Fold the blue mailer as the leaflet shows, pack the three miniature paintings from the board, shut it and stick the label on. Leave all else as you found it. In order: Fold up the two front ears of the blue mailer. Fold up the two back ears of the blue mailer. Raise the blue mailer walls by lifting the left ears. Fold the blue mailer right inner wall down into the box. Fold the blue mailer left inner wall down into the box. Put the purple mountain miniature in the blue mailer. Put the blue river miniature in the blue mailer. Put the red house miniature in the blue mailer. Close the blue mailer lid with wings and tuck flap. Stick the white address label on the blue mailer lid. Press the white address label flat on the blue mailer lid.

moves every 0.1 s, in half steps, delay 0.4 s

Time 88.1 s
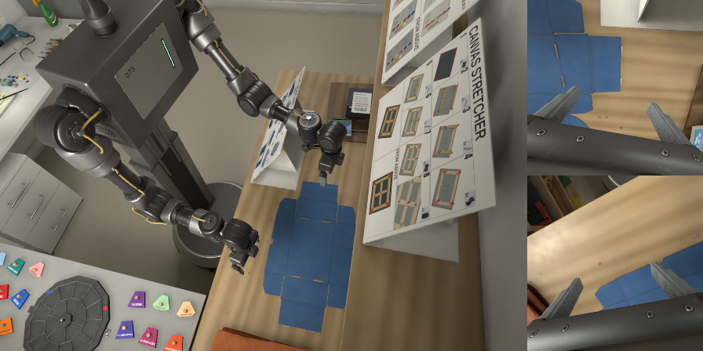C559 R451777330500600500543500590110e381732362 L526766404500600500543500590110e464713451

hold
B505500500
B517500500
B530500500
B533500500
B523500500
B509500496
B501500484
B499500466
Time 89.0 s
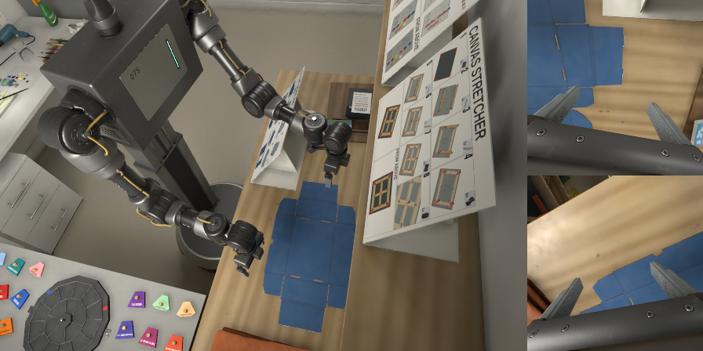C559 R458776327501600500543500590110e387732360 L532766400501600500543500590110e470713449

R482494504 L484490502 B499500449
L499498493 B499500438
L509508489 B500500431
R509506494 B501500429
L500500500 B501500432
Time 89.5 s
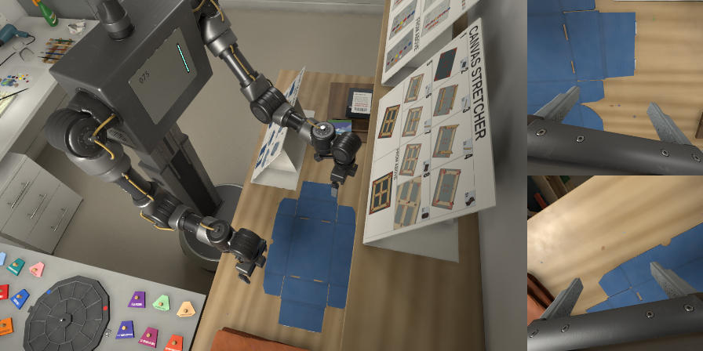C559 R451776320500600499550500586110e385732357 L532765387501600499550500586110e476713439

B500500441
B499500455
R502500501 L501500503 B499500472
R507500500 B500500489
R509500501 L509504505
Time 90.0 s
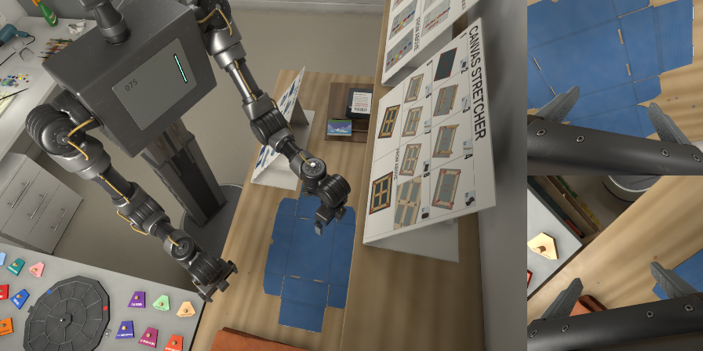C559 R426777306500600500568500573110e371732358 L520767354500600500568500573110e475712420

L504500505
hold
hold
hold
hold
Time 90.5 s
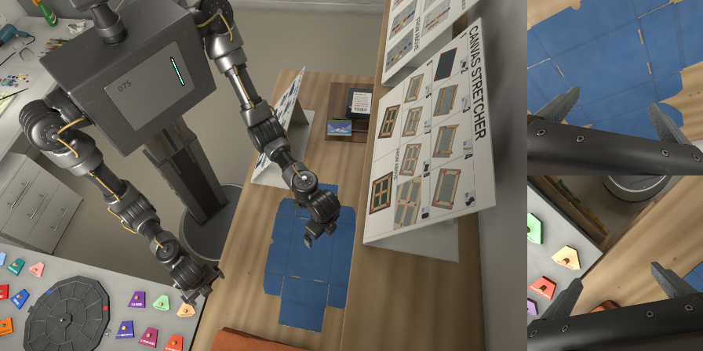C559 R418777304500600500573500568110e364732359 L514767345500600500573500569110e474712412

hold
hold
hold
hold
E504500
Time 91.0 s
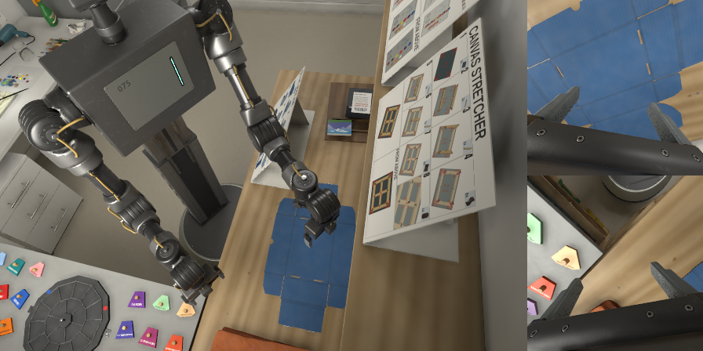C559 R418777304500600500573500569110e364732359 L514766345500600500573500569110e474713412

E524499
E555497
E584496
E598495
E589495
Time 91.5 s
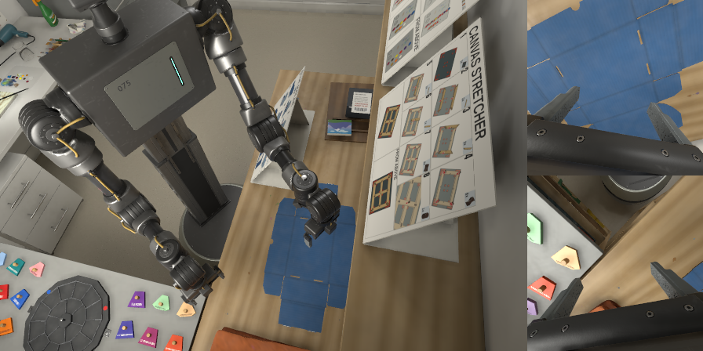C559 R417777304500600500573500569110e364732359 L514766345500600500573500569110e474713412

E559497
hold
hold
hold
hold
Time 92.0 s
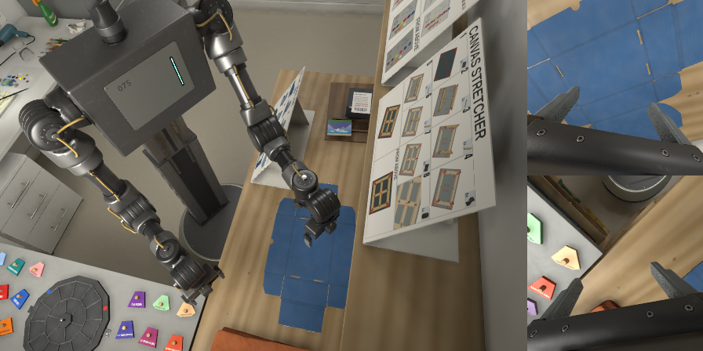C559 R418777304500600500573500569110e364732359 L514766345500600500573500569110e474713412

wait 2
R540490490486470492460 L510502454499522479460
R580480482469440484460 L522502412499544459460
R611470480459418478460 L543502393497558444460
R609468484458416481460 L563506411494558443460
R610464493456416482460 L585506435491562442460
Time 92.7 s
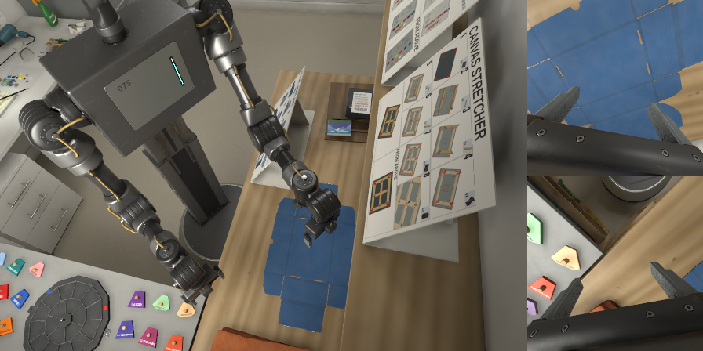C559 R418777304500600500572500569110e364732359 L514766345500600500573500568110e474712411

R606462502456416482460 L601506458491564442460
R603460513457414483460 L608508482493566449460
R599460518459414485461 L604510498492570456467
R595462522458414488500 L581516514495576468500
R589466528456414489500 L547522528499580479500
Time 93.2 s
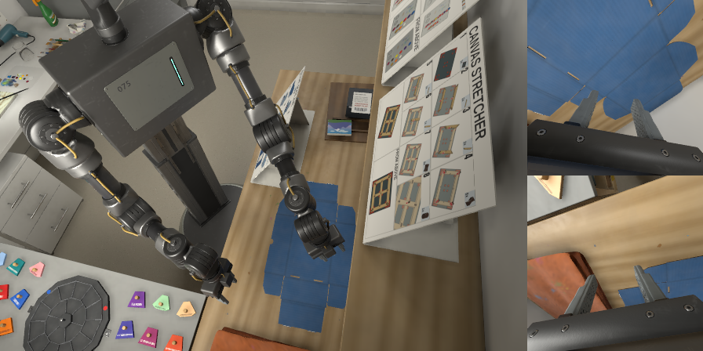C559 R442770300524594475518521596046e364731353 L527768325541590487588464530040e483702406

R579468534457414491500 L501526541505582492500
R572472539456412493500 L462526553510584501500
R563476539459414497500 L424524564514582512500
R555480542458414500500 L400516574519580519500
R545486541458414504500e525466445 L385506580522576524500
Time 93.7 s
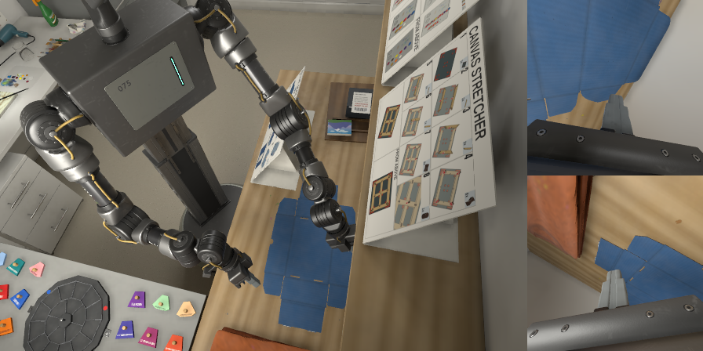C559 R463762304550582471464550579000e363728344 L545771325550577459580441486000e495704418

R539492537458412509500e534460444 L379492586523572526500
R527498530459412513500 L380480588524568525500
R518502522460414515500 L384468590526566524500
R505506513461414521500 L389454592528564523500e539456500
R497508502462416525500 L399442596528562520500e552436494
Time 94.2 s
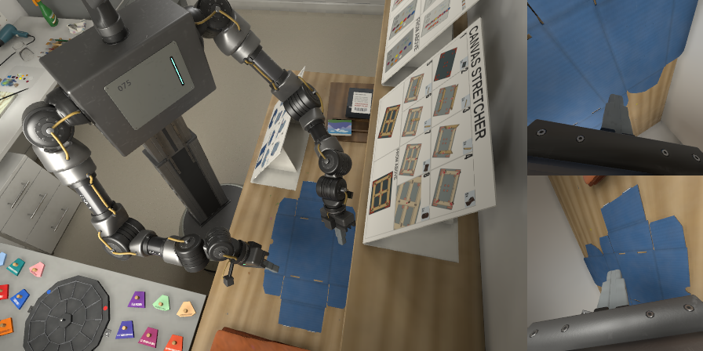C559 R479757315567573488428569510000e368719327 L525775342506586449555454430000e507705439

R486506485463418532500 L412430599529560518500e564414490
R477504469463420539500 L424422604531558516500e561404482
R466494448466424548500 L440412606533558513500e562382472
R456482431467430555500 L456412601533554508500e556372464
R447460411471440561500e623350487 L475436571524536504500e536402471
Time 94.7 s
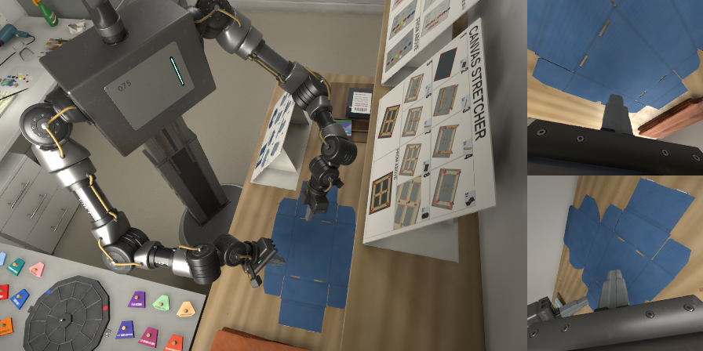C559 R481758319556582507437549440000e381704314 L499766363471592473517478404000e517695441

R444444403476454561500e623340510 L491472536
R461448423483474543500 L497494511
R483472464491490520500 L500498504501502502500
R494494494
hold
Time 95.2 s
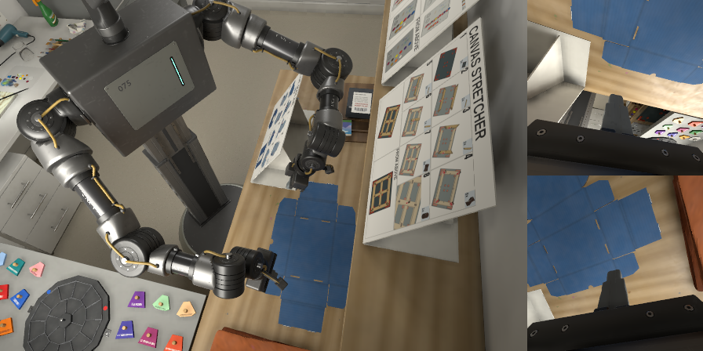C559 R472755304514599505473509404000e407674309 L488748384461592507481499402000e527673436

L496500498
hold
R501504502 L501504502
R501512502e504510502 L501512502e499512498
R500526500e504524502 L500526500e499526498
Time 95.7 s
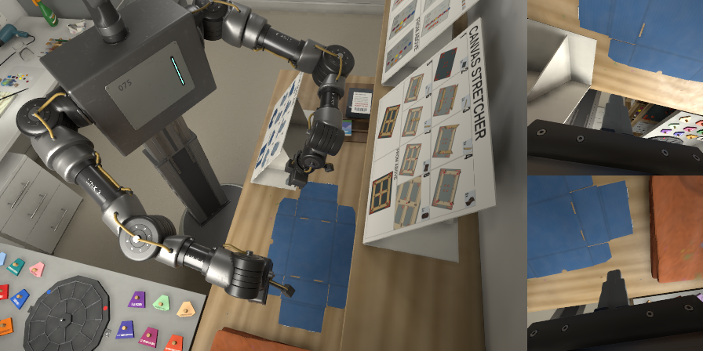C559 R468749297500600500480500402000e412668310 L488748384460591508479500402000e527673436

R500542500e504538502 L499542498e499540498
R499554498e502548503 L499554498e499548498
R502552499e502546503 L500552500e499546498
R500544500e501544502 L501544502e500544500
R501536502e502538499 L500536500e502538499
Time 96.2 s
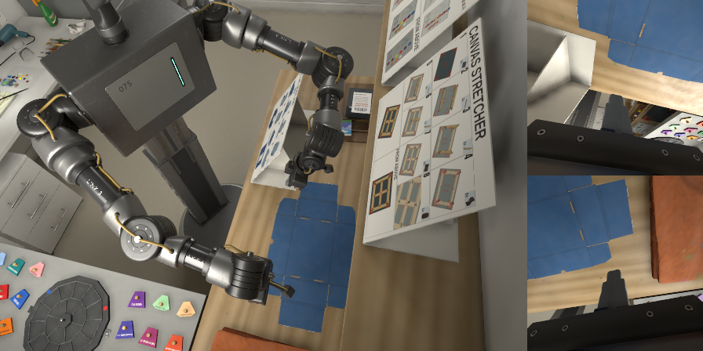C559 R468751297500600500480500402000e412669311 L488750384460591508479500402000e527675436

R498540501e500540500 L500538500e502540499
R500542500e502542499 L500540500e501542497
R500544500e500546500 L500544500e500546500
R500542500e500544500 L500542500e502544499
R500542500e500542500 L500542500e499542498
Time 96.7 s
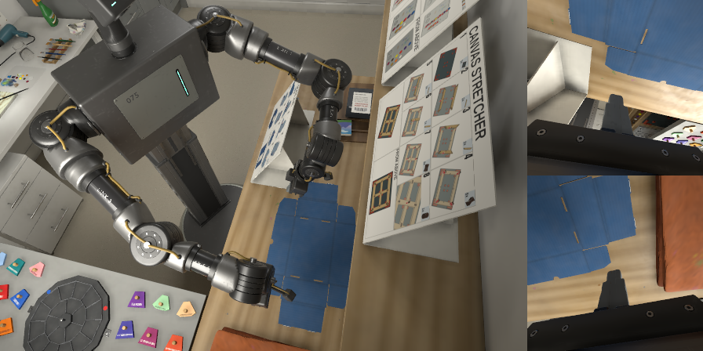C559 R468764297500600500480500402000e412682311 L488763384460591508479500402000e527687436

R500538500e500540500 L500538500e501540497
R498540501e500542500 L498542501e499542498
R498538501e500540500 L500540500e500540500
R499538498e502538499 L500538500e502538499
R500536500e502538499 L500536500e502538499
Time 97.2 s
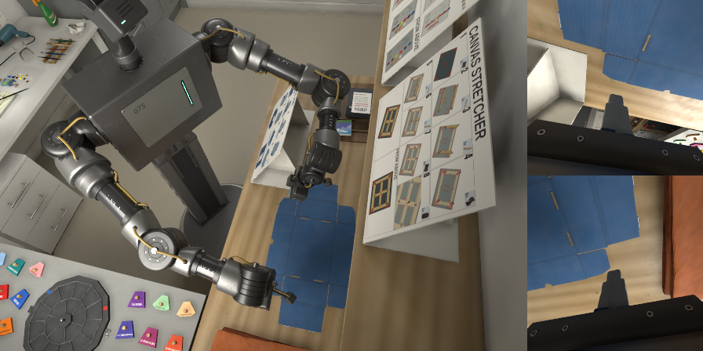C559 R468773297500600500480500402000e412690311 L488772384460591508479500402000e527695436

R500534500e501538497 L498532501e502538499
R500524500e500530496 L500522500e502530499
Re500516496 L500510500
hold
hold
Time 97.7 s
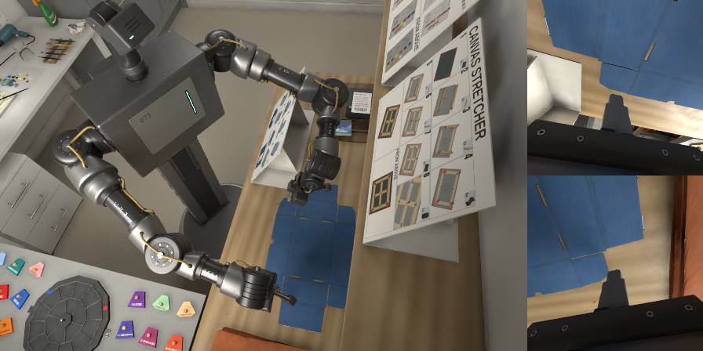C559 R468783297500600500480500402000e412702311 L488782384460591508479500402000e527707436

hold
hold
R498512501 L499508529e511490522
R496524500501500502500 L496514556502500499500e520480542
R496532500 L498528574e523478554
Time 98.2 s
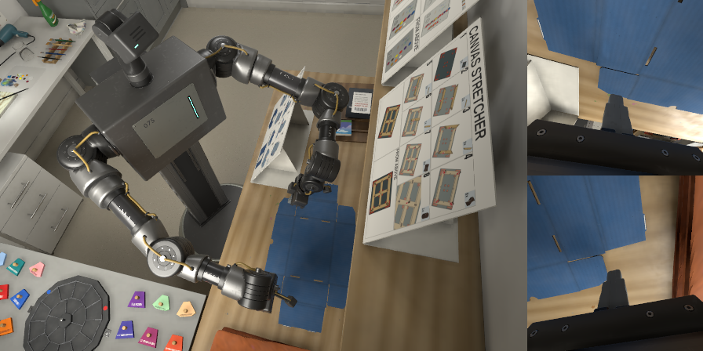C559 R468785297500600500480500402000e412703311 L488784384460591508479500402000e527709436

R499530503 L501536564e517482541
R500532500 L501540541e510486524
R500534500 L500536516e504490502
R499530498 L501528502e500498496
R499524498 L502522499e497506495
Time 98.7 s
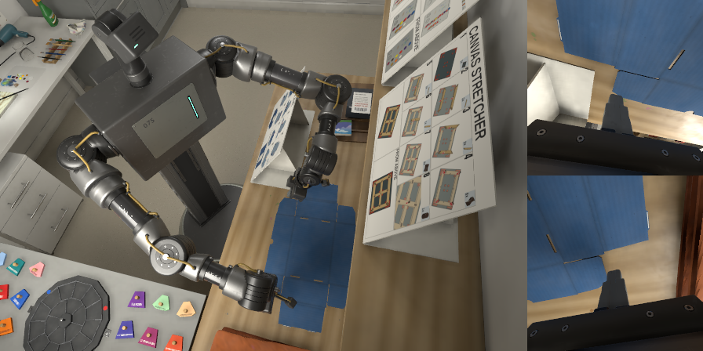C559 R468790297499600500480500402000e413705313 L488789396461592509479501402000e531705444

R500516500 L500516500e497508499
R501510502 L498514501
R501510502 L500510500
R500508500 L499508498
R499508498 L499506498
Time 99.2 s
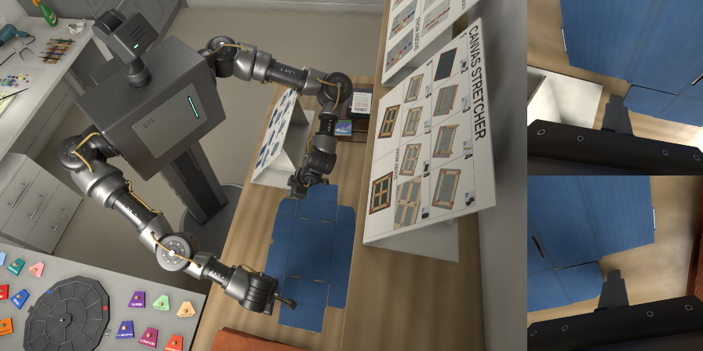C559 R468797297499600500479500402000e415708316 L488795398460591509479501402000e531705444

hold
hold
R500506507 L500506496
R498506515500502500500 L498504492500502500500
R498506520 L497504488
R501504521 L496504481
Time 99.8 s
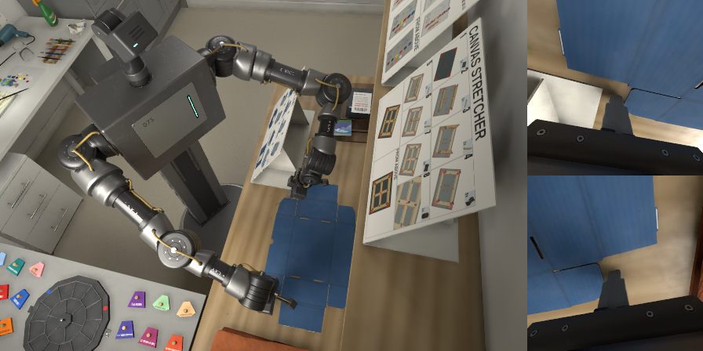C559 R468797297500600500480500402000e416708317 L488796398461592509479500402000e530705444

hold
R501502509 L497500488
R501492506 L499490494
R501478506 L498476492
R503462512 L497462488
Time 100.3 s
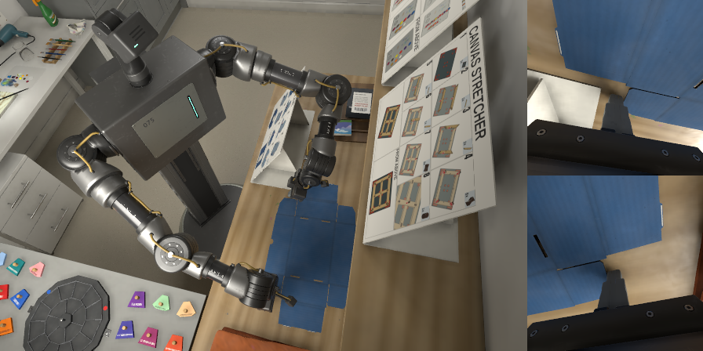C559 R468797300500600499479499402000e413710315 L488796397461592510479501402000e530706441

R504452519 L494452483
R506452526e496478486 L494450474
R508456528e501468486 L494454471e504464479
R502482508e502470487 L498480492e506468494
R497512483e501482495 L503510517e508486514
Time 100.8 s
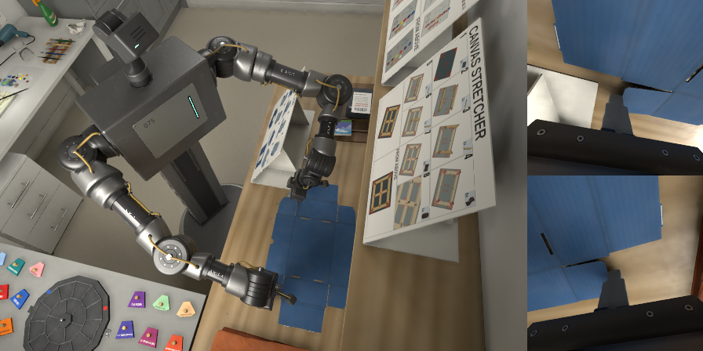C559 R468794300500600499479499402000e412708313 L488793395461592510478501402000e531704441

R494548471e507504508 L508548528
R496564474 L507566524
R497552488 L504554514
hold
hold
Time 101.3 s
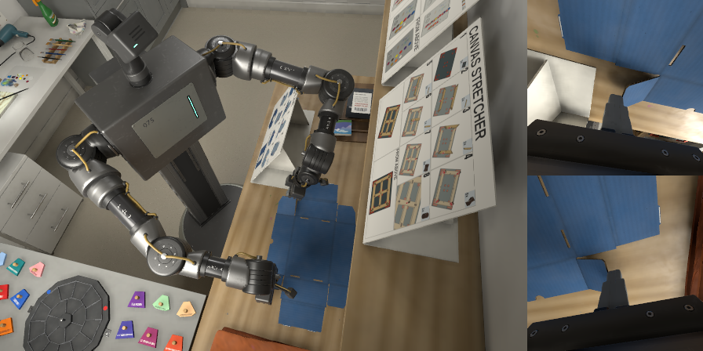C559 R468789301500600500479500402000e412703311 L487787394461592509479501402000e532699441

hold
hold
R502494511504500500500 L498494492497500502500
R504488519508500498500 L495486484492500502500
R504486519508500498500 L495484484490500503500
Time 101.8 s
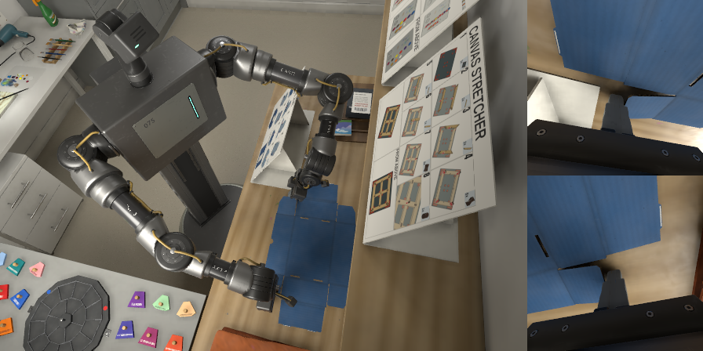C559 R468797299500600500479500402000e414706313 L488795397461591509479500402000e531703442

R498490513506502499500 L497488490492500502500
R486494515506504499500 L496494493494504501500
R473498516504508500500 L495496496496508500500
R457502518504512500500 L492498498496512500500
R448502522503514498500e434510451 L489496497497514502500
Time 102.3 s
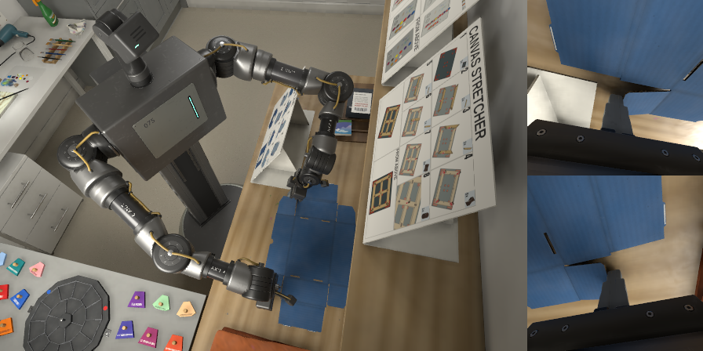C559 R468795301501600503479503402000e413705312 L488794395460591506479497402000e531702443

R439500527503516498500e429500447 L489498497497516502500
R433498533504518500500e430490449 L490498499497520502500
R432500534504520500500e433488454 L490498499496522500500
R430500535506522499500e435484457 L489498497496522500500
R431500537506522499500e438480463 L489498493497520502500
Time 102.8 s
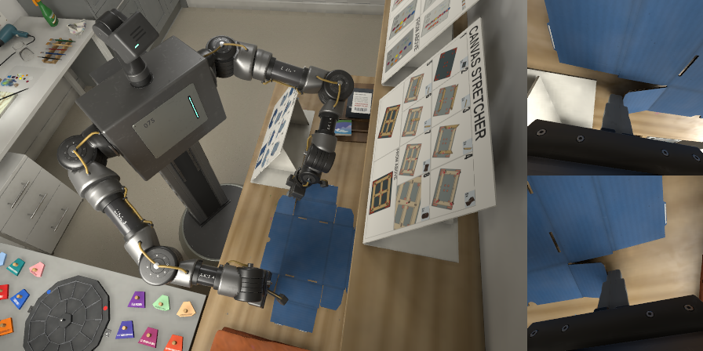C559 R460794304502600506471506405000e400707302 L486792396459591506471494404000e532701443

R429500538506522499500e441486468 L487498494497522502500
R432500538504520500500 L488498491497522502500
R437500538504518500500 L489498493497520502500
R444500536504518500500 L489498490497518502500
R451502534504516500500 L488498491497518502500
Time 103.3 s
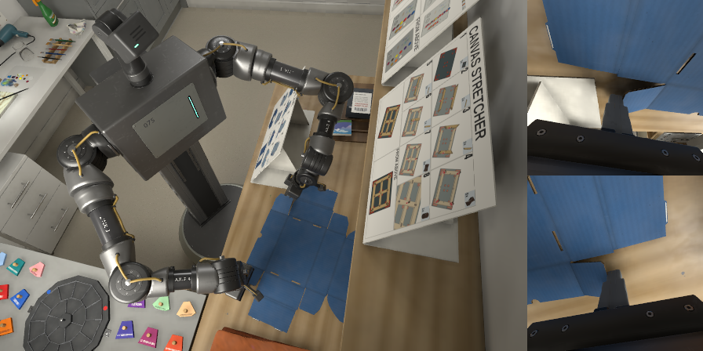C559 R444793311504600507455509411000e384703292 L485792396460591511456491411000e531700438

R459502529503514498500 L489500490497516502500
R466502525503512498500 L490500492497512502500
R482500517503508498500
R493502511
R501502506 L495500496499502503500
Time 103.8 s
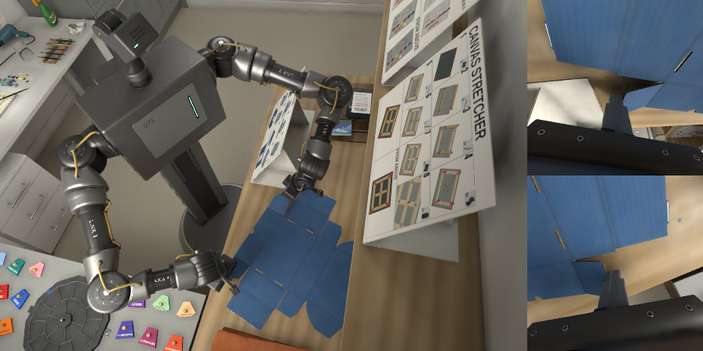C559 R431793317506599508444510418000e374704289 L483791395461591515444490418000e530700435

hold
hold
L495502496
R507498508505500497500 L493498492495500503500
R511490514511500491500 L490490487489500509500
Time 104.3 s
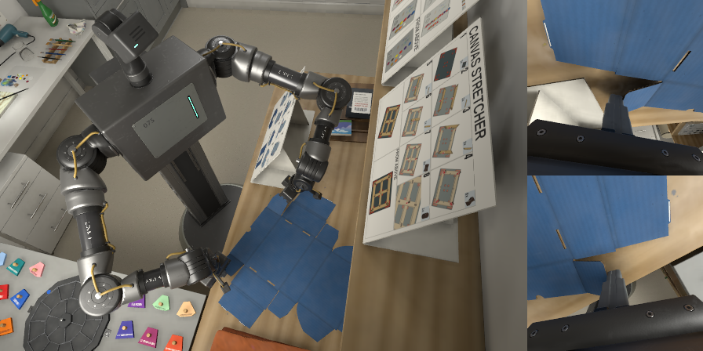C559 R426792320507599509440512421000e370705288 L483791394461591516440488421000e529699433

R516482519518500487500 L487482482482500513500
R520480521520500483500 L485480479479500515500
R523480526522500482500 L480480475477500516500
R529478534524500481500 L476478468476500519500
R532476537520500486500 L471474464481500516500
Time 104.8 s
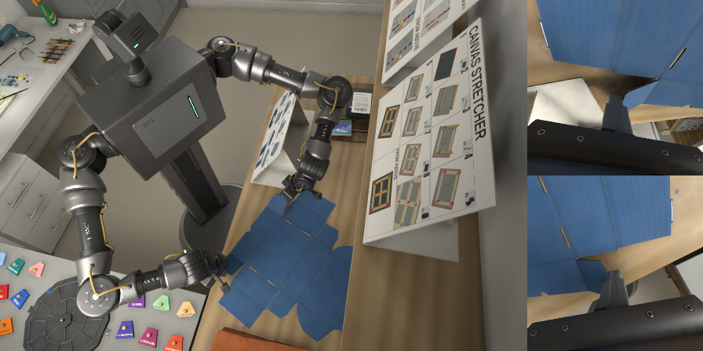C559 R427791321510599513440516422000e368705287 L482790394458590513440484422000e530699434

R531476540 L469476460
R533482543498500501500 L465482458502500499500
R534492545488500507500 L465492453509500492500
R537506546486500511500 L464506452514500489500
R537520546486500511500 L465520453514500489500
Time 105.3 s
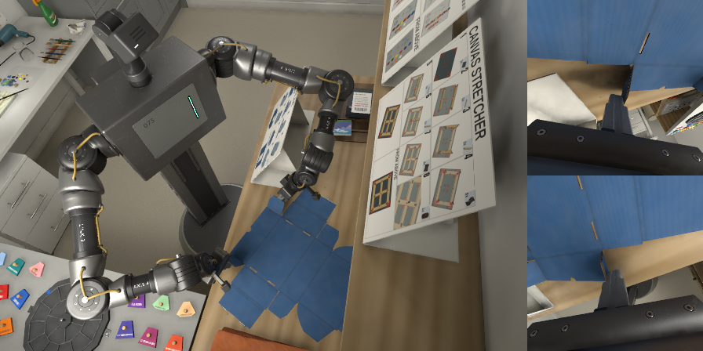C559 R433785329522593529443537426000e363706287 L476784386447585498443464426000e531700441

R534530541487500510500 L469532460514500489500e458506418
R525540534487500510500 L473540467513500490500
R517544525487500510500 L480542475511500491500
R510544517489500509500 L485544483511500491500
R506534510491500505500 L493534492508500493500
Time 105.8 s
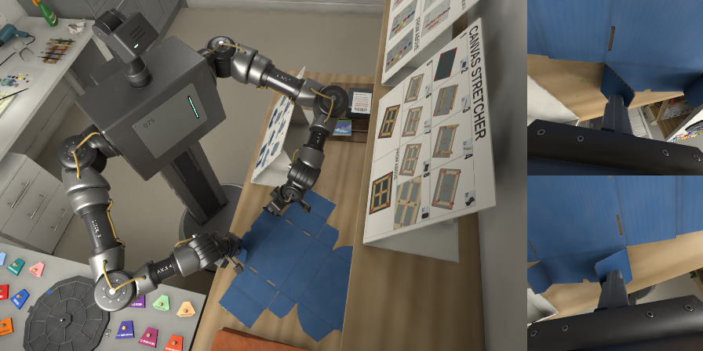C559 R441787339515597520441525423000e382708292 L468786375454588507441475423000e524701422

R503520505495500503500 L496520498
hold
hold
hold
hold
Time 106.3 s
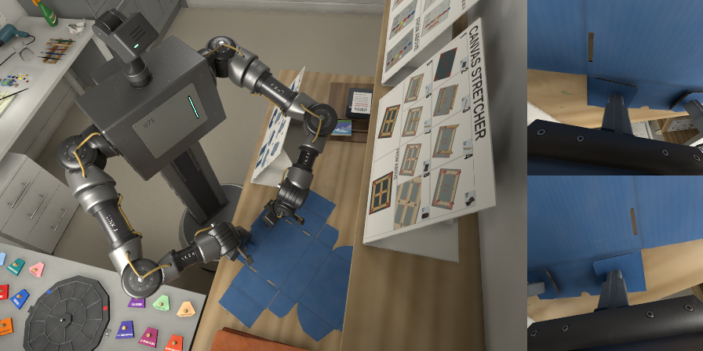C559 R444795343509599512440515421000e392711299 L465794372459590514440485422000e516704412

hold
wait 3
R491480489e500464484 L510478513502500499500
R481456476498500501500e494436471 L520454525503500498500
R465442453495502503500e487414463 L537442546507500496500
R455452441491500508500e480426467 L548452557509500492500
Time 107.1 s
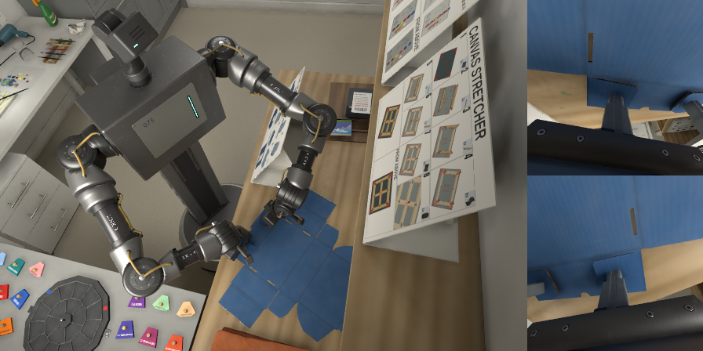C559 R444795343509599511440514421000e392711299 L465794372459590514440485422000e516704412

R460474417489500509500e474444471 L575474560509500488500
R476492402487500510500 L601492544506500483500e529454534
R508502397490500506500 L618506511498500478500e519450516
R539504402491500501500 L623510475492500475500e508456502
R559504408 L624510454487500475500e501474495
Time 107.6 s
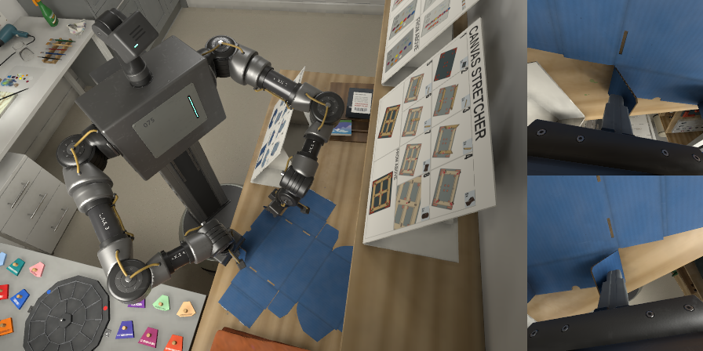C559 R437786332505600506440508421000e389696292 L474784382464592518439492421000e524696419

R566504412493500497500 L624510447486500476500e498482492
R570504414493500497500 L622512443485500474500e494488490
R570508414493500497500 L620520444485500474500e491504485
R569512417493500497500 L615530443483500475500
R569518417 L607540445484500477500
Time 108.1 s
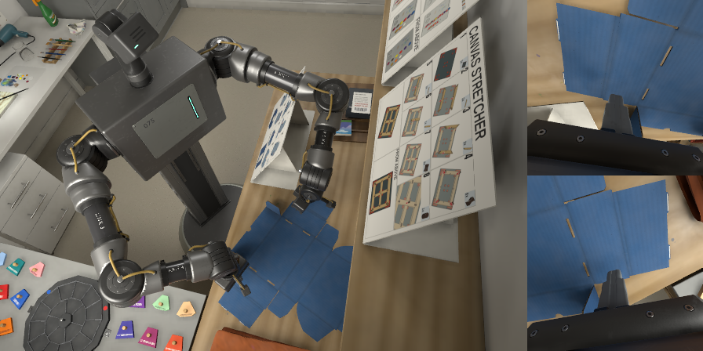C559 R445786309504600500439502421000e390692292 L503786377481597512439498421000e526687420

R571528420495500496500 L570542461
R566534428 L529536478
R546536456495500496500 L499528491
R525532483 L495516496
R507526503 L495508499499500498500
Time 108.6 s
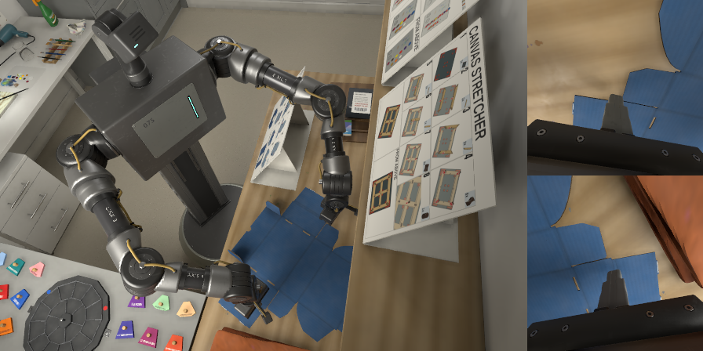C559 R460789291505600497439500421000e400692298 L528792366498600501439500421000e524689417

R503516505 L496502498
R503512505 L496504498
R503510505 L497506495
R507506508 L494504494
R509504511 L494502490
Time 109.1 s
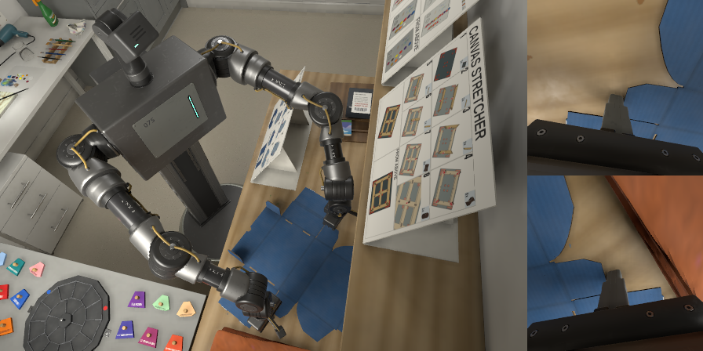C559 R468796283507600495439500421000e413700310 L529797364500600500439500421000e521694414

R510504513 L494502490
R508502509 L496500493
R507492508 L498488497498500501500
R508478509 L497476495
R510462513 L494460490
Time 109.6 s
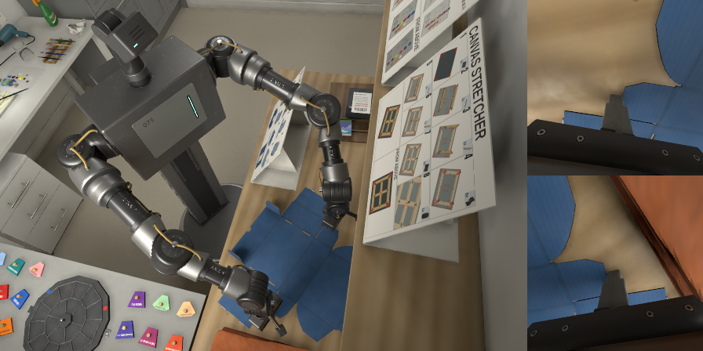C559 R468797284507600494439499421000e414700311 L528797363500600501439501421000e520694413

R510454517 L486454485
R516452523 L482450478
R517456525 L481456476
R505480509 L493480492
R490512487 L511512514
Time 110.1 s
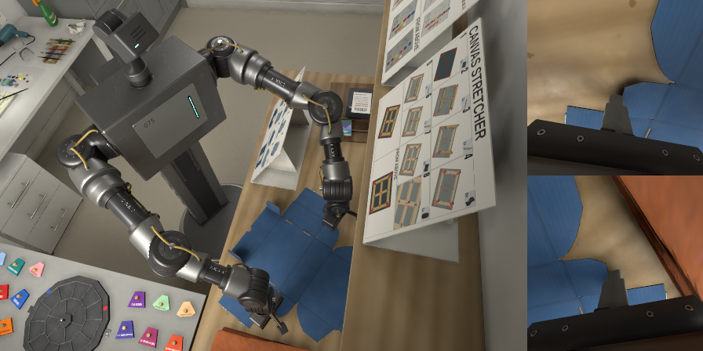C559 R469792285507600493439499421000e413696309 L527792362500600501439501421000e522690413

R481548476 L519548524
R486566480 L516566519
R492554491 L506554510
hold
hold
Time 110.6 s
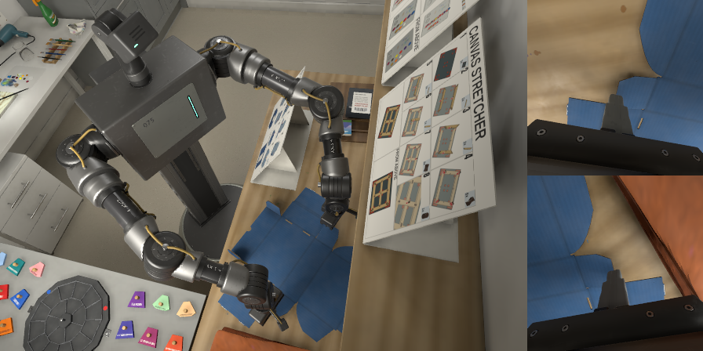C559 R469789285507600494439500421000e412695307 L527789362500600500439500421000e522689414

hold
hold
hold
R505496509503502498500 L498496492497500502500
R509490515509502495500 L493490485493500504500
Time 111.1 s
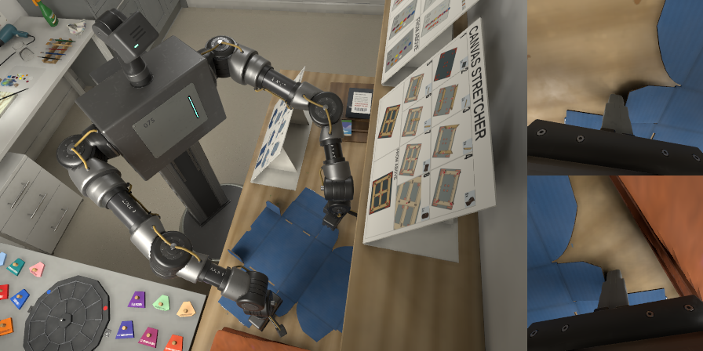C559 R468796284507600495439500421000e413700310 L528796363500600500439500421000e521694415

R511480519517502490500 L489480481484500512500
R514472520525500483500 L484472481476500519500
R520466525529500478500 L480466475471500522500
R524464532530498475500 L474464469469500523500
R530466538530498475500 L470466462469502523500
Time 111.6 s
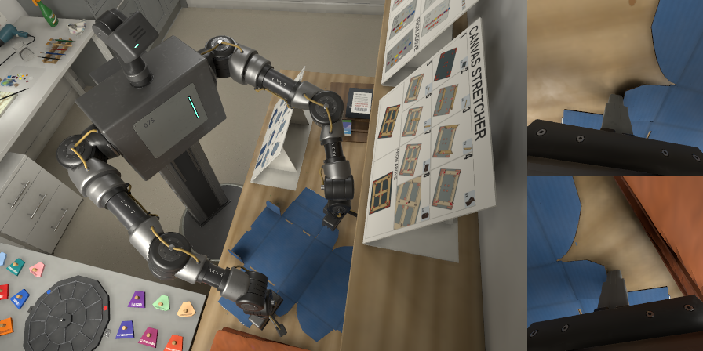C559 R469795286510600499438505421000e411699308 L528795362497600496439495421000e523693416

R533472543527498479500 L467470457473502521500
R534476541516500488500 L469476460
R534478541505500497500 L469478460496500505500
R534488545493500504500e529482518 L464488456507500496500
R535498547487500510500e548484534 L462498453513500490500
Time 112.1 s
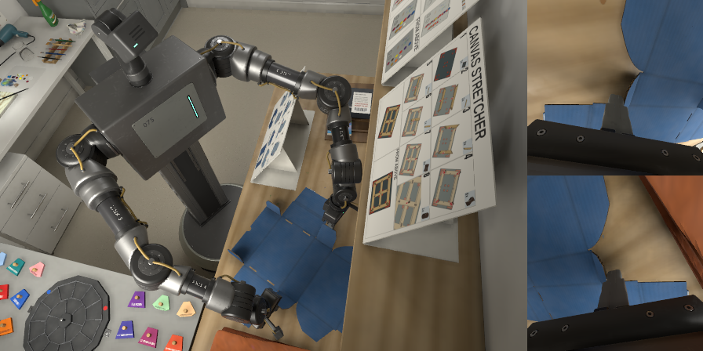C559 R474787292527594521442533425000e403697301 L522787355480594474442467426000e529693428

R535512547486500511500 L462512453514500489500
R536524544487500510500 L467524457514500489500
R530536538487500510500 L471536464513500490500
R525544530487500510500 L476544472512500488500
R514546520487500510500 L484546481511500491500
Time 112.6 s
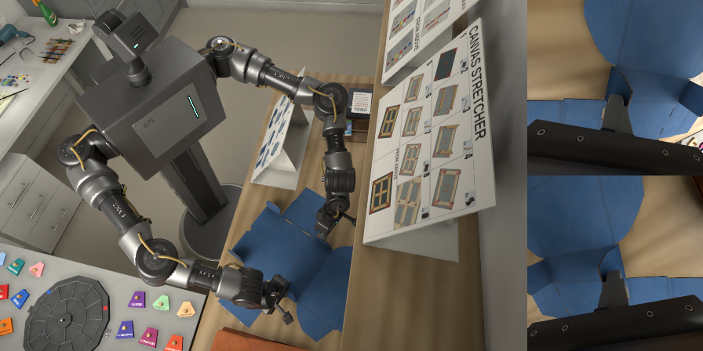C559 R482785303524595518441529424000e410695306 L514785345482596478441471424000e523692416

R510542513489500509500 L490542487511500491500
R504528507 L494526494
hold
hold
L499504498500500500500
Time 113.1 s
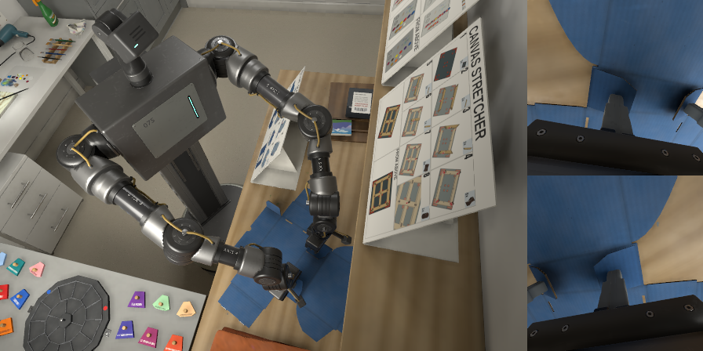C559 R487793309517598509440518422000e421699318 L509793338489598486440482422000e513695403

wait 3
R501506502500500500500
hold
hold
R491480489500500500500 L509478511
R480454475498500501500 L522454524502500499500
R466442451493502504500 L540442544504500495500e547444535
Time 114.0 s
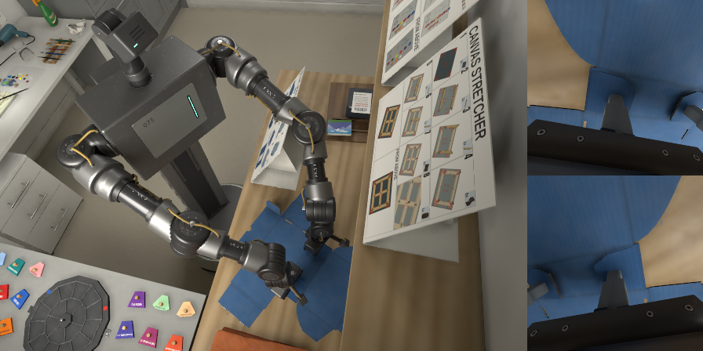C559 R488795309515599507439515422000e424701324 L509795338491599489439486422000e509697400

R456444450492502507500 L543448556510496494500e537450531
R461428474494506506500 L540444551510474497500e535456535
R472408515500514504500 L531438533508448498500
R473426572508534502500 L516446511504434500500
R460462612514554503500 L503466501505432501540
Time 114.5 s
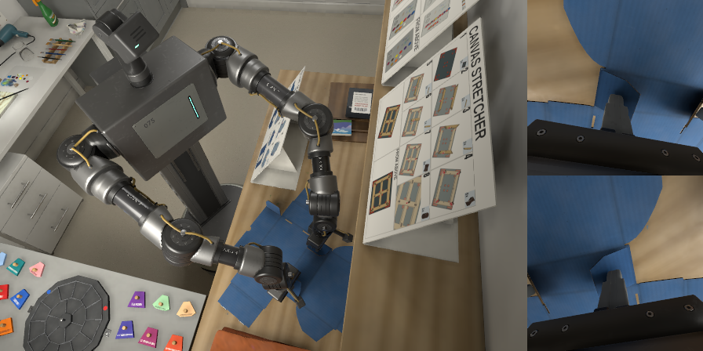C559 R485789305514599505439513422000e420696316 L513789342492599490439487422000e514692404

R452488638515564502500e462514471 L497480495505432501540
R451494644517568501500e481504484 L496488493505432501540
R450496646518568503500e492502495 L496492493504432500540e491498489
R450498646518568503500e505504504 L495496496504434500540e488492488
R449498649518566503500e515510514 L496500498504434500540e488490484
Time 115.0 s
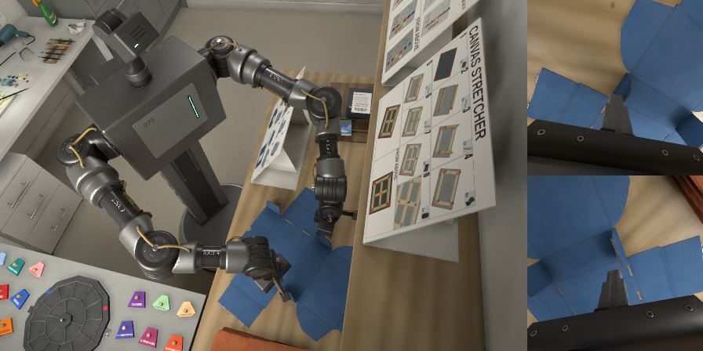C559 R475773315512599504421512440000e409688303 L519776349497600494478493403000e519685409

R450498646518566503500e525506522 L495502496504432500533
R452498645519568505500e537506534 L495500496503432501500e492498486
R455504643519568505500e544518546 L494502494503432501500e489494486
R473524635516568504500 L497500495503434501500e489494481
R494550622516566504500 L496504498505438501500e484496484
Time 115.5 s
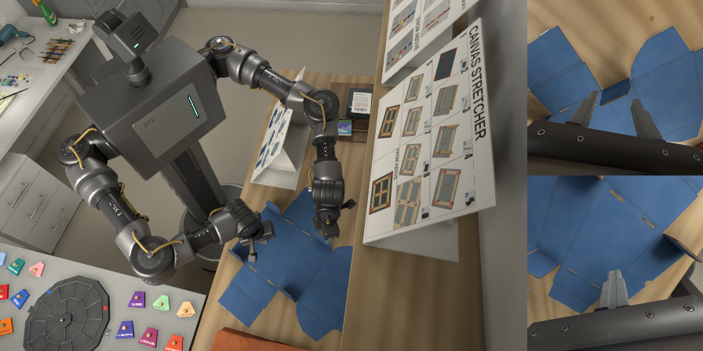C559 R465772345514599509402516486000e409689303 L518775347499600496527497404060e517684406

R520580607515560502500 L496522498503458501500
R534594587513550502500 L499542498
R529568553508530502500 L500562500
R515530521 L502566499
R504504502 L498548501
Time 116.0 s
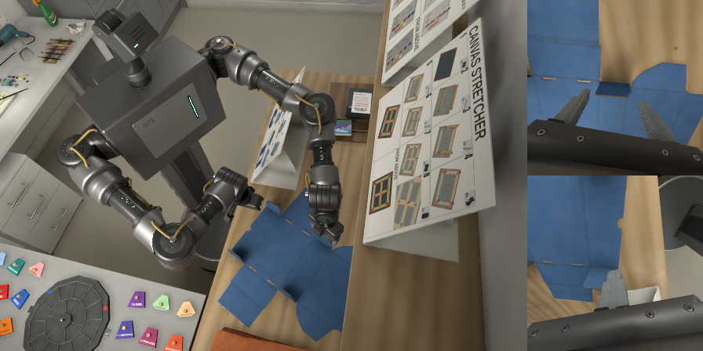C559 R457776378518597514410511541000e419696315 L517775346500600499573500432079e515684403

L497522499500500500500
hold
hold
hold
R509500495 L496500505
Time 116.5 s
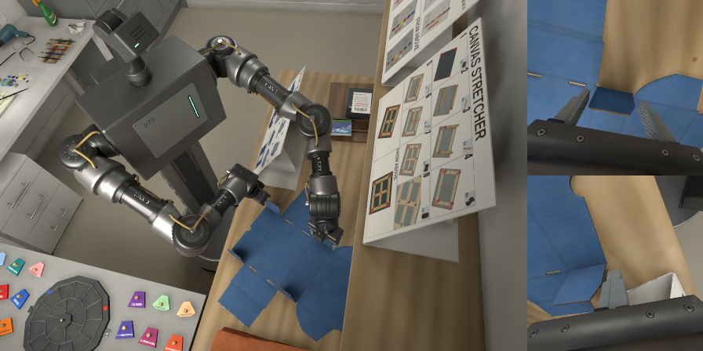C559 R462789390520597515422506562000e422708325 L516788346500600500579500438079e511692401

R515496491499500498500 L491500508
R521488488493500492500 L487492513
R519480489490500487500 L485482514
R521474485484500481500 L481470516501500502500e517474513
R524470478481500476500 L476468519505502504500
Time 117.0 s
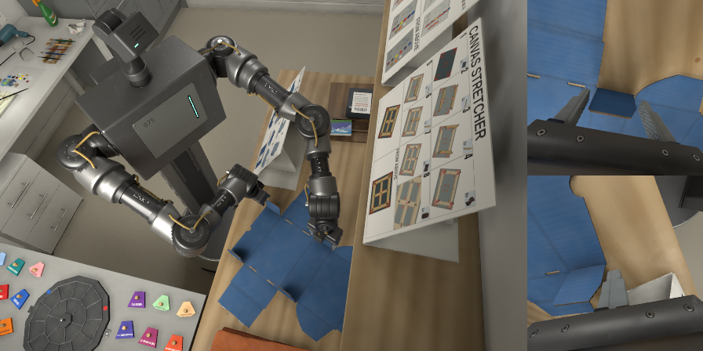C559 R462789389520597515421507562000e422708325 L516788346500600500579500439079e511692401

R533468473479500473500 L471468522506502506500
R539470467477500469500 L465468523508500509500
R545476462475500470500 L462474530508500509500e512480512
R547484458476500472500 L458482532e511472510
R549490457478502476500 L458490535
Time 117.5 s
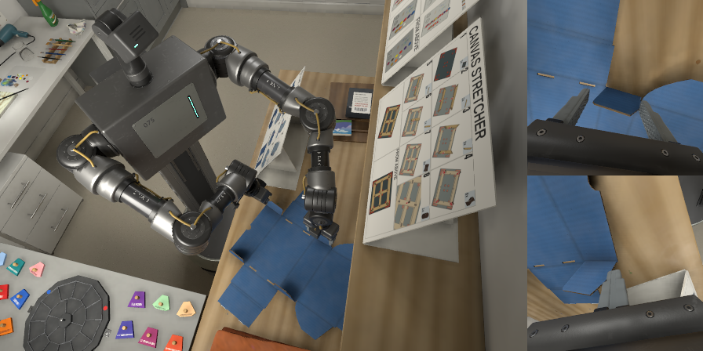C559 R467784386532594506423523560000e425703326 L513783350500600501579501439081e515687404

R544496460482502478500 L457498533
R539500465483502480500e504496502 L458504532504500507500
R536504467484500481500 L462510530503500505496
R531508470487500487500 L467516527
R524510474489500490500 L474522523500502500493
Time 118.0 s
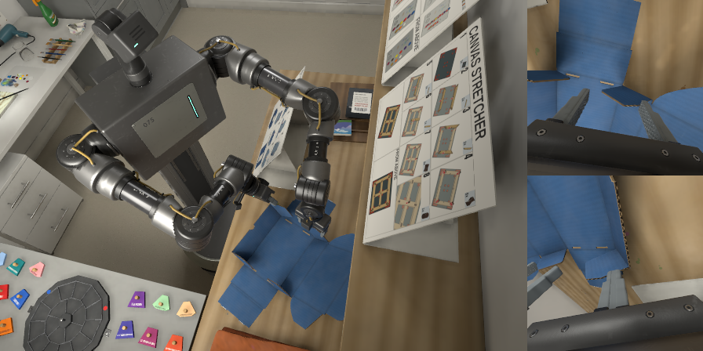C559 R477778379552585491431548554000e426700328 L504776356497600503579504439080e519682408

R516510481 L480526517498502497500
R509510488 L484528512497500495493
L487528510498500497500
R503506493 L492524507500500500497
L496522505
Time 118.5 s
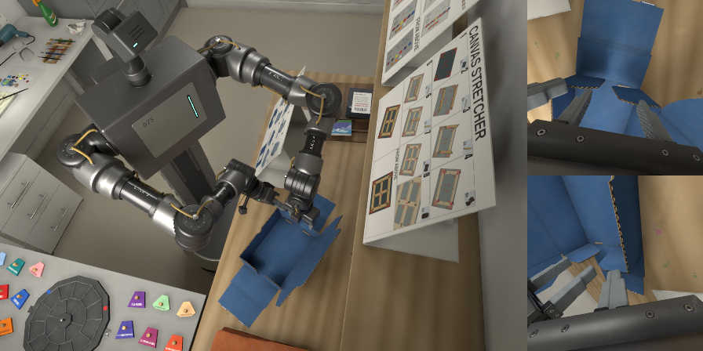C559 R483777374562577483437561549000e427700328 L498777361497600502579504439073e520683410

R501502495 L498518504
R491488496
R481476500
R483476503
hold
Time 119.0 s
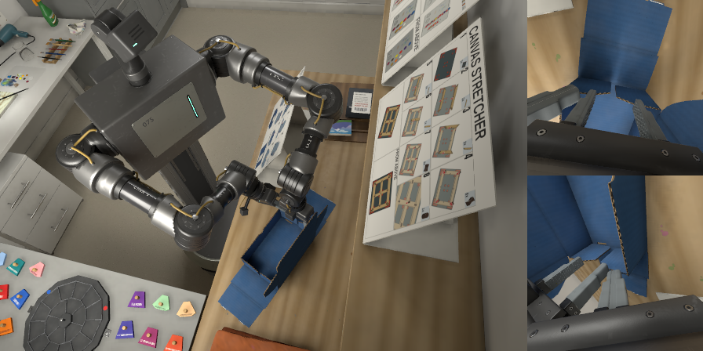C559 R484778373563576482438562548000e426700327 L495779363501600499579498438060e521685411

R500500500
hold
hold
hold
hold
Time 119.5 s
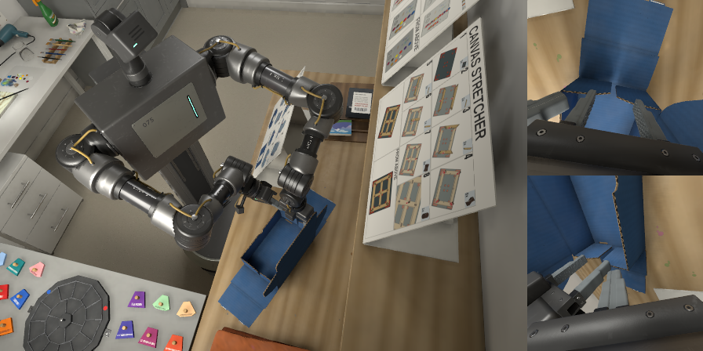C559 R481774373562576482438562548000e427698328 L495779363501600499579499438061e521685411

R503502498
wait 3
R455498476488484507500e492480479 L499518503501500502497
R409494454479470515500e491444466
R378492433470460520500 L498518501
R378494424468458521500 L498516501
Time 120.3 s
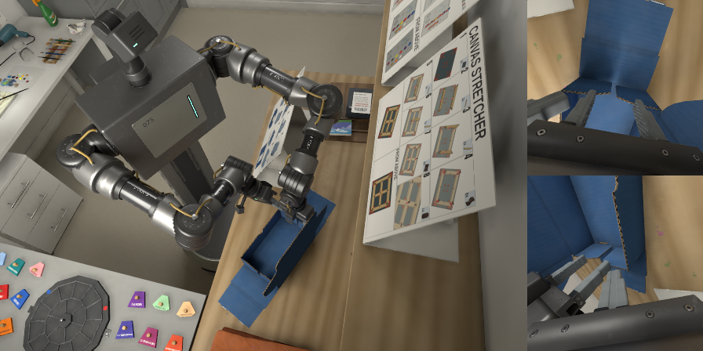C559 R481774373562576482438562548000e427698328 L495779363500600499579499438061e521685411

R392500409467456522500
R408502392468456524500
R424506377468456524500
R435508371469458523500 L498516501502500499503
R443510369470458520500 L498516501502500499503
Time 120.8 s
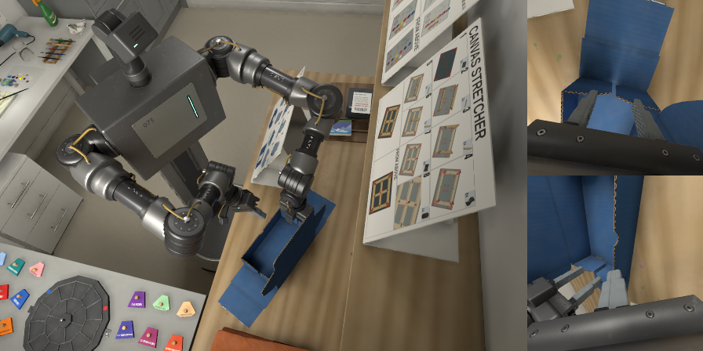C559 R459773361557580483422560518000e421689315 L495780363500600499579500438057e521685411

R446510367470458520500
R450512367468456521500e346492429
R458512364468456521500e365486453
R473518365468456521500e391488470
R487524361468456521500e413494480
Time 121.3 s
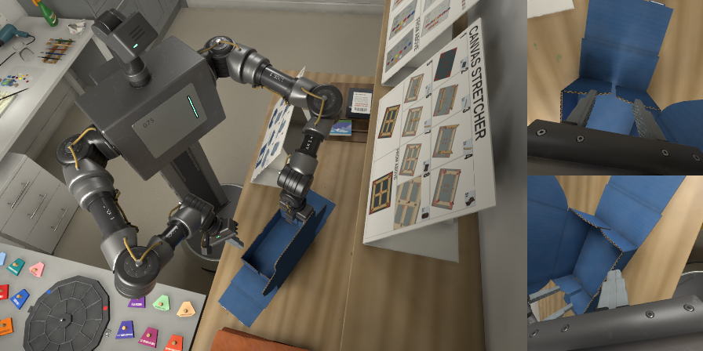C559 R444774336550585480414546479000e395688294 L495779363501600500579499438059e521685411

R499530363470456520500e445494491
R508538365470458520500
R510560392474466515500
R509582422481476511500
R505580462490486506500
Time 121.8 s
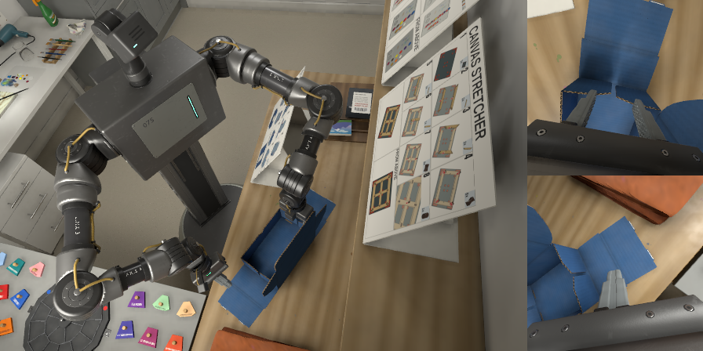C559 R435778300542587474424518437000e363686282 L495779363501600500579499438059e521685411

R507558489
R508534505
R508520509
R508510509
R509506511
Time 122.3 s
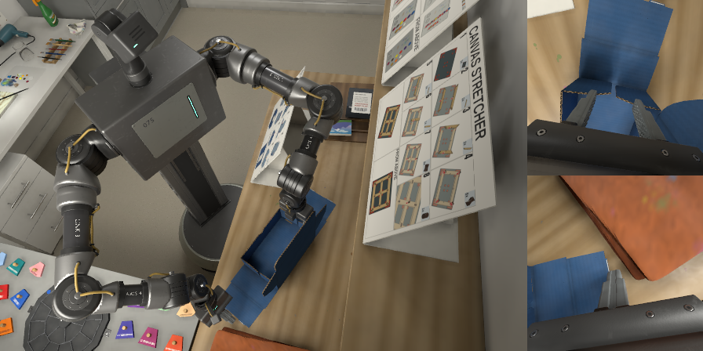C559 R436793280539587469438500421000e363693283 L495779363501600500579499438059e521685411

hold
R510502508
R509494507
R509482507
R510468508
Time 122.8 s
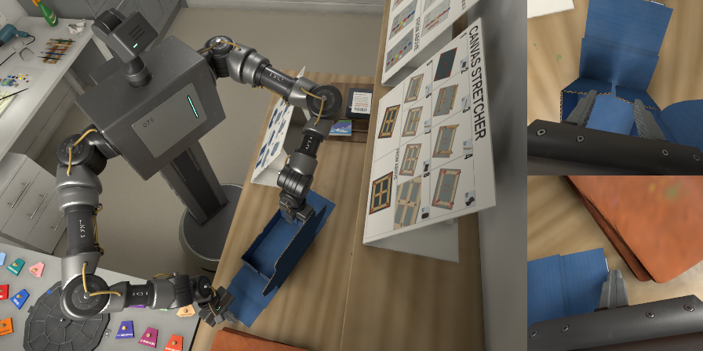C559 R437796281539586468438499421000e364695284 L495779363501600500579499438059e521685411

R512460512e504470495
R517454518e511464496
R522452524
R528452532
R530458535
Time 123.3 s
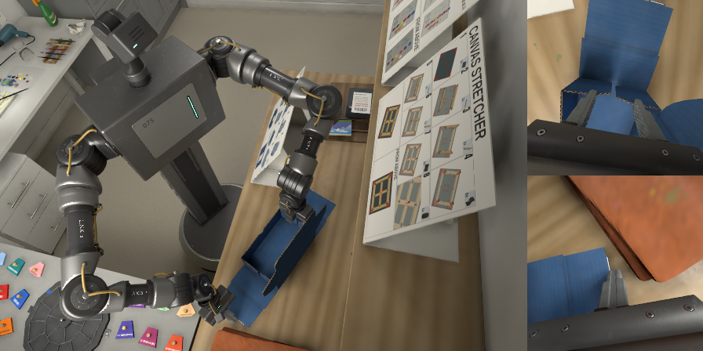C559 R438792282539586468438499421000e365692283 L494779363501600500579499438059e521685411

R529470534
R522484524
R502502499
R481522472
R467546457 L499516503501500502500
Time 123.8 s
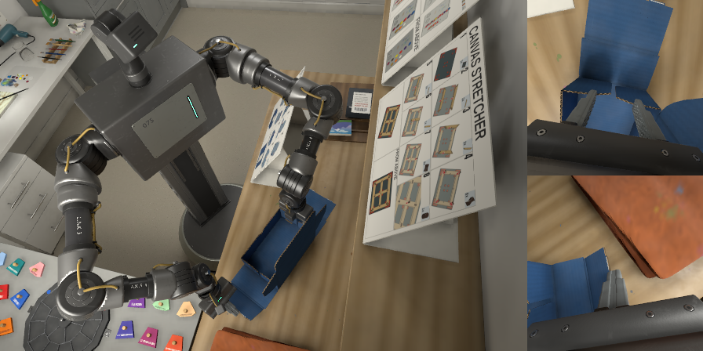C559 R442781287539586468438499421000e370685283 L494779363501600500579499439059e521685411

R468562458
R478568471
R491562485
R498540497
R502518499
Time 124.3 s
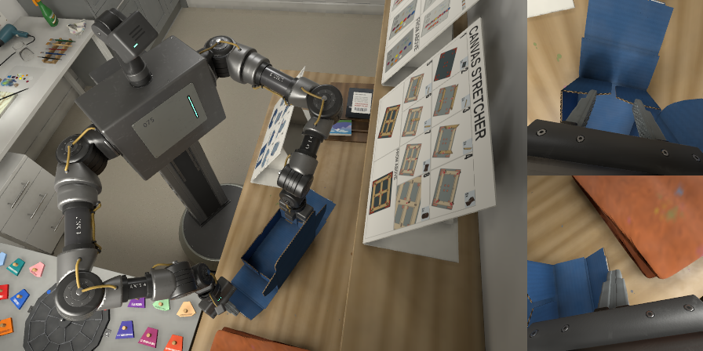C559 R439785284539586469438499421000e364689283 L494779363501600500579499439059e521685411

hold
hold
hold
R509500507505500497500
R516498511511500491500e495496499
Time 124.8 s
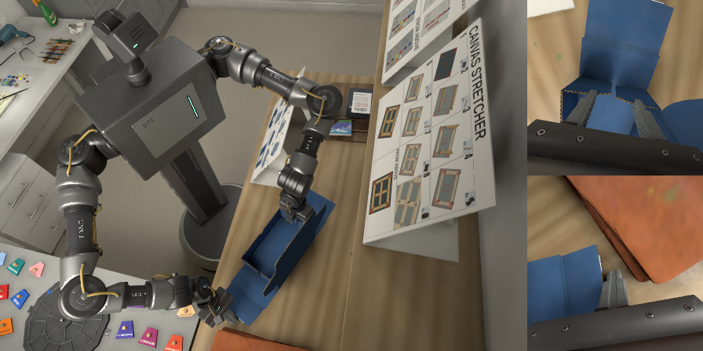C559 R437795281539586469439500421000e363695283 L494779363501600500579499439059e521685411

R518488515520500486500
R515474514525500480500
R517464518531498477500
R518464522532498476500
R523468526534500475500
R526474531531500474520
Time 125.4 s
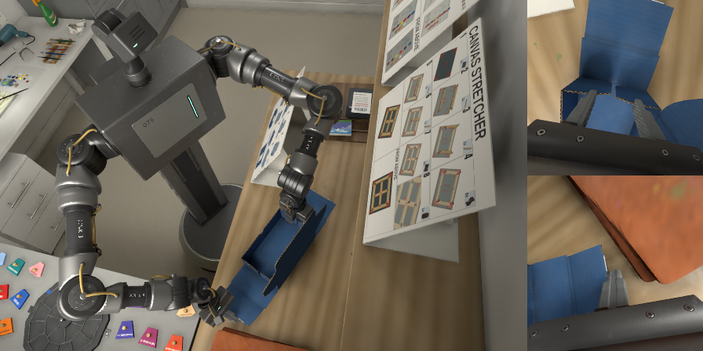C559 R439794283545586476439510422000e359694283 L494779363501600500579499439059e521685411

R530490531525500480500
R531506528517500485540
R529516518506500494540
R525520511498500501540
R520528502491500508538
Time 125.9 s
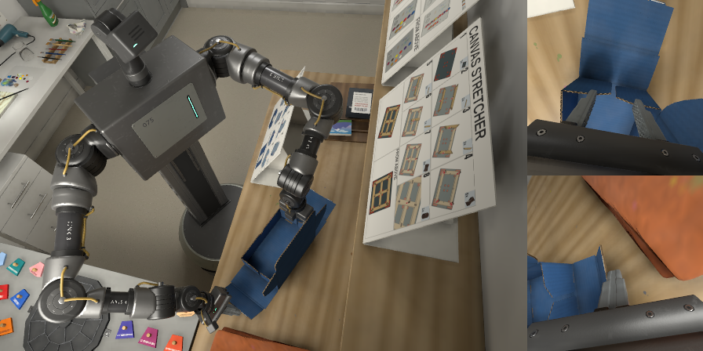C559 R443786289561579498444541428000e350695282 L494779363501600500579499439059e521685411

R513524495486500511530
R508516493489500509500
hold
hold
R502504496497500502500
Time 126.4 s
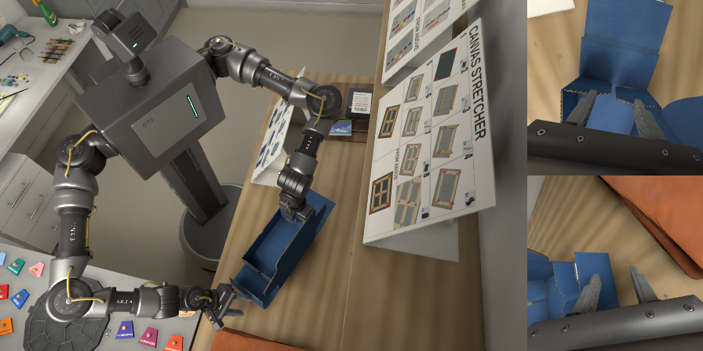C559 R448789292563577500445545429055e354698283 L494779363501600500579499439059e521685411

R499508494491500508500
R497512490483500515500
R494518490476502522500e543488502
R493520488469502526500e559484505
R492524486465500528500
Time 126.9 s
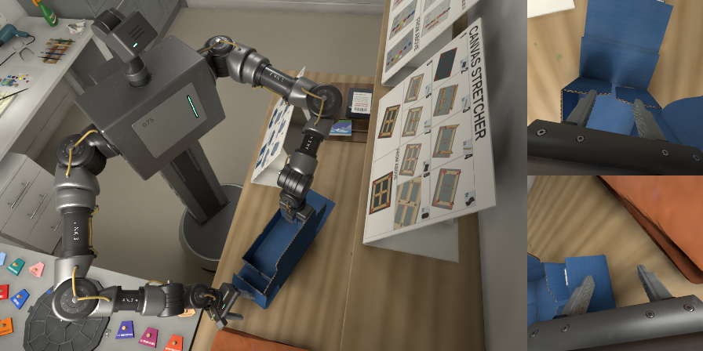C559 R449790291561579496444539427070e357698283 L494779363501600500579499439059e521685411

R492526486467500527500
R496524493473500521500
R502520499483500515500
R505516504
R505508504
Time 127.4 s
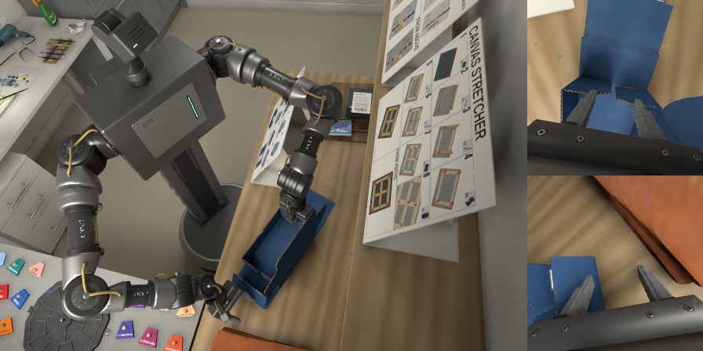C559 R447793288547586478439513422070e368695285 L494779363501600500579499439059e521685411

R505498504503500501500
R506486506509500495500
R509474511518498487500
R515466517525498480500
R520468525531498477500
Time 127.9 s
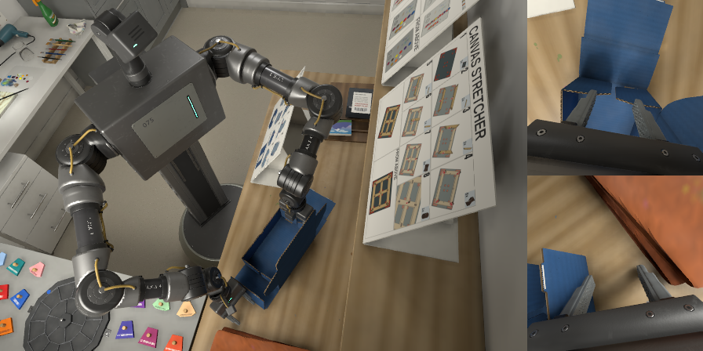C559 R446795288540586470438501421069e373696286 L494779363501600500579499439059e521685411

R527470533534500475495
R534474541535500472500
R538480547535498472489e469518500
R541484550533498473500
R541490553531498477500
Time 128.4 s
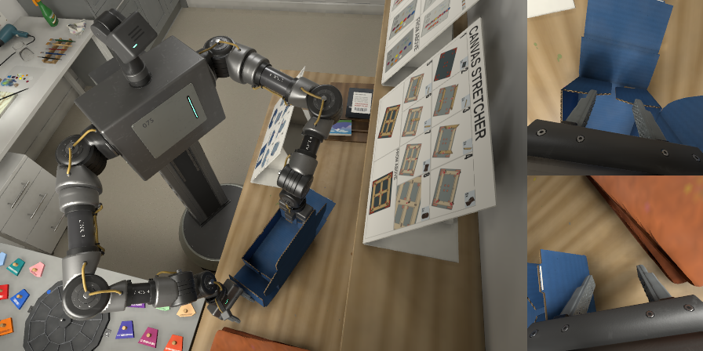C559 R448789290551585484440522423069e363694283 L494779363501600500579499439059e521685411

R533492543525498483500
R522492529518498487508 L501516502
R515490517514498489500
R508486509514500489500
hold
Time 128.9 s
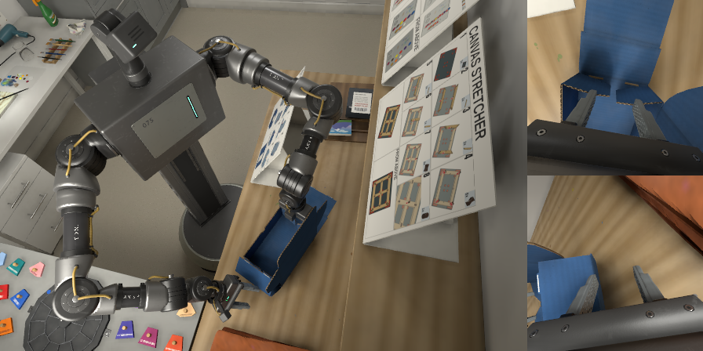C559 R456783300568573505448553433058e357699284 L494779363501600500579499439059e521685411

R502494499505500497500
hold
hold
hold
hold
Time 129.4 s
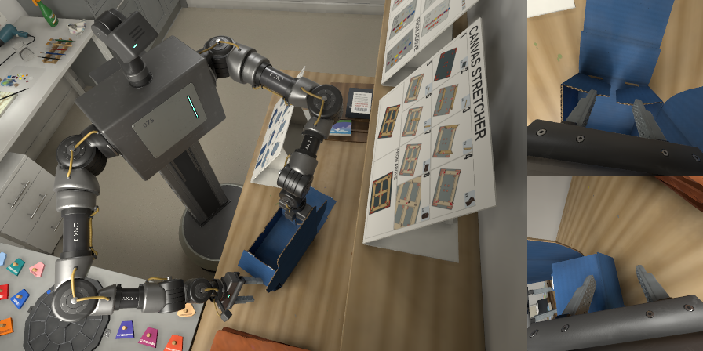C559 R458780303574566513453564439065e355701284 L494780363501600500579499439059e521685411

hold
R526498524500498500500
R547494547500496500500
R556488558498496501500
R545488552496498505500e557490506
R538492545487500510500
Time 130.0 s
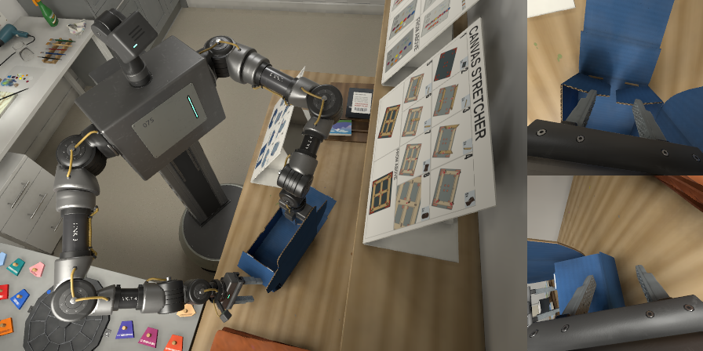C559 R458780303574566513453564439065e354701284 L494780363501600500579499439059e521685411

R532500542481500516500
R526510531475500520500
R519518519469500523492
R511528510466500525500
R505536504465500528481
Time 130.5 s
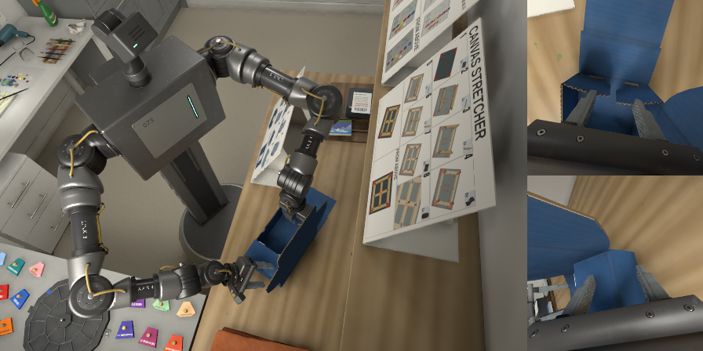C559 R469778316570571510451558434066e369699286 L494780363501600500579499439059e521685411

R500538496464500529500
R500536496464498529490
R496532489464500529488
R495524487465500528490e584490550
R491516485465500528500e581488554
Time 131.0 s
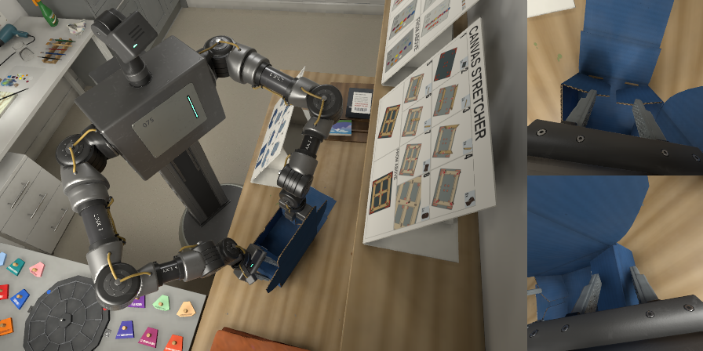C559 R471783318555583489443528423047e388695291 L494780363501600500579499439059e521685411

R491510485467500527497
R492504486476500519500
hold
hold
R496504489499502503490
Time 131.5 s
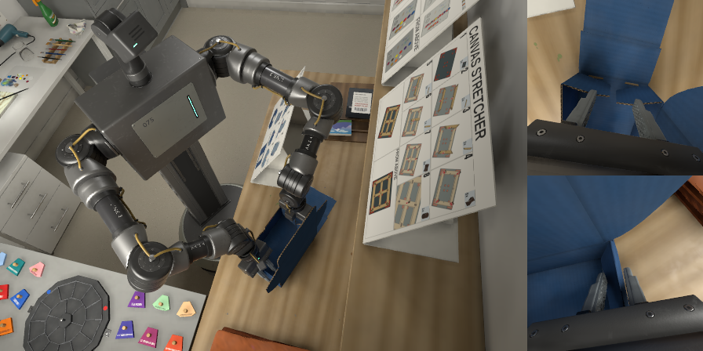C559 R469787316538586467441495419026e404693300 L494780363501600499579499439059e521685411

R497502490499502503473
R499504494500502500500
R501504497510502494500
R502504499520502486500
R502504499518502487500
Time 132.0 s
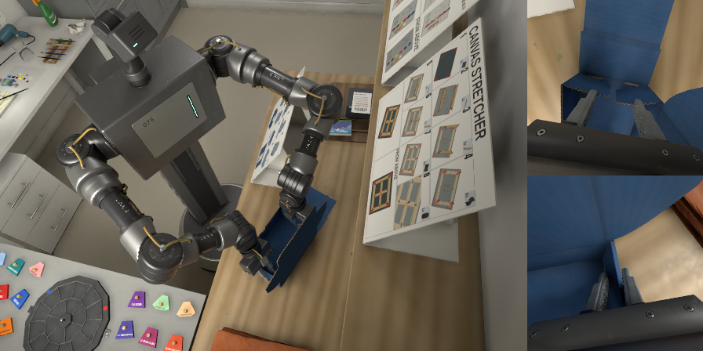C559 R468787315534586461441487420018e410692305 L494780363501600500579499439059e521685411

hold
hold
hold
hold
hold
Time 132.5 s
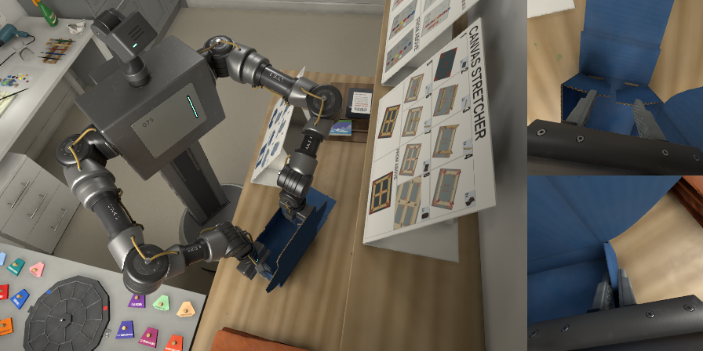C559 R468787315541586471441501420010e401693299 L494780363501600500579499439059e521685411

hold
hold
hold
hold
hold
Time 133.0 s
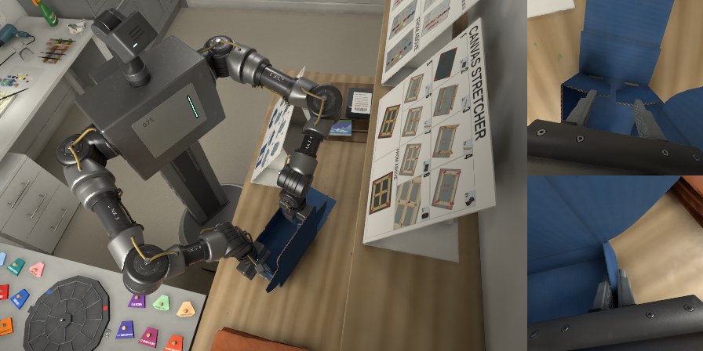C559 R468787315541587470441500420009e402693299 L494780363501600500579499439059e521685411

hold
R503504501500500500522
hold
hold
hold
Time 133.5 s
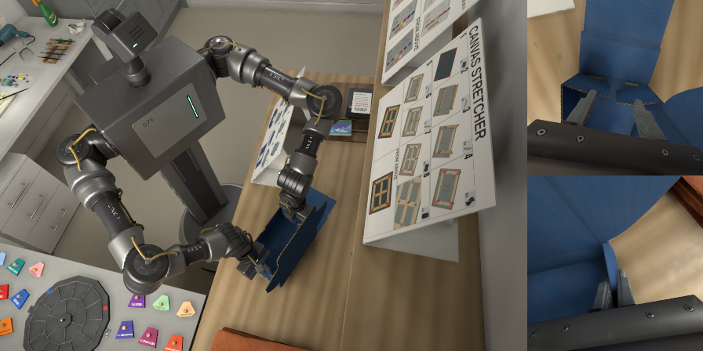C559 R468787315540587470441500420008e402693299 L494780363501600500579499439059e521685411

R502502496497502502497
R500502496487500510500
R501502495476500519500
R501502495480500517500
hold
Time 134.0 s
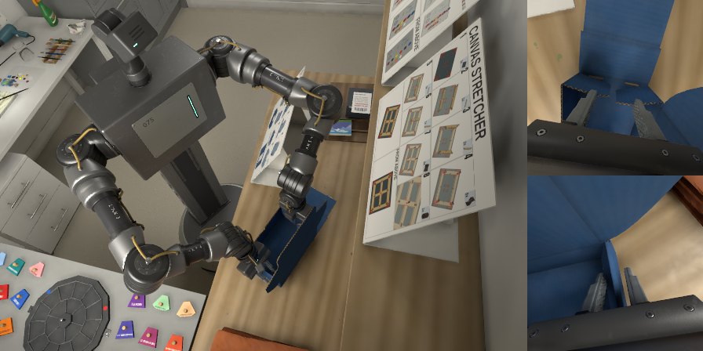C559 R468787315540586470441500420031e402693299 L494780363501600500579499439059e521685411

R500502496
R500502496500500500472
hold
hold
R502502499497502502500
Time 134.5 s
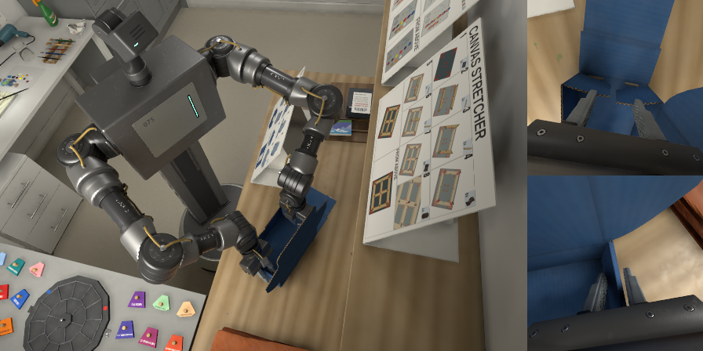C559 R468787315533586461441486420028e410693305 L494780363500600499579499439059e521685411

R502504499498502501500
R503504501508502493500
R504504502519502484500
R503504501516502488500
R503504501
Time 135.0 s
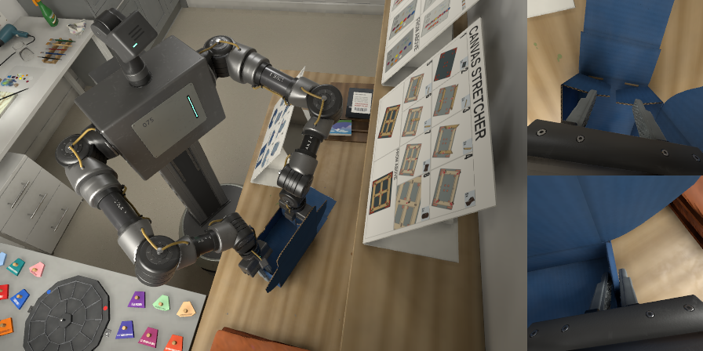C559 R468787315534586462441487420014e408692304 L494780363501600500579499439059e521685411

hold
hold
hold
hold
hold
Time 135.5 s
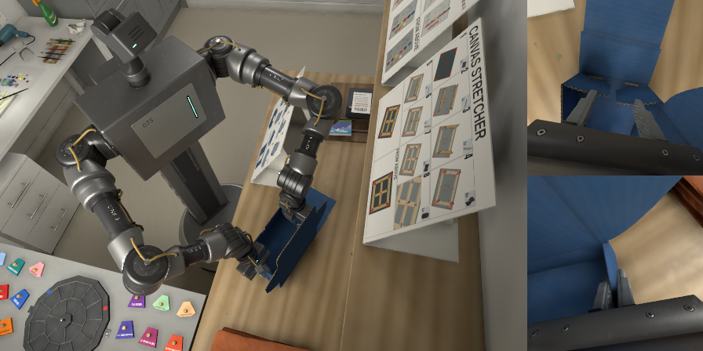C559 R468787315540587471441500419008e401693299 L494780363501600500579499439059e521685411

hold
R504508500500500500507
R504516500
R504522500
R503530501
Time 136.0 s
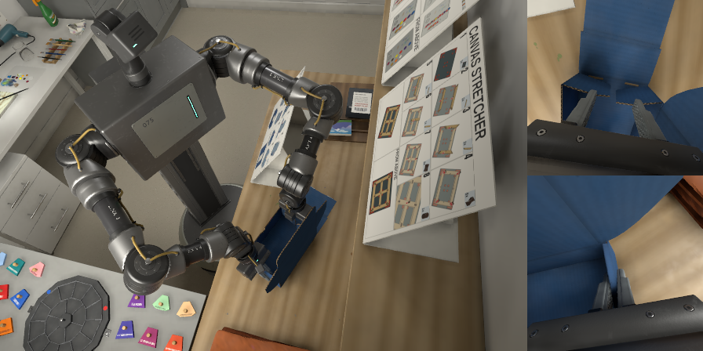C559 R468787315540587470441500420008e402693299 L494780363501600500579499439059e521685411

R502536499496500505500
R499538498492500510507
R500534496487500513500
R499532494485502514500
R499530494486502511507
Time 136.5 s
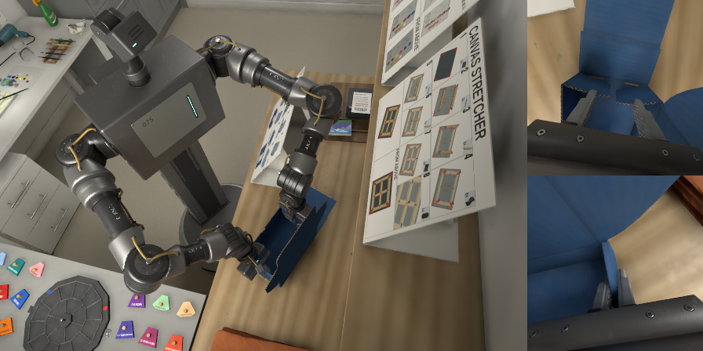C559 R468789315540586469441499420009e402695300 L494779363501600499579499439059e521685411

hold
R500528496493502504507
R500526496494502501510
R501524497494502501504
hold
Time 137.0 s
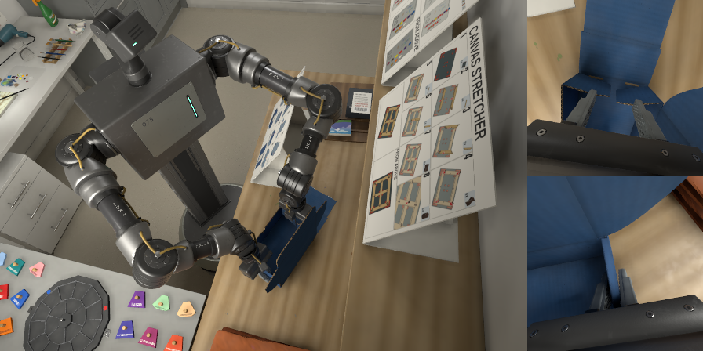C559 R468791314535586464442490419013e406696303 L494780363501600499579499439059e521685411

R502518496
hold
hold
hold
R503520498
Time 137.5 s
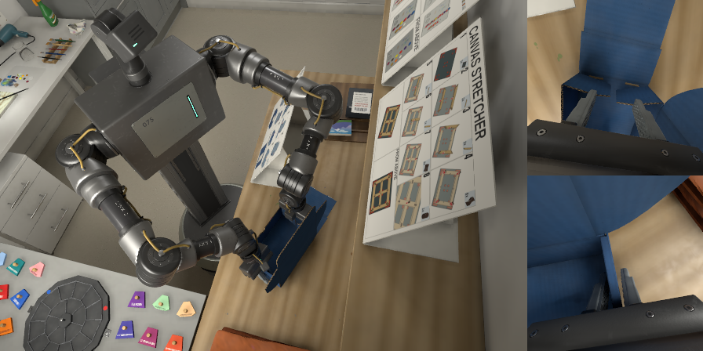C559 R467793314532587464442488420018e407696304 L494780363501600499579499439059e521685411

R502522496
hold
R503522498496502493500
R507518500506502487500
R509512504515502479497e462506471
R508510502512502481500
R506512499503500486500
R503514498498500492497
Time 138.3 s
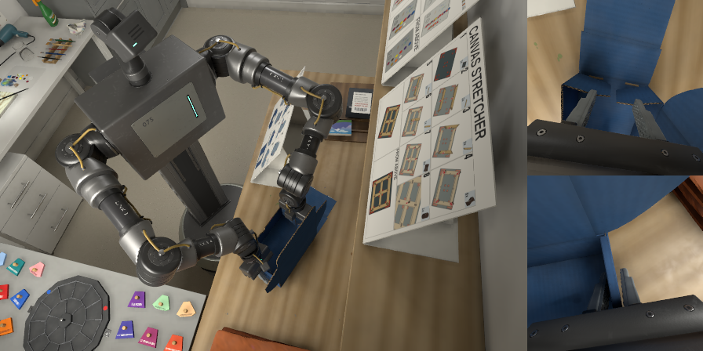C559 R467793314532588464441489420018e406697303 L494780363500600499579499439059e521685411

hold
R503514498497498495497
hold
R503514498495498496497
hold
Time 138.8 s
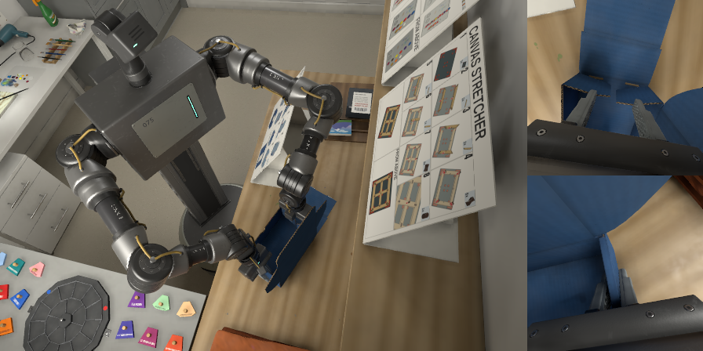C559 R468792315538588471440500420013e403696300 L494780363500600499579499439059e521685411

hold
R504514500497498495497
hold
hold
hold
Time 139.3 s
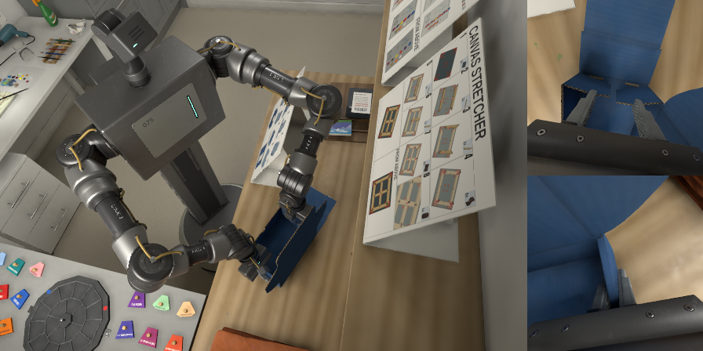C559 R468792315538588471439499420010e403696300 L494780363500600499579499439059e521685411

R503510498497498495495 L501512502
R503506498 L501506502
L502488503
R502504496 L506470506501500502460
R495504491495502496500 L514462515500500500460
R483504482495508496500 L524470528500504500460
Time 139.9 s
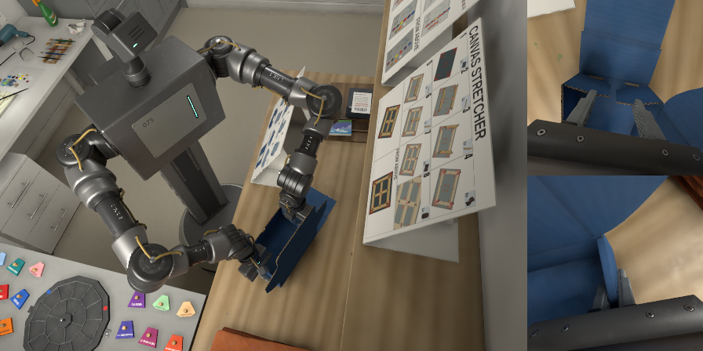C559 R468792315538588471440500420009e403696300 L494780363501600500579499439059e521685411

R465506469495516496500 L539486535500526493460e520476530
R453506460496522498500 L552496532500548484468e516474523
R445506454496526498500 L557502517499562479500e508474514
R440506450496528498500 L555502502498566478500
R438506451496530498500 L556504485498568478500
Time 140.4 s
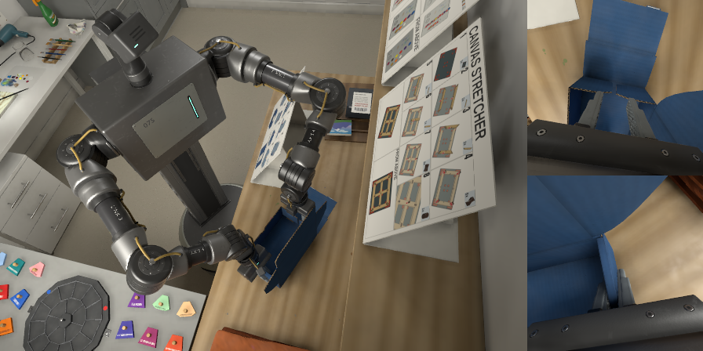C559 R467792314538588470438500421009e401696299 L496774366500600500579500438031e523681415

R441508456496528498500 L555508479498566478500
R452506463495524499500 L555506472498566478500
R463506469495518499500 L555506472498566478500
R475506478495512499500 L554504470498568478500
R482506485495508499500 L554506470498566478500e508494509
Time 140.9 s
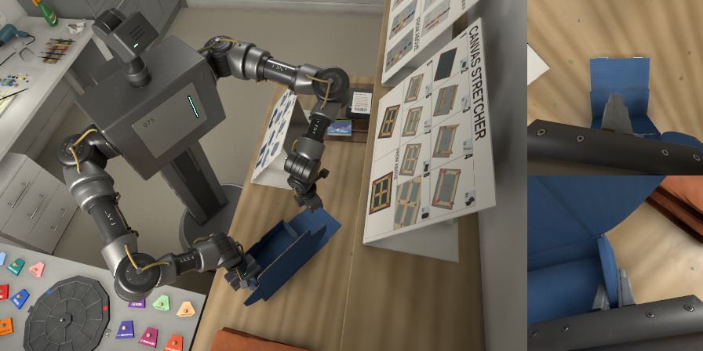C559 R453792303530588462421501438009e392697294 L510774369516599494536489407000e526676419

R490510492 L550510470498566478500e507494515
R494512494 L544516469498568478500
R497512495497498495500 L534524471498568478500e513520522
R497510495497498490500 L525532471498568478500e510540529
R497510495500498488500 L516542472498566478500e511546526
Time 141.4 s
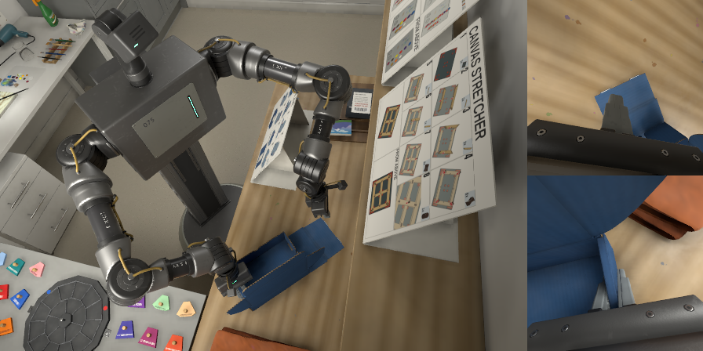C559 R447792299525588459414500449009e390697293 L522775363526595483486486402000e527675420

R497508495500498488500 L510550473498566478500e510554529
L504566476499556482500e504564523
R497508495 L502576485499544487500e499570517
L501560490498526492500
hold
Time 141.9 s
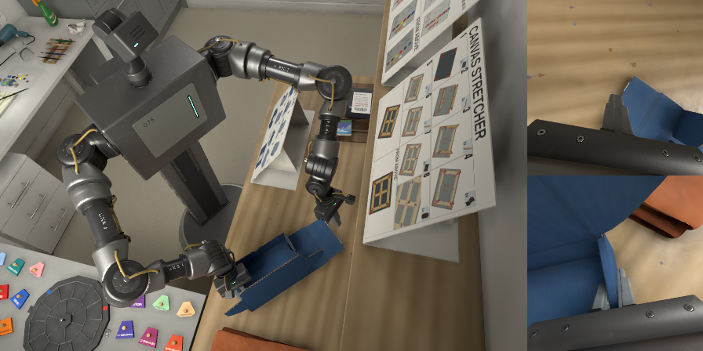C559 R446792298527588461414504449009e387697291 L530781356529590467435493425000e529680425

hold
hold
hold
hold
hold
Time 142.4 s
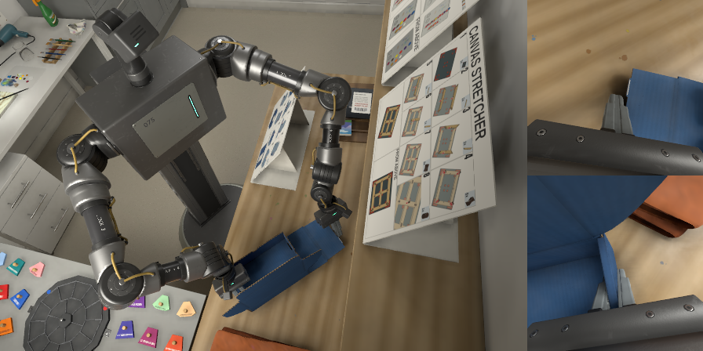C559 R446792298529588462414507450009e384697290 L531794353526586457414501449000e529692428

L499502498
hold
hold
L499502498
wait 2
L491504493
L484508489
R498510497493500500500 L481506488499500505500
R501510497490500503500 L485500490494500513500
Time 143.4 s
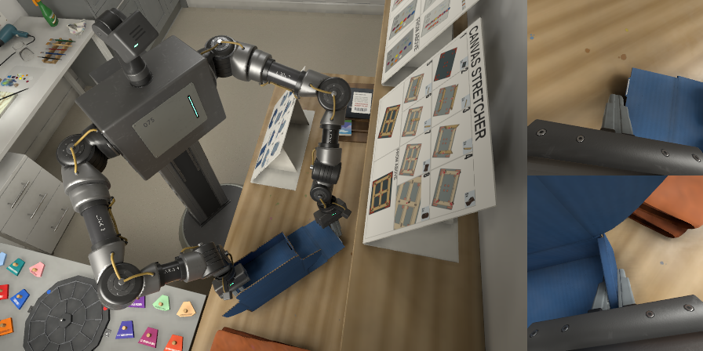C559 R446792298530588462414507449009e384697290 L531794353526586457414500449000e529692428

R504510500489498504500 L485486490487500522500
R504510500489498504500 L482474490482500529500
R504510500491498501500 L477464486480502533500
L473462481479502536500
L468466477478500537500
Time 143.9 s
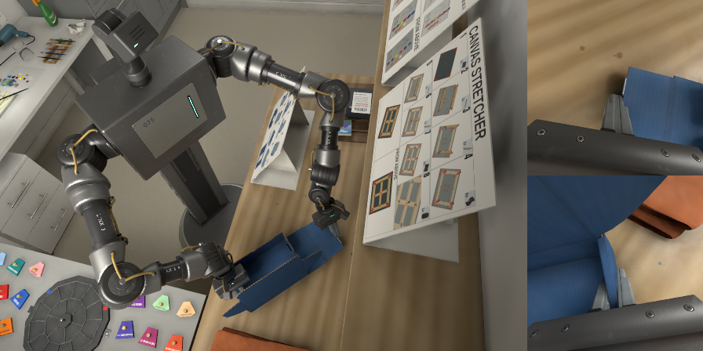C559 R446792298527588460414503449009e387697292 L529794351523587455415496448000e529693429

L464474475478500537520
L463490473481500530500
L466504471487500522540
L477516474495500508526
L486518473501502497534
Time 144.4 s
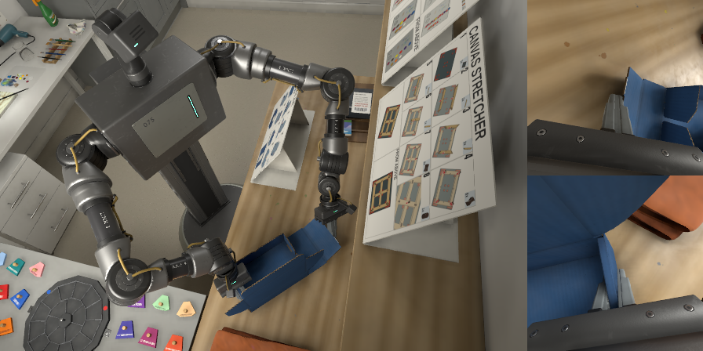C559 R446792298524588459414500449009e389697292 L524787349502582443419468451000e532693438

L498522480507500489500
L504520488508500486514
L506514494507500489500
L505510497505500492500
L507510500507498489500
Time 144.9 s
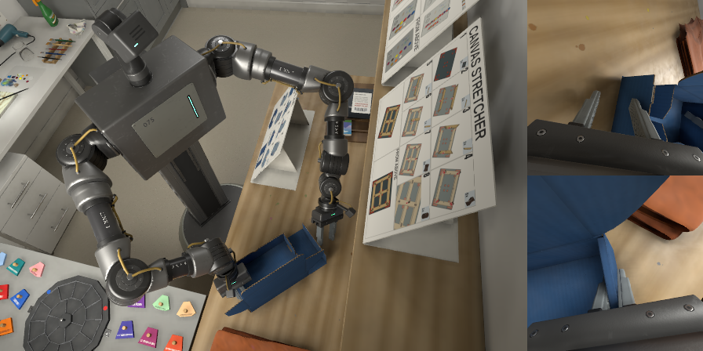C559 R446792298524588459414500449009e389697292 L518788343492577437423455455062e531698437

L509514504510498482500
L510516505517500474500e488482456
L511520507522500466500
L514522508524500462500
L514526508522500463500
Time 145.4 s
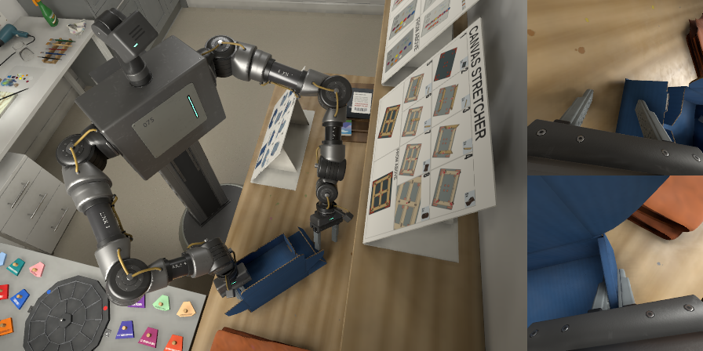C559 R446792298524588459414500449009e389697292 L519790342499581441420464452069e530697433

L509524504519500473500
L499518498510500482500
L498510497507500491500
L496504498502500496500
L498492497499500503500
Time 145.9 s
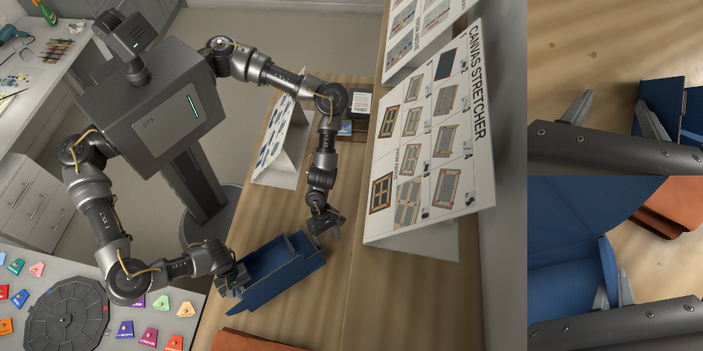C559 R446792298524588459414500449009e389697292 L522794344521586454414493449069e525694421

L495480496494500510500
R503510498495500496500 L491470493489500521500
L485468490484500528500
L477468486480500533500
L469470479478500537496
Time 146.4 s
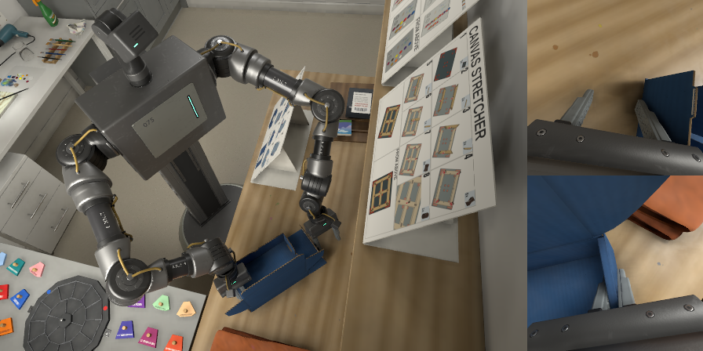C559 R446792298524588459414499449009e389697292 L521795344525587456414498449068e525694420

L459474474476500538500
L451480469476502538490
L446486465478502537500
L444490466480502533500e496528509
L455492471485500525500
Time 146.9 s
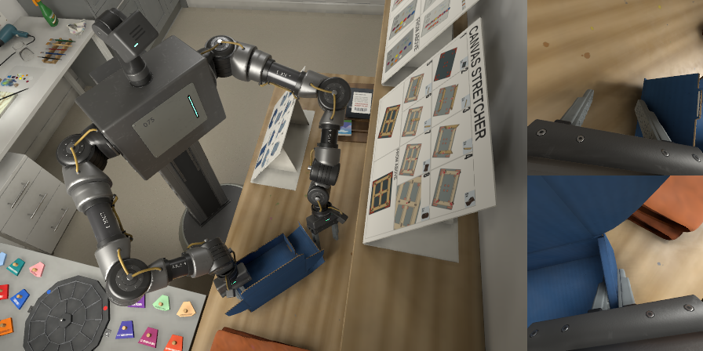C559 R446792298524588459414499449009e389697292 L518787342505583445418472450068e530694431

L470492481491500520508
L485488490491502517500
L494482494491502517500
L499486498493500511500
hold
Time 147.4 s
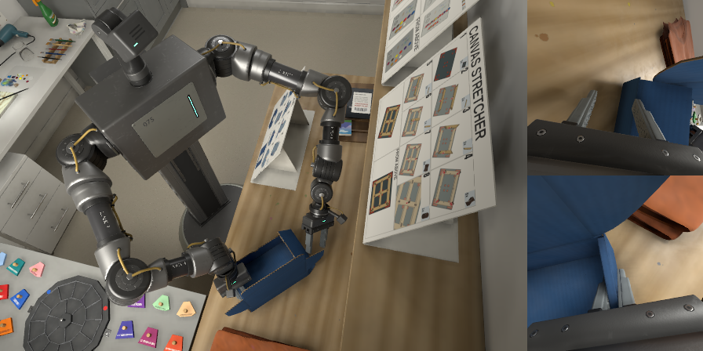C559 R446792298524588459414500449009e389697292 L507783335485571432429444457058e530699434

hold
L501502497
hold
hold
hold
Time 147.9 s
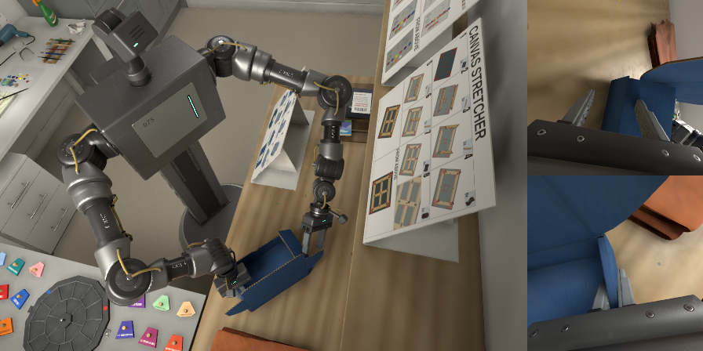C559 R446792298524588459414500449009e389697292 L505780334478566428434436461066e530700437

L481500488
L462496479502498499500
L448490471
L452486470504498495500
L454488469507500489500
L460498473513500478500
L468510477518500471500
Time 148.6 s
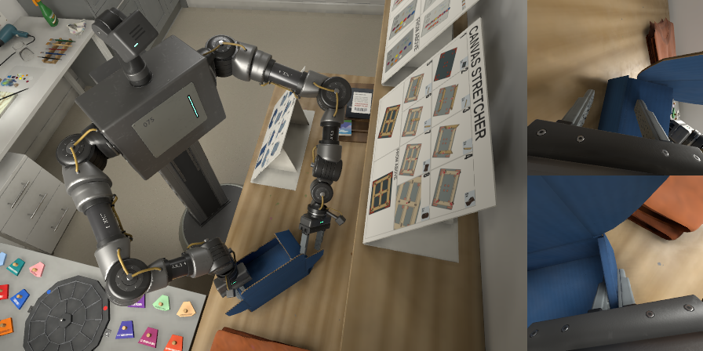C559 R446792298524588459414500448009e389697292 L501779332479567428434436460066e529701434

L477518486520500467492e468470423
L489526490521500464500
L498534497524500462480
L504536500524500462500
L500538500525502464487
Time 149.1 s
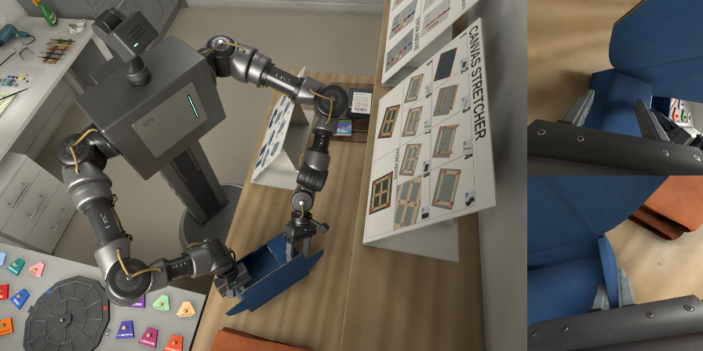C559 R446792298524588459414500448009e389697292 L492778327487573433428447456066e525698423

L507534503525500464500
L508530505525500464490
L513522506525500464500
L513514506523500465490
L513508506516500476490
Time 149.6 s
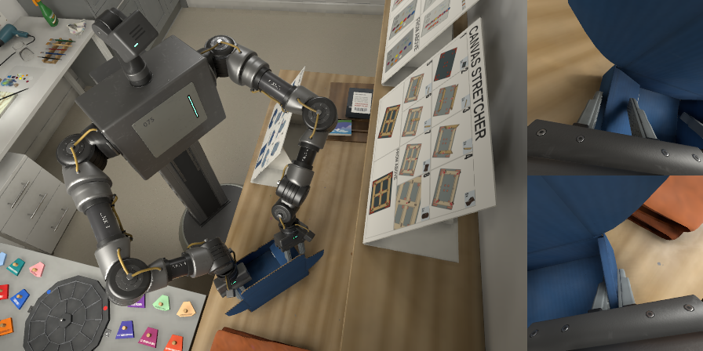C559 R446792298524588459414499449009e389697292 L492784327515585449416484449036e513692403

L507508503507500491490
L505508501496500509490
L504508502490498522490
L503508501491498520490e532502530
Re505506504 L503508501498500508490
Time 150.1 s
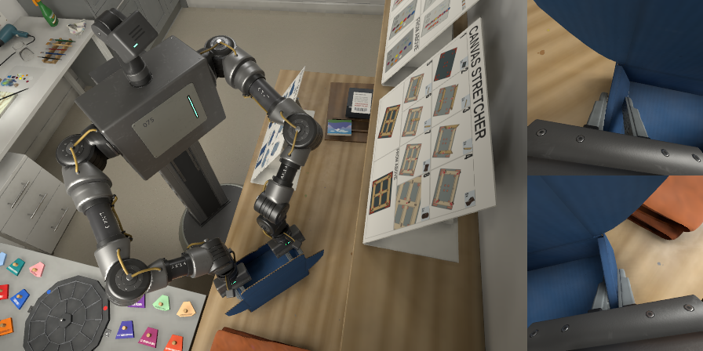C559 R446792298524588459414500449009e389697292 L494786328535585462415512449025e503691393

L503508501502500499491
L502508499503500498492
L503508501502500499492
L503508501502500499492
hold
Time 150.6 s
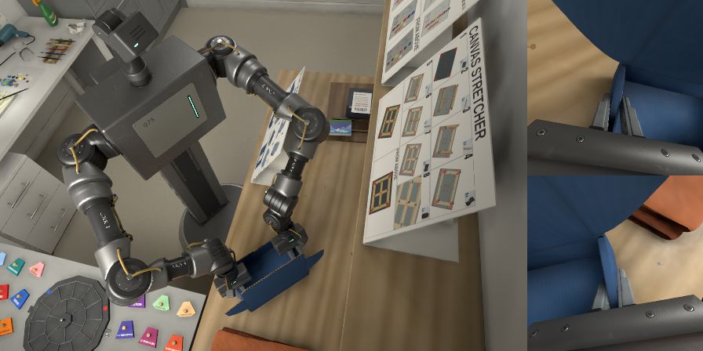C559 R446792298524588459414499449009e389697292 L494786328525586456415499448016e509691398

hold
L502510499503500498515
hold
hold
hold
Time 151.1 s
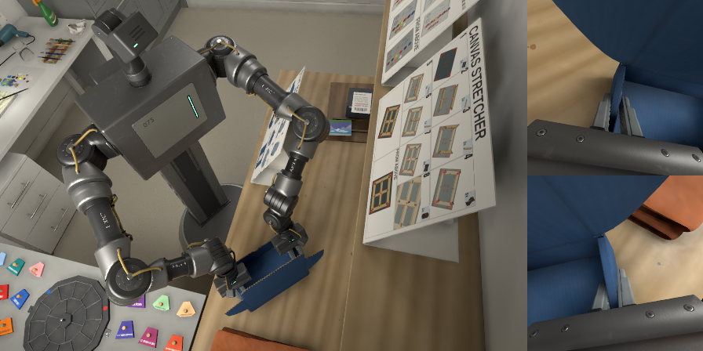C559 R446792298524588459414500449009e389697292 L494786328525586456414499448015e509691399

hold
L505502501509500488500
L507502500516500476469
L504500500514500477500
L503502498
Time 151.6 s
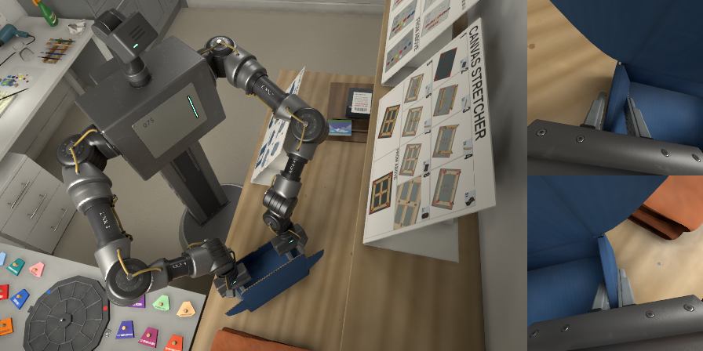C559 R446792298524588459414500449009e389697292 L494787328526586457414500448030e509691398

R501510497 L504502500502500496500
L503504501500500500500
L502508499495498508500
L499506498490498518500
L498506497490500518500
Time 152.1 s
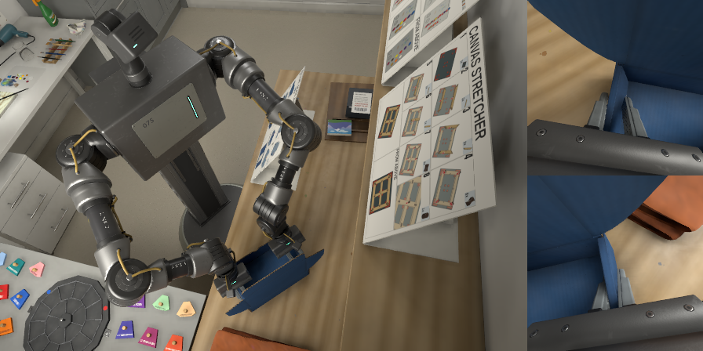C559 R446792298525588459414500449009e389697292 L494786328535586463415513449021e503691393

hold
hold
hold
hold
L496512498500500500507
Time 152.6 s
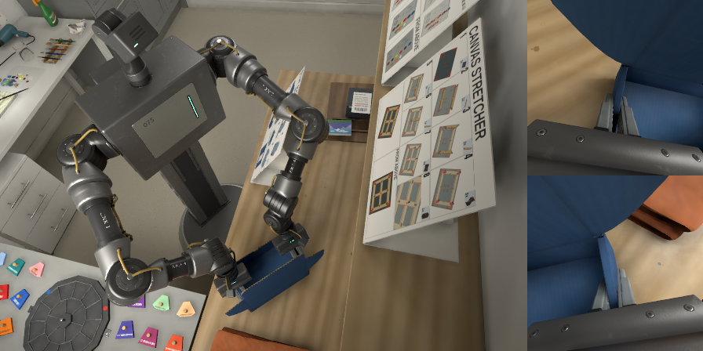C559 R446792298524588459414500449009e389697292 L495786328526586457414500449008e509691399

L496520498
L496526498
L496534498
L499536498505500497507
L500538500508500490500
L500530500508500486500
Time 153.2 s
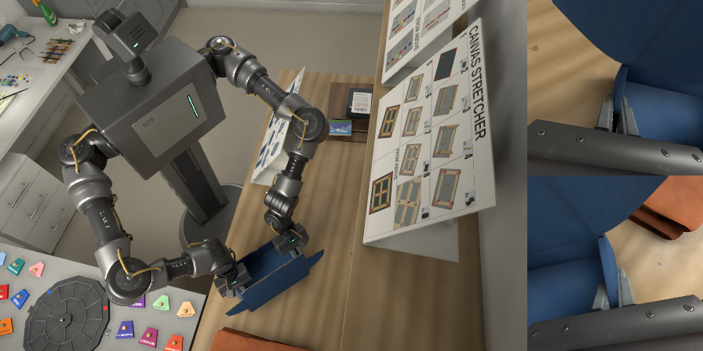C559 R446792298524588459414500449009e389697292 L495787328527586457414501448009e509692398

L501528502510498485507
L501526502509498488507
L501524502507498491507
hold
L500522500502498496510
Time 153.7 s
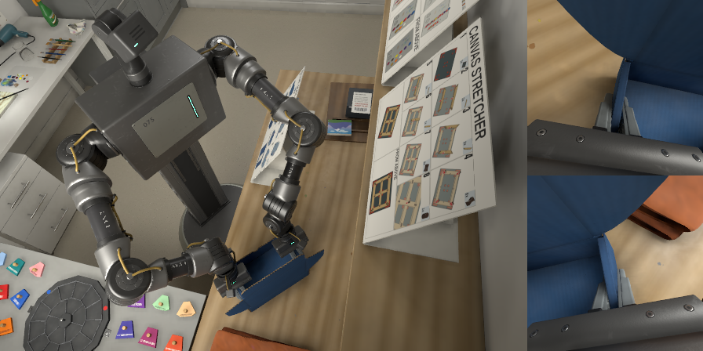C559 R446792298524588459414500449009e389697292 L495791328531586459414507449013e505695395

L500522500502498496504
hold
hold
hold
L500516496
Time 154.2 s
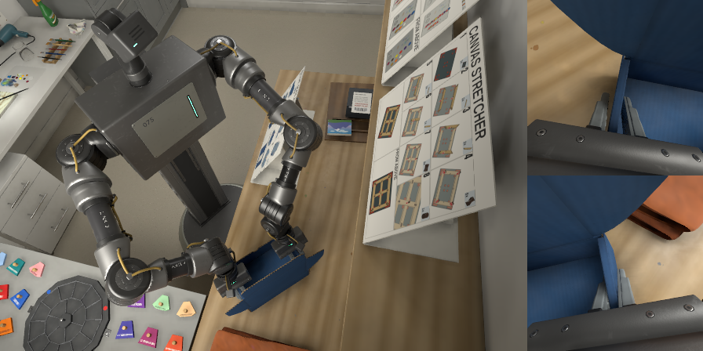C559 R446792298524588459414500449009e389697292 L495792329533587464414511449024e503695394

L500520496
hold
L500518496492498498500
L496514493486498508500
L493510492481498516497
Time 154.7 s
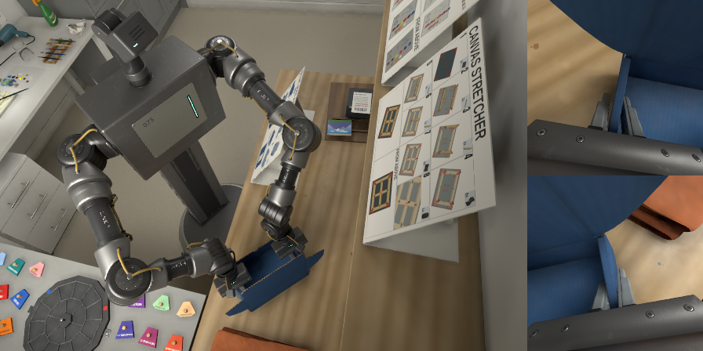C559 R446792298524588459414500449009e389697292 L495793329533587465415512450018e503695393

L495508491482498513500
hold
L500510496493500500497
hold
L501512497495500499497
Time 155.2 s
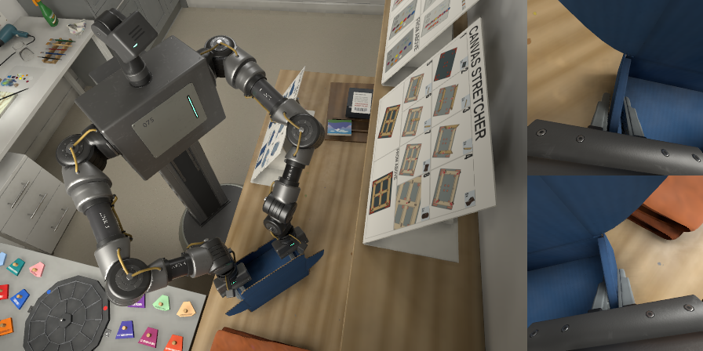C559 R446792298524588459414500449009e389697292 L494793328526588461414503449015e506695396

hold
L500512496495502499497
hold
L498512497
hold
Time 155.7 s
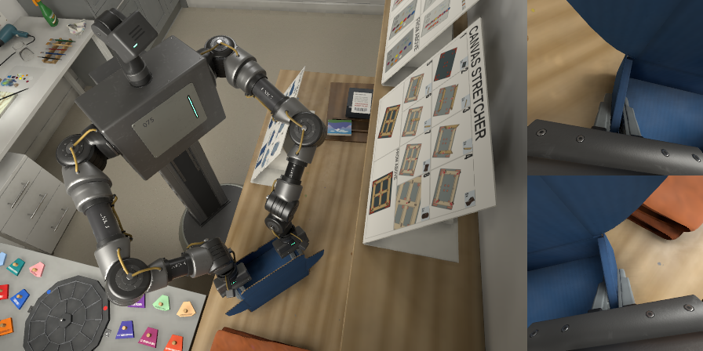C559 R446792298524588459414500449009e389697292 L495792328526588459415501448012e507696398

L498512497495502499497
hold
hold
hold
hold
L497508495495502499521
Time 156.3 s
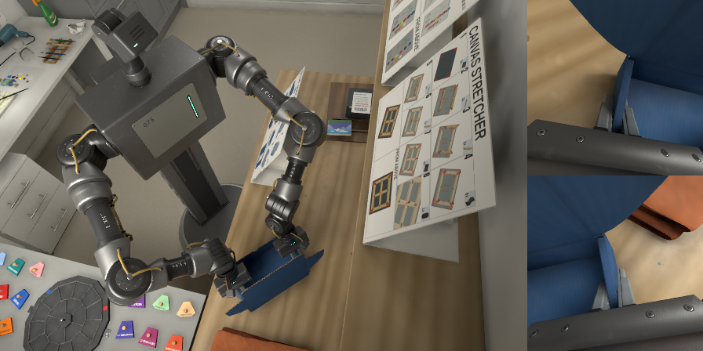C559 R446792298524588459414500449009e389697292 L495792328526588459415500447009e508696398

L497506495
L497502495
L498498497
L498478497496502498500e503480498
L499452498
L497414499
L500398512497496502500
L516424542490486515500
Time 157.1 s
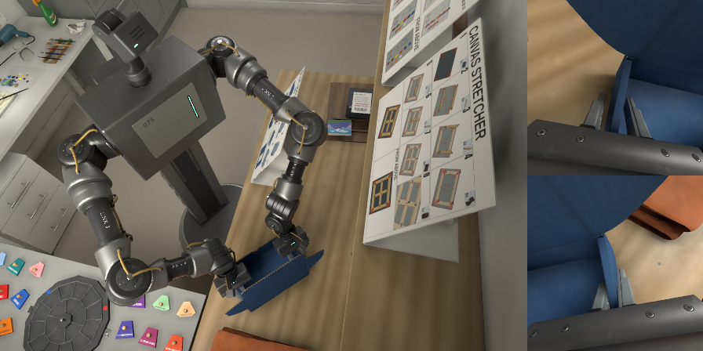C559 R446792298524588459414500449009e389697292 L494792328525587458415500448030e508695398

L537470578481476530540
R501506497 L551512605473472544540e610532667
R502504499 L552526614467476550540e603550704
R504504502493496497500 L549528617467480550540e580556720
R507504508495490496500 L547526621471482545540e553554718
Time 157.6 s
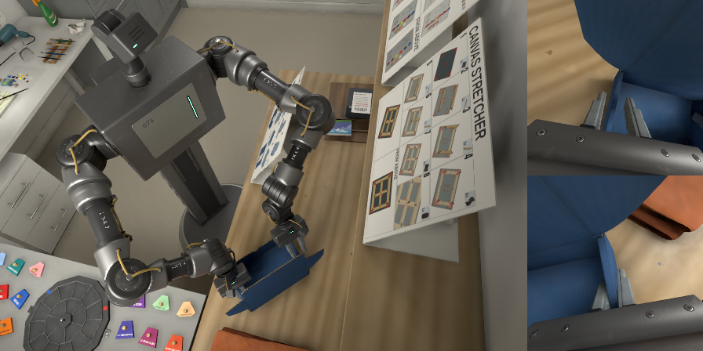C559 R446792298525588459414501449009e389697292 L496774335522586454419490443030e518684408

R510504517496484498500 L548520623479482538529e529534697
R515506526496478498500 L548518627489484532500e512516672
R520506533496472498500 L549514632499484526500e502494648
R522506536498468497500 L549512632509484518500e496482626
R521506539498468497500 L546506631519482508500e493468602
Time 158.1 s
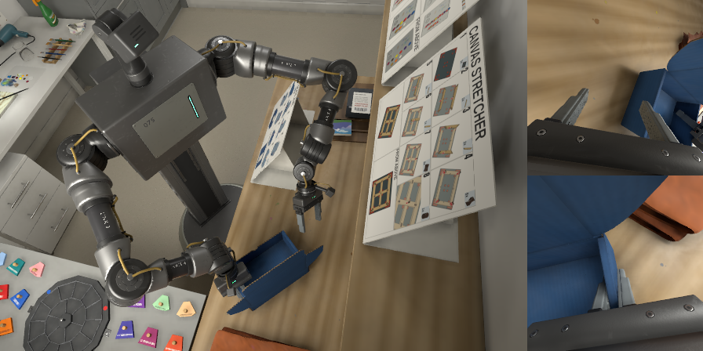C559 R447792299527587459416500445009e389697292 L507779359503579438439452437090e534693446

R521506539498470497500 L549504636526480501500e491460590
R519506535498474497500 L547498637535478496500
R517506529498480497500 L550496638539478491500
R512506521498486497500 L550492638541478487500
R509504511498492497500 L551492640542478484500
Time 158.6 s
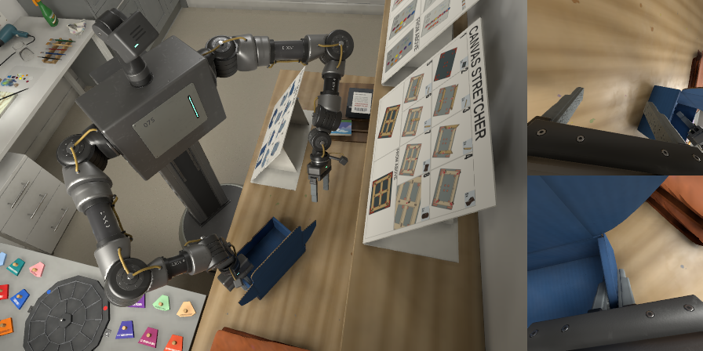C559 R452792308536587467433500425009e390695292 L519782394501583444457449425098e535690484

L549490641541476483500
R502502503498500497521 L549488641538476482500
L551488640533478485500
L551490635526480489500
R501500502 L546496624519482493500
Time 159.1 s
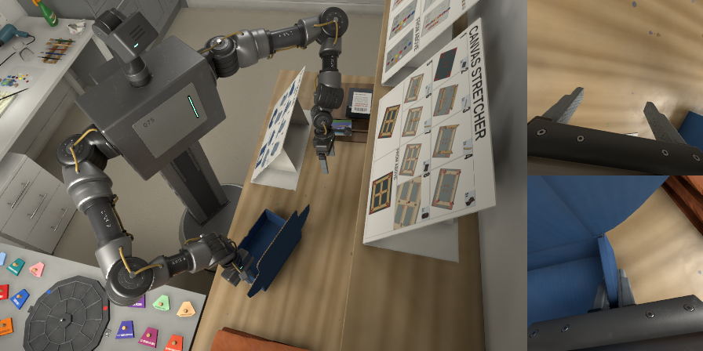C559 R454792312539588472442500418009e390695293 L530780427517595473469479407098e531682498

R501496502 L541500611511484496500
R500476500 L532506597
R499450498 L525508585
R493412504e504434491 L517508564
R486396511e507418491 L512506544
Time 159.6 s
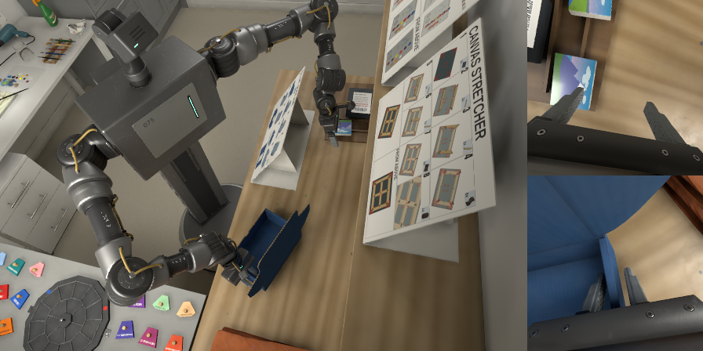C559 R454792312540587472442500418030e391695293 L541778458527596494484499401098e523680515

R489420509 L507504524
R495464503
hold
hold
R499500498
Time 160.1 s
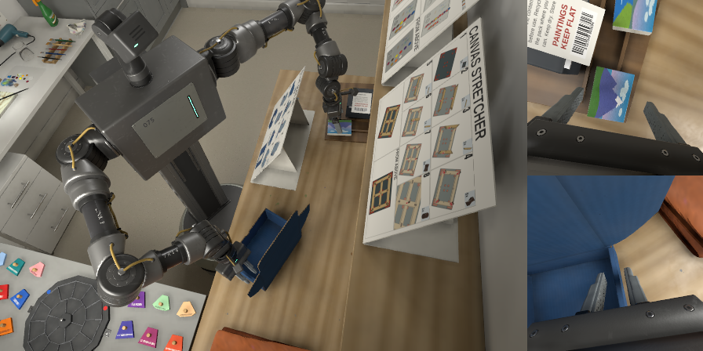C559 R453775314541586471442500418030e391685291 L545780471527596496485500401098e515680525

hold
hold
R497498502 L499498503
hold
hold
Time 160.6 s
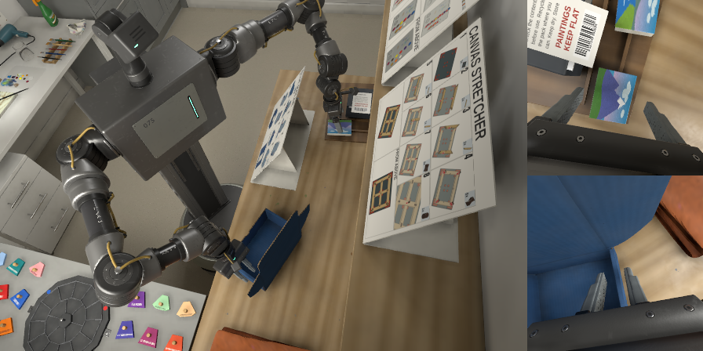C559 R453773313541587471442500419030e391681291 L545780472527596496486500401098e515680526

hold
R490488487520516502500 L497528499502498499500
R480476475541530506500 L495556499
R474466464553542508500 L495562499
R475466466556542508500 L497544499500500500497
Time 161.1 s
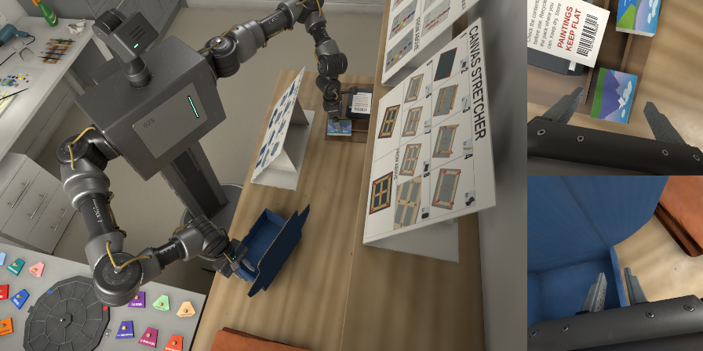C559 R452773314541587471442500419030e391681291 L545780472527596496486500401098e514680527

R476464468557542510500 L500524500500500500496
R477462469557542510500 L499514503
R477462469555542509500 L500506500500500500497
R477464469555542509500
R478462467555540509500 L499492498500500500497
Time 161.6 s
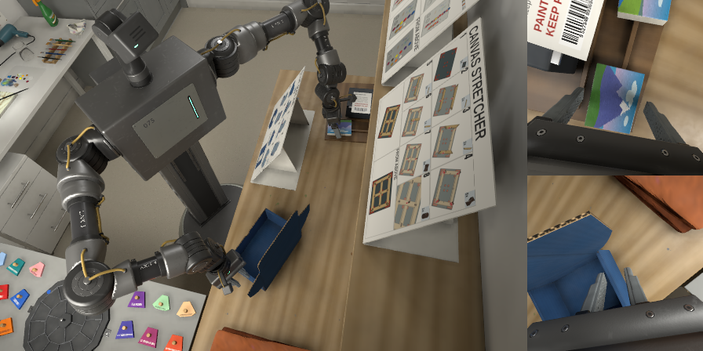C559 R447766307530595496420523444030e376676284 L545790472528596497487501401094e519682521

R480460467556540508500 L499484494
R480460467556542508500 L492472467500500500497
R484460470555542509515 L482466434500502500500
R493466469555540509500 L461454404501512502497
R506470471557540510500 L444444391505524504500
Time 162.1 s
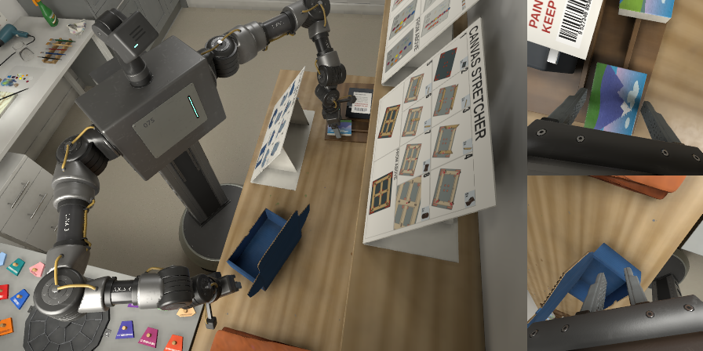C559 R442758300527593526407532482030e366676282 L545790472527596497487501401088e519682521

R523478472556542508500 L438436385509534507497
R538482477555542509500 L439434383513540506500e564478369
R550488479555540509500 L441436382518542510497e561466340
R554492482552538509500e539520511 L441436382522544513500e551440320
R538496486534526506500e532526511 L441438379525548518497e533424310
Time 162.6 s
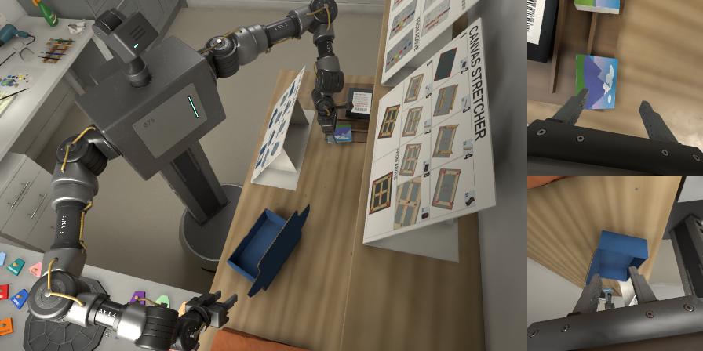C559 R442749292536573558408520533045e362680281 L535778451525597495474502404079e527681507

R515500493e513518506 L443438381527550519500e513414311
L437438379527554521497e491416317
L434444381525556522500e473422327
R499500503500500500500 L426456381519558524497e464442347
L417470382507558524500e461466372
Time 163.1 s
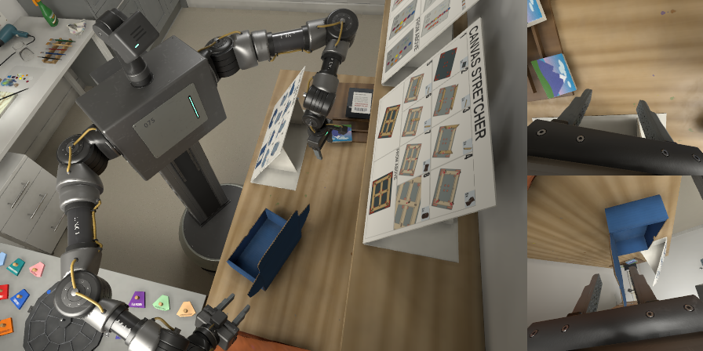C559 R451747288548555568419499558045e371687284 L522764423514599504440512421073e537668467

L407492383491556520497e468494403
L399514390474554515500e481524432
L395534395461552509497e490552448
L399544397456554505500e488564449
L406548398459556501500e478564441
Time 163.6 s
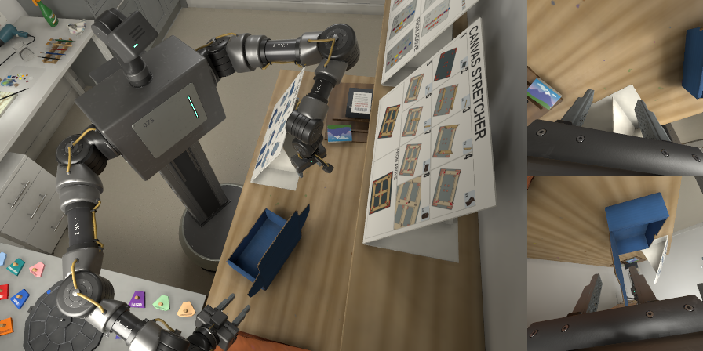C559 R451747289548555568419499558045e371687284 L506754397502599513411508455064e531656437

L410548393465560500500e469560432
L415544390473562498500e463554431
L423538390480564498500e456546426
L436530401486560499500e454534432
L448524410490552499500
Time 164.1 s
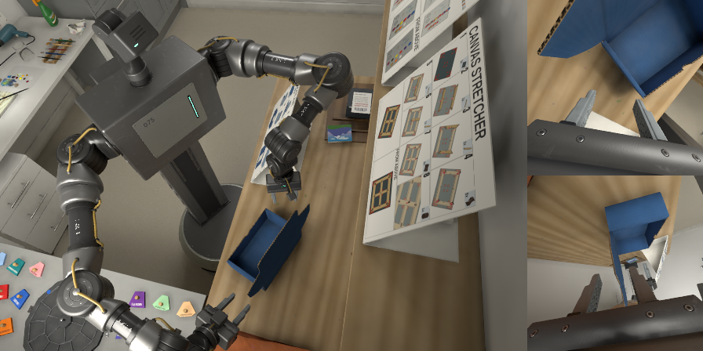C559 R451747289548555568419499558045e370687284 L482763372497599485400496499061e526666421

L458520422495546499500
L466512432497538499500
L479508457497524499500
hold
hold
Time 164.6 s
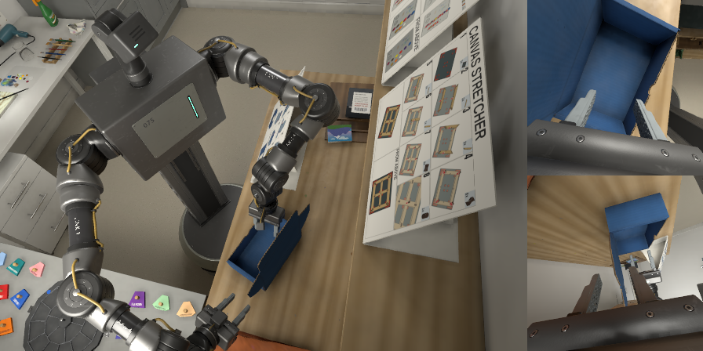C559 R451747289548555568419499558045e370687284 L465771347487596477413500549061e513676401

hold
hold
hold
hold
R499502498
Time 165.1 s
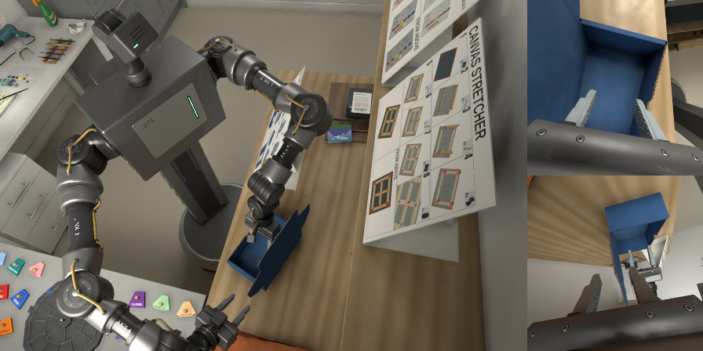C559 R451747289548555568419499558045e370687284 L463772341485596477419501558061e510677397

hold
hold
hold
hold
L511492533502484499535
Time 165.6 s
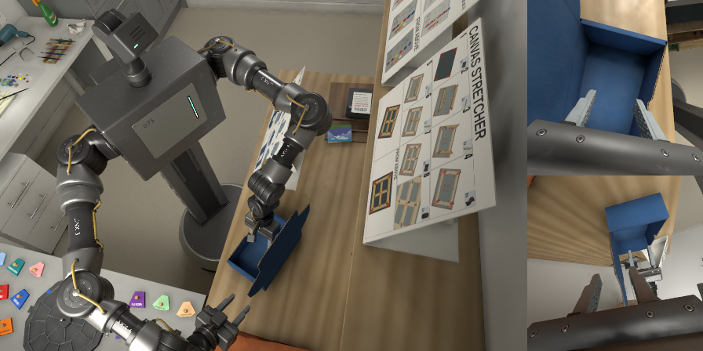C559 R451747288548555568419499558045e371687284 L463772341485596477419501558061e510677397

L525482569503466498500
L546468596507450496500
L559462602507444496500
L573456599509438495500e542450559
L582452591510436494500
L593450584512434493500
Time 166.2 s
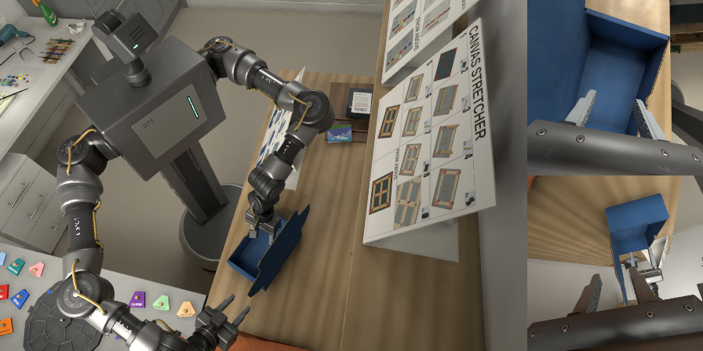C559 R451747288548555568419499558045e371687284 L465770349489597477411501546069e515674403

L599452583512434493500
L605454582512434493500
L608458582515434493500e528454574
L607468585514436492500e526460575
L603476590513436490500e520462572
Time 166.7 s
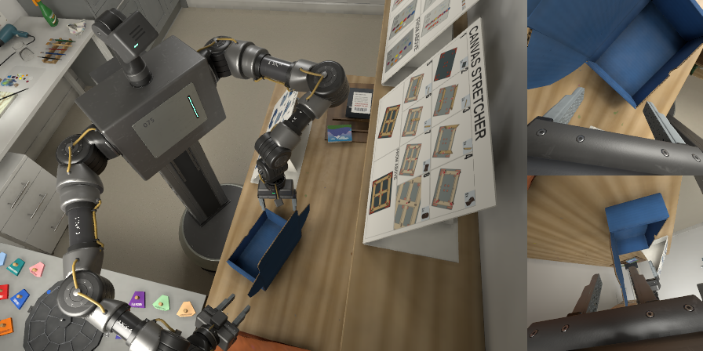C559 R451747288548555568419499558045e371687284 L484759371504598482400504497096e525663419

L598488598510434489500e517464571
L595500604510436489500e515474572
L586514612507440489500e518494578
L577526617505442490500
L565538620503446489500
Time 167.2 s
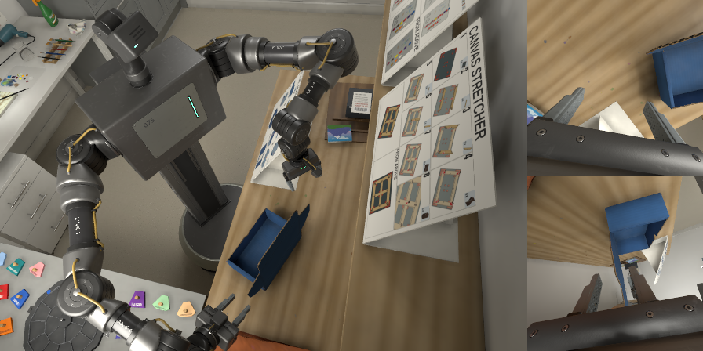C559 R451747288548555568419499558045e371687284 L508751391516599497416512448096e531653437

L556548620503450489500
L549558620501454490500
L544562616501458490500
L540566614499462491500
L538568610500464493500
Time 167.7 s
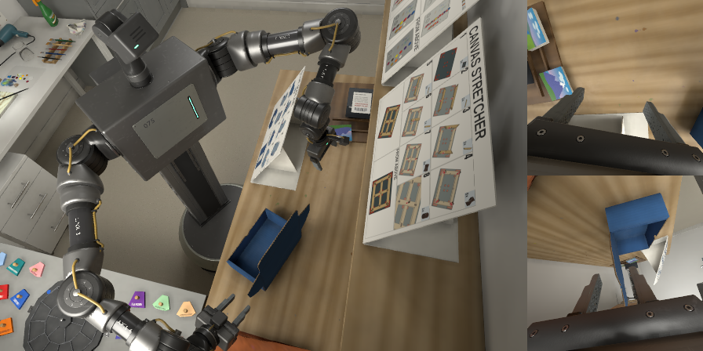C559 R451747288548555568419499558045e371687284 L526755415522597509447520417096e535655453

L541568599500468493500
L539564589501472495500e492550572
Re500498500 L531544579e486546581
L525524576502492499500e480534587
L517510564
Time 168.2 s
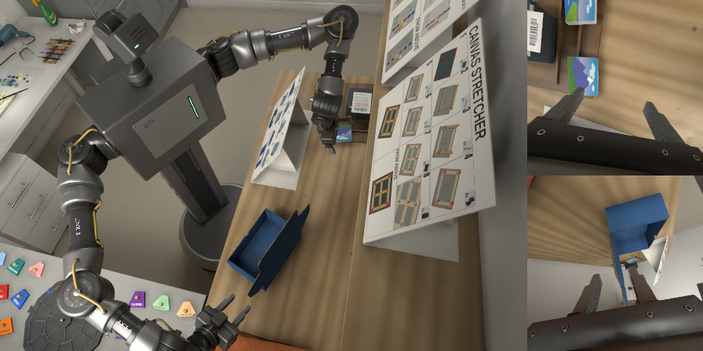C559 R451747288548555568419499558045e371687284 L536770442524595517480522405096e537668475

L512504547
L504502523
L502500508
hold
hold
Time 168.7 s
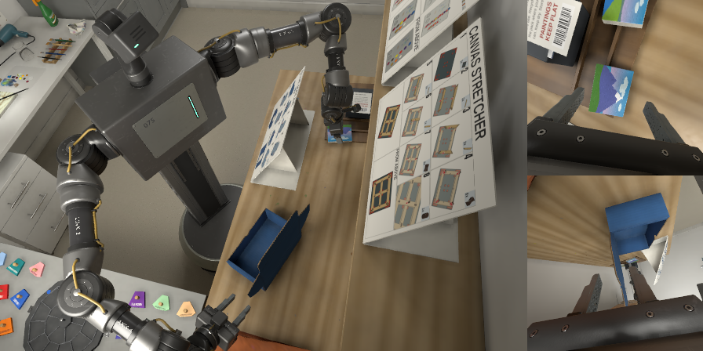C559 R451747289548555568419499558045e371687284 L544780463523595522493524403096e532677496

hold
L497518495501498497497
L495536491500498496500e506526483
L497548495e504532484
L500546504499498498497e498534501
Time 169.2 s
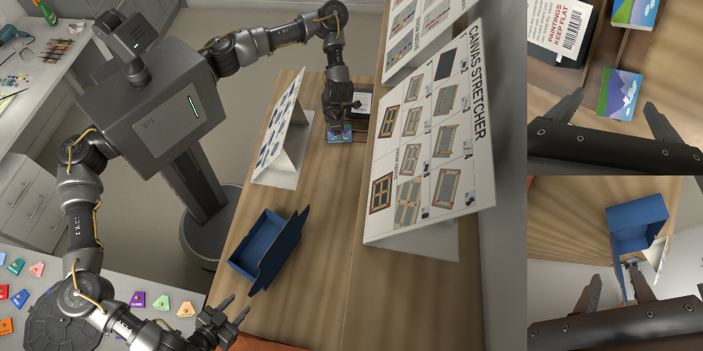C559 R451747288548555568419499558045e371687284 L544780465524595522493524403096e532677497

L502540508e496530505
L502534511500500500497
L500524507
L499514503500500500497
hold
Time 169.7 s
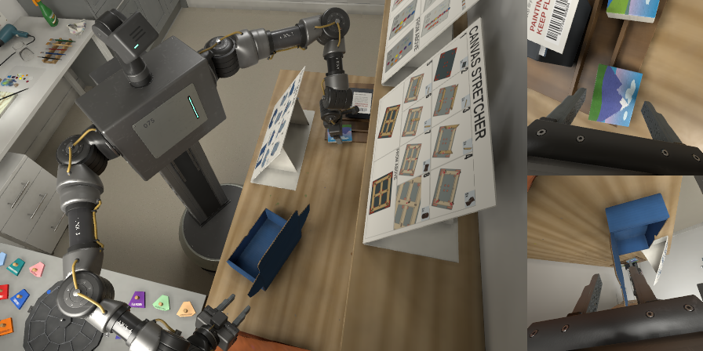C559 R451747288548555568419499558045e370687284 L544789464525594522495524403090e532684495

L500500500500500500497
hold
L498500501500500500497
L500500500
L500500500500500500497
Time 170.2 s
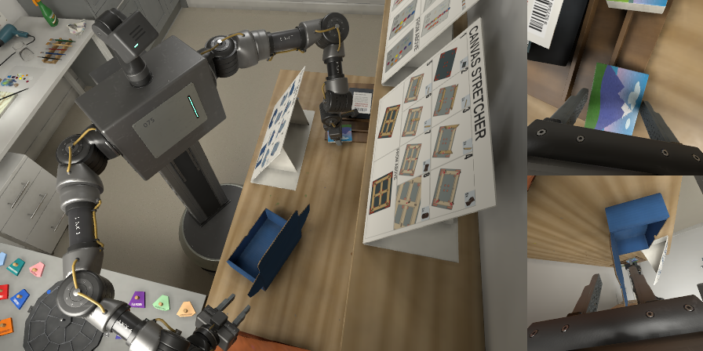C559 R451747288548555568419499558045e371687284 L544793465525594523496524403081e532686495

hold
L500500500500500500497
hold
L500498500
L500492500
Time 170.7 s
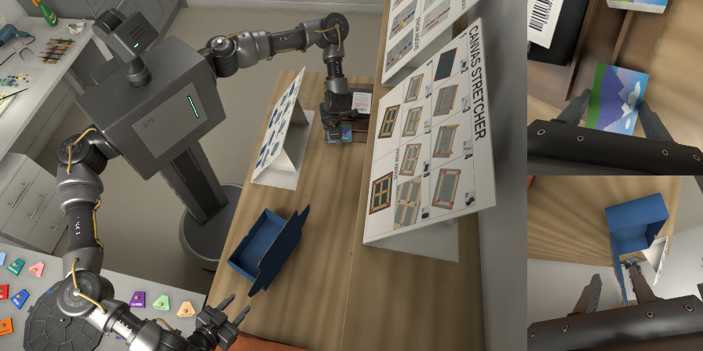C559 R451747288548555568419499558045e371687284 L544793466525594523495524403075e532686495

L498482497
L493464481500500500497
L488448461500504500496
L477434427500522504509
L465430402501542509497
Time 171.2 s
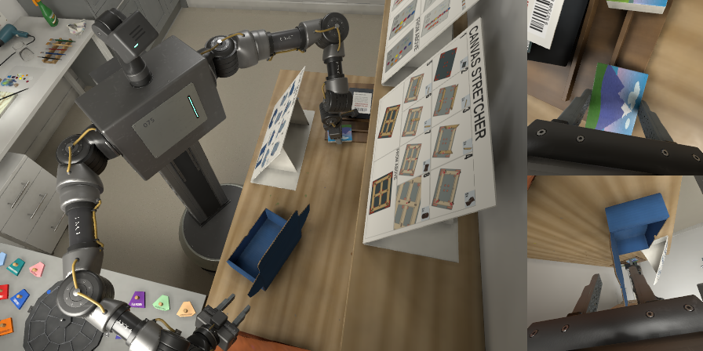C559 R451747288548555568419499558045e371687284 L544792465525594523495525403073e532685495

L458428383501552513496e522456417
L455430378501550518509e521444399
L454432376502544520497e516430386
L451436375503542521500e508436388
L444442375502540522500e500442391
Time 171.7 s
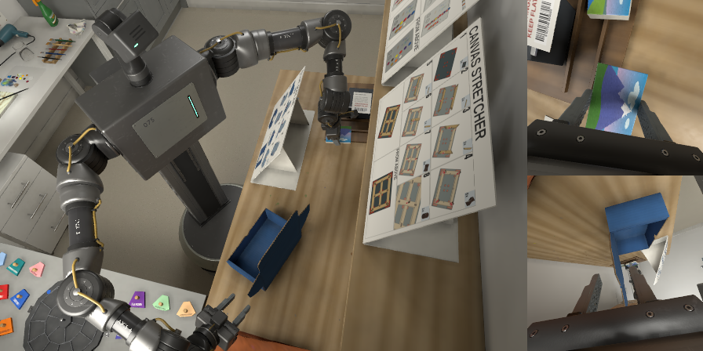C559 R451747288548555568419499558045e371687284 L539779451525595518478524405071e535679485

L438448376500540523500e493456399
L428452375496542521500e484448391
L421458380495546519500e479450394
L411470383493550516500e476464398
L403482388490552515500e473484404
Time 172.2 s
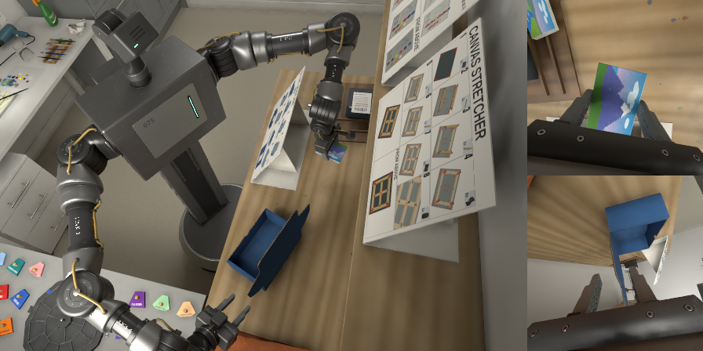C559 R451747288548555568419499558045e370687284 L527764422515598512442518420070e537665459

L392496394486558511500
L386508403484560508500
L386520410481564504500e470536411
L388530413482566501500e462542406
L391538416482568501500
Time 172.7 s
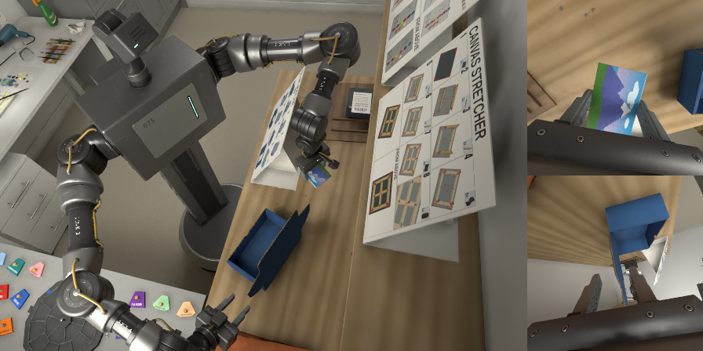C559 R451747288548555568419499558045e371687284 L507756394504600503414505449070e531658435

L399542413483568499500
R500500500 L410542407486566499500
L421540403488564500500
L438534400490560503500
L453528402493554504500e454522446
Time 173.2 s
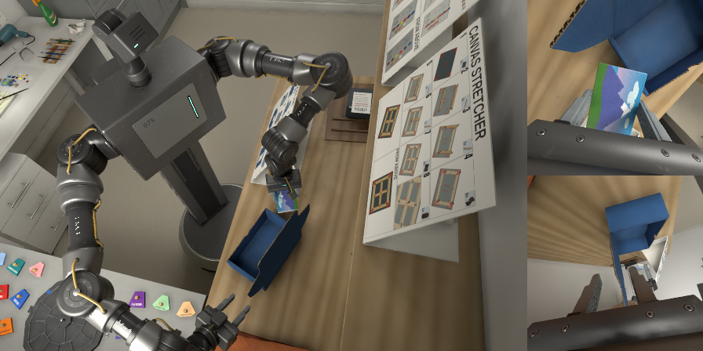C559 R451747288548555568419499558045e371687284 L483761374500600490400500494070e524665417

L470522411493544504500
L480514423495534503500
L490508452497520502500
hold
hold
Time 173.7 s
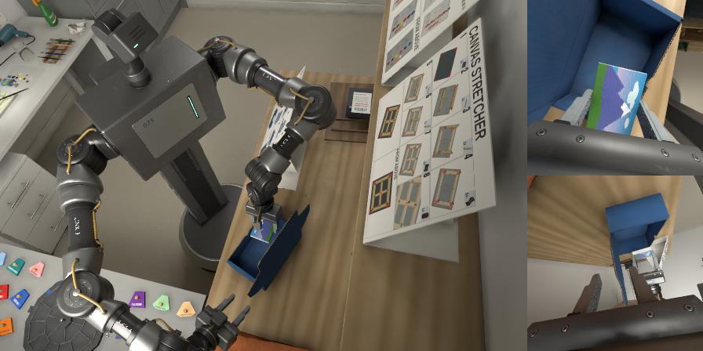C559 R451747288548555568419499558045e371686284 L464771349491598483412500548070e509674397

hold
L503500501
L502522499
L502560499
L503592501502500499500
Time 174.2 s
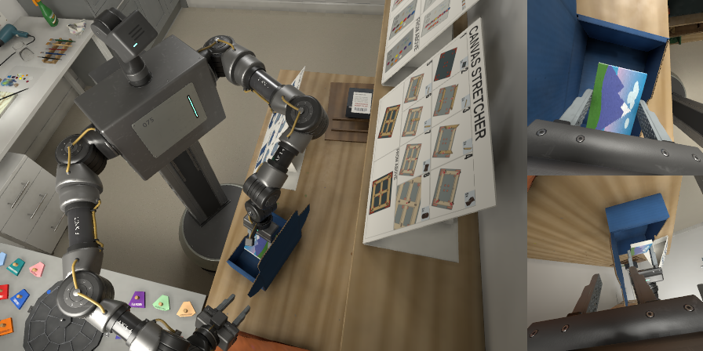C559 R451747288548555568419499558045e371686284 L462772341487598483419500558070e507676394

L504606502
L503588501
L501560502499500498500
L500530500
L500516500
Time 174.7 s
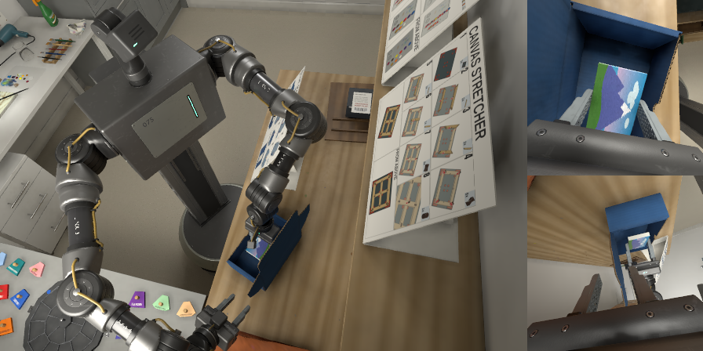C559 R451747288548555568419499558045e371686284 L463781341488598483419499558070e505683394

L500508500500500500520
hold
hold
hold
hold
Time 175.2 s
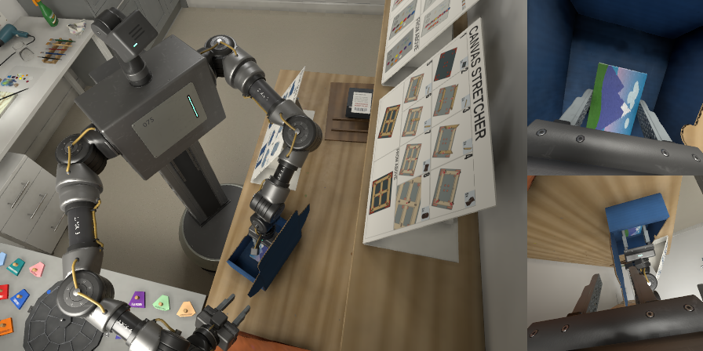C559 R451747288548555568419499558045e371686284 L463795341488598483419500558070e503693393

hold
hold
hold
L500492500
L500482500
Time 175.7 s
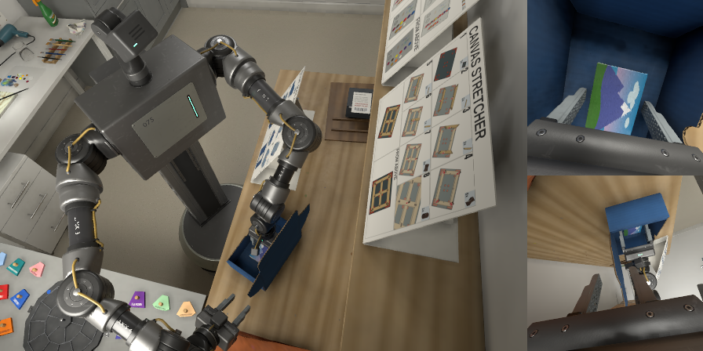C559 R451747288548555568419499558045e371686284 L463796341488598484419500558090e503693393

L500462500
L501440502
L501422502
L500418500
L498422524499488503508
L499428564497470507500e550452545
L517442595496452512500
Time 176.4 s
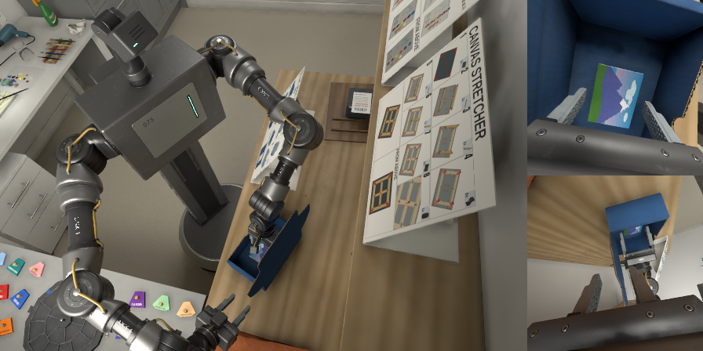C559 R451747288548555568419499558045e371686284 L463787341488598484419500558090e505686393

L548458600493444520500
L577476587493440527500
L598490574493440532500
L608500568496440535500
L615508564497442534500e561526671
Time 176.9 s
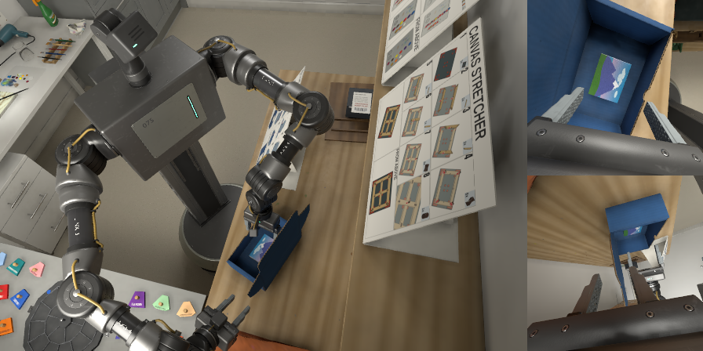C559 R451747288548555568419499558045e371686284 L465770353488597478408497540098e518676407

L621512565498444532500e542520664
L623516566500446528500
L624518568504448526500
L623524569508452521500
L622526571511456514500
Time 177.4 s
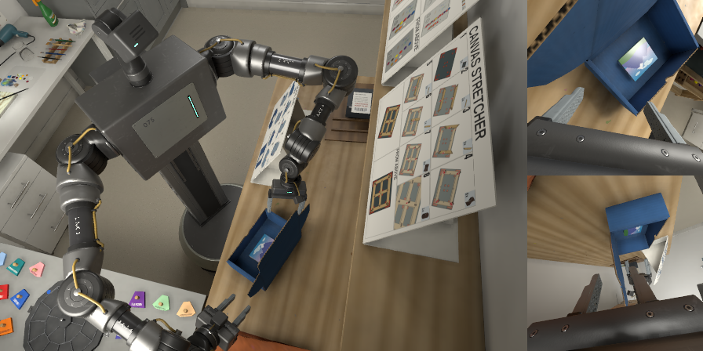C559 R451747288548555568419499558045e371686284 L486769369477591466403475497098e534681439

L620528575514460508500
L619530582515462502500e495494559
L615530587517464494500e495490550
L615528594521464488500e495490543
L611526599524466481500e495492538
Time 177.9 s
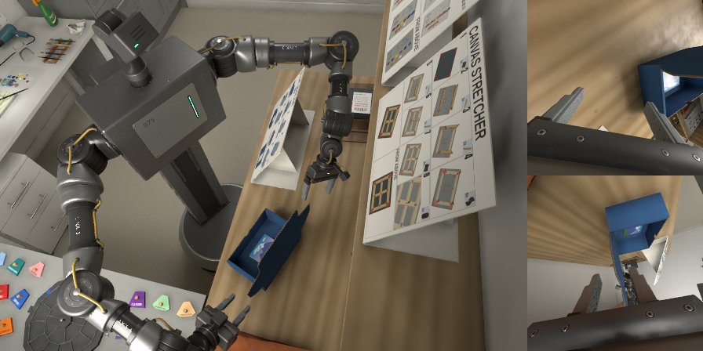C559 R451747288548555568419499558045e371687284 L518774387476589460421459455098e537685472

L608524606525466476500e496492535
L605522610524464470500e492492542
L603516613520460467500
L602508616516456469500
L601502614513452471500
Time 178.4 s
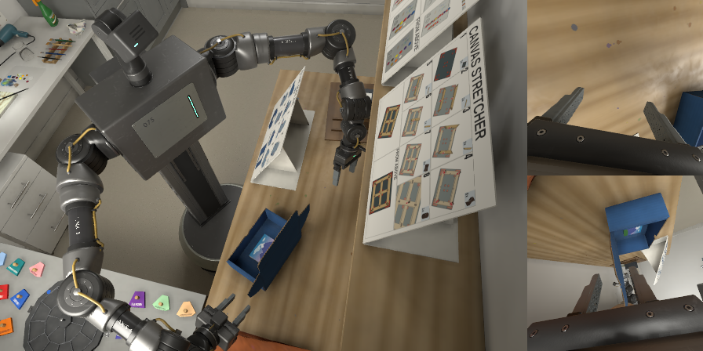C559 R451747288548555568419499558045e371687284 L542780406491594468434470431098e536683480

L603498611511448475500
L603492599505444481500
L601488591502444487500e498496508
L583490583499454491500
L557496583
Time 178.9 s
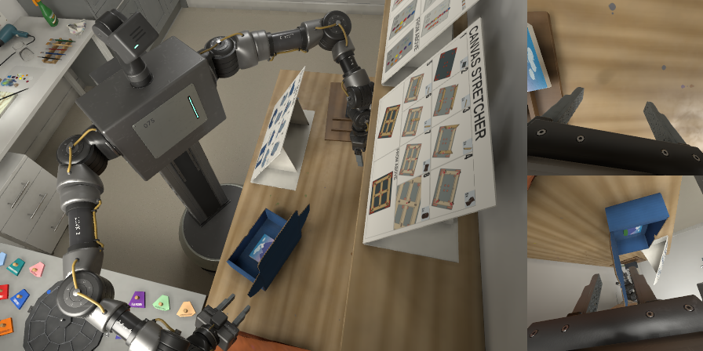C559 R451747288548555568419499558045e371687284 L569784435524596487462497408098e533683493

L534502575501492497500
L520504560
L511502538
hold
hold
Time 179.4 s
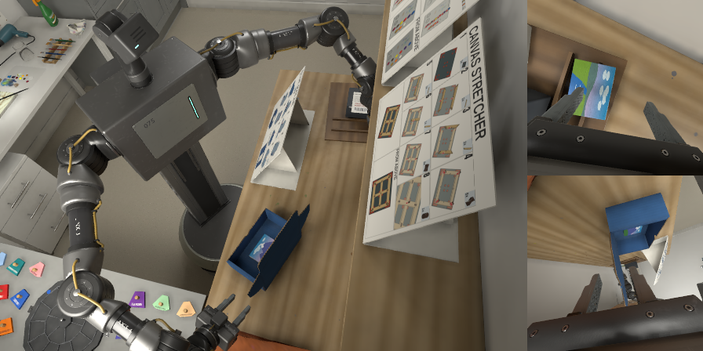C559 R451747288548555568419499558045e371687284 L589782457534594498495500400098e531683498

hold
L500500500
L500504500
L498518501
L497534502
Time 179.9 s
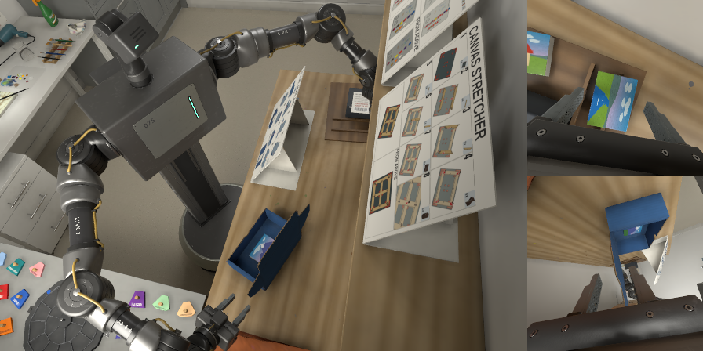C559 R451747288548555568419499558045e371687284 L591783463534594498495500400098e530683501

L497540502
L498536501500500500497
L499524498
L498514501500500500496
L500504500
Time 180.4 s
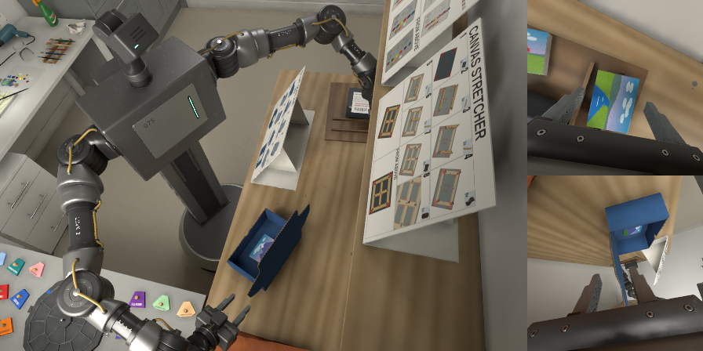C559 R451747288548555568419499558045e371687284 L590787464534594498495500400098e531685499

L500502500500500500497
hold
L500500500500500500497
hold
L500498500500500500497
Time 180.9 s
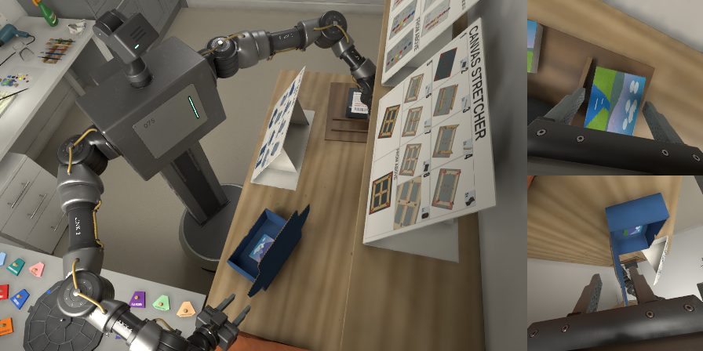C559 R451747288548555568419499558045e371687284 L590791464534594498495500400090e531687498

hold
L500500500500500500497
hold
L498500501500500500497
hold
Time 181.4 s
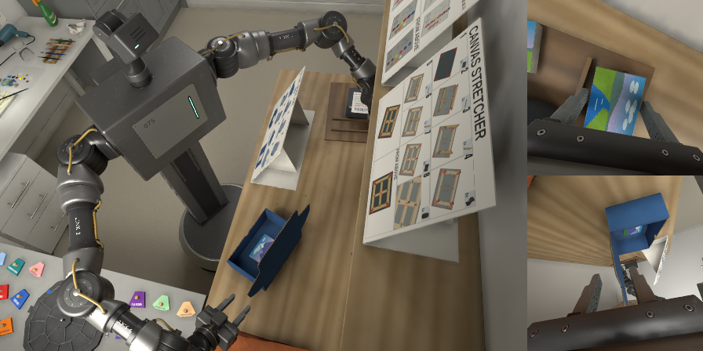C559 R451747288548555568419499558045e371687284 L590791464534594498495500400085e531687497

L500500500500500500497
L500500500
L500500500500500500497
hold
L500498500
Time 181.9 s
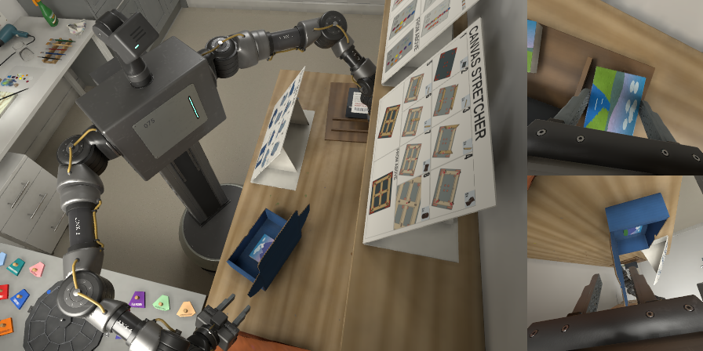C559 R451747288548555568419499558045e371687284 L590791464534594498495500400075e531687498

L500492500
L499484494500500500497
L492472467500500500496
L478466436500502500509
L441468421500518500497
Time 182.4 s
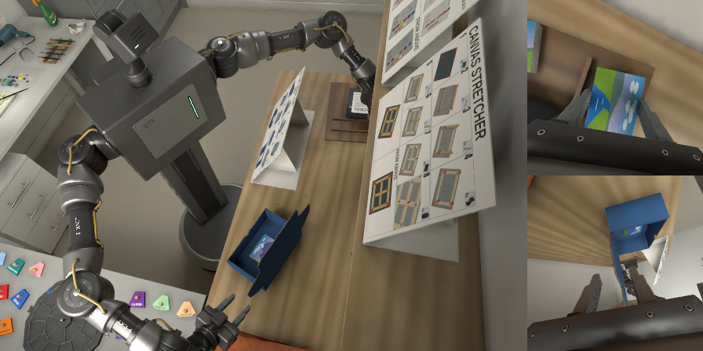C559 R451747288548555568419499558045e371687284 L590791464534594498495500400073e531687497

L406472421503534501496e497480511
L386470426505544501509e498478508
L382462424508546502500
L387458421511544503509
L391454416513542506500
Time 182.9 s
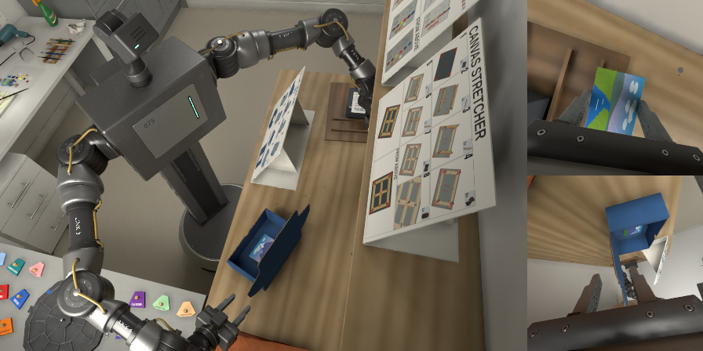C559 R451747288548555568419499558045e371687284 L583785452534594496488500401072e532684497

L396450413516540507500
Re502500499 L398446412519538508500e526466396
L403444411521536508500
L402442410522534510500e518444354
L401444408523534512500e505432341
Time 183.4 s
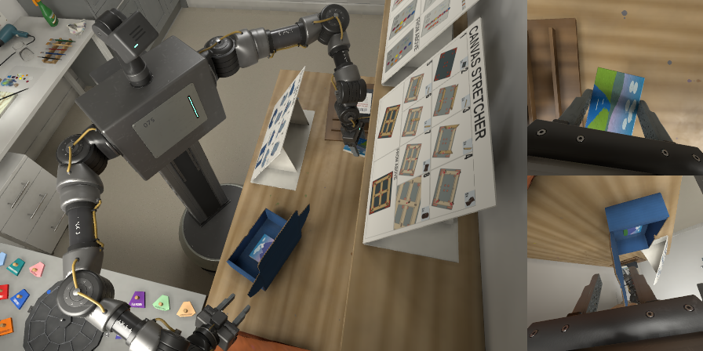C559 R451747288548555568419499558045e371687284 L554774431529595492451508413071e534679491

L400446411523534512500e492418342
L397452410520534514500e480436349
L394462412514536515500e471454370
L388474411508538516500
L385486413500542516500
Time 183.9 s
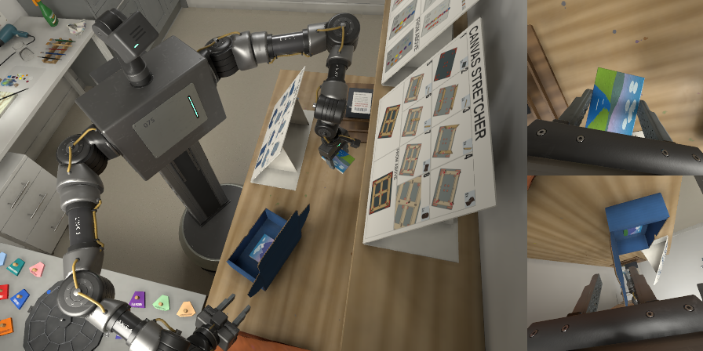C559 R451747288548555568419499558045e371687284 L531761410521598501428517433071e537665458

L381498410491548517500
L380514413483552515500
L382528412475554513500
L383538414472558512500
L392544413471560510500
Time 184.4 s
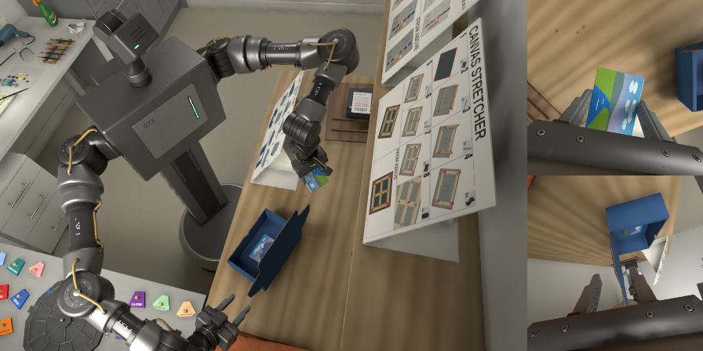C559 R451747288548555568419499558045e371687284 L505756389510599501408510461071e530659432

L399546409472560508500
L409544406473560505500
L417540400477560504500
L434534402483556503500
L451526406487552501500
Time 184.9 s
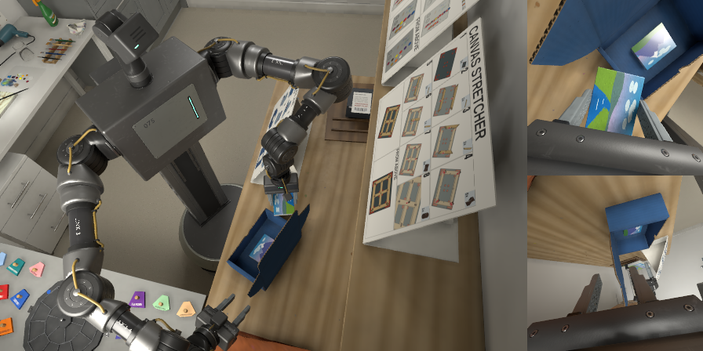C559 R451747288548555568419499558045e371687284 L481763371498598481400499502071e526668420

L465516414491544501500
L476508426494536501500
L487504452497522499500
L496500477
hold
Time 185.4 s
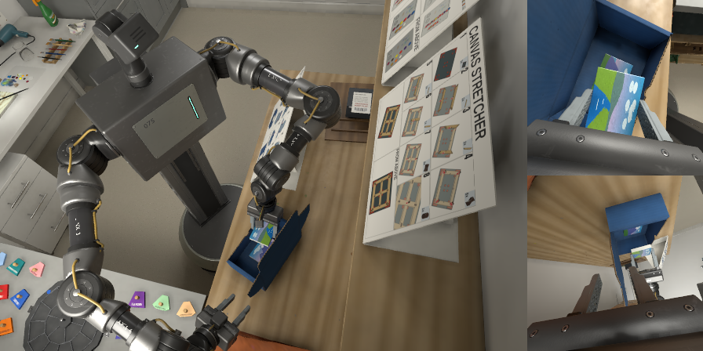C559 R451747288548555568419499558045e371687284 L464771348484594471412499547071e518681407

hold
hold
hold
hold
L502500499
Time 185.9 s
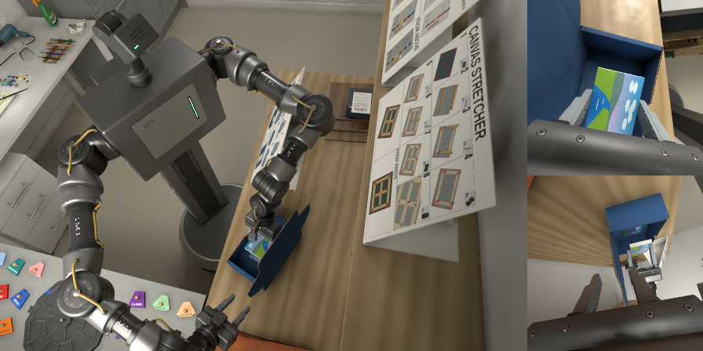C559 R451747288548555568419499558045e371687284 L462772340481594472419500558071e513683401

hold
hold
hold
L500532500e497516499
L498564501
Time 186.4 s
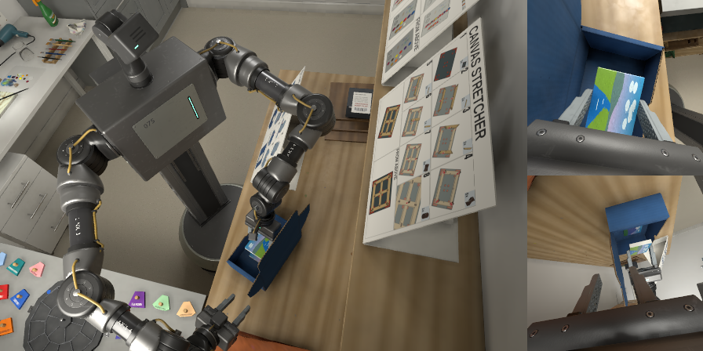C559 R451747288548555568419499558045e371687284 L462772340481594472418500558071e513683401

L499588503
L501584502
L501564502500500500500
L500538500
L498520501
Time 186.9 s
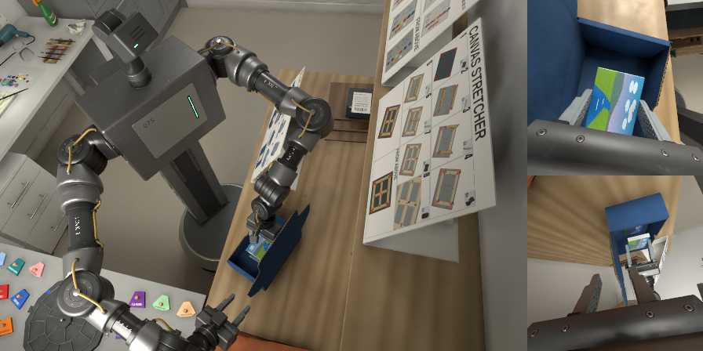C559 R451747288548555568419499558045e371687284 L462781340480594472419500558071e512689401

L500512500500500500519
L498506501
hold
hold
hold
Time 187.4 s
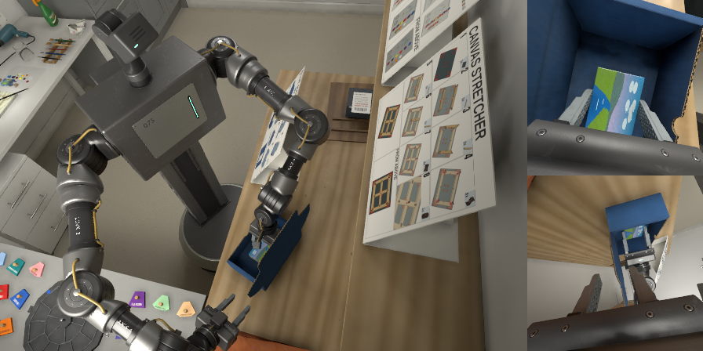C559 R451747288548555568419499558045e371687284 L462791340480594473419500558071e510696401

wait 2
L500488500
L500472500
L500446500
L500428500
L500420500
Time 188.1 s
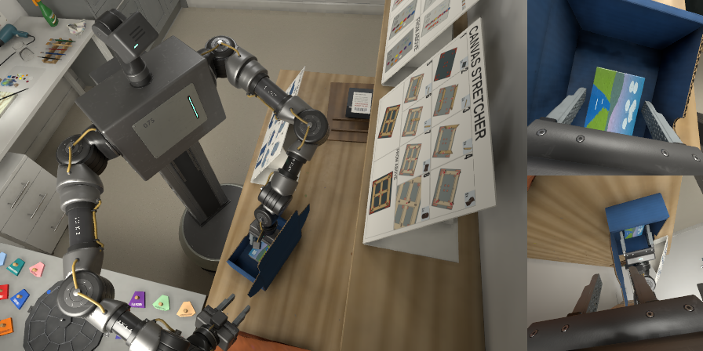C559 R451747288548555568419499558045e371687284 L462792340480594473419500558090e510696401

L503424510500498500520
L517440548502482499500
L535456593503464498500e551464558
L555462623505448497500e558458573
L569456627506440494500
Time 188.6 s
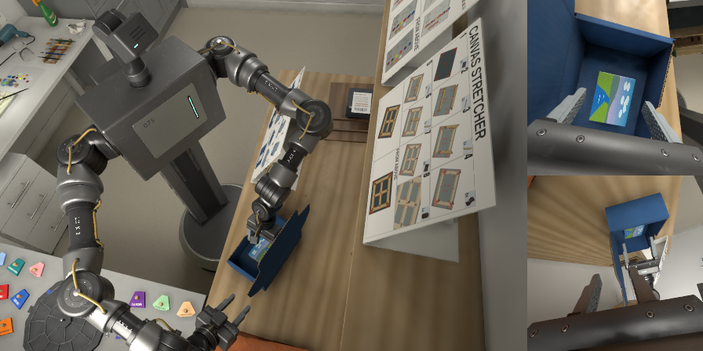C559 R451747288548555568419499558045e371687284 L462776340480594472418500558090e513685401

L582452614510436489500
L592452599516434484500
L610450583521434480500
L620454573523438477500e500408519
L634462569522442475500e496412521
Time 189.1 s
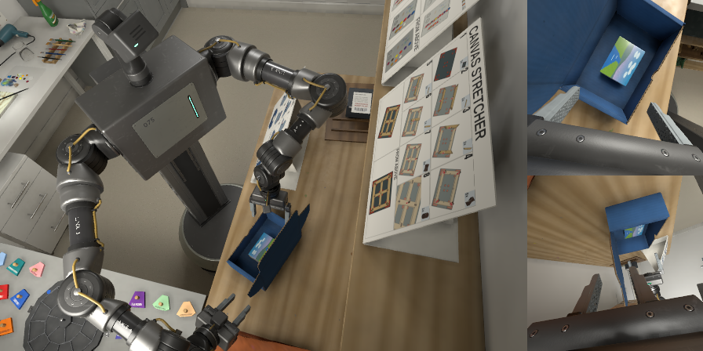C559 R451747289548555568419499558045e371687284 L473766363493595470404501526110e523677414

L639474568520446474500e499432526
L639490573515454479500
L633506579509462483500
L627522587500470488500
L618532592495476491500
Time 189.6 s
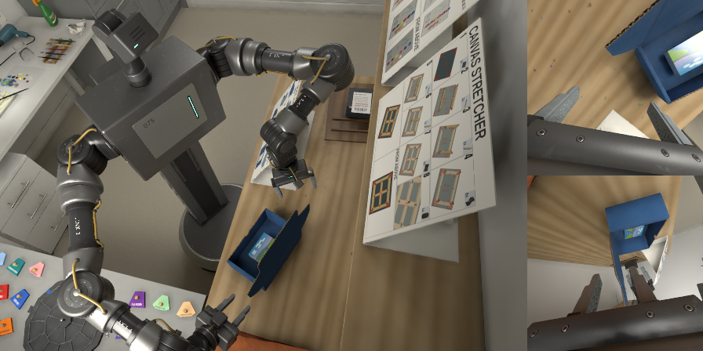C559 R451747288548555568419499558045e371687284 L503755383523597491405520474110e526656423

L608538599491480496500
L600542601487480498500
L592546603484480500500
L589546603482482501500
L587546606481480504500e486564676
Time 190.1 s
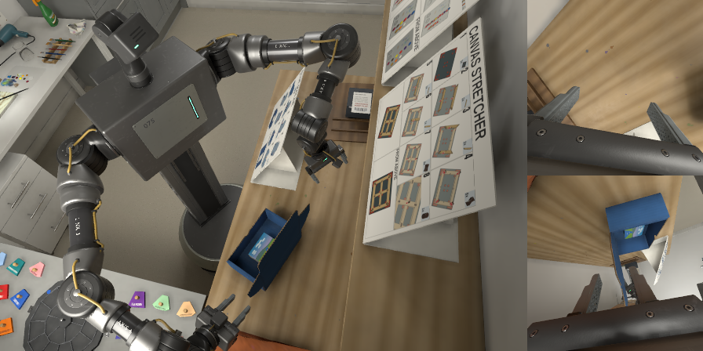C559 R451747288548555568419499558045e371687284 L532760403532595498417527452110e535661448

L587546606481478504500e474562663
L587544611481474504500e461548642
L588542608481472504500e461528610
L589538610483466503500
L590538607486462504500
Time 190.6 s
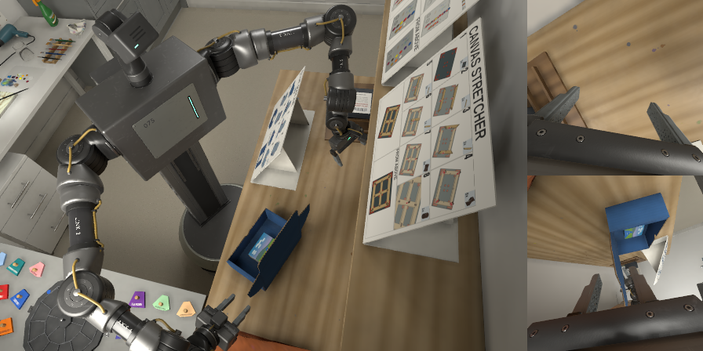C559 R451747288548555568419499558045e371687284 L553771428531595491426518436110e535674488

L593534608486458504500
L598530605488454503500
L603524606490446503500
L606518600492440502500
L608510591494434501500
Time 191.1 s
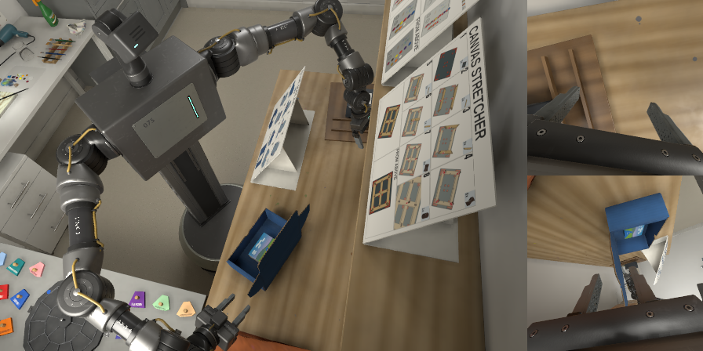C559 R451747288548555568419499558045e371687284 L575781454530594487446506416110e527680507

L602506586498436501500e526518435
L582502598500456500500
L556500613
L531502621
L520502616
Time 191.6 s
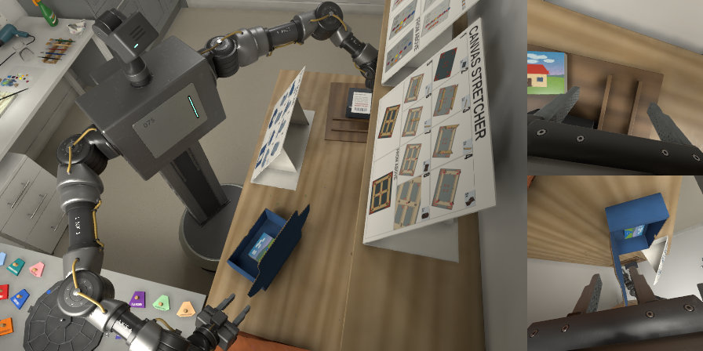C559 R451747288548555568419499558045e371687284 L599785478532595497492499400110e530684501

L511502592
L506502564
L501500532
L498500513
L499498503500498500500
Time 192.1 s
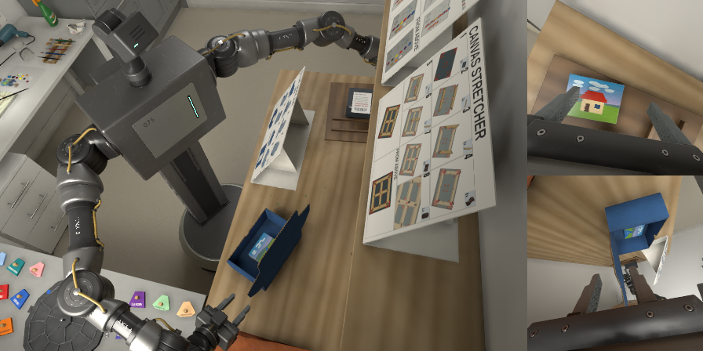C559 R451747289548555568419499558045e371687284 L608785502533595499500499400110e530688500

L500500500
hold
hold
hold
L500518500
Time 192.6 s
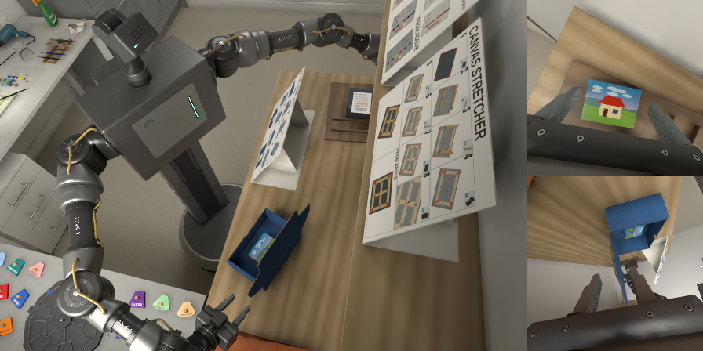C559 R451747288548555568419499558045e371687284 L608785509533595500501499400110e529690501

L500534500
L498544501503502501500
L501538502502500499497
L500526500
L498512501
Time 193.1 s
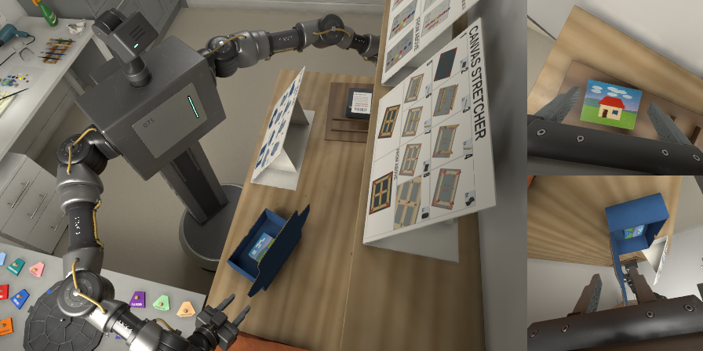C559 R451747288548555568419499558045e371687284 L608787508533595500501499400110e529690501

L500504500500500500497
hold
L500500500500500500497
hold
L498498501500500500497
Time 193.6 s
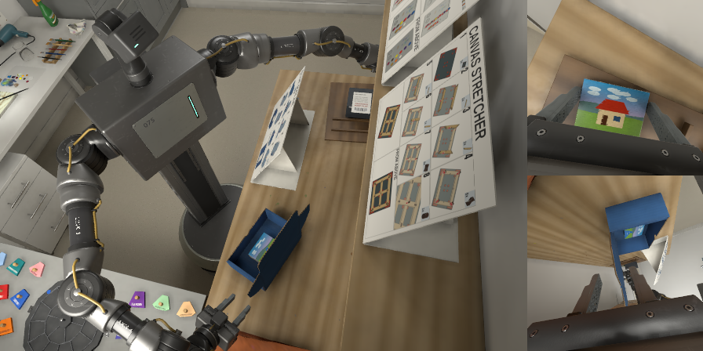C559 R451747288548555568419499558045e371687284 L608794508533594500501500400104e529697497

hold
hold
L500498500500500500497
L500492500
L501484497
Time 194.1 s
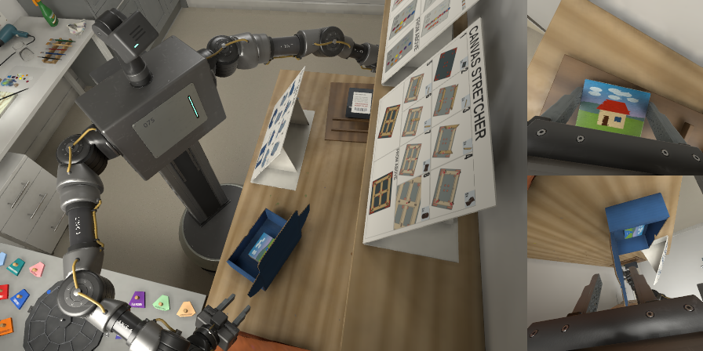C559 R451747288548555568419499558045e371687284 L608794509533595500501500400099e529698497

L506468487
L511462468
L505464430
L493478395500502500497
L473490369500506500496
L459500366501512502509
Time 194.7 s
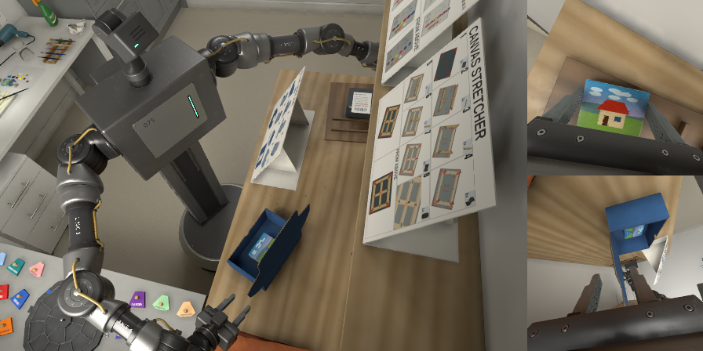C559 R451747289548555568419499558045e371687284 L609790507533594500501500400097e530694497

L444502363501516502509e507474491
L438500365501516502497e509476483
L427496367501516502509
L420492371500518504500
L411490378500518504497
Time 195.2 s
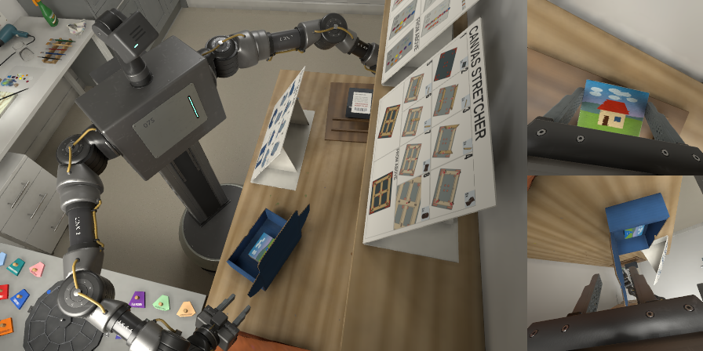C559 R451747288548555568419499558045e371687284 L605787481533595499496501400095e532686496

L405488384500518504509
L399486390502516503500
L394484393502516503509e512490458
L390482394502516503500e515484447
L389482396502516503500
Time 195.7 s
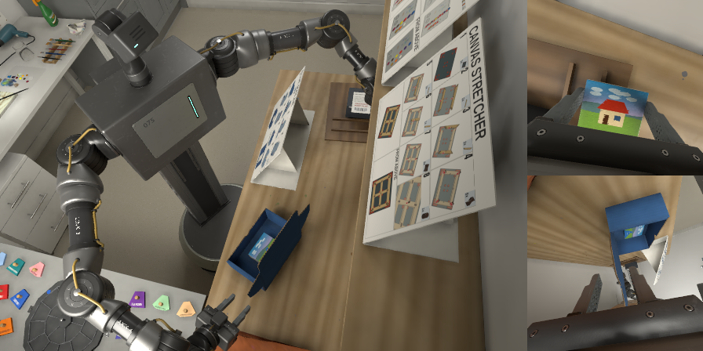C559 R451747288548555568419499558045e371687284 L586785451531595496482501402095e533683492

L389482401503516505500
L389484401501516506500
L389484404500516504500
L387484405499514503500e503492396
L385484406501514502500
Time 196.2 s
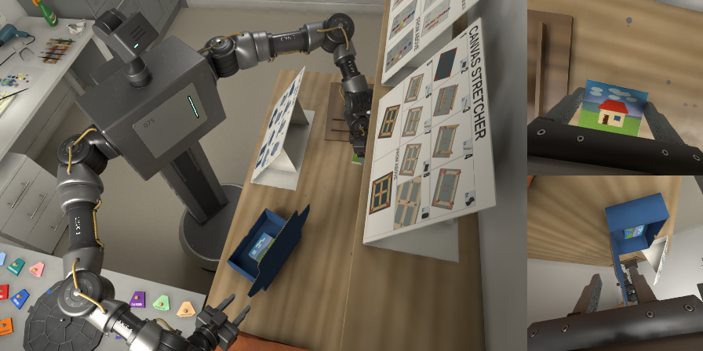C559 R451747288548555568419499558045e371687284 L564782428528596493470502405095e536680483

L382484405501512502500
L382484408501512502500
L382484412501512502500
L380484413498512501500e464494366
L380486413498510501500e449472353
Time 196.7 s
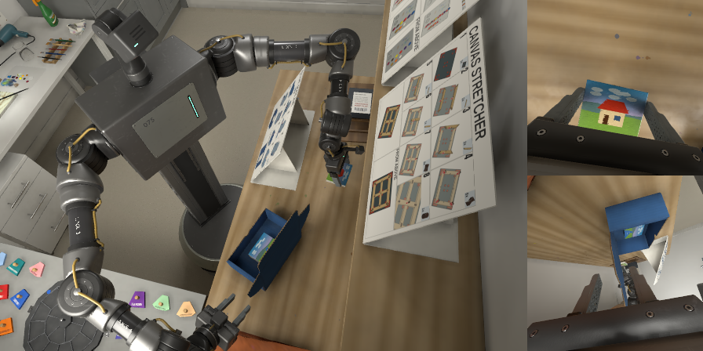C559 R451747288548555568419499558045e371686284 L534778402525596491458502409095e537679454

L379484411497510499500e436468350
L380484413499510498500e420466350
L380488413498510497500e407474360
L381488410496508498500e397478371
L386490410496508498500e395490388
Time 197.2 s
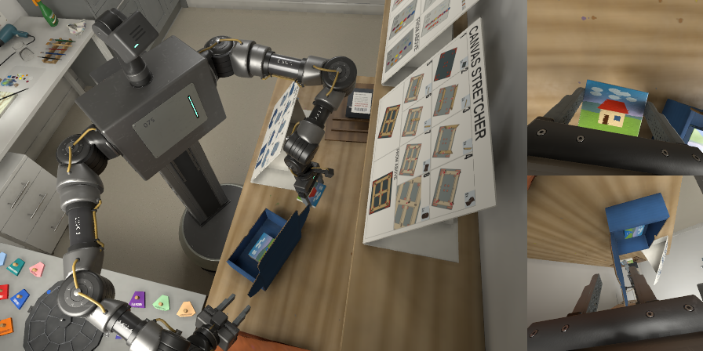C559 R451747288548555568419499558045e371687284 L509775383523596488450501413095e531678429

L392492409496506498500e388482399
L407490407495506496500e389480412
L423498413e403494432
L451504418496504498500
L482508427
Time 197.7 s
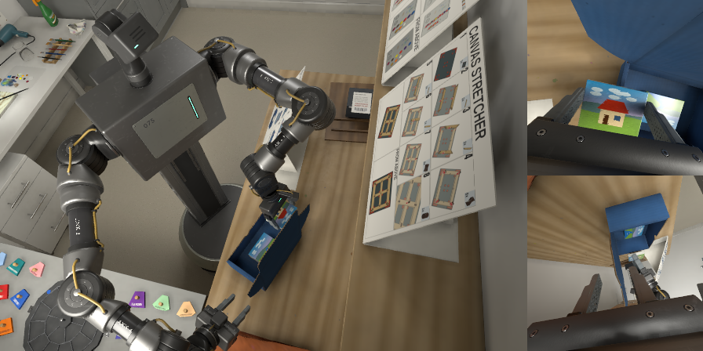C559 R451747288548555568419499558045e371687284 L478771360525596484444501417095e503671392

L499506452
L504502479
hold
hold
hold
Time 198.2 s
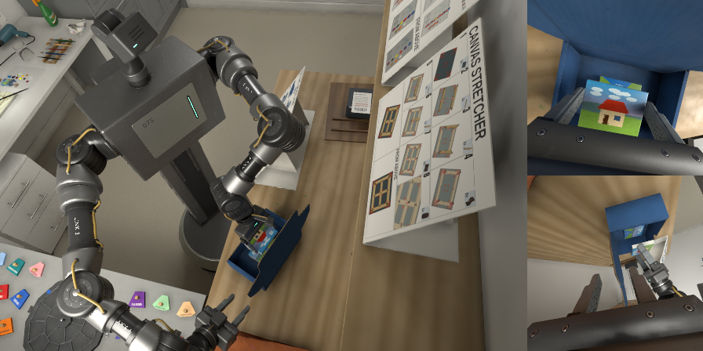C559 R451747288548555568419499558045e371687284 L465772340527595482442501419095e488672381

hold
L501550502501498502500
L502594503500496504500
L500596504e503590505
L501554502e508562509
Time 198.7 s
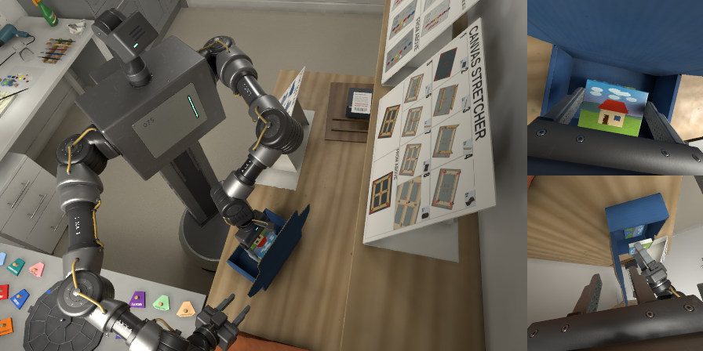C559 R451747288548555568419499558045e371687284 L465772339526595481441500419095e488672381

L501524502e507534508
L501512502500500500512e501512502
Le500502500
L498502501
hold
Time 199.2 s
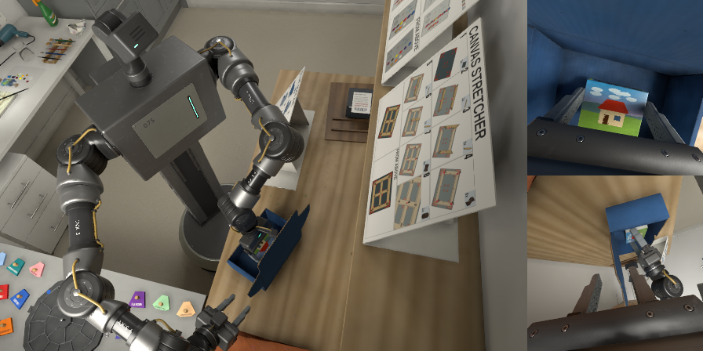C559 R451747288548555568419499558045e371687284 L466787339525595482443499418095e488687382

hold
hold
L500496500
L500488500
L501470502
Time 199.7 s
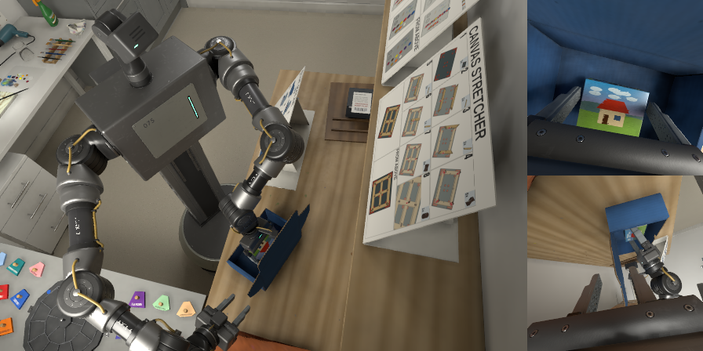C559 R451747288548555568419499558045e371687284 L466788339525595482443499418107e488687382

L500430512
L500394523499498503497
L507394543497488514500
L516420558496474528500
L531454568496462540497
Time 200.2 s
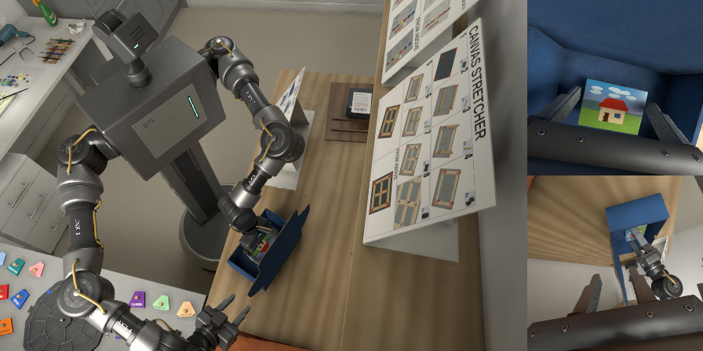C559 R451747288548555568419499558045e371687284 L466784340525595482443499418107e489685382

L541474569495456547500
L548486569493452551497e625518635
L552486567491452552500e618522653
L555484565491452552497
L559482563491452552500
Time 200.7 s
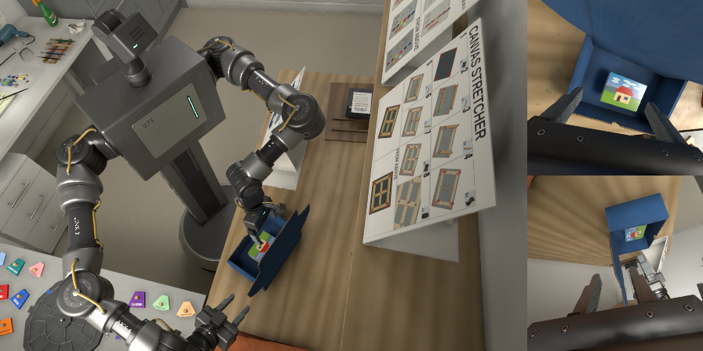C559 R451747288548555568419499558045e371687284 L469765351510598482459487410101e504672392

L563484558493454551497
L566484556493454551500
L570482551491454552497
L573482547491452552500
L576484538490454550497
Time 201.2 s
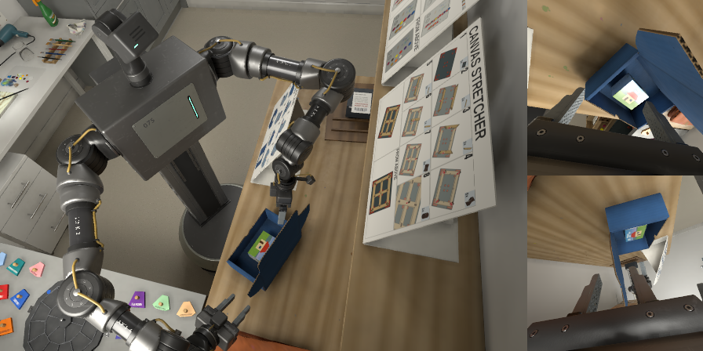C559 R451747288548555568419499558045e371687284 L483761368476593471510473404092e533680436

L582488521492454549500
L596494482491456547497e496522551
L607502445493460544500
L610506415492462542497
L593504402493464539500
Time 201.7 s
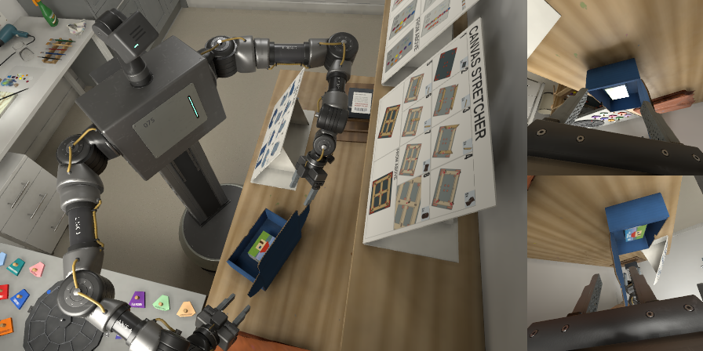C559 R451747289548555568419499558045e371687284 L501757378455575451555480419086e537687471

L528494406496474528497
L461482419498484515500
L441482449499494505497
L465488477
L493498497499500498497
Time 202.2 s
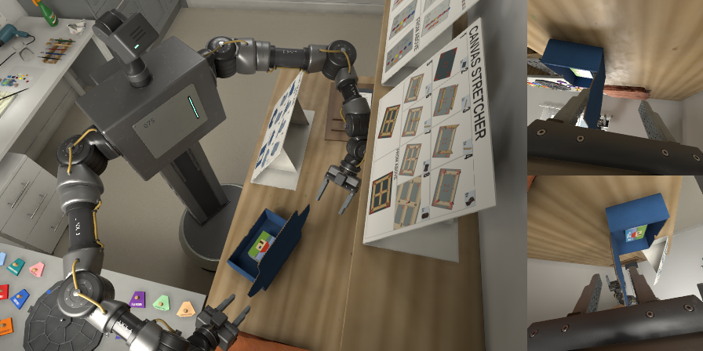C559 R451747288548555568419499558045e371687284 L523758362450557435579498439077e536693467

hold
hold
R522506529
R542512559
R553518578
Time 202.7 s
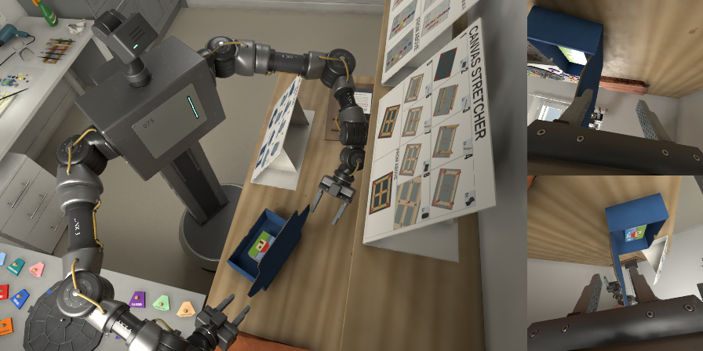C559 R451747288548555568419499558045e371687284 L515755354451555432581501442071e535697461

R553516573501500497500
R551516570
R548514565500500500460
R535510551500500500460
R522504533500500500460
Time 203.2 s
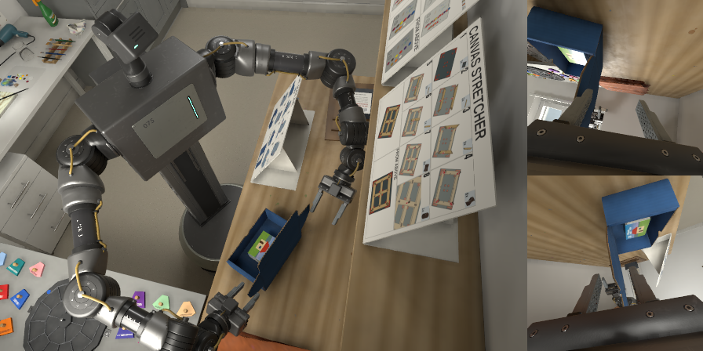C559 R460750300548555568419499558045e372693285 L515755354451555432581501442071e535697461

R513500518500502500469
L497500502
R502500503500500500500 L485500509
L472502519
L458500523
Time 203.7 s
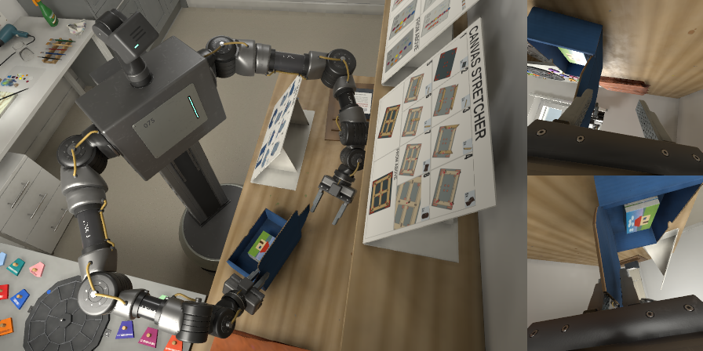C559 R468752311548554568419499558003e376698287 L515755354451555432581501442071e535697461

L449500519
L440500505498500501500e499502510
L436500490e498508492
L431498478e498508480
L430498469e496516470
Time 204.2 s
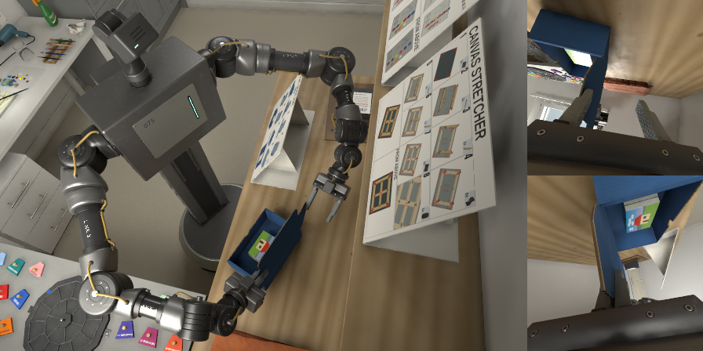C559 R468752312548555569418499557003e376698287 L509756357451555432582501442070e535698465

L448498464
L465500458500500500460
L486500457500500500460
L495500461500500500460
L497498476500498500460
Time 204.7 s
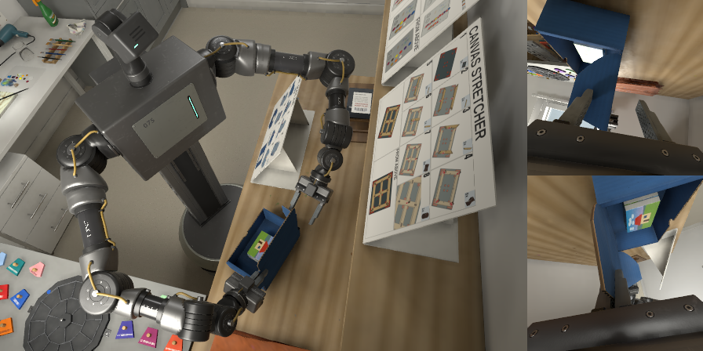C559 R468752312547555569418499557003e376698287 L494755353451554432581501442071e534700461

L497498490500498500460
L496498500499498498465
hold
hold
L498500501
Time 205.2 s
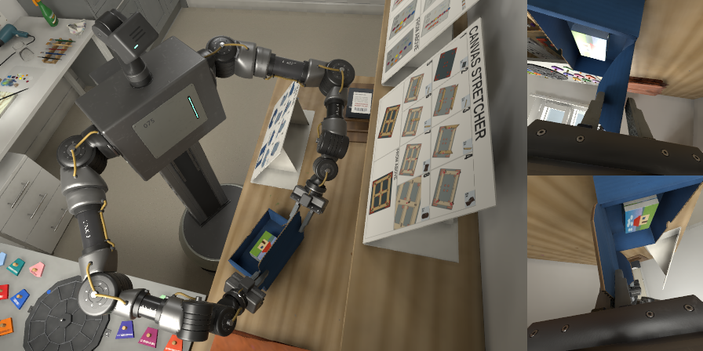C559 R468752311549555568419500559003e375698287 L492756346451555432581501442026e534701454

hold
hold
hold
R500500500500502500538
hold
hold
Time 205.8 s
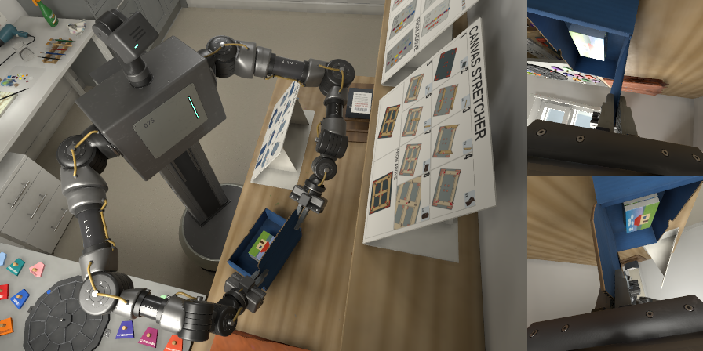C559 R468752312548554569418499558003e376698287 L491755346451555432581500442006e534702454

L500498500500500500500
hold
hold
R498500497500500500531
R489500486 L500500500
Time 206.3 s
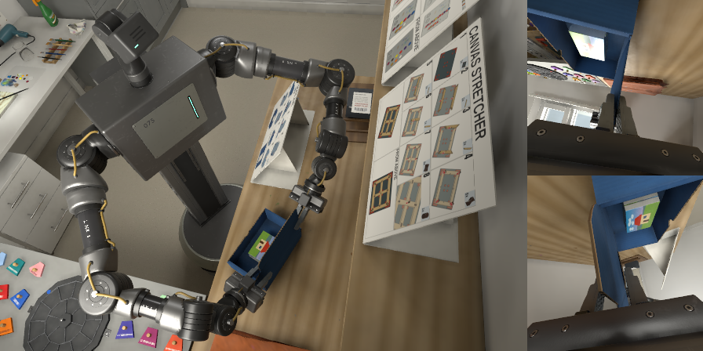C559 R468752312549554568419499558041e376698287 L491755346451555432581500442006e534702454

R477500469
R456500442500502500500
R442502418500504500500
R439502399500506500500
R455508394500508500500
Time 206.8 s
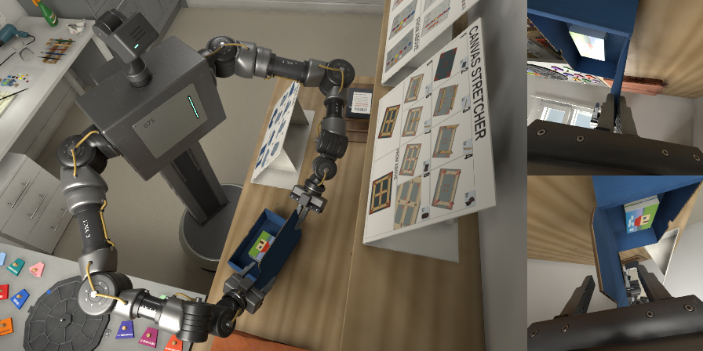C559 R466752309549554568419499558072e375698287 L491755346451555432581500442006e534702454

R502514398500508500500e573468517
R547522411500508500500e622484541
R566514451e617498544
R559506493 L503500501
R542500528
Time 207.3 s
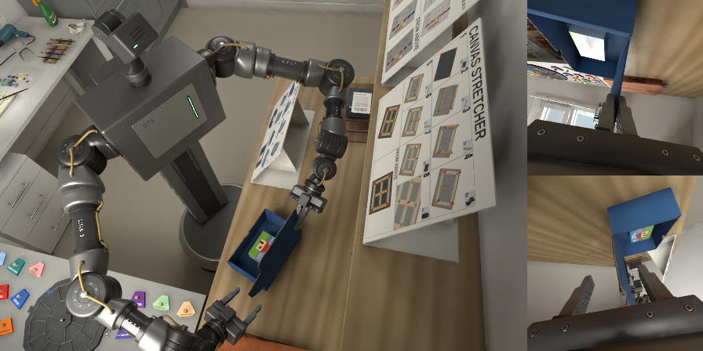C559 R456754287552554566422499563072e375692286 L491755346451555432581500442006e534702454

R525500546
R500500547500498500500
R480500540500496500500
R468500540500494500500
R467500546500492500500
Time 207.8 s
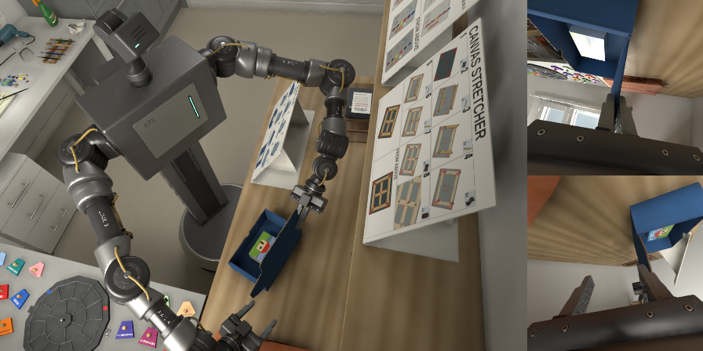C559 R467755284553554565423499564072e391692292 L491755346451554432581500442006e534702454

R476498557500492500500
R487498564500492500500
R501498572
R506498573
R518498561
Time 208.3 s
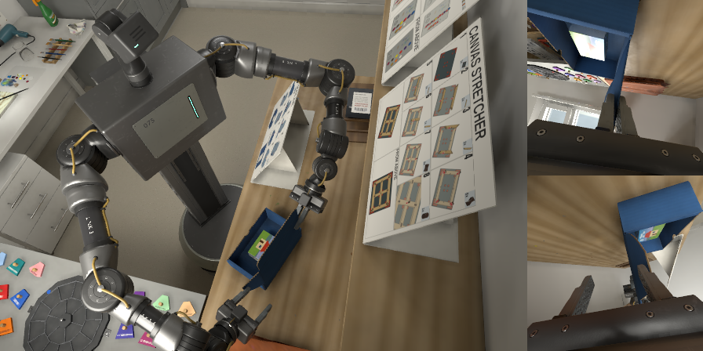C559 R462756295550555567420500560071e377694287 L491755347450554433580500441006e534701454

R527500545502500499460
R535500528502500499460
R535502519500500500460
R523500512500500500460
R508498509500500500460
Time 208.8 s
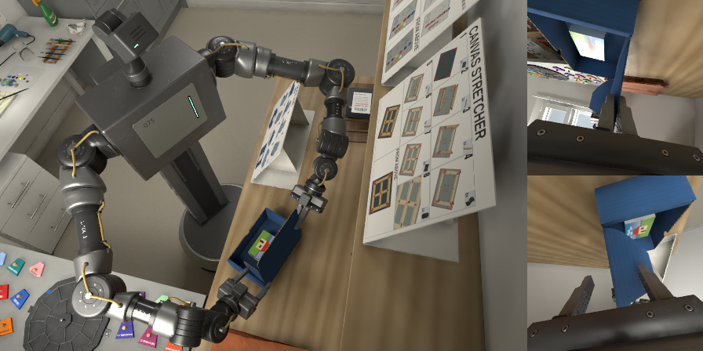C559 R464755310549555568419500558072e373699286 L491755346451555432581500442006e534701454

R498498504500500500469
hold
R498500501
hold
R501500502
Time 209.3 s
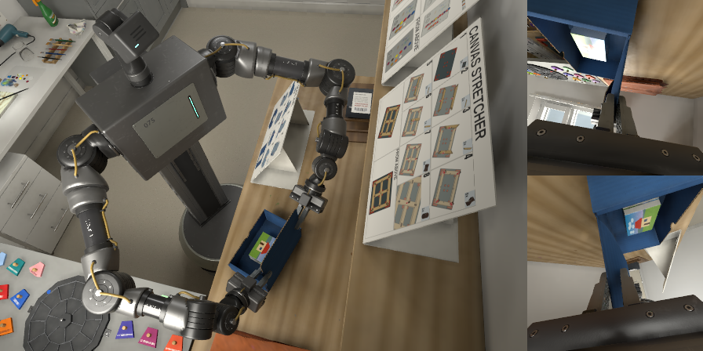C559 R468755313548555569418500558007e376699288 L491755346451554432581500441006e534701454

hold
R500500500
hold
hold
R502500499500504500500
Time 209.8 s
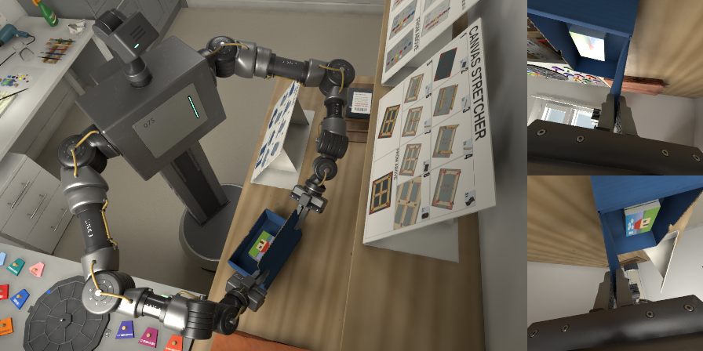C559 R468755313547555569418499557006e377699288 L491755346451555432581500441006e534701454

L500500500500498500540
L498500504499498498540
L497500507498498497540
L499500505498498497540
L502500503499498498539
L505500504
L505500509
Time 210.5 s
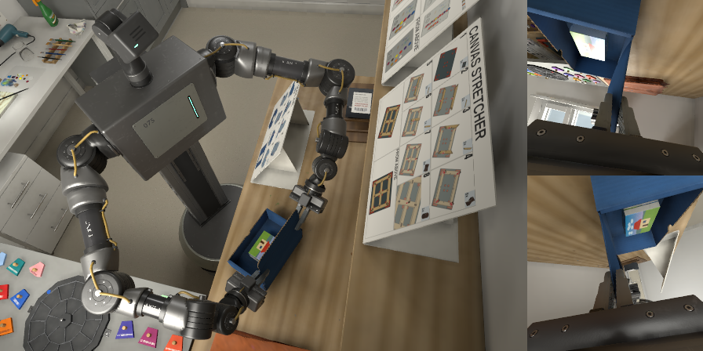C559 R468755313548555569418499558006e376699288 L491755346451555432581500441018e534701454

L507500524
L509500539
L518492550
R499500503499500498500 L527480554500500500460
R491500508493500488500 L513454557507498489460
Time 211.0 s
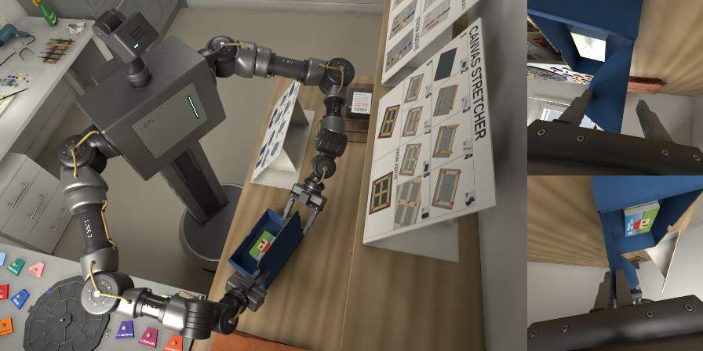C559 R468755313548555568419499558006e376699288 L492755348453555431582498442072e534701456

R482502513485500479500 L489432560518496475460
R473504516480500470500 L474408553524496467460e516402500
R471506517479500468500 L472398543528496465460e514388468
R473508516478500467500 L478398529528494465500
R475510517478500467500 L476408519528494465500
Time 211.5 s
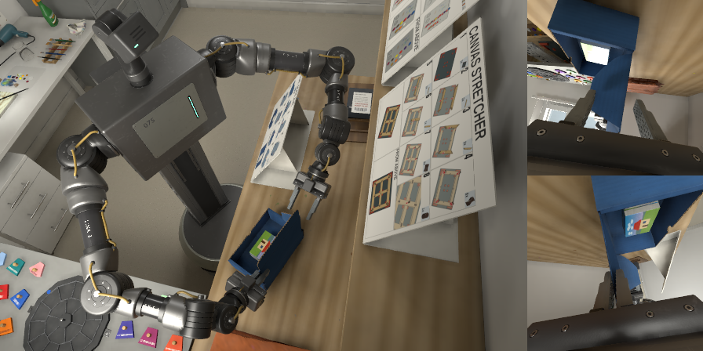C559 R468755313549554568418502558006e375700287 L496752359454556431582497443055e535698467

R477512516479500468500 L460430496526494466500
R477514516479500468500 L438452470525496468500e464386339
R476516514479500468500 L418480442521496473500e443408315
R476518514479500468500 L409500426517496478500e423430313
R478520513479500468500 L405514419515496479500e403440318
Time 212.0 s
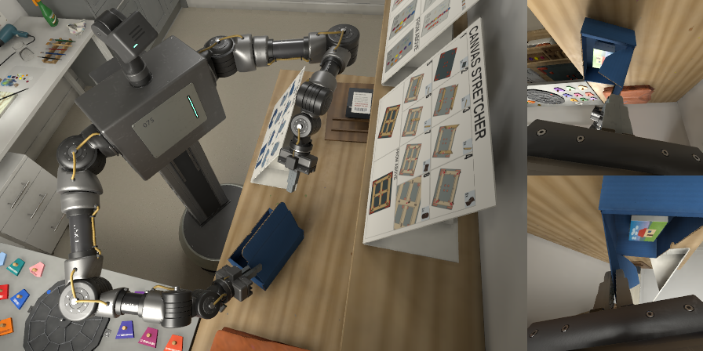C559 R462757318565551557424536554006e353708286 L489728369478581445582485445000e537668455

R480522514478500471500 L406518421514498480500e384436334
R485516509485500479500 L408522424512498481500e375450353
L406530428511498484500e367458372
L406546437e380488392
L411558448e398516412
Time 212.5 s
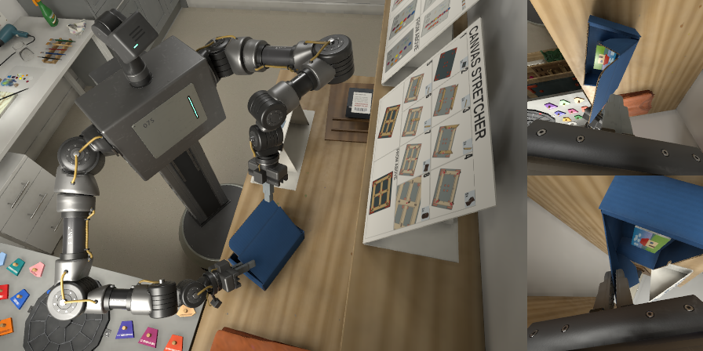C559 R457760321577542548437563546006e341715289 L470726354497591458580478445000e518650413

L438548470500500500500
L471524487
hold
hold
hold
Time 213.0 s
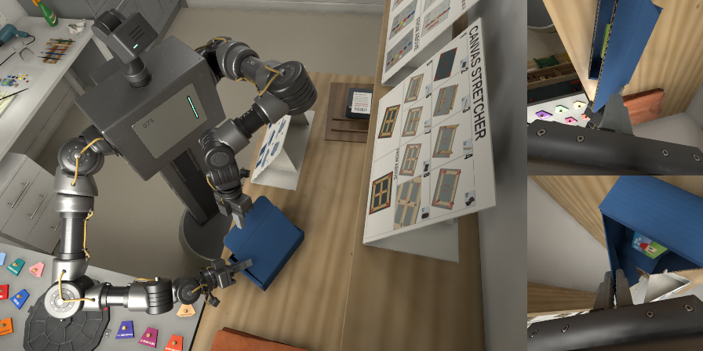C559 R455761322580539546442569542006e339717290 L448736339506593465579474444000e493648389

L492516514500506500500
R500502500501500502500 L483534526500512500500
R502502499 L479552531500512500500
R502500499501500502500 L480560526
L484570519
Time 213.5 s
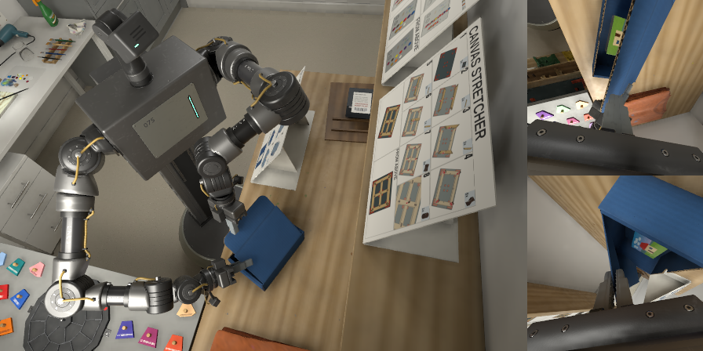C559 R455762322580539546441569542006e339716290 L447737338505593464579474444000e492649388

L485576514
R501494497501500497500 L499568503
R501496497500500496500 L512558493
R498500501497502490500 L521550488
R494506506492500486500 L519548489e507534500
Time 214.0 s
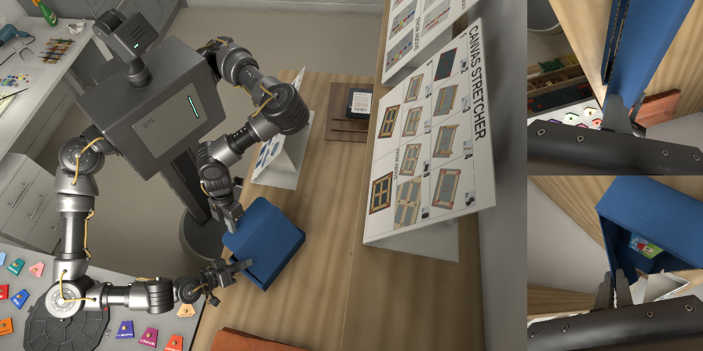C559 R455762322579540547440569542006e339717290 L442750343503593463575473439000e492660385

R489510509486500480500 L514546492
R486514511484498477500 L509544492
R487518513484498477500 L505540497
R487518513484498477500 L503536498
R488520512482498478500 L502534499
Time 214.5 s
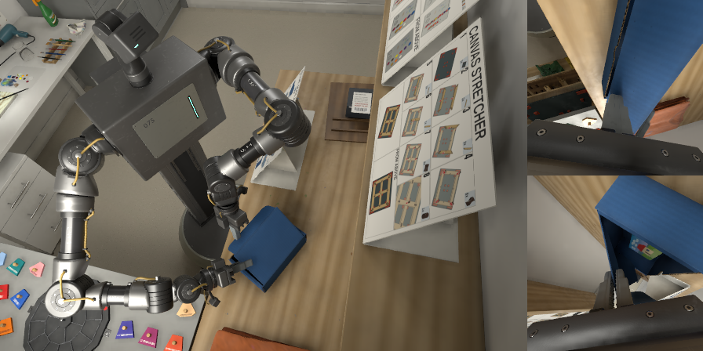C559 R455763322581538544444573540006e337718291 L444761342503593464575474439000e493669384

R488522512481498476500 L502534499
R488524512482496478500 L500532500
R490522511483496480500 L498528504
R493516509487496487500 L491514508
R496508505494498494500 L485492514
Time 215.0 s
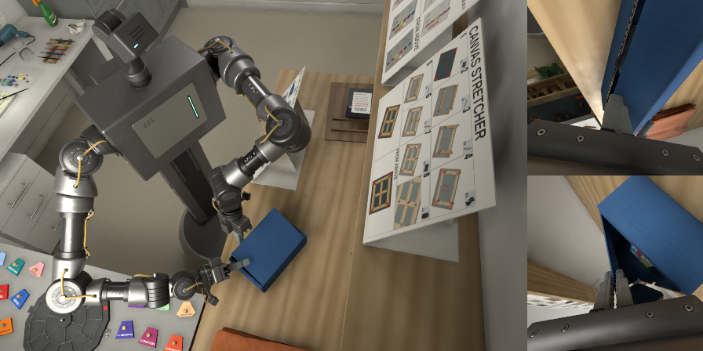C559 R453767324588528539459587528006e332723295 L445771341503593464575475439000e493676384

R496504505 L483452515e488458488
Re502494496 L486424511e490434495
L508432493e505440504
L531460474
L551484460
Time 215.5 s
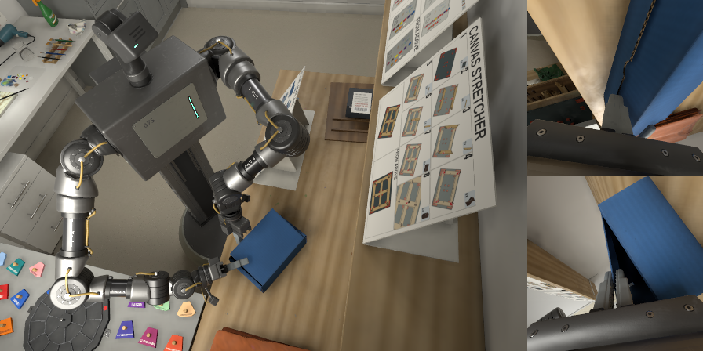C559 R451770325590520537471594518006e330728298 L442775343503593464575474439000e492678383

L555490455
L544508464
R501502502500500500525 L528526476
L514528492
R500500500 L505518497
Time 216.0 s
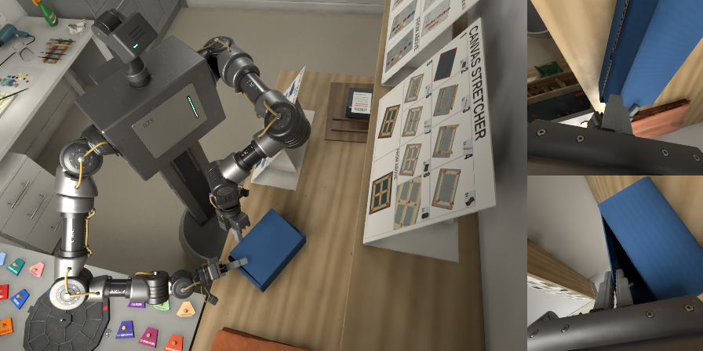C559 R451770325590520538471594518006e330727297 L447763339503593464575474439000e496670386

R500496496 L501510502
R496496493
R490496483 L500506500
R482498474
R470498462
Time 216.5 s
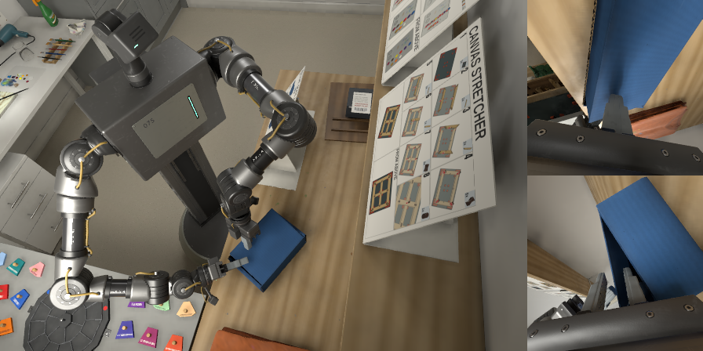C559 R451771325590521538471594518031e330727297 L452767335503593464575474439000e497674387

R465498458
R474498469
hold
R499500498
hold
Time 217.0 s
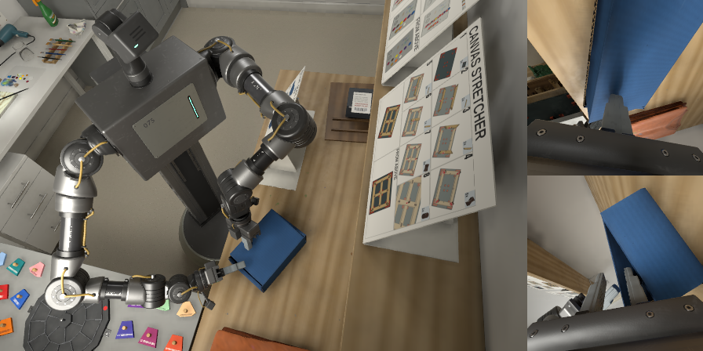C559 R448770321590520538471594518031e328725297 L452768335503593464575474439000e497674387

hold
hold
R493498492 L500512500500506500500
R485496483 L500524500500510500500
R478494476 L500534500500510500500
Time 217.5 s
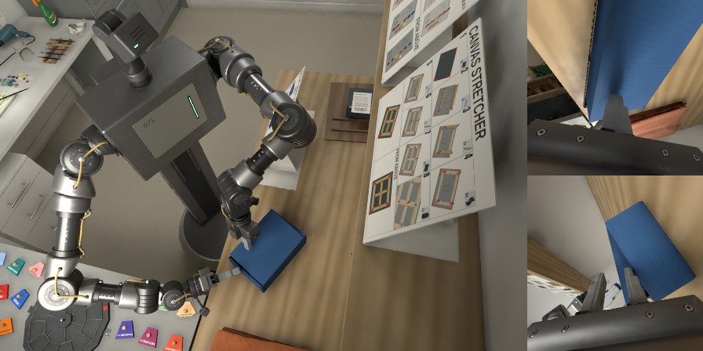C559 R444770317590520538471594518031e325723296 L452768335503593464575474439000e497674387

R479492477 L498536501e501520497
R486494485 L498534501
L498528501
L500520500
L500512500
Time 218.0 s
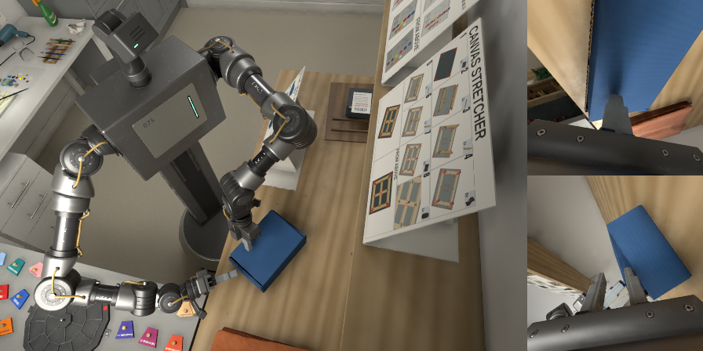C559 R441769314590520538471594518031e323721296 L452772335501593464572474435000e498678387

L500506500
L500500500
L500486500
L500472500
L500474500
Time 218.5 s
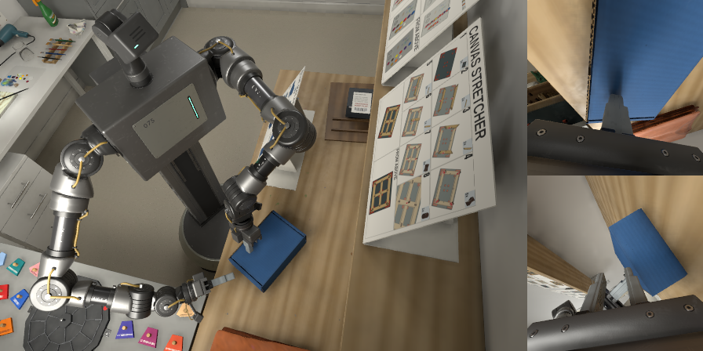C559 R440769313590520538471594518031e322721296 L452777335501593464572474435000e497681387

hold
hold
hold
hold
hold
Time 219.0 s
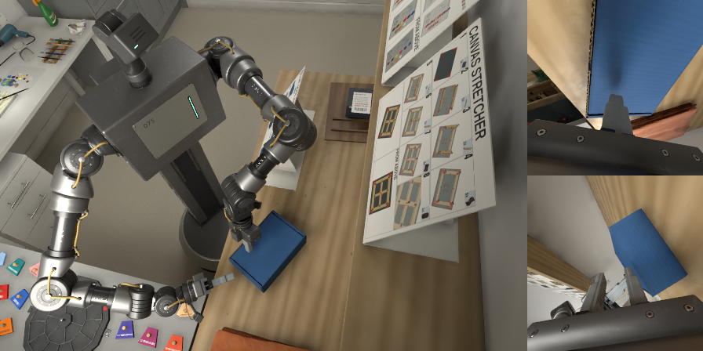C559 R440769313590520538471594518031e322721296 L452773335501593464572474435000e498678387

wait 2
R500496500 L500496500
R500486500e503482498 L500488500e500486500
R500470500e503466498 L500472500e500470500
R501454502e502452499 L501456502e500456500
R501446502e499450498 L499444503e501446502
R501440502e496448498 L501440502e503444501
R500448500e499452498 L500448500e500450500
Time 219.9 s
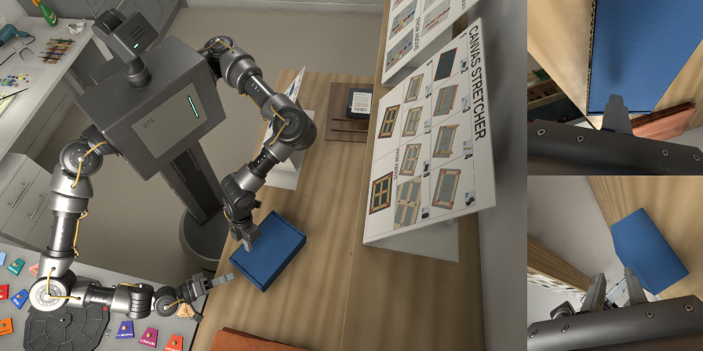C559 R440766312590520538471594518031e322718295 L452771335501593464572474435000e498676387

R500454500e500454500 L500454500e500454500
R500456500e500454500 L500454500e500454500
R500456500e500454500 L500454500e500456500
R500454500e500454500 L500454500e500454500
R500454500e500454500 L500454500e500454500
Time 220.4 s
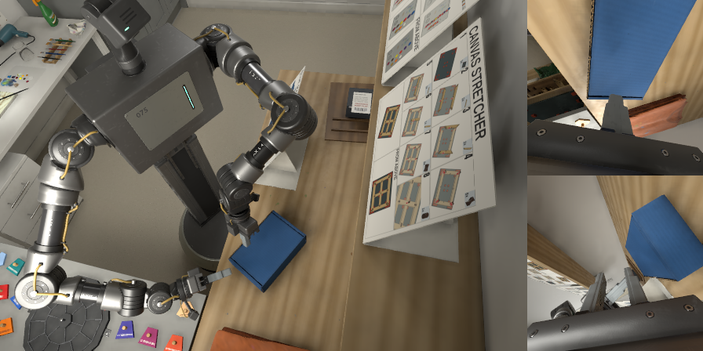C559 R440754313590520538471594518031e322706295 L452758336501593464572474435000e498664387

R500452500e500454500 L500454500e500452500
R498456501e500456500 L500456500e500456500
R500458500e501458502 L500458500e500458500
R501466502e504460502 L500466500e500464500
R501478502e504472502 L500478500e500476500
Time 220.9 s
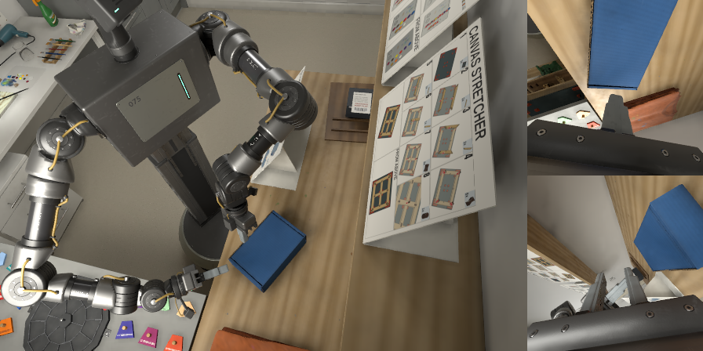C559 R440744312590520538471594518031e322697295 L452748335501593464572474435000e498655387

Le500492500
hold
L500500500
hold
hold
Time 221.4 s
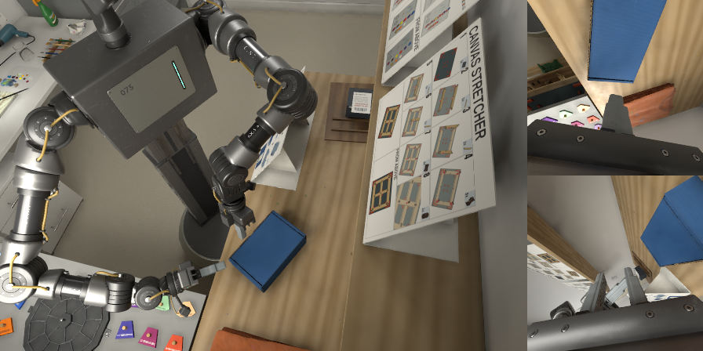C559 R440736313590520538471594518031e322688296 L452741335501593464572474435000e498645387

L536522525513506476540
L572542550526512454540
L597556577541516448540e453496468
R501504497499502503469 L602552593549512461529e475506485
R509516492500510519500 L601550607553508480500e511510507
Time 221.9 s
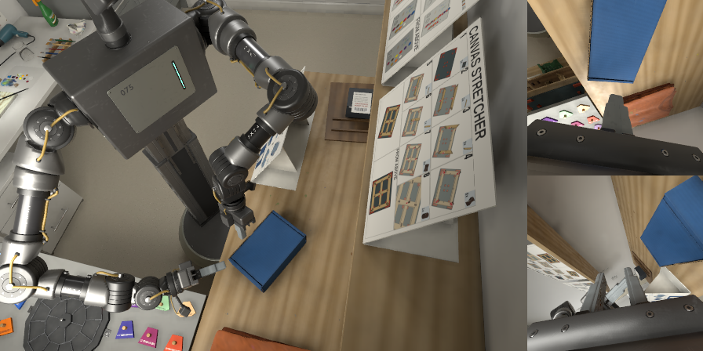C559 R440736313590520538471594518031e322688295 L452741335502593464572474435000e498646387

R522530489501518537500 L598546616552504497500
R531536489502524550500 L595544620547500509500
R533540492501526553500 L593542619544498515500
R530536496500528554500 L589538614540498520500e578536568
R529534501500528554500 L586538612534500522500e577540575
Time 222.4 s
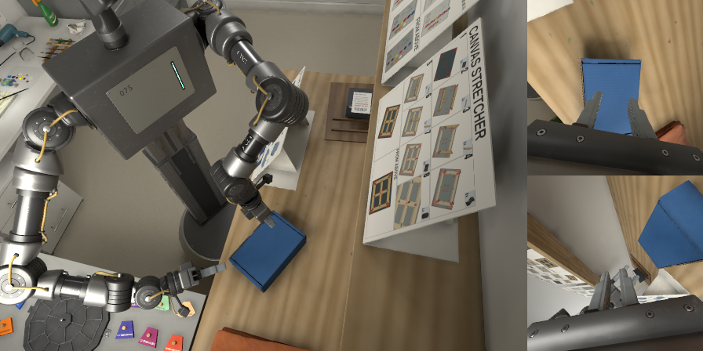C559 R441738311590527534466592520008e322687295 L474753355528596496556481420042e492647383

R526530505501528553500 L587538611528500520500e571534576
R528532509501526553500 L591540609524502516500e559528572
R528528509501526553500 L595540604519506512500e553532573
R528526509500526554500 L597542600515510505500e546536573
R526528508500528554500 L602542600511516498500e543542577
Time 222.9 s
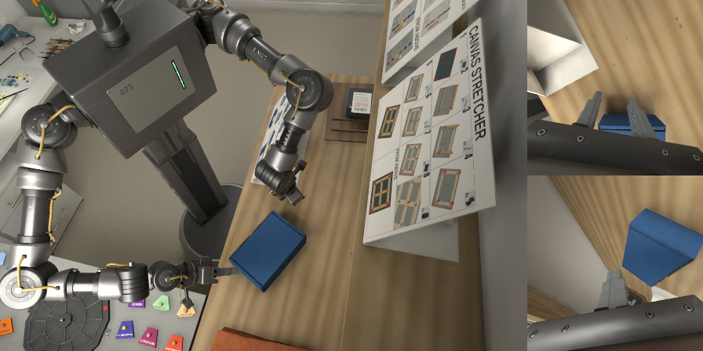C559 R449748311574566515434567533000e338684290 L497764385512595530556518419042e512656401

R527526510500528554500 L604540596508522490500e536536572
R525526511500528554500 L606540600509532483500e531542575
R524524513502526555500 L608536599511538479500e524542572
R524524513502528555500e660460561 L606530602515546479500e519540568
R523522514501526553500e654454571 L603524606524552481500e515540563
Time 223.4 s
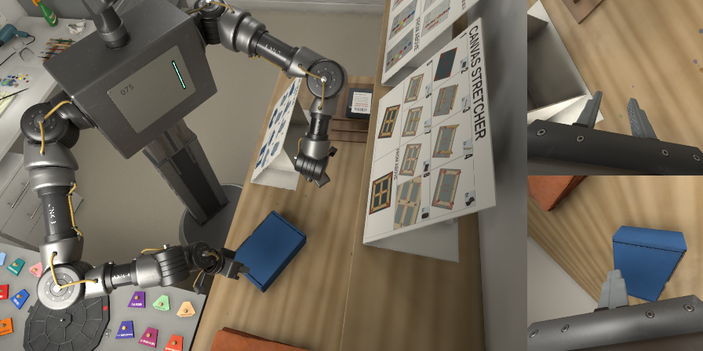C559 R455754312542591502421536550000e369679290 L520774409513591540547530417042e523664418

R515510510500518535500e606462553 L597514615534556487500e511536561
L586504621544556495500e508534556
R497500499 L570490621552550506500e506524550
R495500499500500500500 L553482615556544515500e505520544
L539478605553534522500
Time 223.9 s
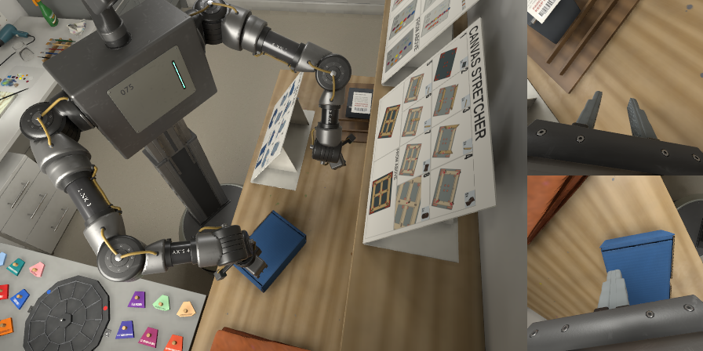C559 R461759315504600498425504566000e403671303 L545781434540581544519539410042e528673434

R500500500 L531480595547526528500
L524482583541518529500e506502529
L519482570534514526500e505504532
L508488544522508517500
hold
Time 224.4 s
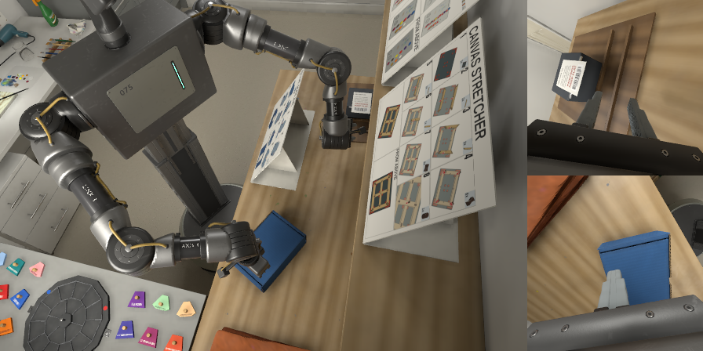C559 R460759315502600498426503567000e404671304 L558777461548565559483573433042e529677444

hold
hold
L502500499
L511500514
L524502539e508496540
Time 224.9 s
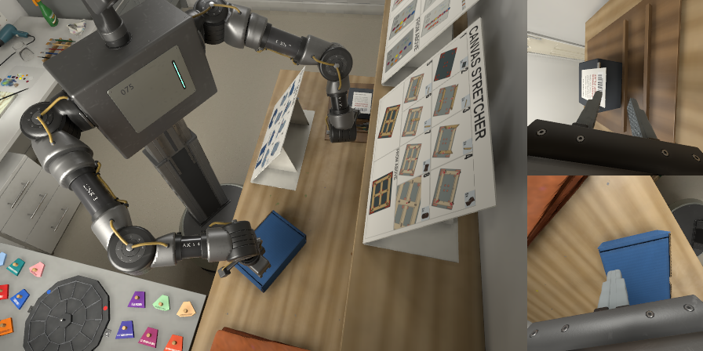C559 R461759315502600498425503567000e404671304 L560775471544561566469579447042e530678448

L533500555497500499500e511494557
L532502553e507498559
L525500538e504498546
L514500524e501504532
L508498509e501502518
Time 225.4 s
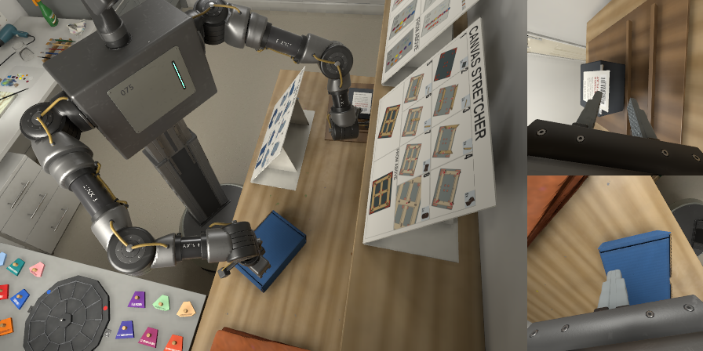C559 R461759315502600498425503567000e404671304 L564775476544561566470579447042e531677454

hold
hold
hold
L499500503500500500460
L499500503500500500460
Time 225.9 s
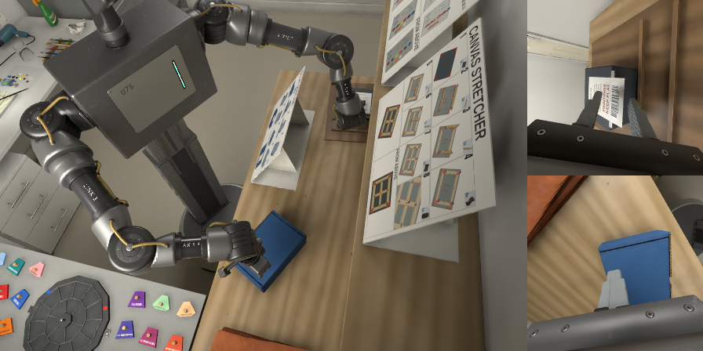C559 R461759315502600498425503567000e404671304 L568775482544562565470579446042e531677461

L498500501500500500460
L499500498500500500463
L501498502
R501500502 L505498509502500499500
hold
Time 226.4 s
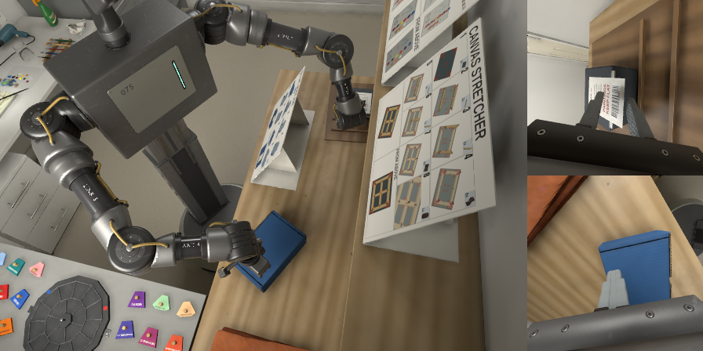C559 R461759315502600498425503567000e404671304 L567776482544562565470578446023e531677461

hold
hold
L505508504
L505500504
L505488504
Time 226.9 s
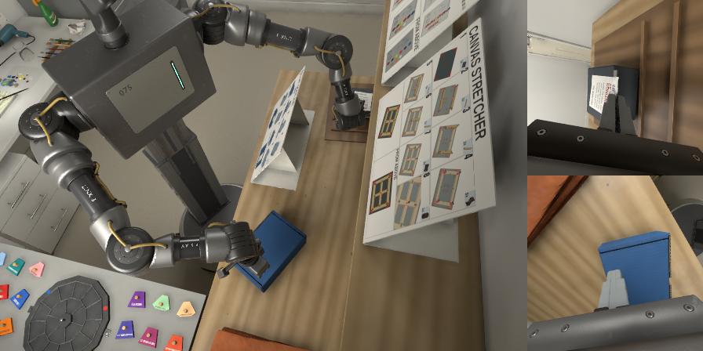C559 R460759315502600498426503567000e404671304 L567774481545560566471580447003e531677460

L504470502496504505500
L505450497495510508500
L507434496493518509500
L508432493495528508500
L509436495497534507500
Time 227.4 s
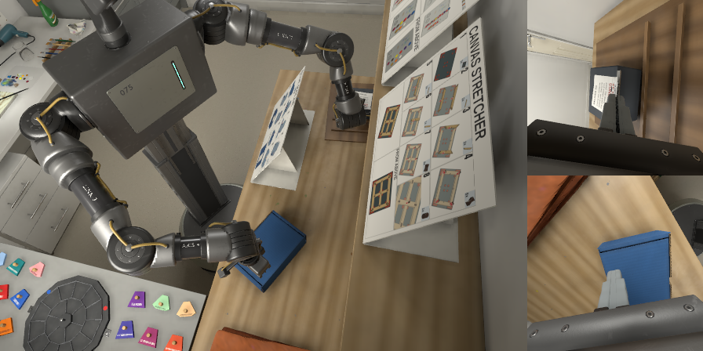C559 R461759315502600498425503567000e404671304 L568771482544561566470579446000e532675462

L510440494499538505500
L509454495498532504500
L505474497
hold
hold
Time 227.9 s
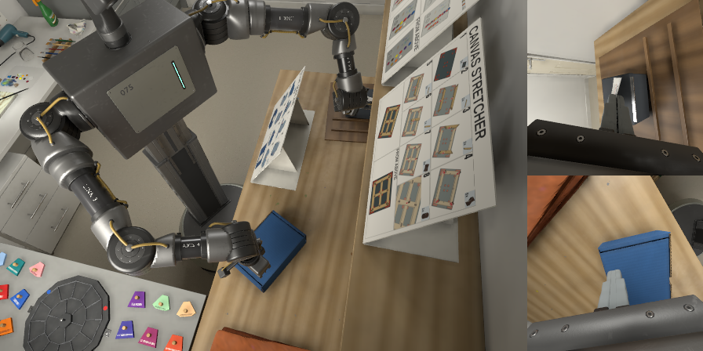C559 R461759315502600498425503567000e404671304 L569758481552566554456575451000e535662473

L499500498
L499502491500504500500
L496504454499522494500
L494508408496542489500e502518476
L488516367495556487500e497538472
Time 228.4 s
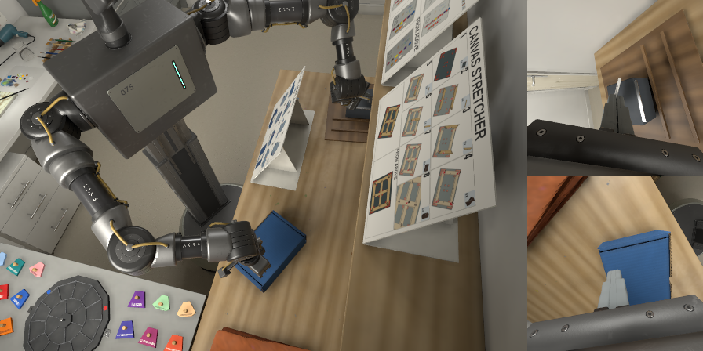C559 R461759315502600498425503567000e404671304 L570753480557567548450574455000e535656481

L485520350495560487500e493546481
L480526346497558488500e496542463
L479526347498554489500e499528447
L476526347501548490500e501522425
L471522347503542493500e497518409
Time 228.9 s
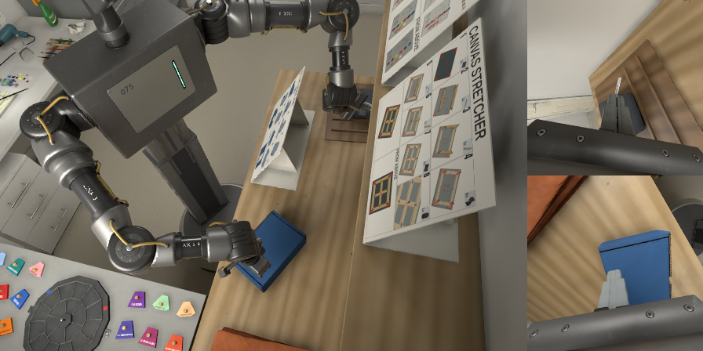C559 R461759315502600498425503567000e404671304 L568756458574563525444577470000e535662476

L465518348505536497500
L461512349507532500500
L457508353508526502500
L452506358508522505500
L444504363508518505500
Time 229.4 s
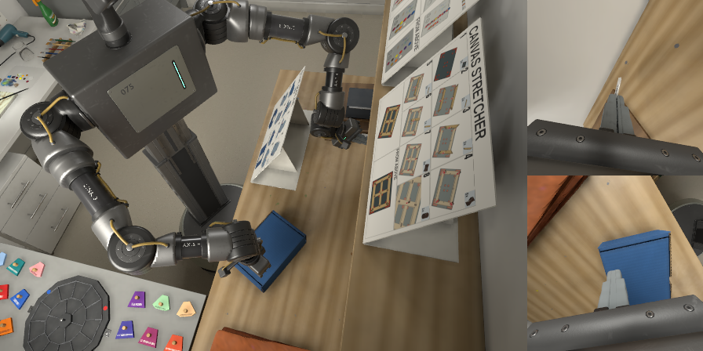C559 R461759315502600498425503567000e404671304 L564761426581558498442581491000e535667463

L436502366509516507500
L425498370508514505500
L416494375505516504500
L404492387499522503500
L393488396493528500500
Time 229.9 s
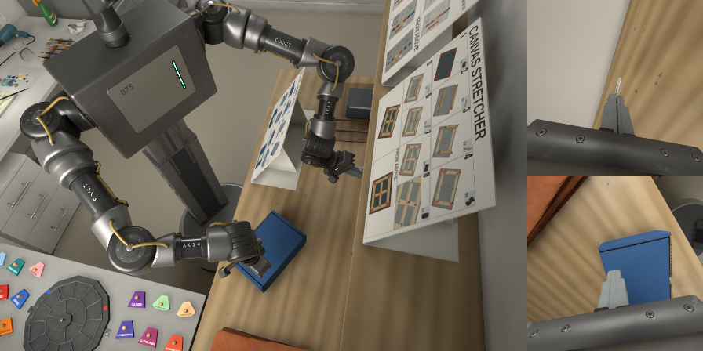C559 R461759315502600498425503567000e404671304 L551763389578561486440579509000e527675435

L381486410488534496500
L370486419480542491500
L362484433477546488500
L357484444475548485500
L353486453475548485500
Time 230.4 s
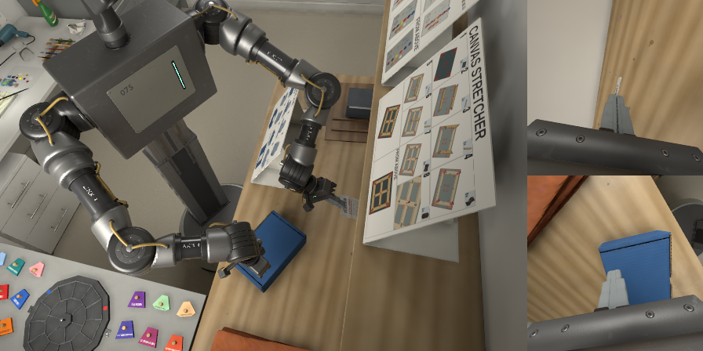C559 R461759315502600498425503567000e404671304 L528761362573561470442579520000e516679416

L352488458476546487500
L354490462477540488500
L359492463480532491500
L373496467486522492500
L387496467490516495500
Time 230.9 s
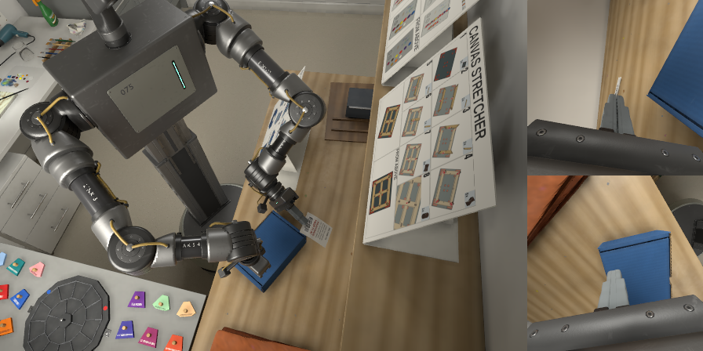C559 R461759315502600498425503567000e404671304 L494758349560544434460589523000e504681402

L405498470496510498500
L421500473497506499500
L451500480
L479500492
L497500499500502500500
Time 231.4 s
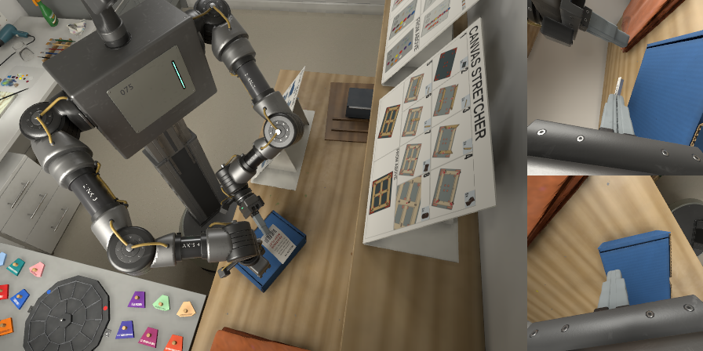C559 R461759315502600498425503567000e404671304 L467757341550533420468593519000e490688395

hold
hold
hold
R512508516e517500513 L495520510503504498500
R525518530e534498526 L492538519504506495500
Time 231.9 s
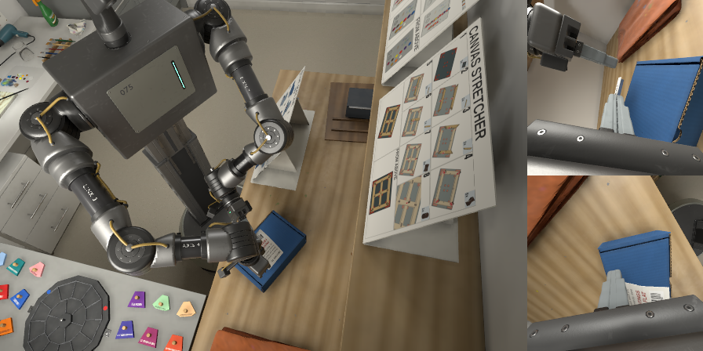C559 R461759315502600498425503567000e404671304 L459757338548533419469593519000e482691393

R536526541e544504539 L494542517
R535530539500502500500e541512541 L499532510
R530536535 L494526506
R525544530 L491528508
R522548524 L489526509
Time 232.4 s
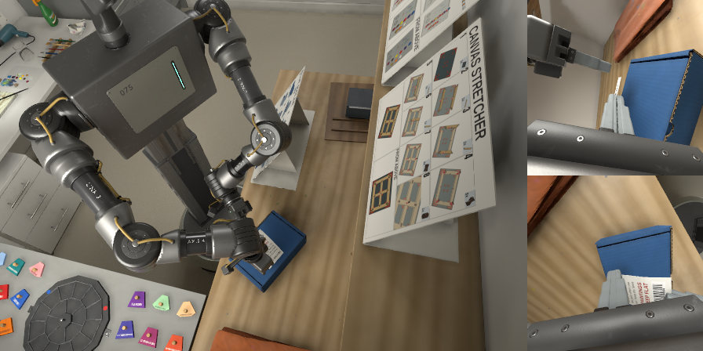C559 R463762318502600498426503567000e407671306 L458761340546533418471593521000e480692392

R518550522 L491524508
R513544513
R507538508 L499506503
R501528502
R500520500 L500500500500500500518
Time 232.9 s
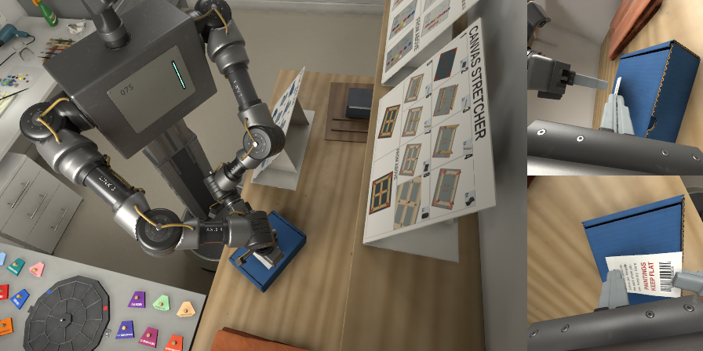C559 R471772326502600499426502567000e416677318 L456768342546533418472593521000e474695391

R499512498 L497500499
hold
L497500502
hold
hold
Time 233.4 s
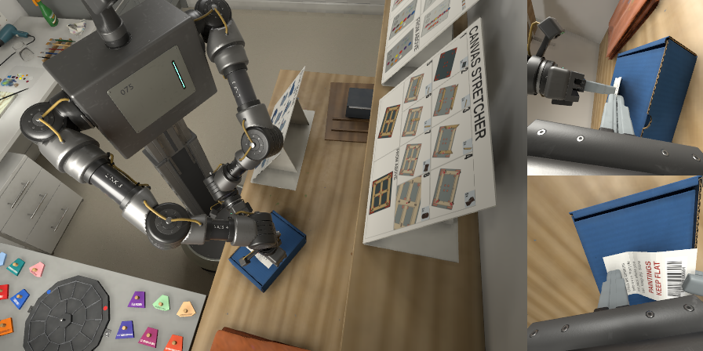C559 R471778328502600499426502567000e417680321 L457769342547533418472593522000e473695391

hold
hold
L498502501503500501500
L490502515508500505500
L484500531514500508500
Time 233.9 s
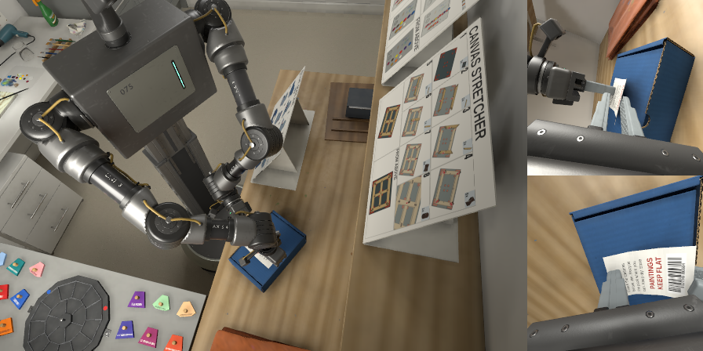C559 R471778328502600498426503567000e417680322 L456769343547533418472593521018e473695391

L483492534522500513500
L492484533526500517532
L515478549529496529500
L540472571529492541540
L569456568528488544540
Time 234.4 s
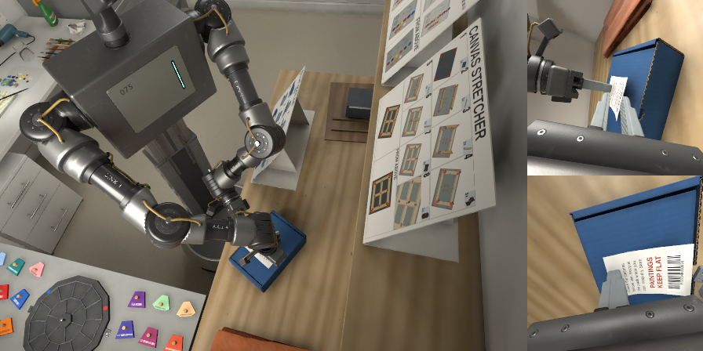C559 R471778328502600498426503567000e417680322 L453769347545542421467590529018e478697395

L584440547524490539540
L595426522521492534540e609466605
R501508497500500500500 L597420507517494529533e599416560
L600418500516492527500e594384544
L594422497515492526500e585378540
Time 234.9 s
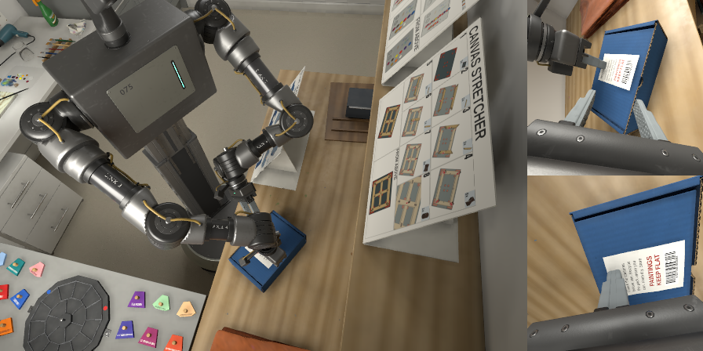C559 R471778328502600498426503567000e417680321 L463760361533570436442568545076e505696416

L563450500511496519500
L528478500
L504498500
hold
hold
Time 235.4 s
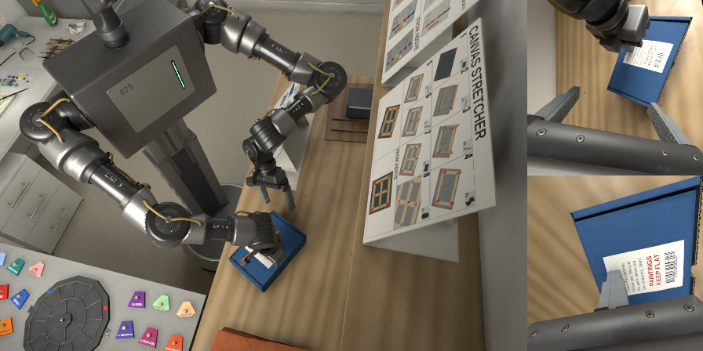C559 R471778328502600498426503567000e417680322 L484742362519583447427548548109e525675429

hold
L503502498
hold
L502504496
hold
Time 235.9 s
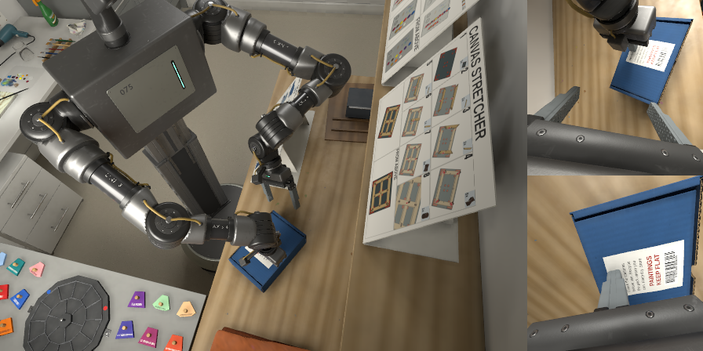C559 R471778328502600498426503567000e417680322 L484742362518583447427547549109e525674430

hold
hold
R497498499500500500540 L502500499
R492492498500500500540
R473488502500500500540
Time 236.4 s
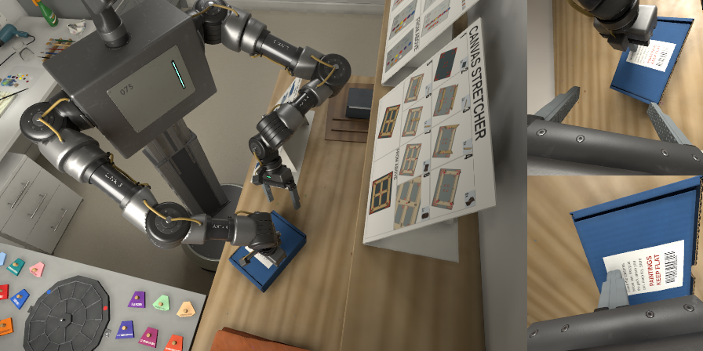C559 R471778328502600498426503567000e417680322 L485742362518583447427547549109e525675430

R456490505500500500537
R458500509
R474510506
R491520505500500500500
R499524503
R501520502
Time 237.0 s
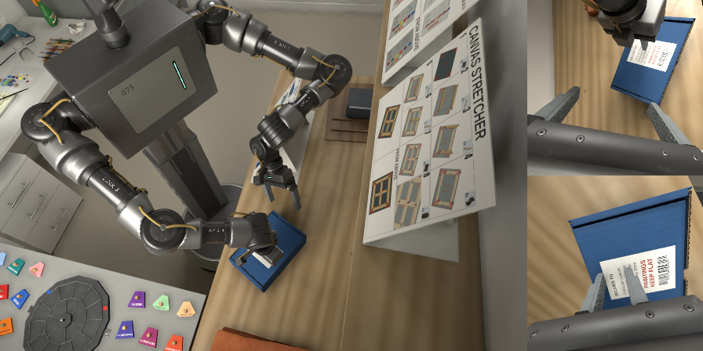C559 R466776328502600498426503567046e411680315 L485743362518583448427547549109e525675430

R501516502 L502502499
R501504502
R504494507
R519494540
R533500571
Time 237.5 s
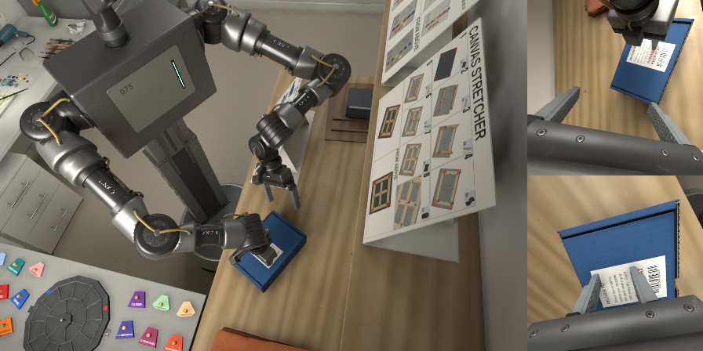C559 R464778329502600498426503567047e411682315 L484742362518583447427547549109e525675430

R528512567
R513520534
R501518506
R500516500
R499504498
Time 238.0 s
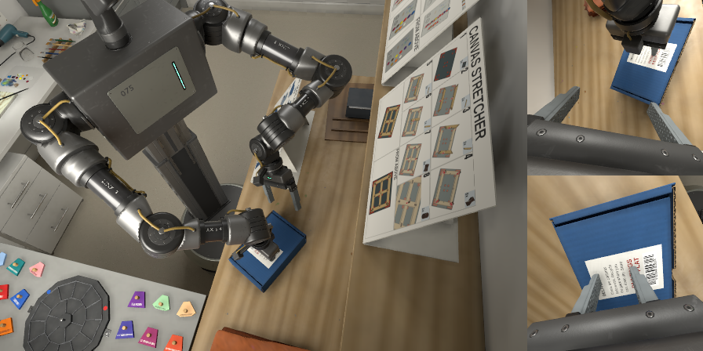C559 R468778337502600498426503567047e416683321 L485743361518583448427547549109e525675430

R492494495
R463494478
R432500461
R437514465
R465522481
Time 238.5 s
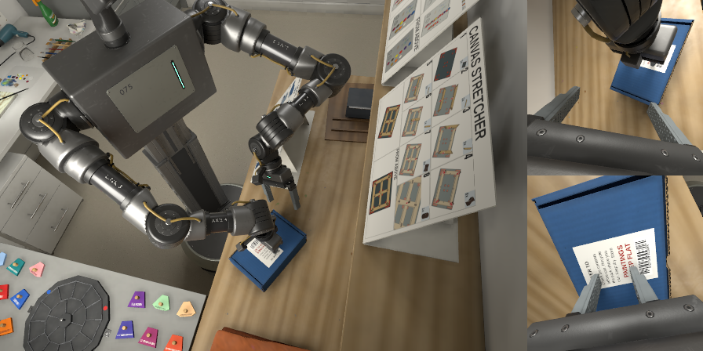C559 R469778339502600498426503567047e416683322 L485742362518583447427547549109e525675430

hold
hold
R495504496
R499494503
R516494535
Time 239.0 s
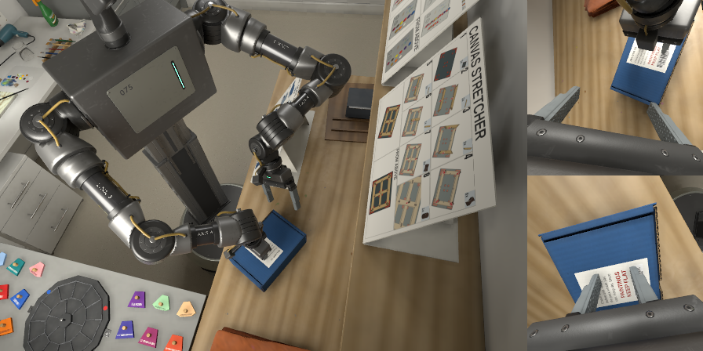C559 R460778334503600499426503567047e408684313 L484742362519583447427547549109e525675430

R532500569
R530512566
R516520535
R502518508
R499520498
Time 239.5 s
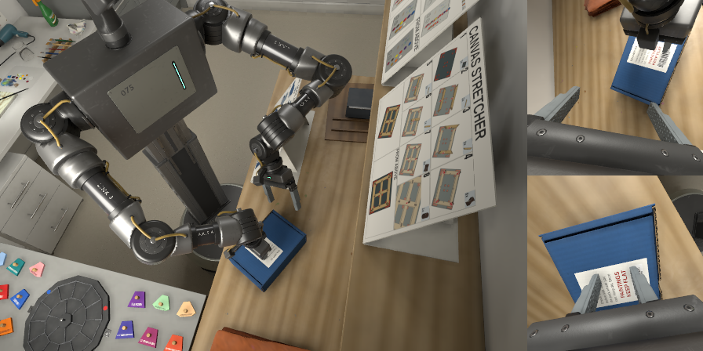C559 R461778337502600498426503567047e411684317 L485743361518583448427547549109e525675430

hold
hold
hold
R499502498
R495482496500500500540
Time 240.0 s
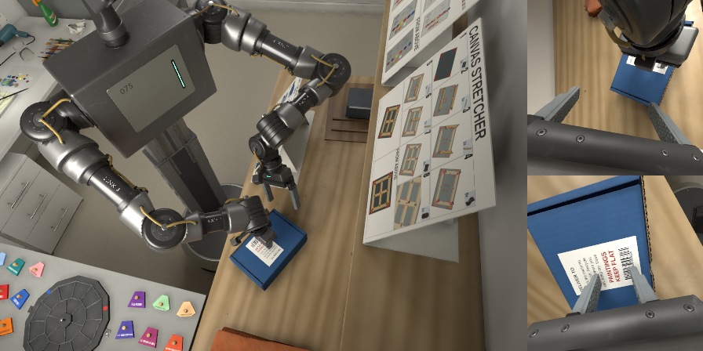C559 R464778343502600498426503567047e413685320 L484742362518583447427547549109e525675430

R482446478500500500540e487458459
R463414457500500500540e478418429
R441406440500500500540e467394413
R426420430500500500540e449398411
R415438420501500502530
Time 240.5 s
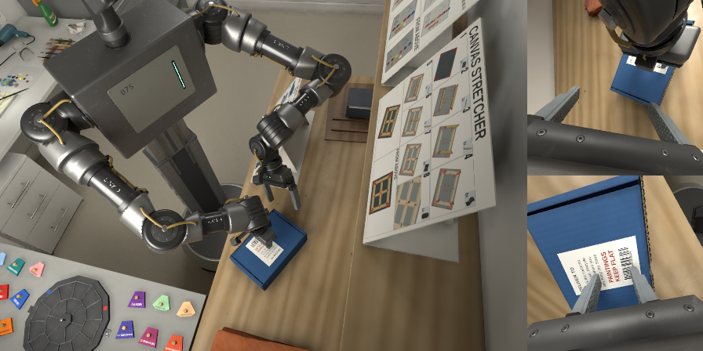C559 R464777343502600498426503567047e412683317 L485743362518583448427547549109e525675430

R412450415501500502500
R410458416
R415460420
R441476449
R472488477
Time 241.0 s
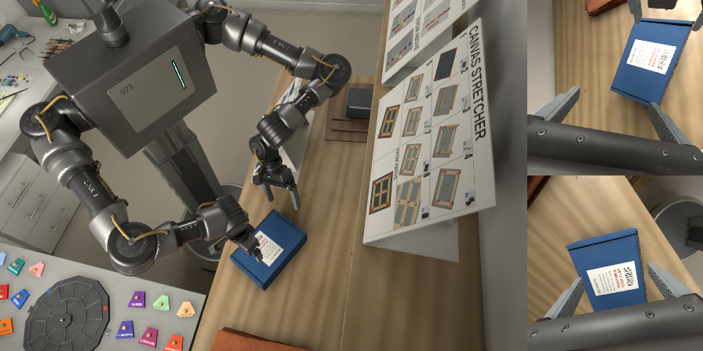C559 R448759328502600497426504567110e399663298 L485742362518583447427547549109e525675430

hold
hold
hold
hold
hold
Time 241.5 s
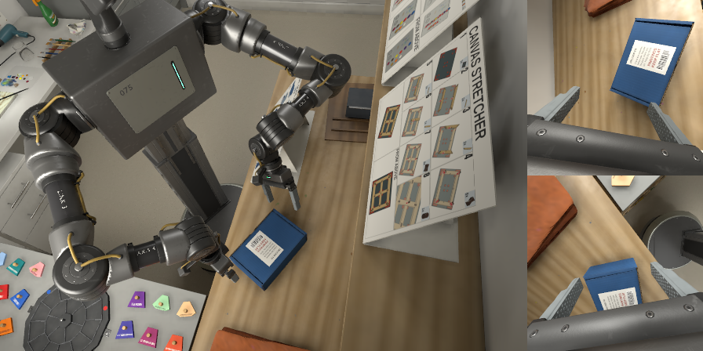C559 R434752315503600498426503567110e385659289 L485742361518583448427547549109e525675430

R496500498
hold
hold
hold
hold
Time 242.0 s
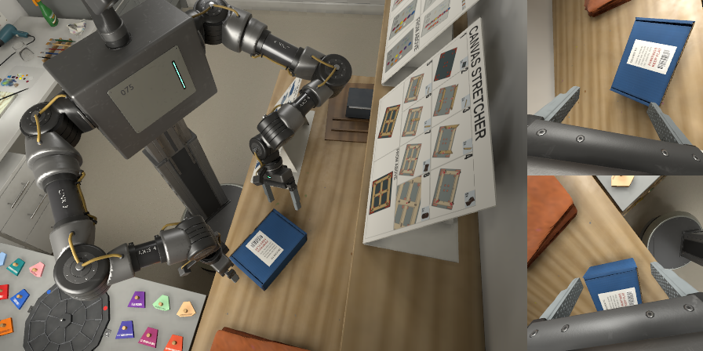C559 R435752315502600498426503567110e385659289 L485742362518583448427547549109e525675430

hold
hold
hold
hold
hold
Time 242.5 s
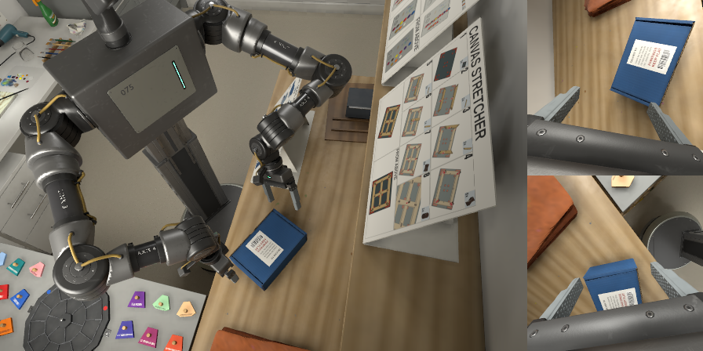C559 R434752315502600498426503567110e385659289 L485743362518583448427547549109e525675430

hold
hold
hold
hold
hold
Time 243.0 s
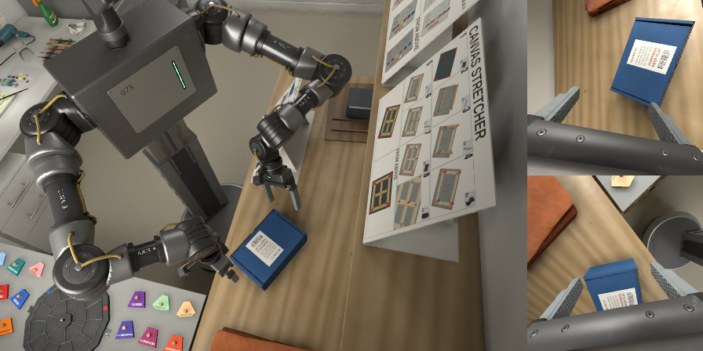C559 R435752315502600498426503567110e385659289 L485743362518583448427547549109e525675430

hold
hold
hold
hold
hold
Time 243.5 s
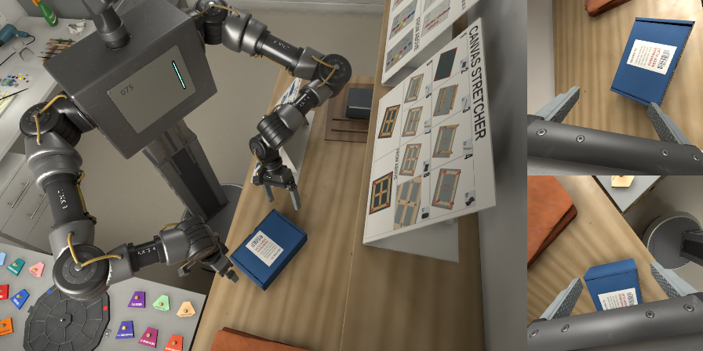C559 R434752315502600498426503567110e385659289 L485743362518583448427547549109e525675430

done
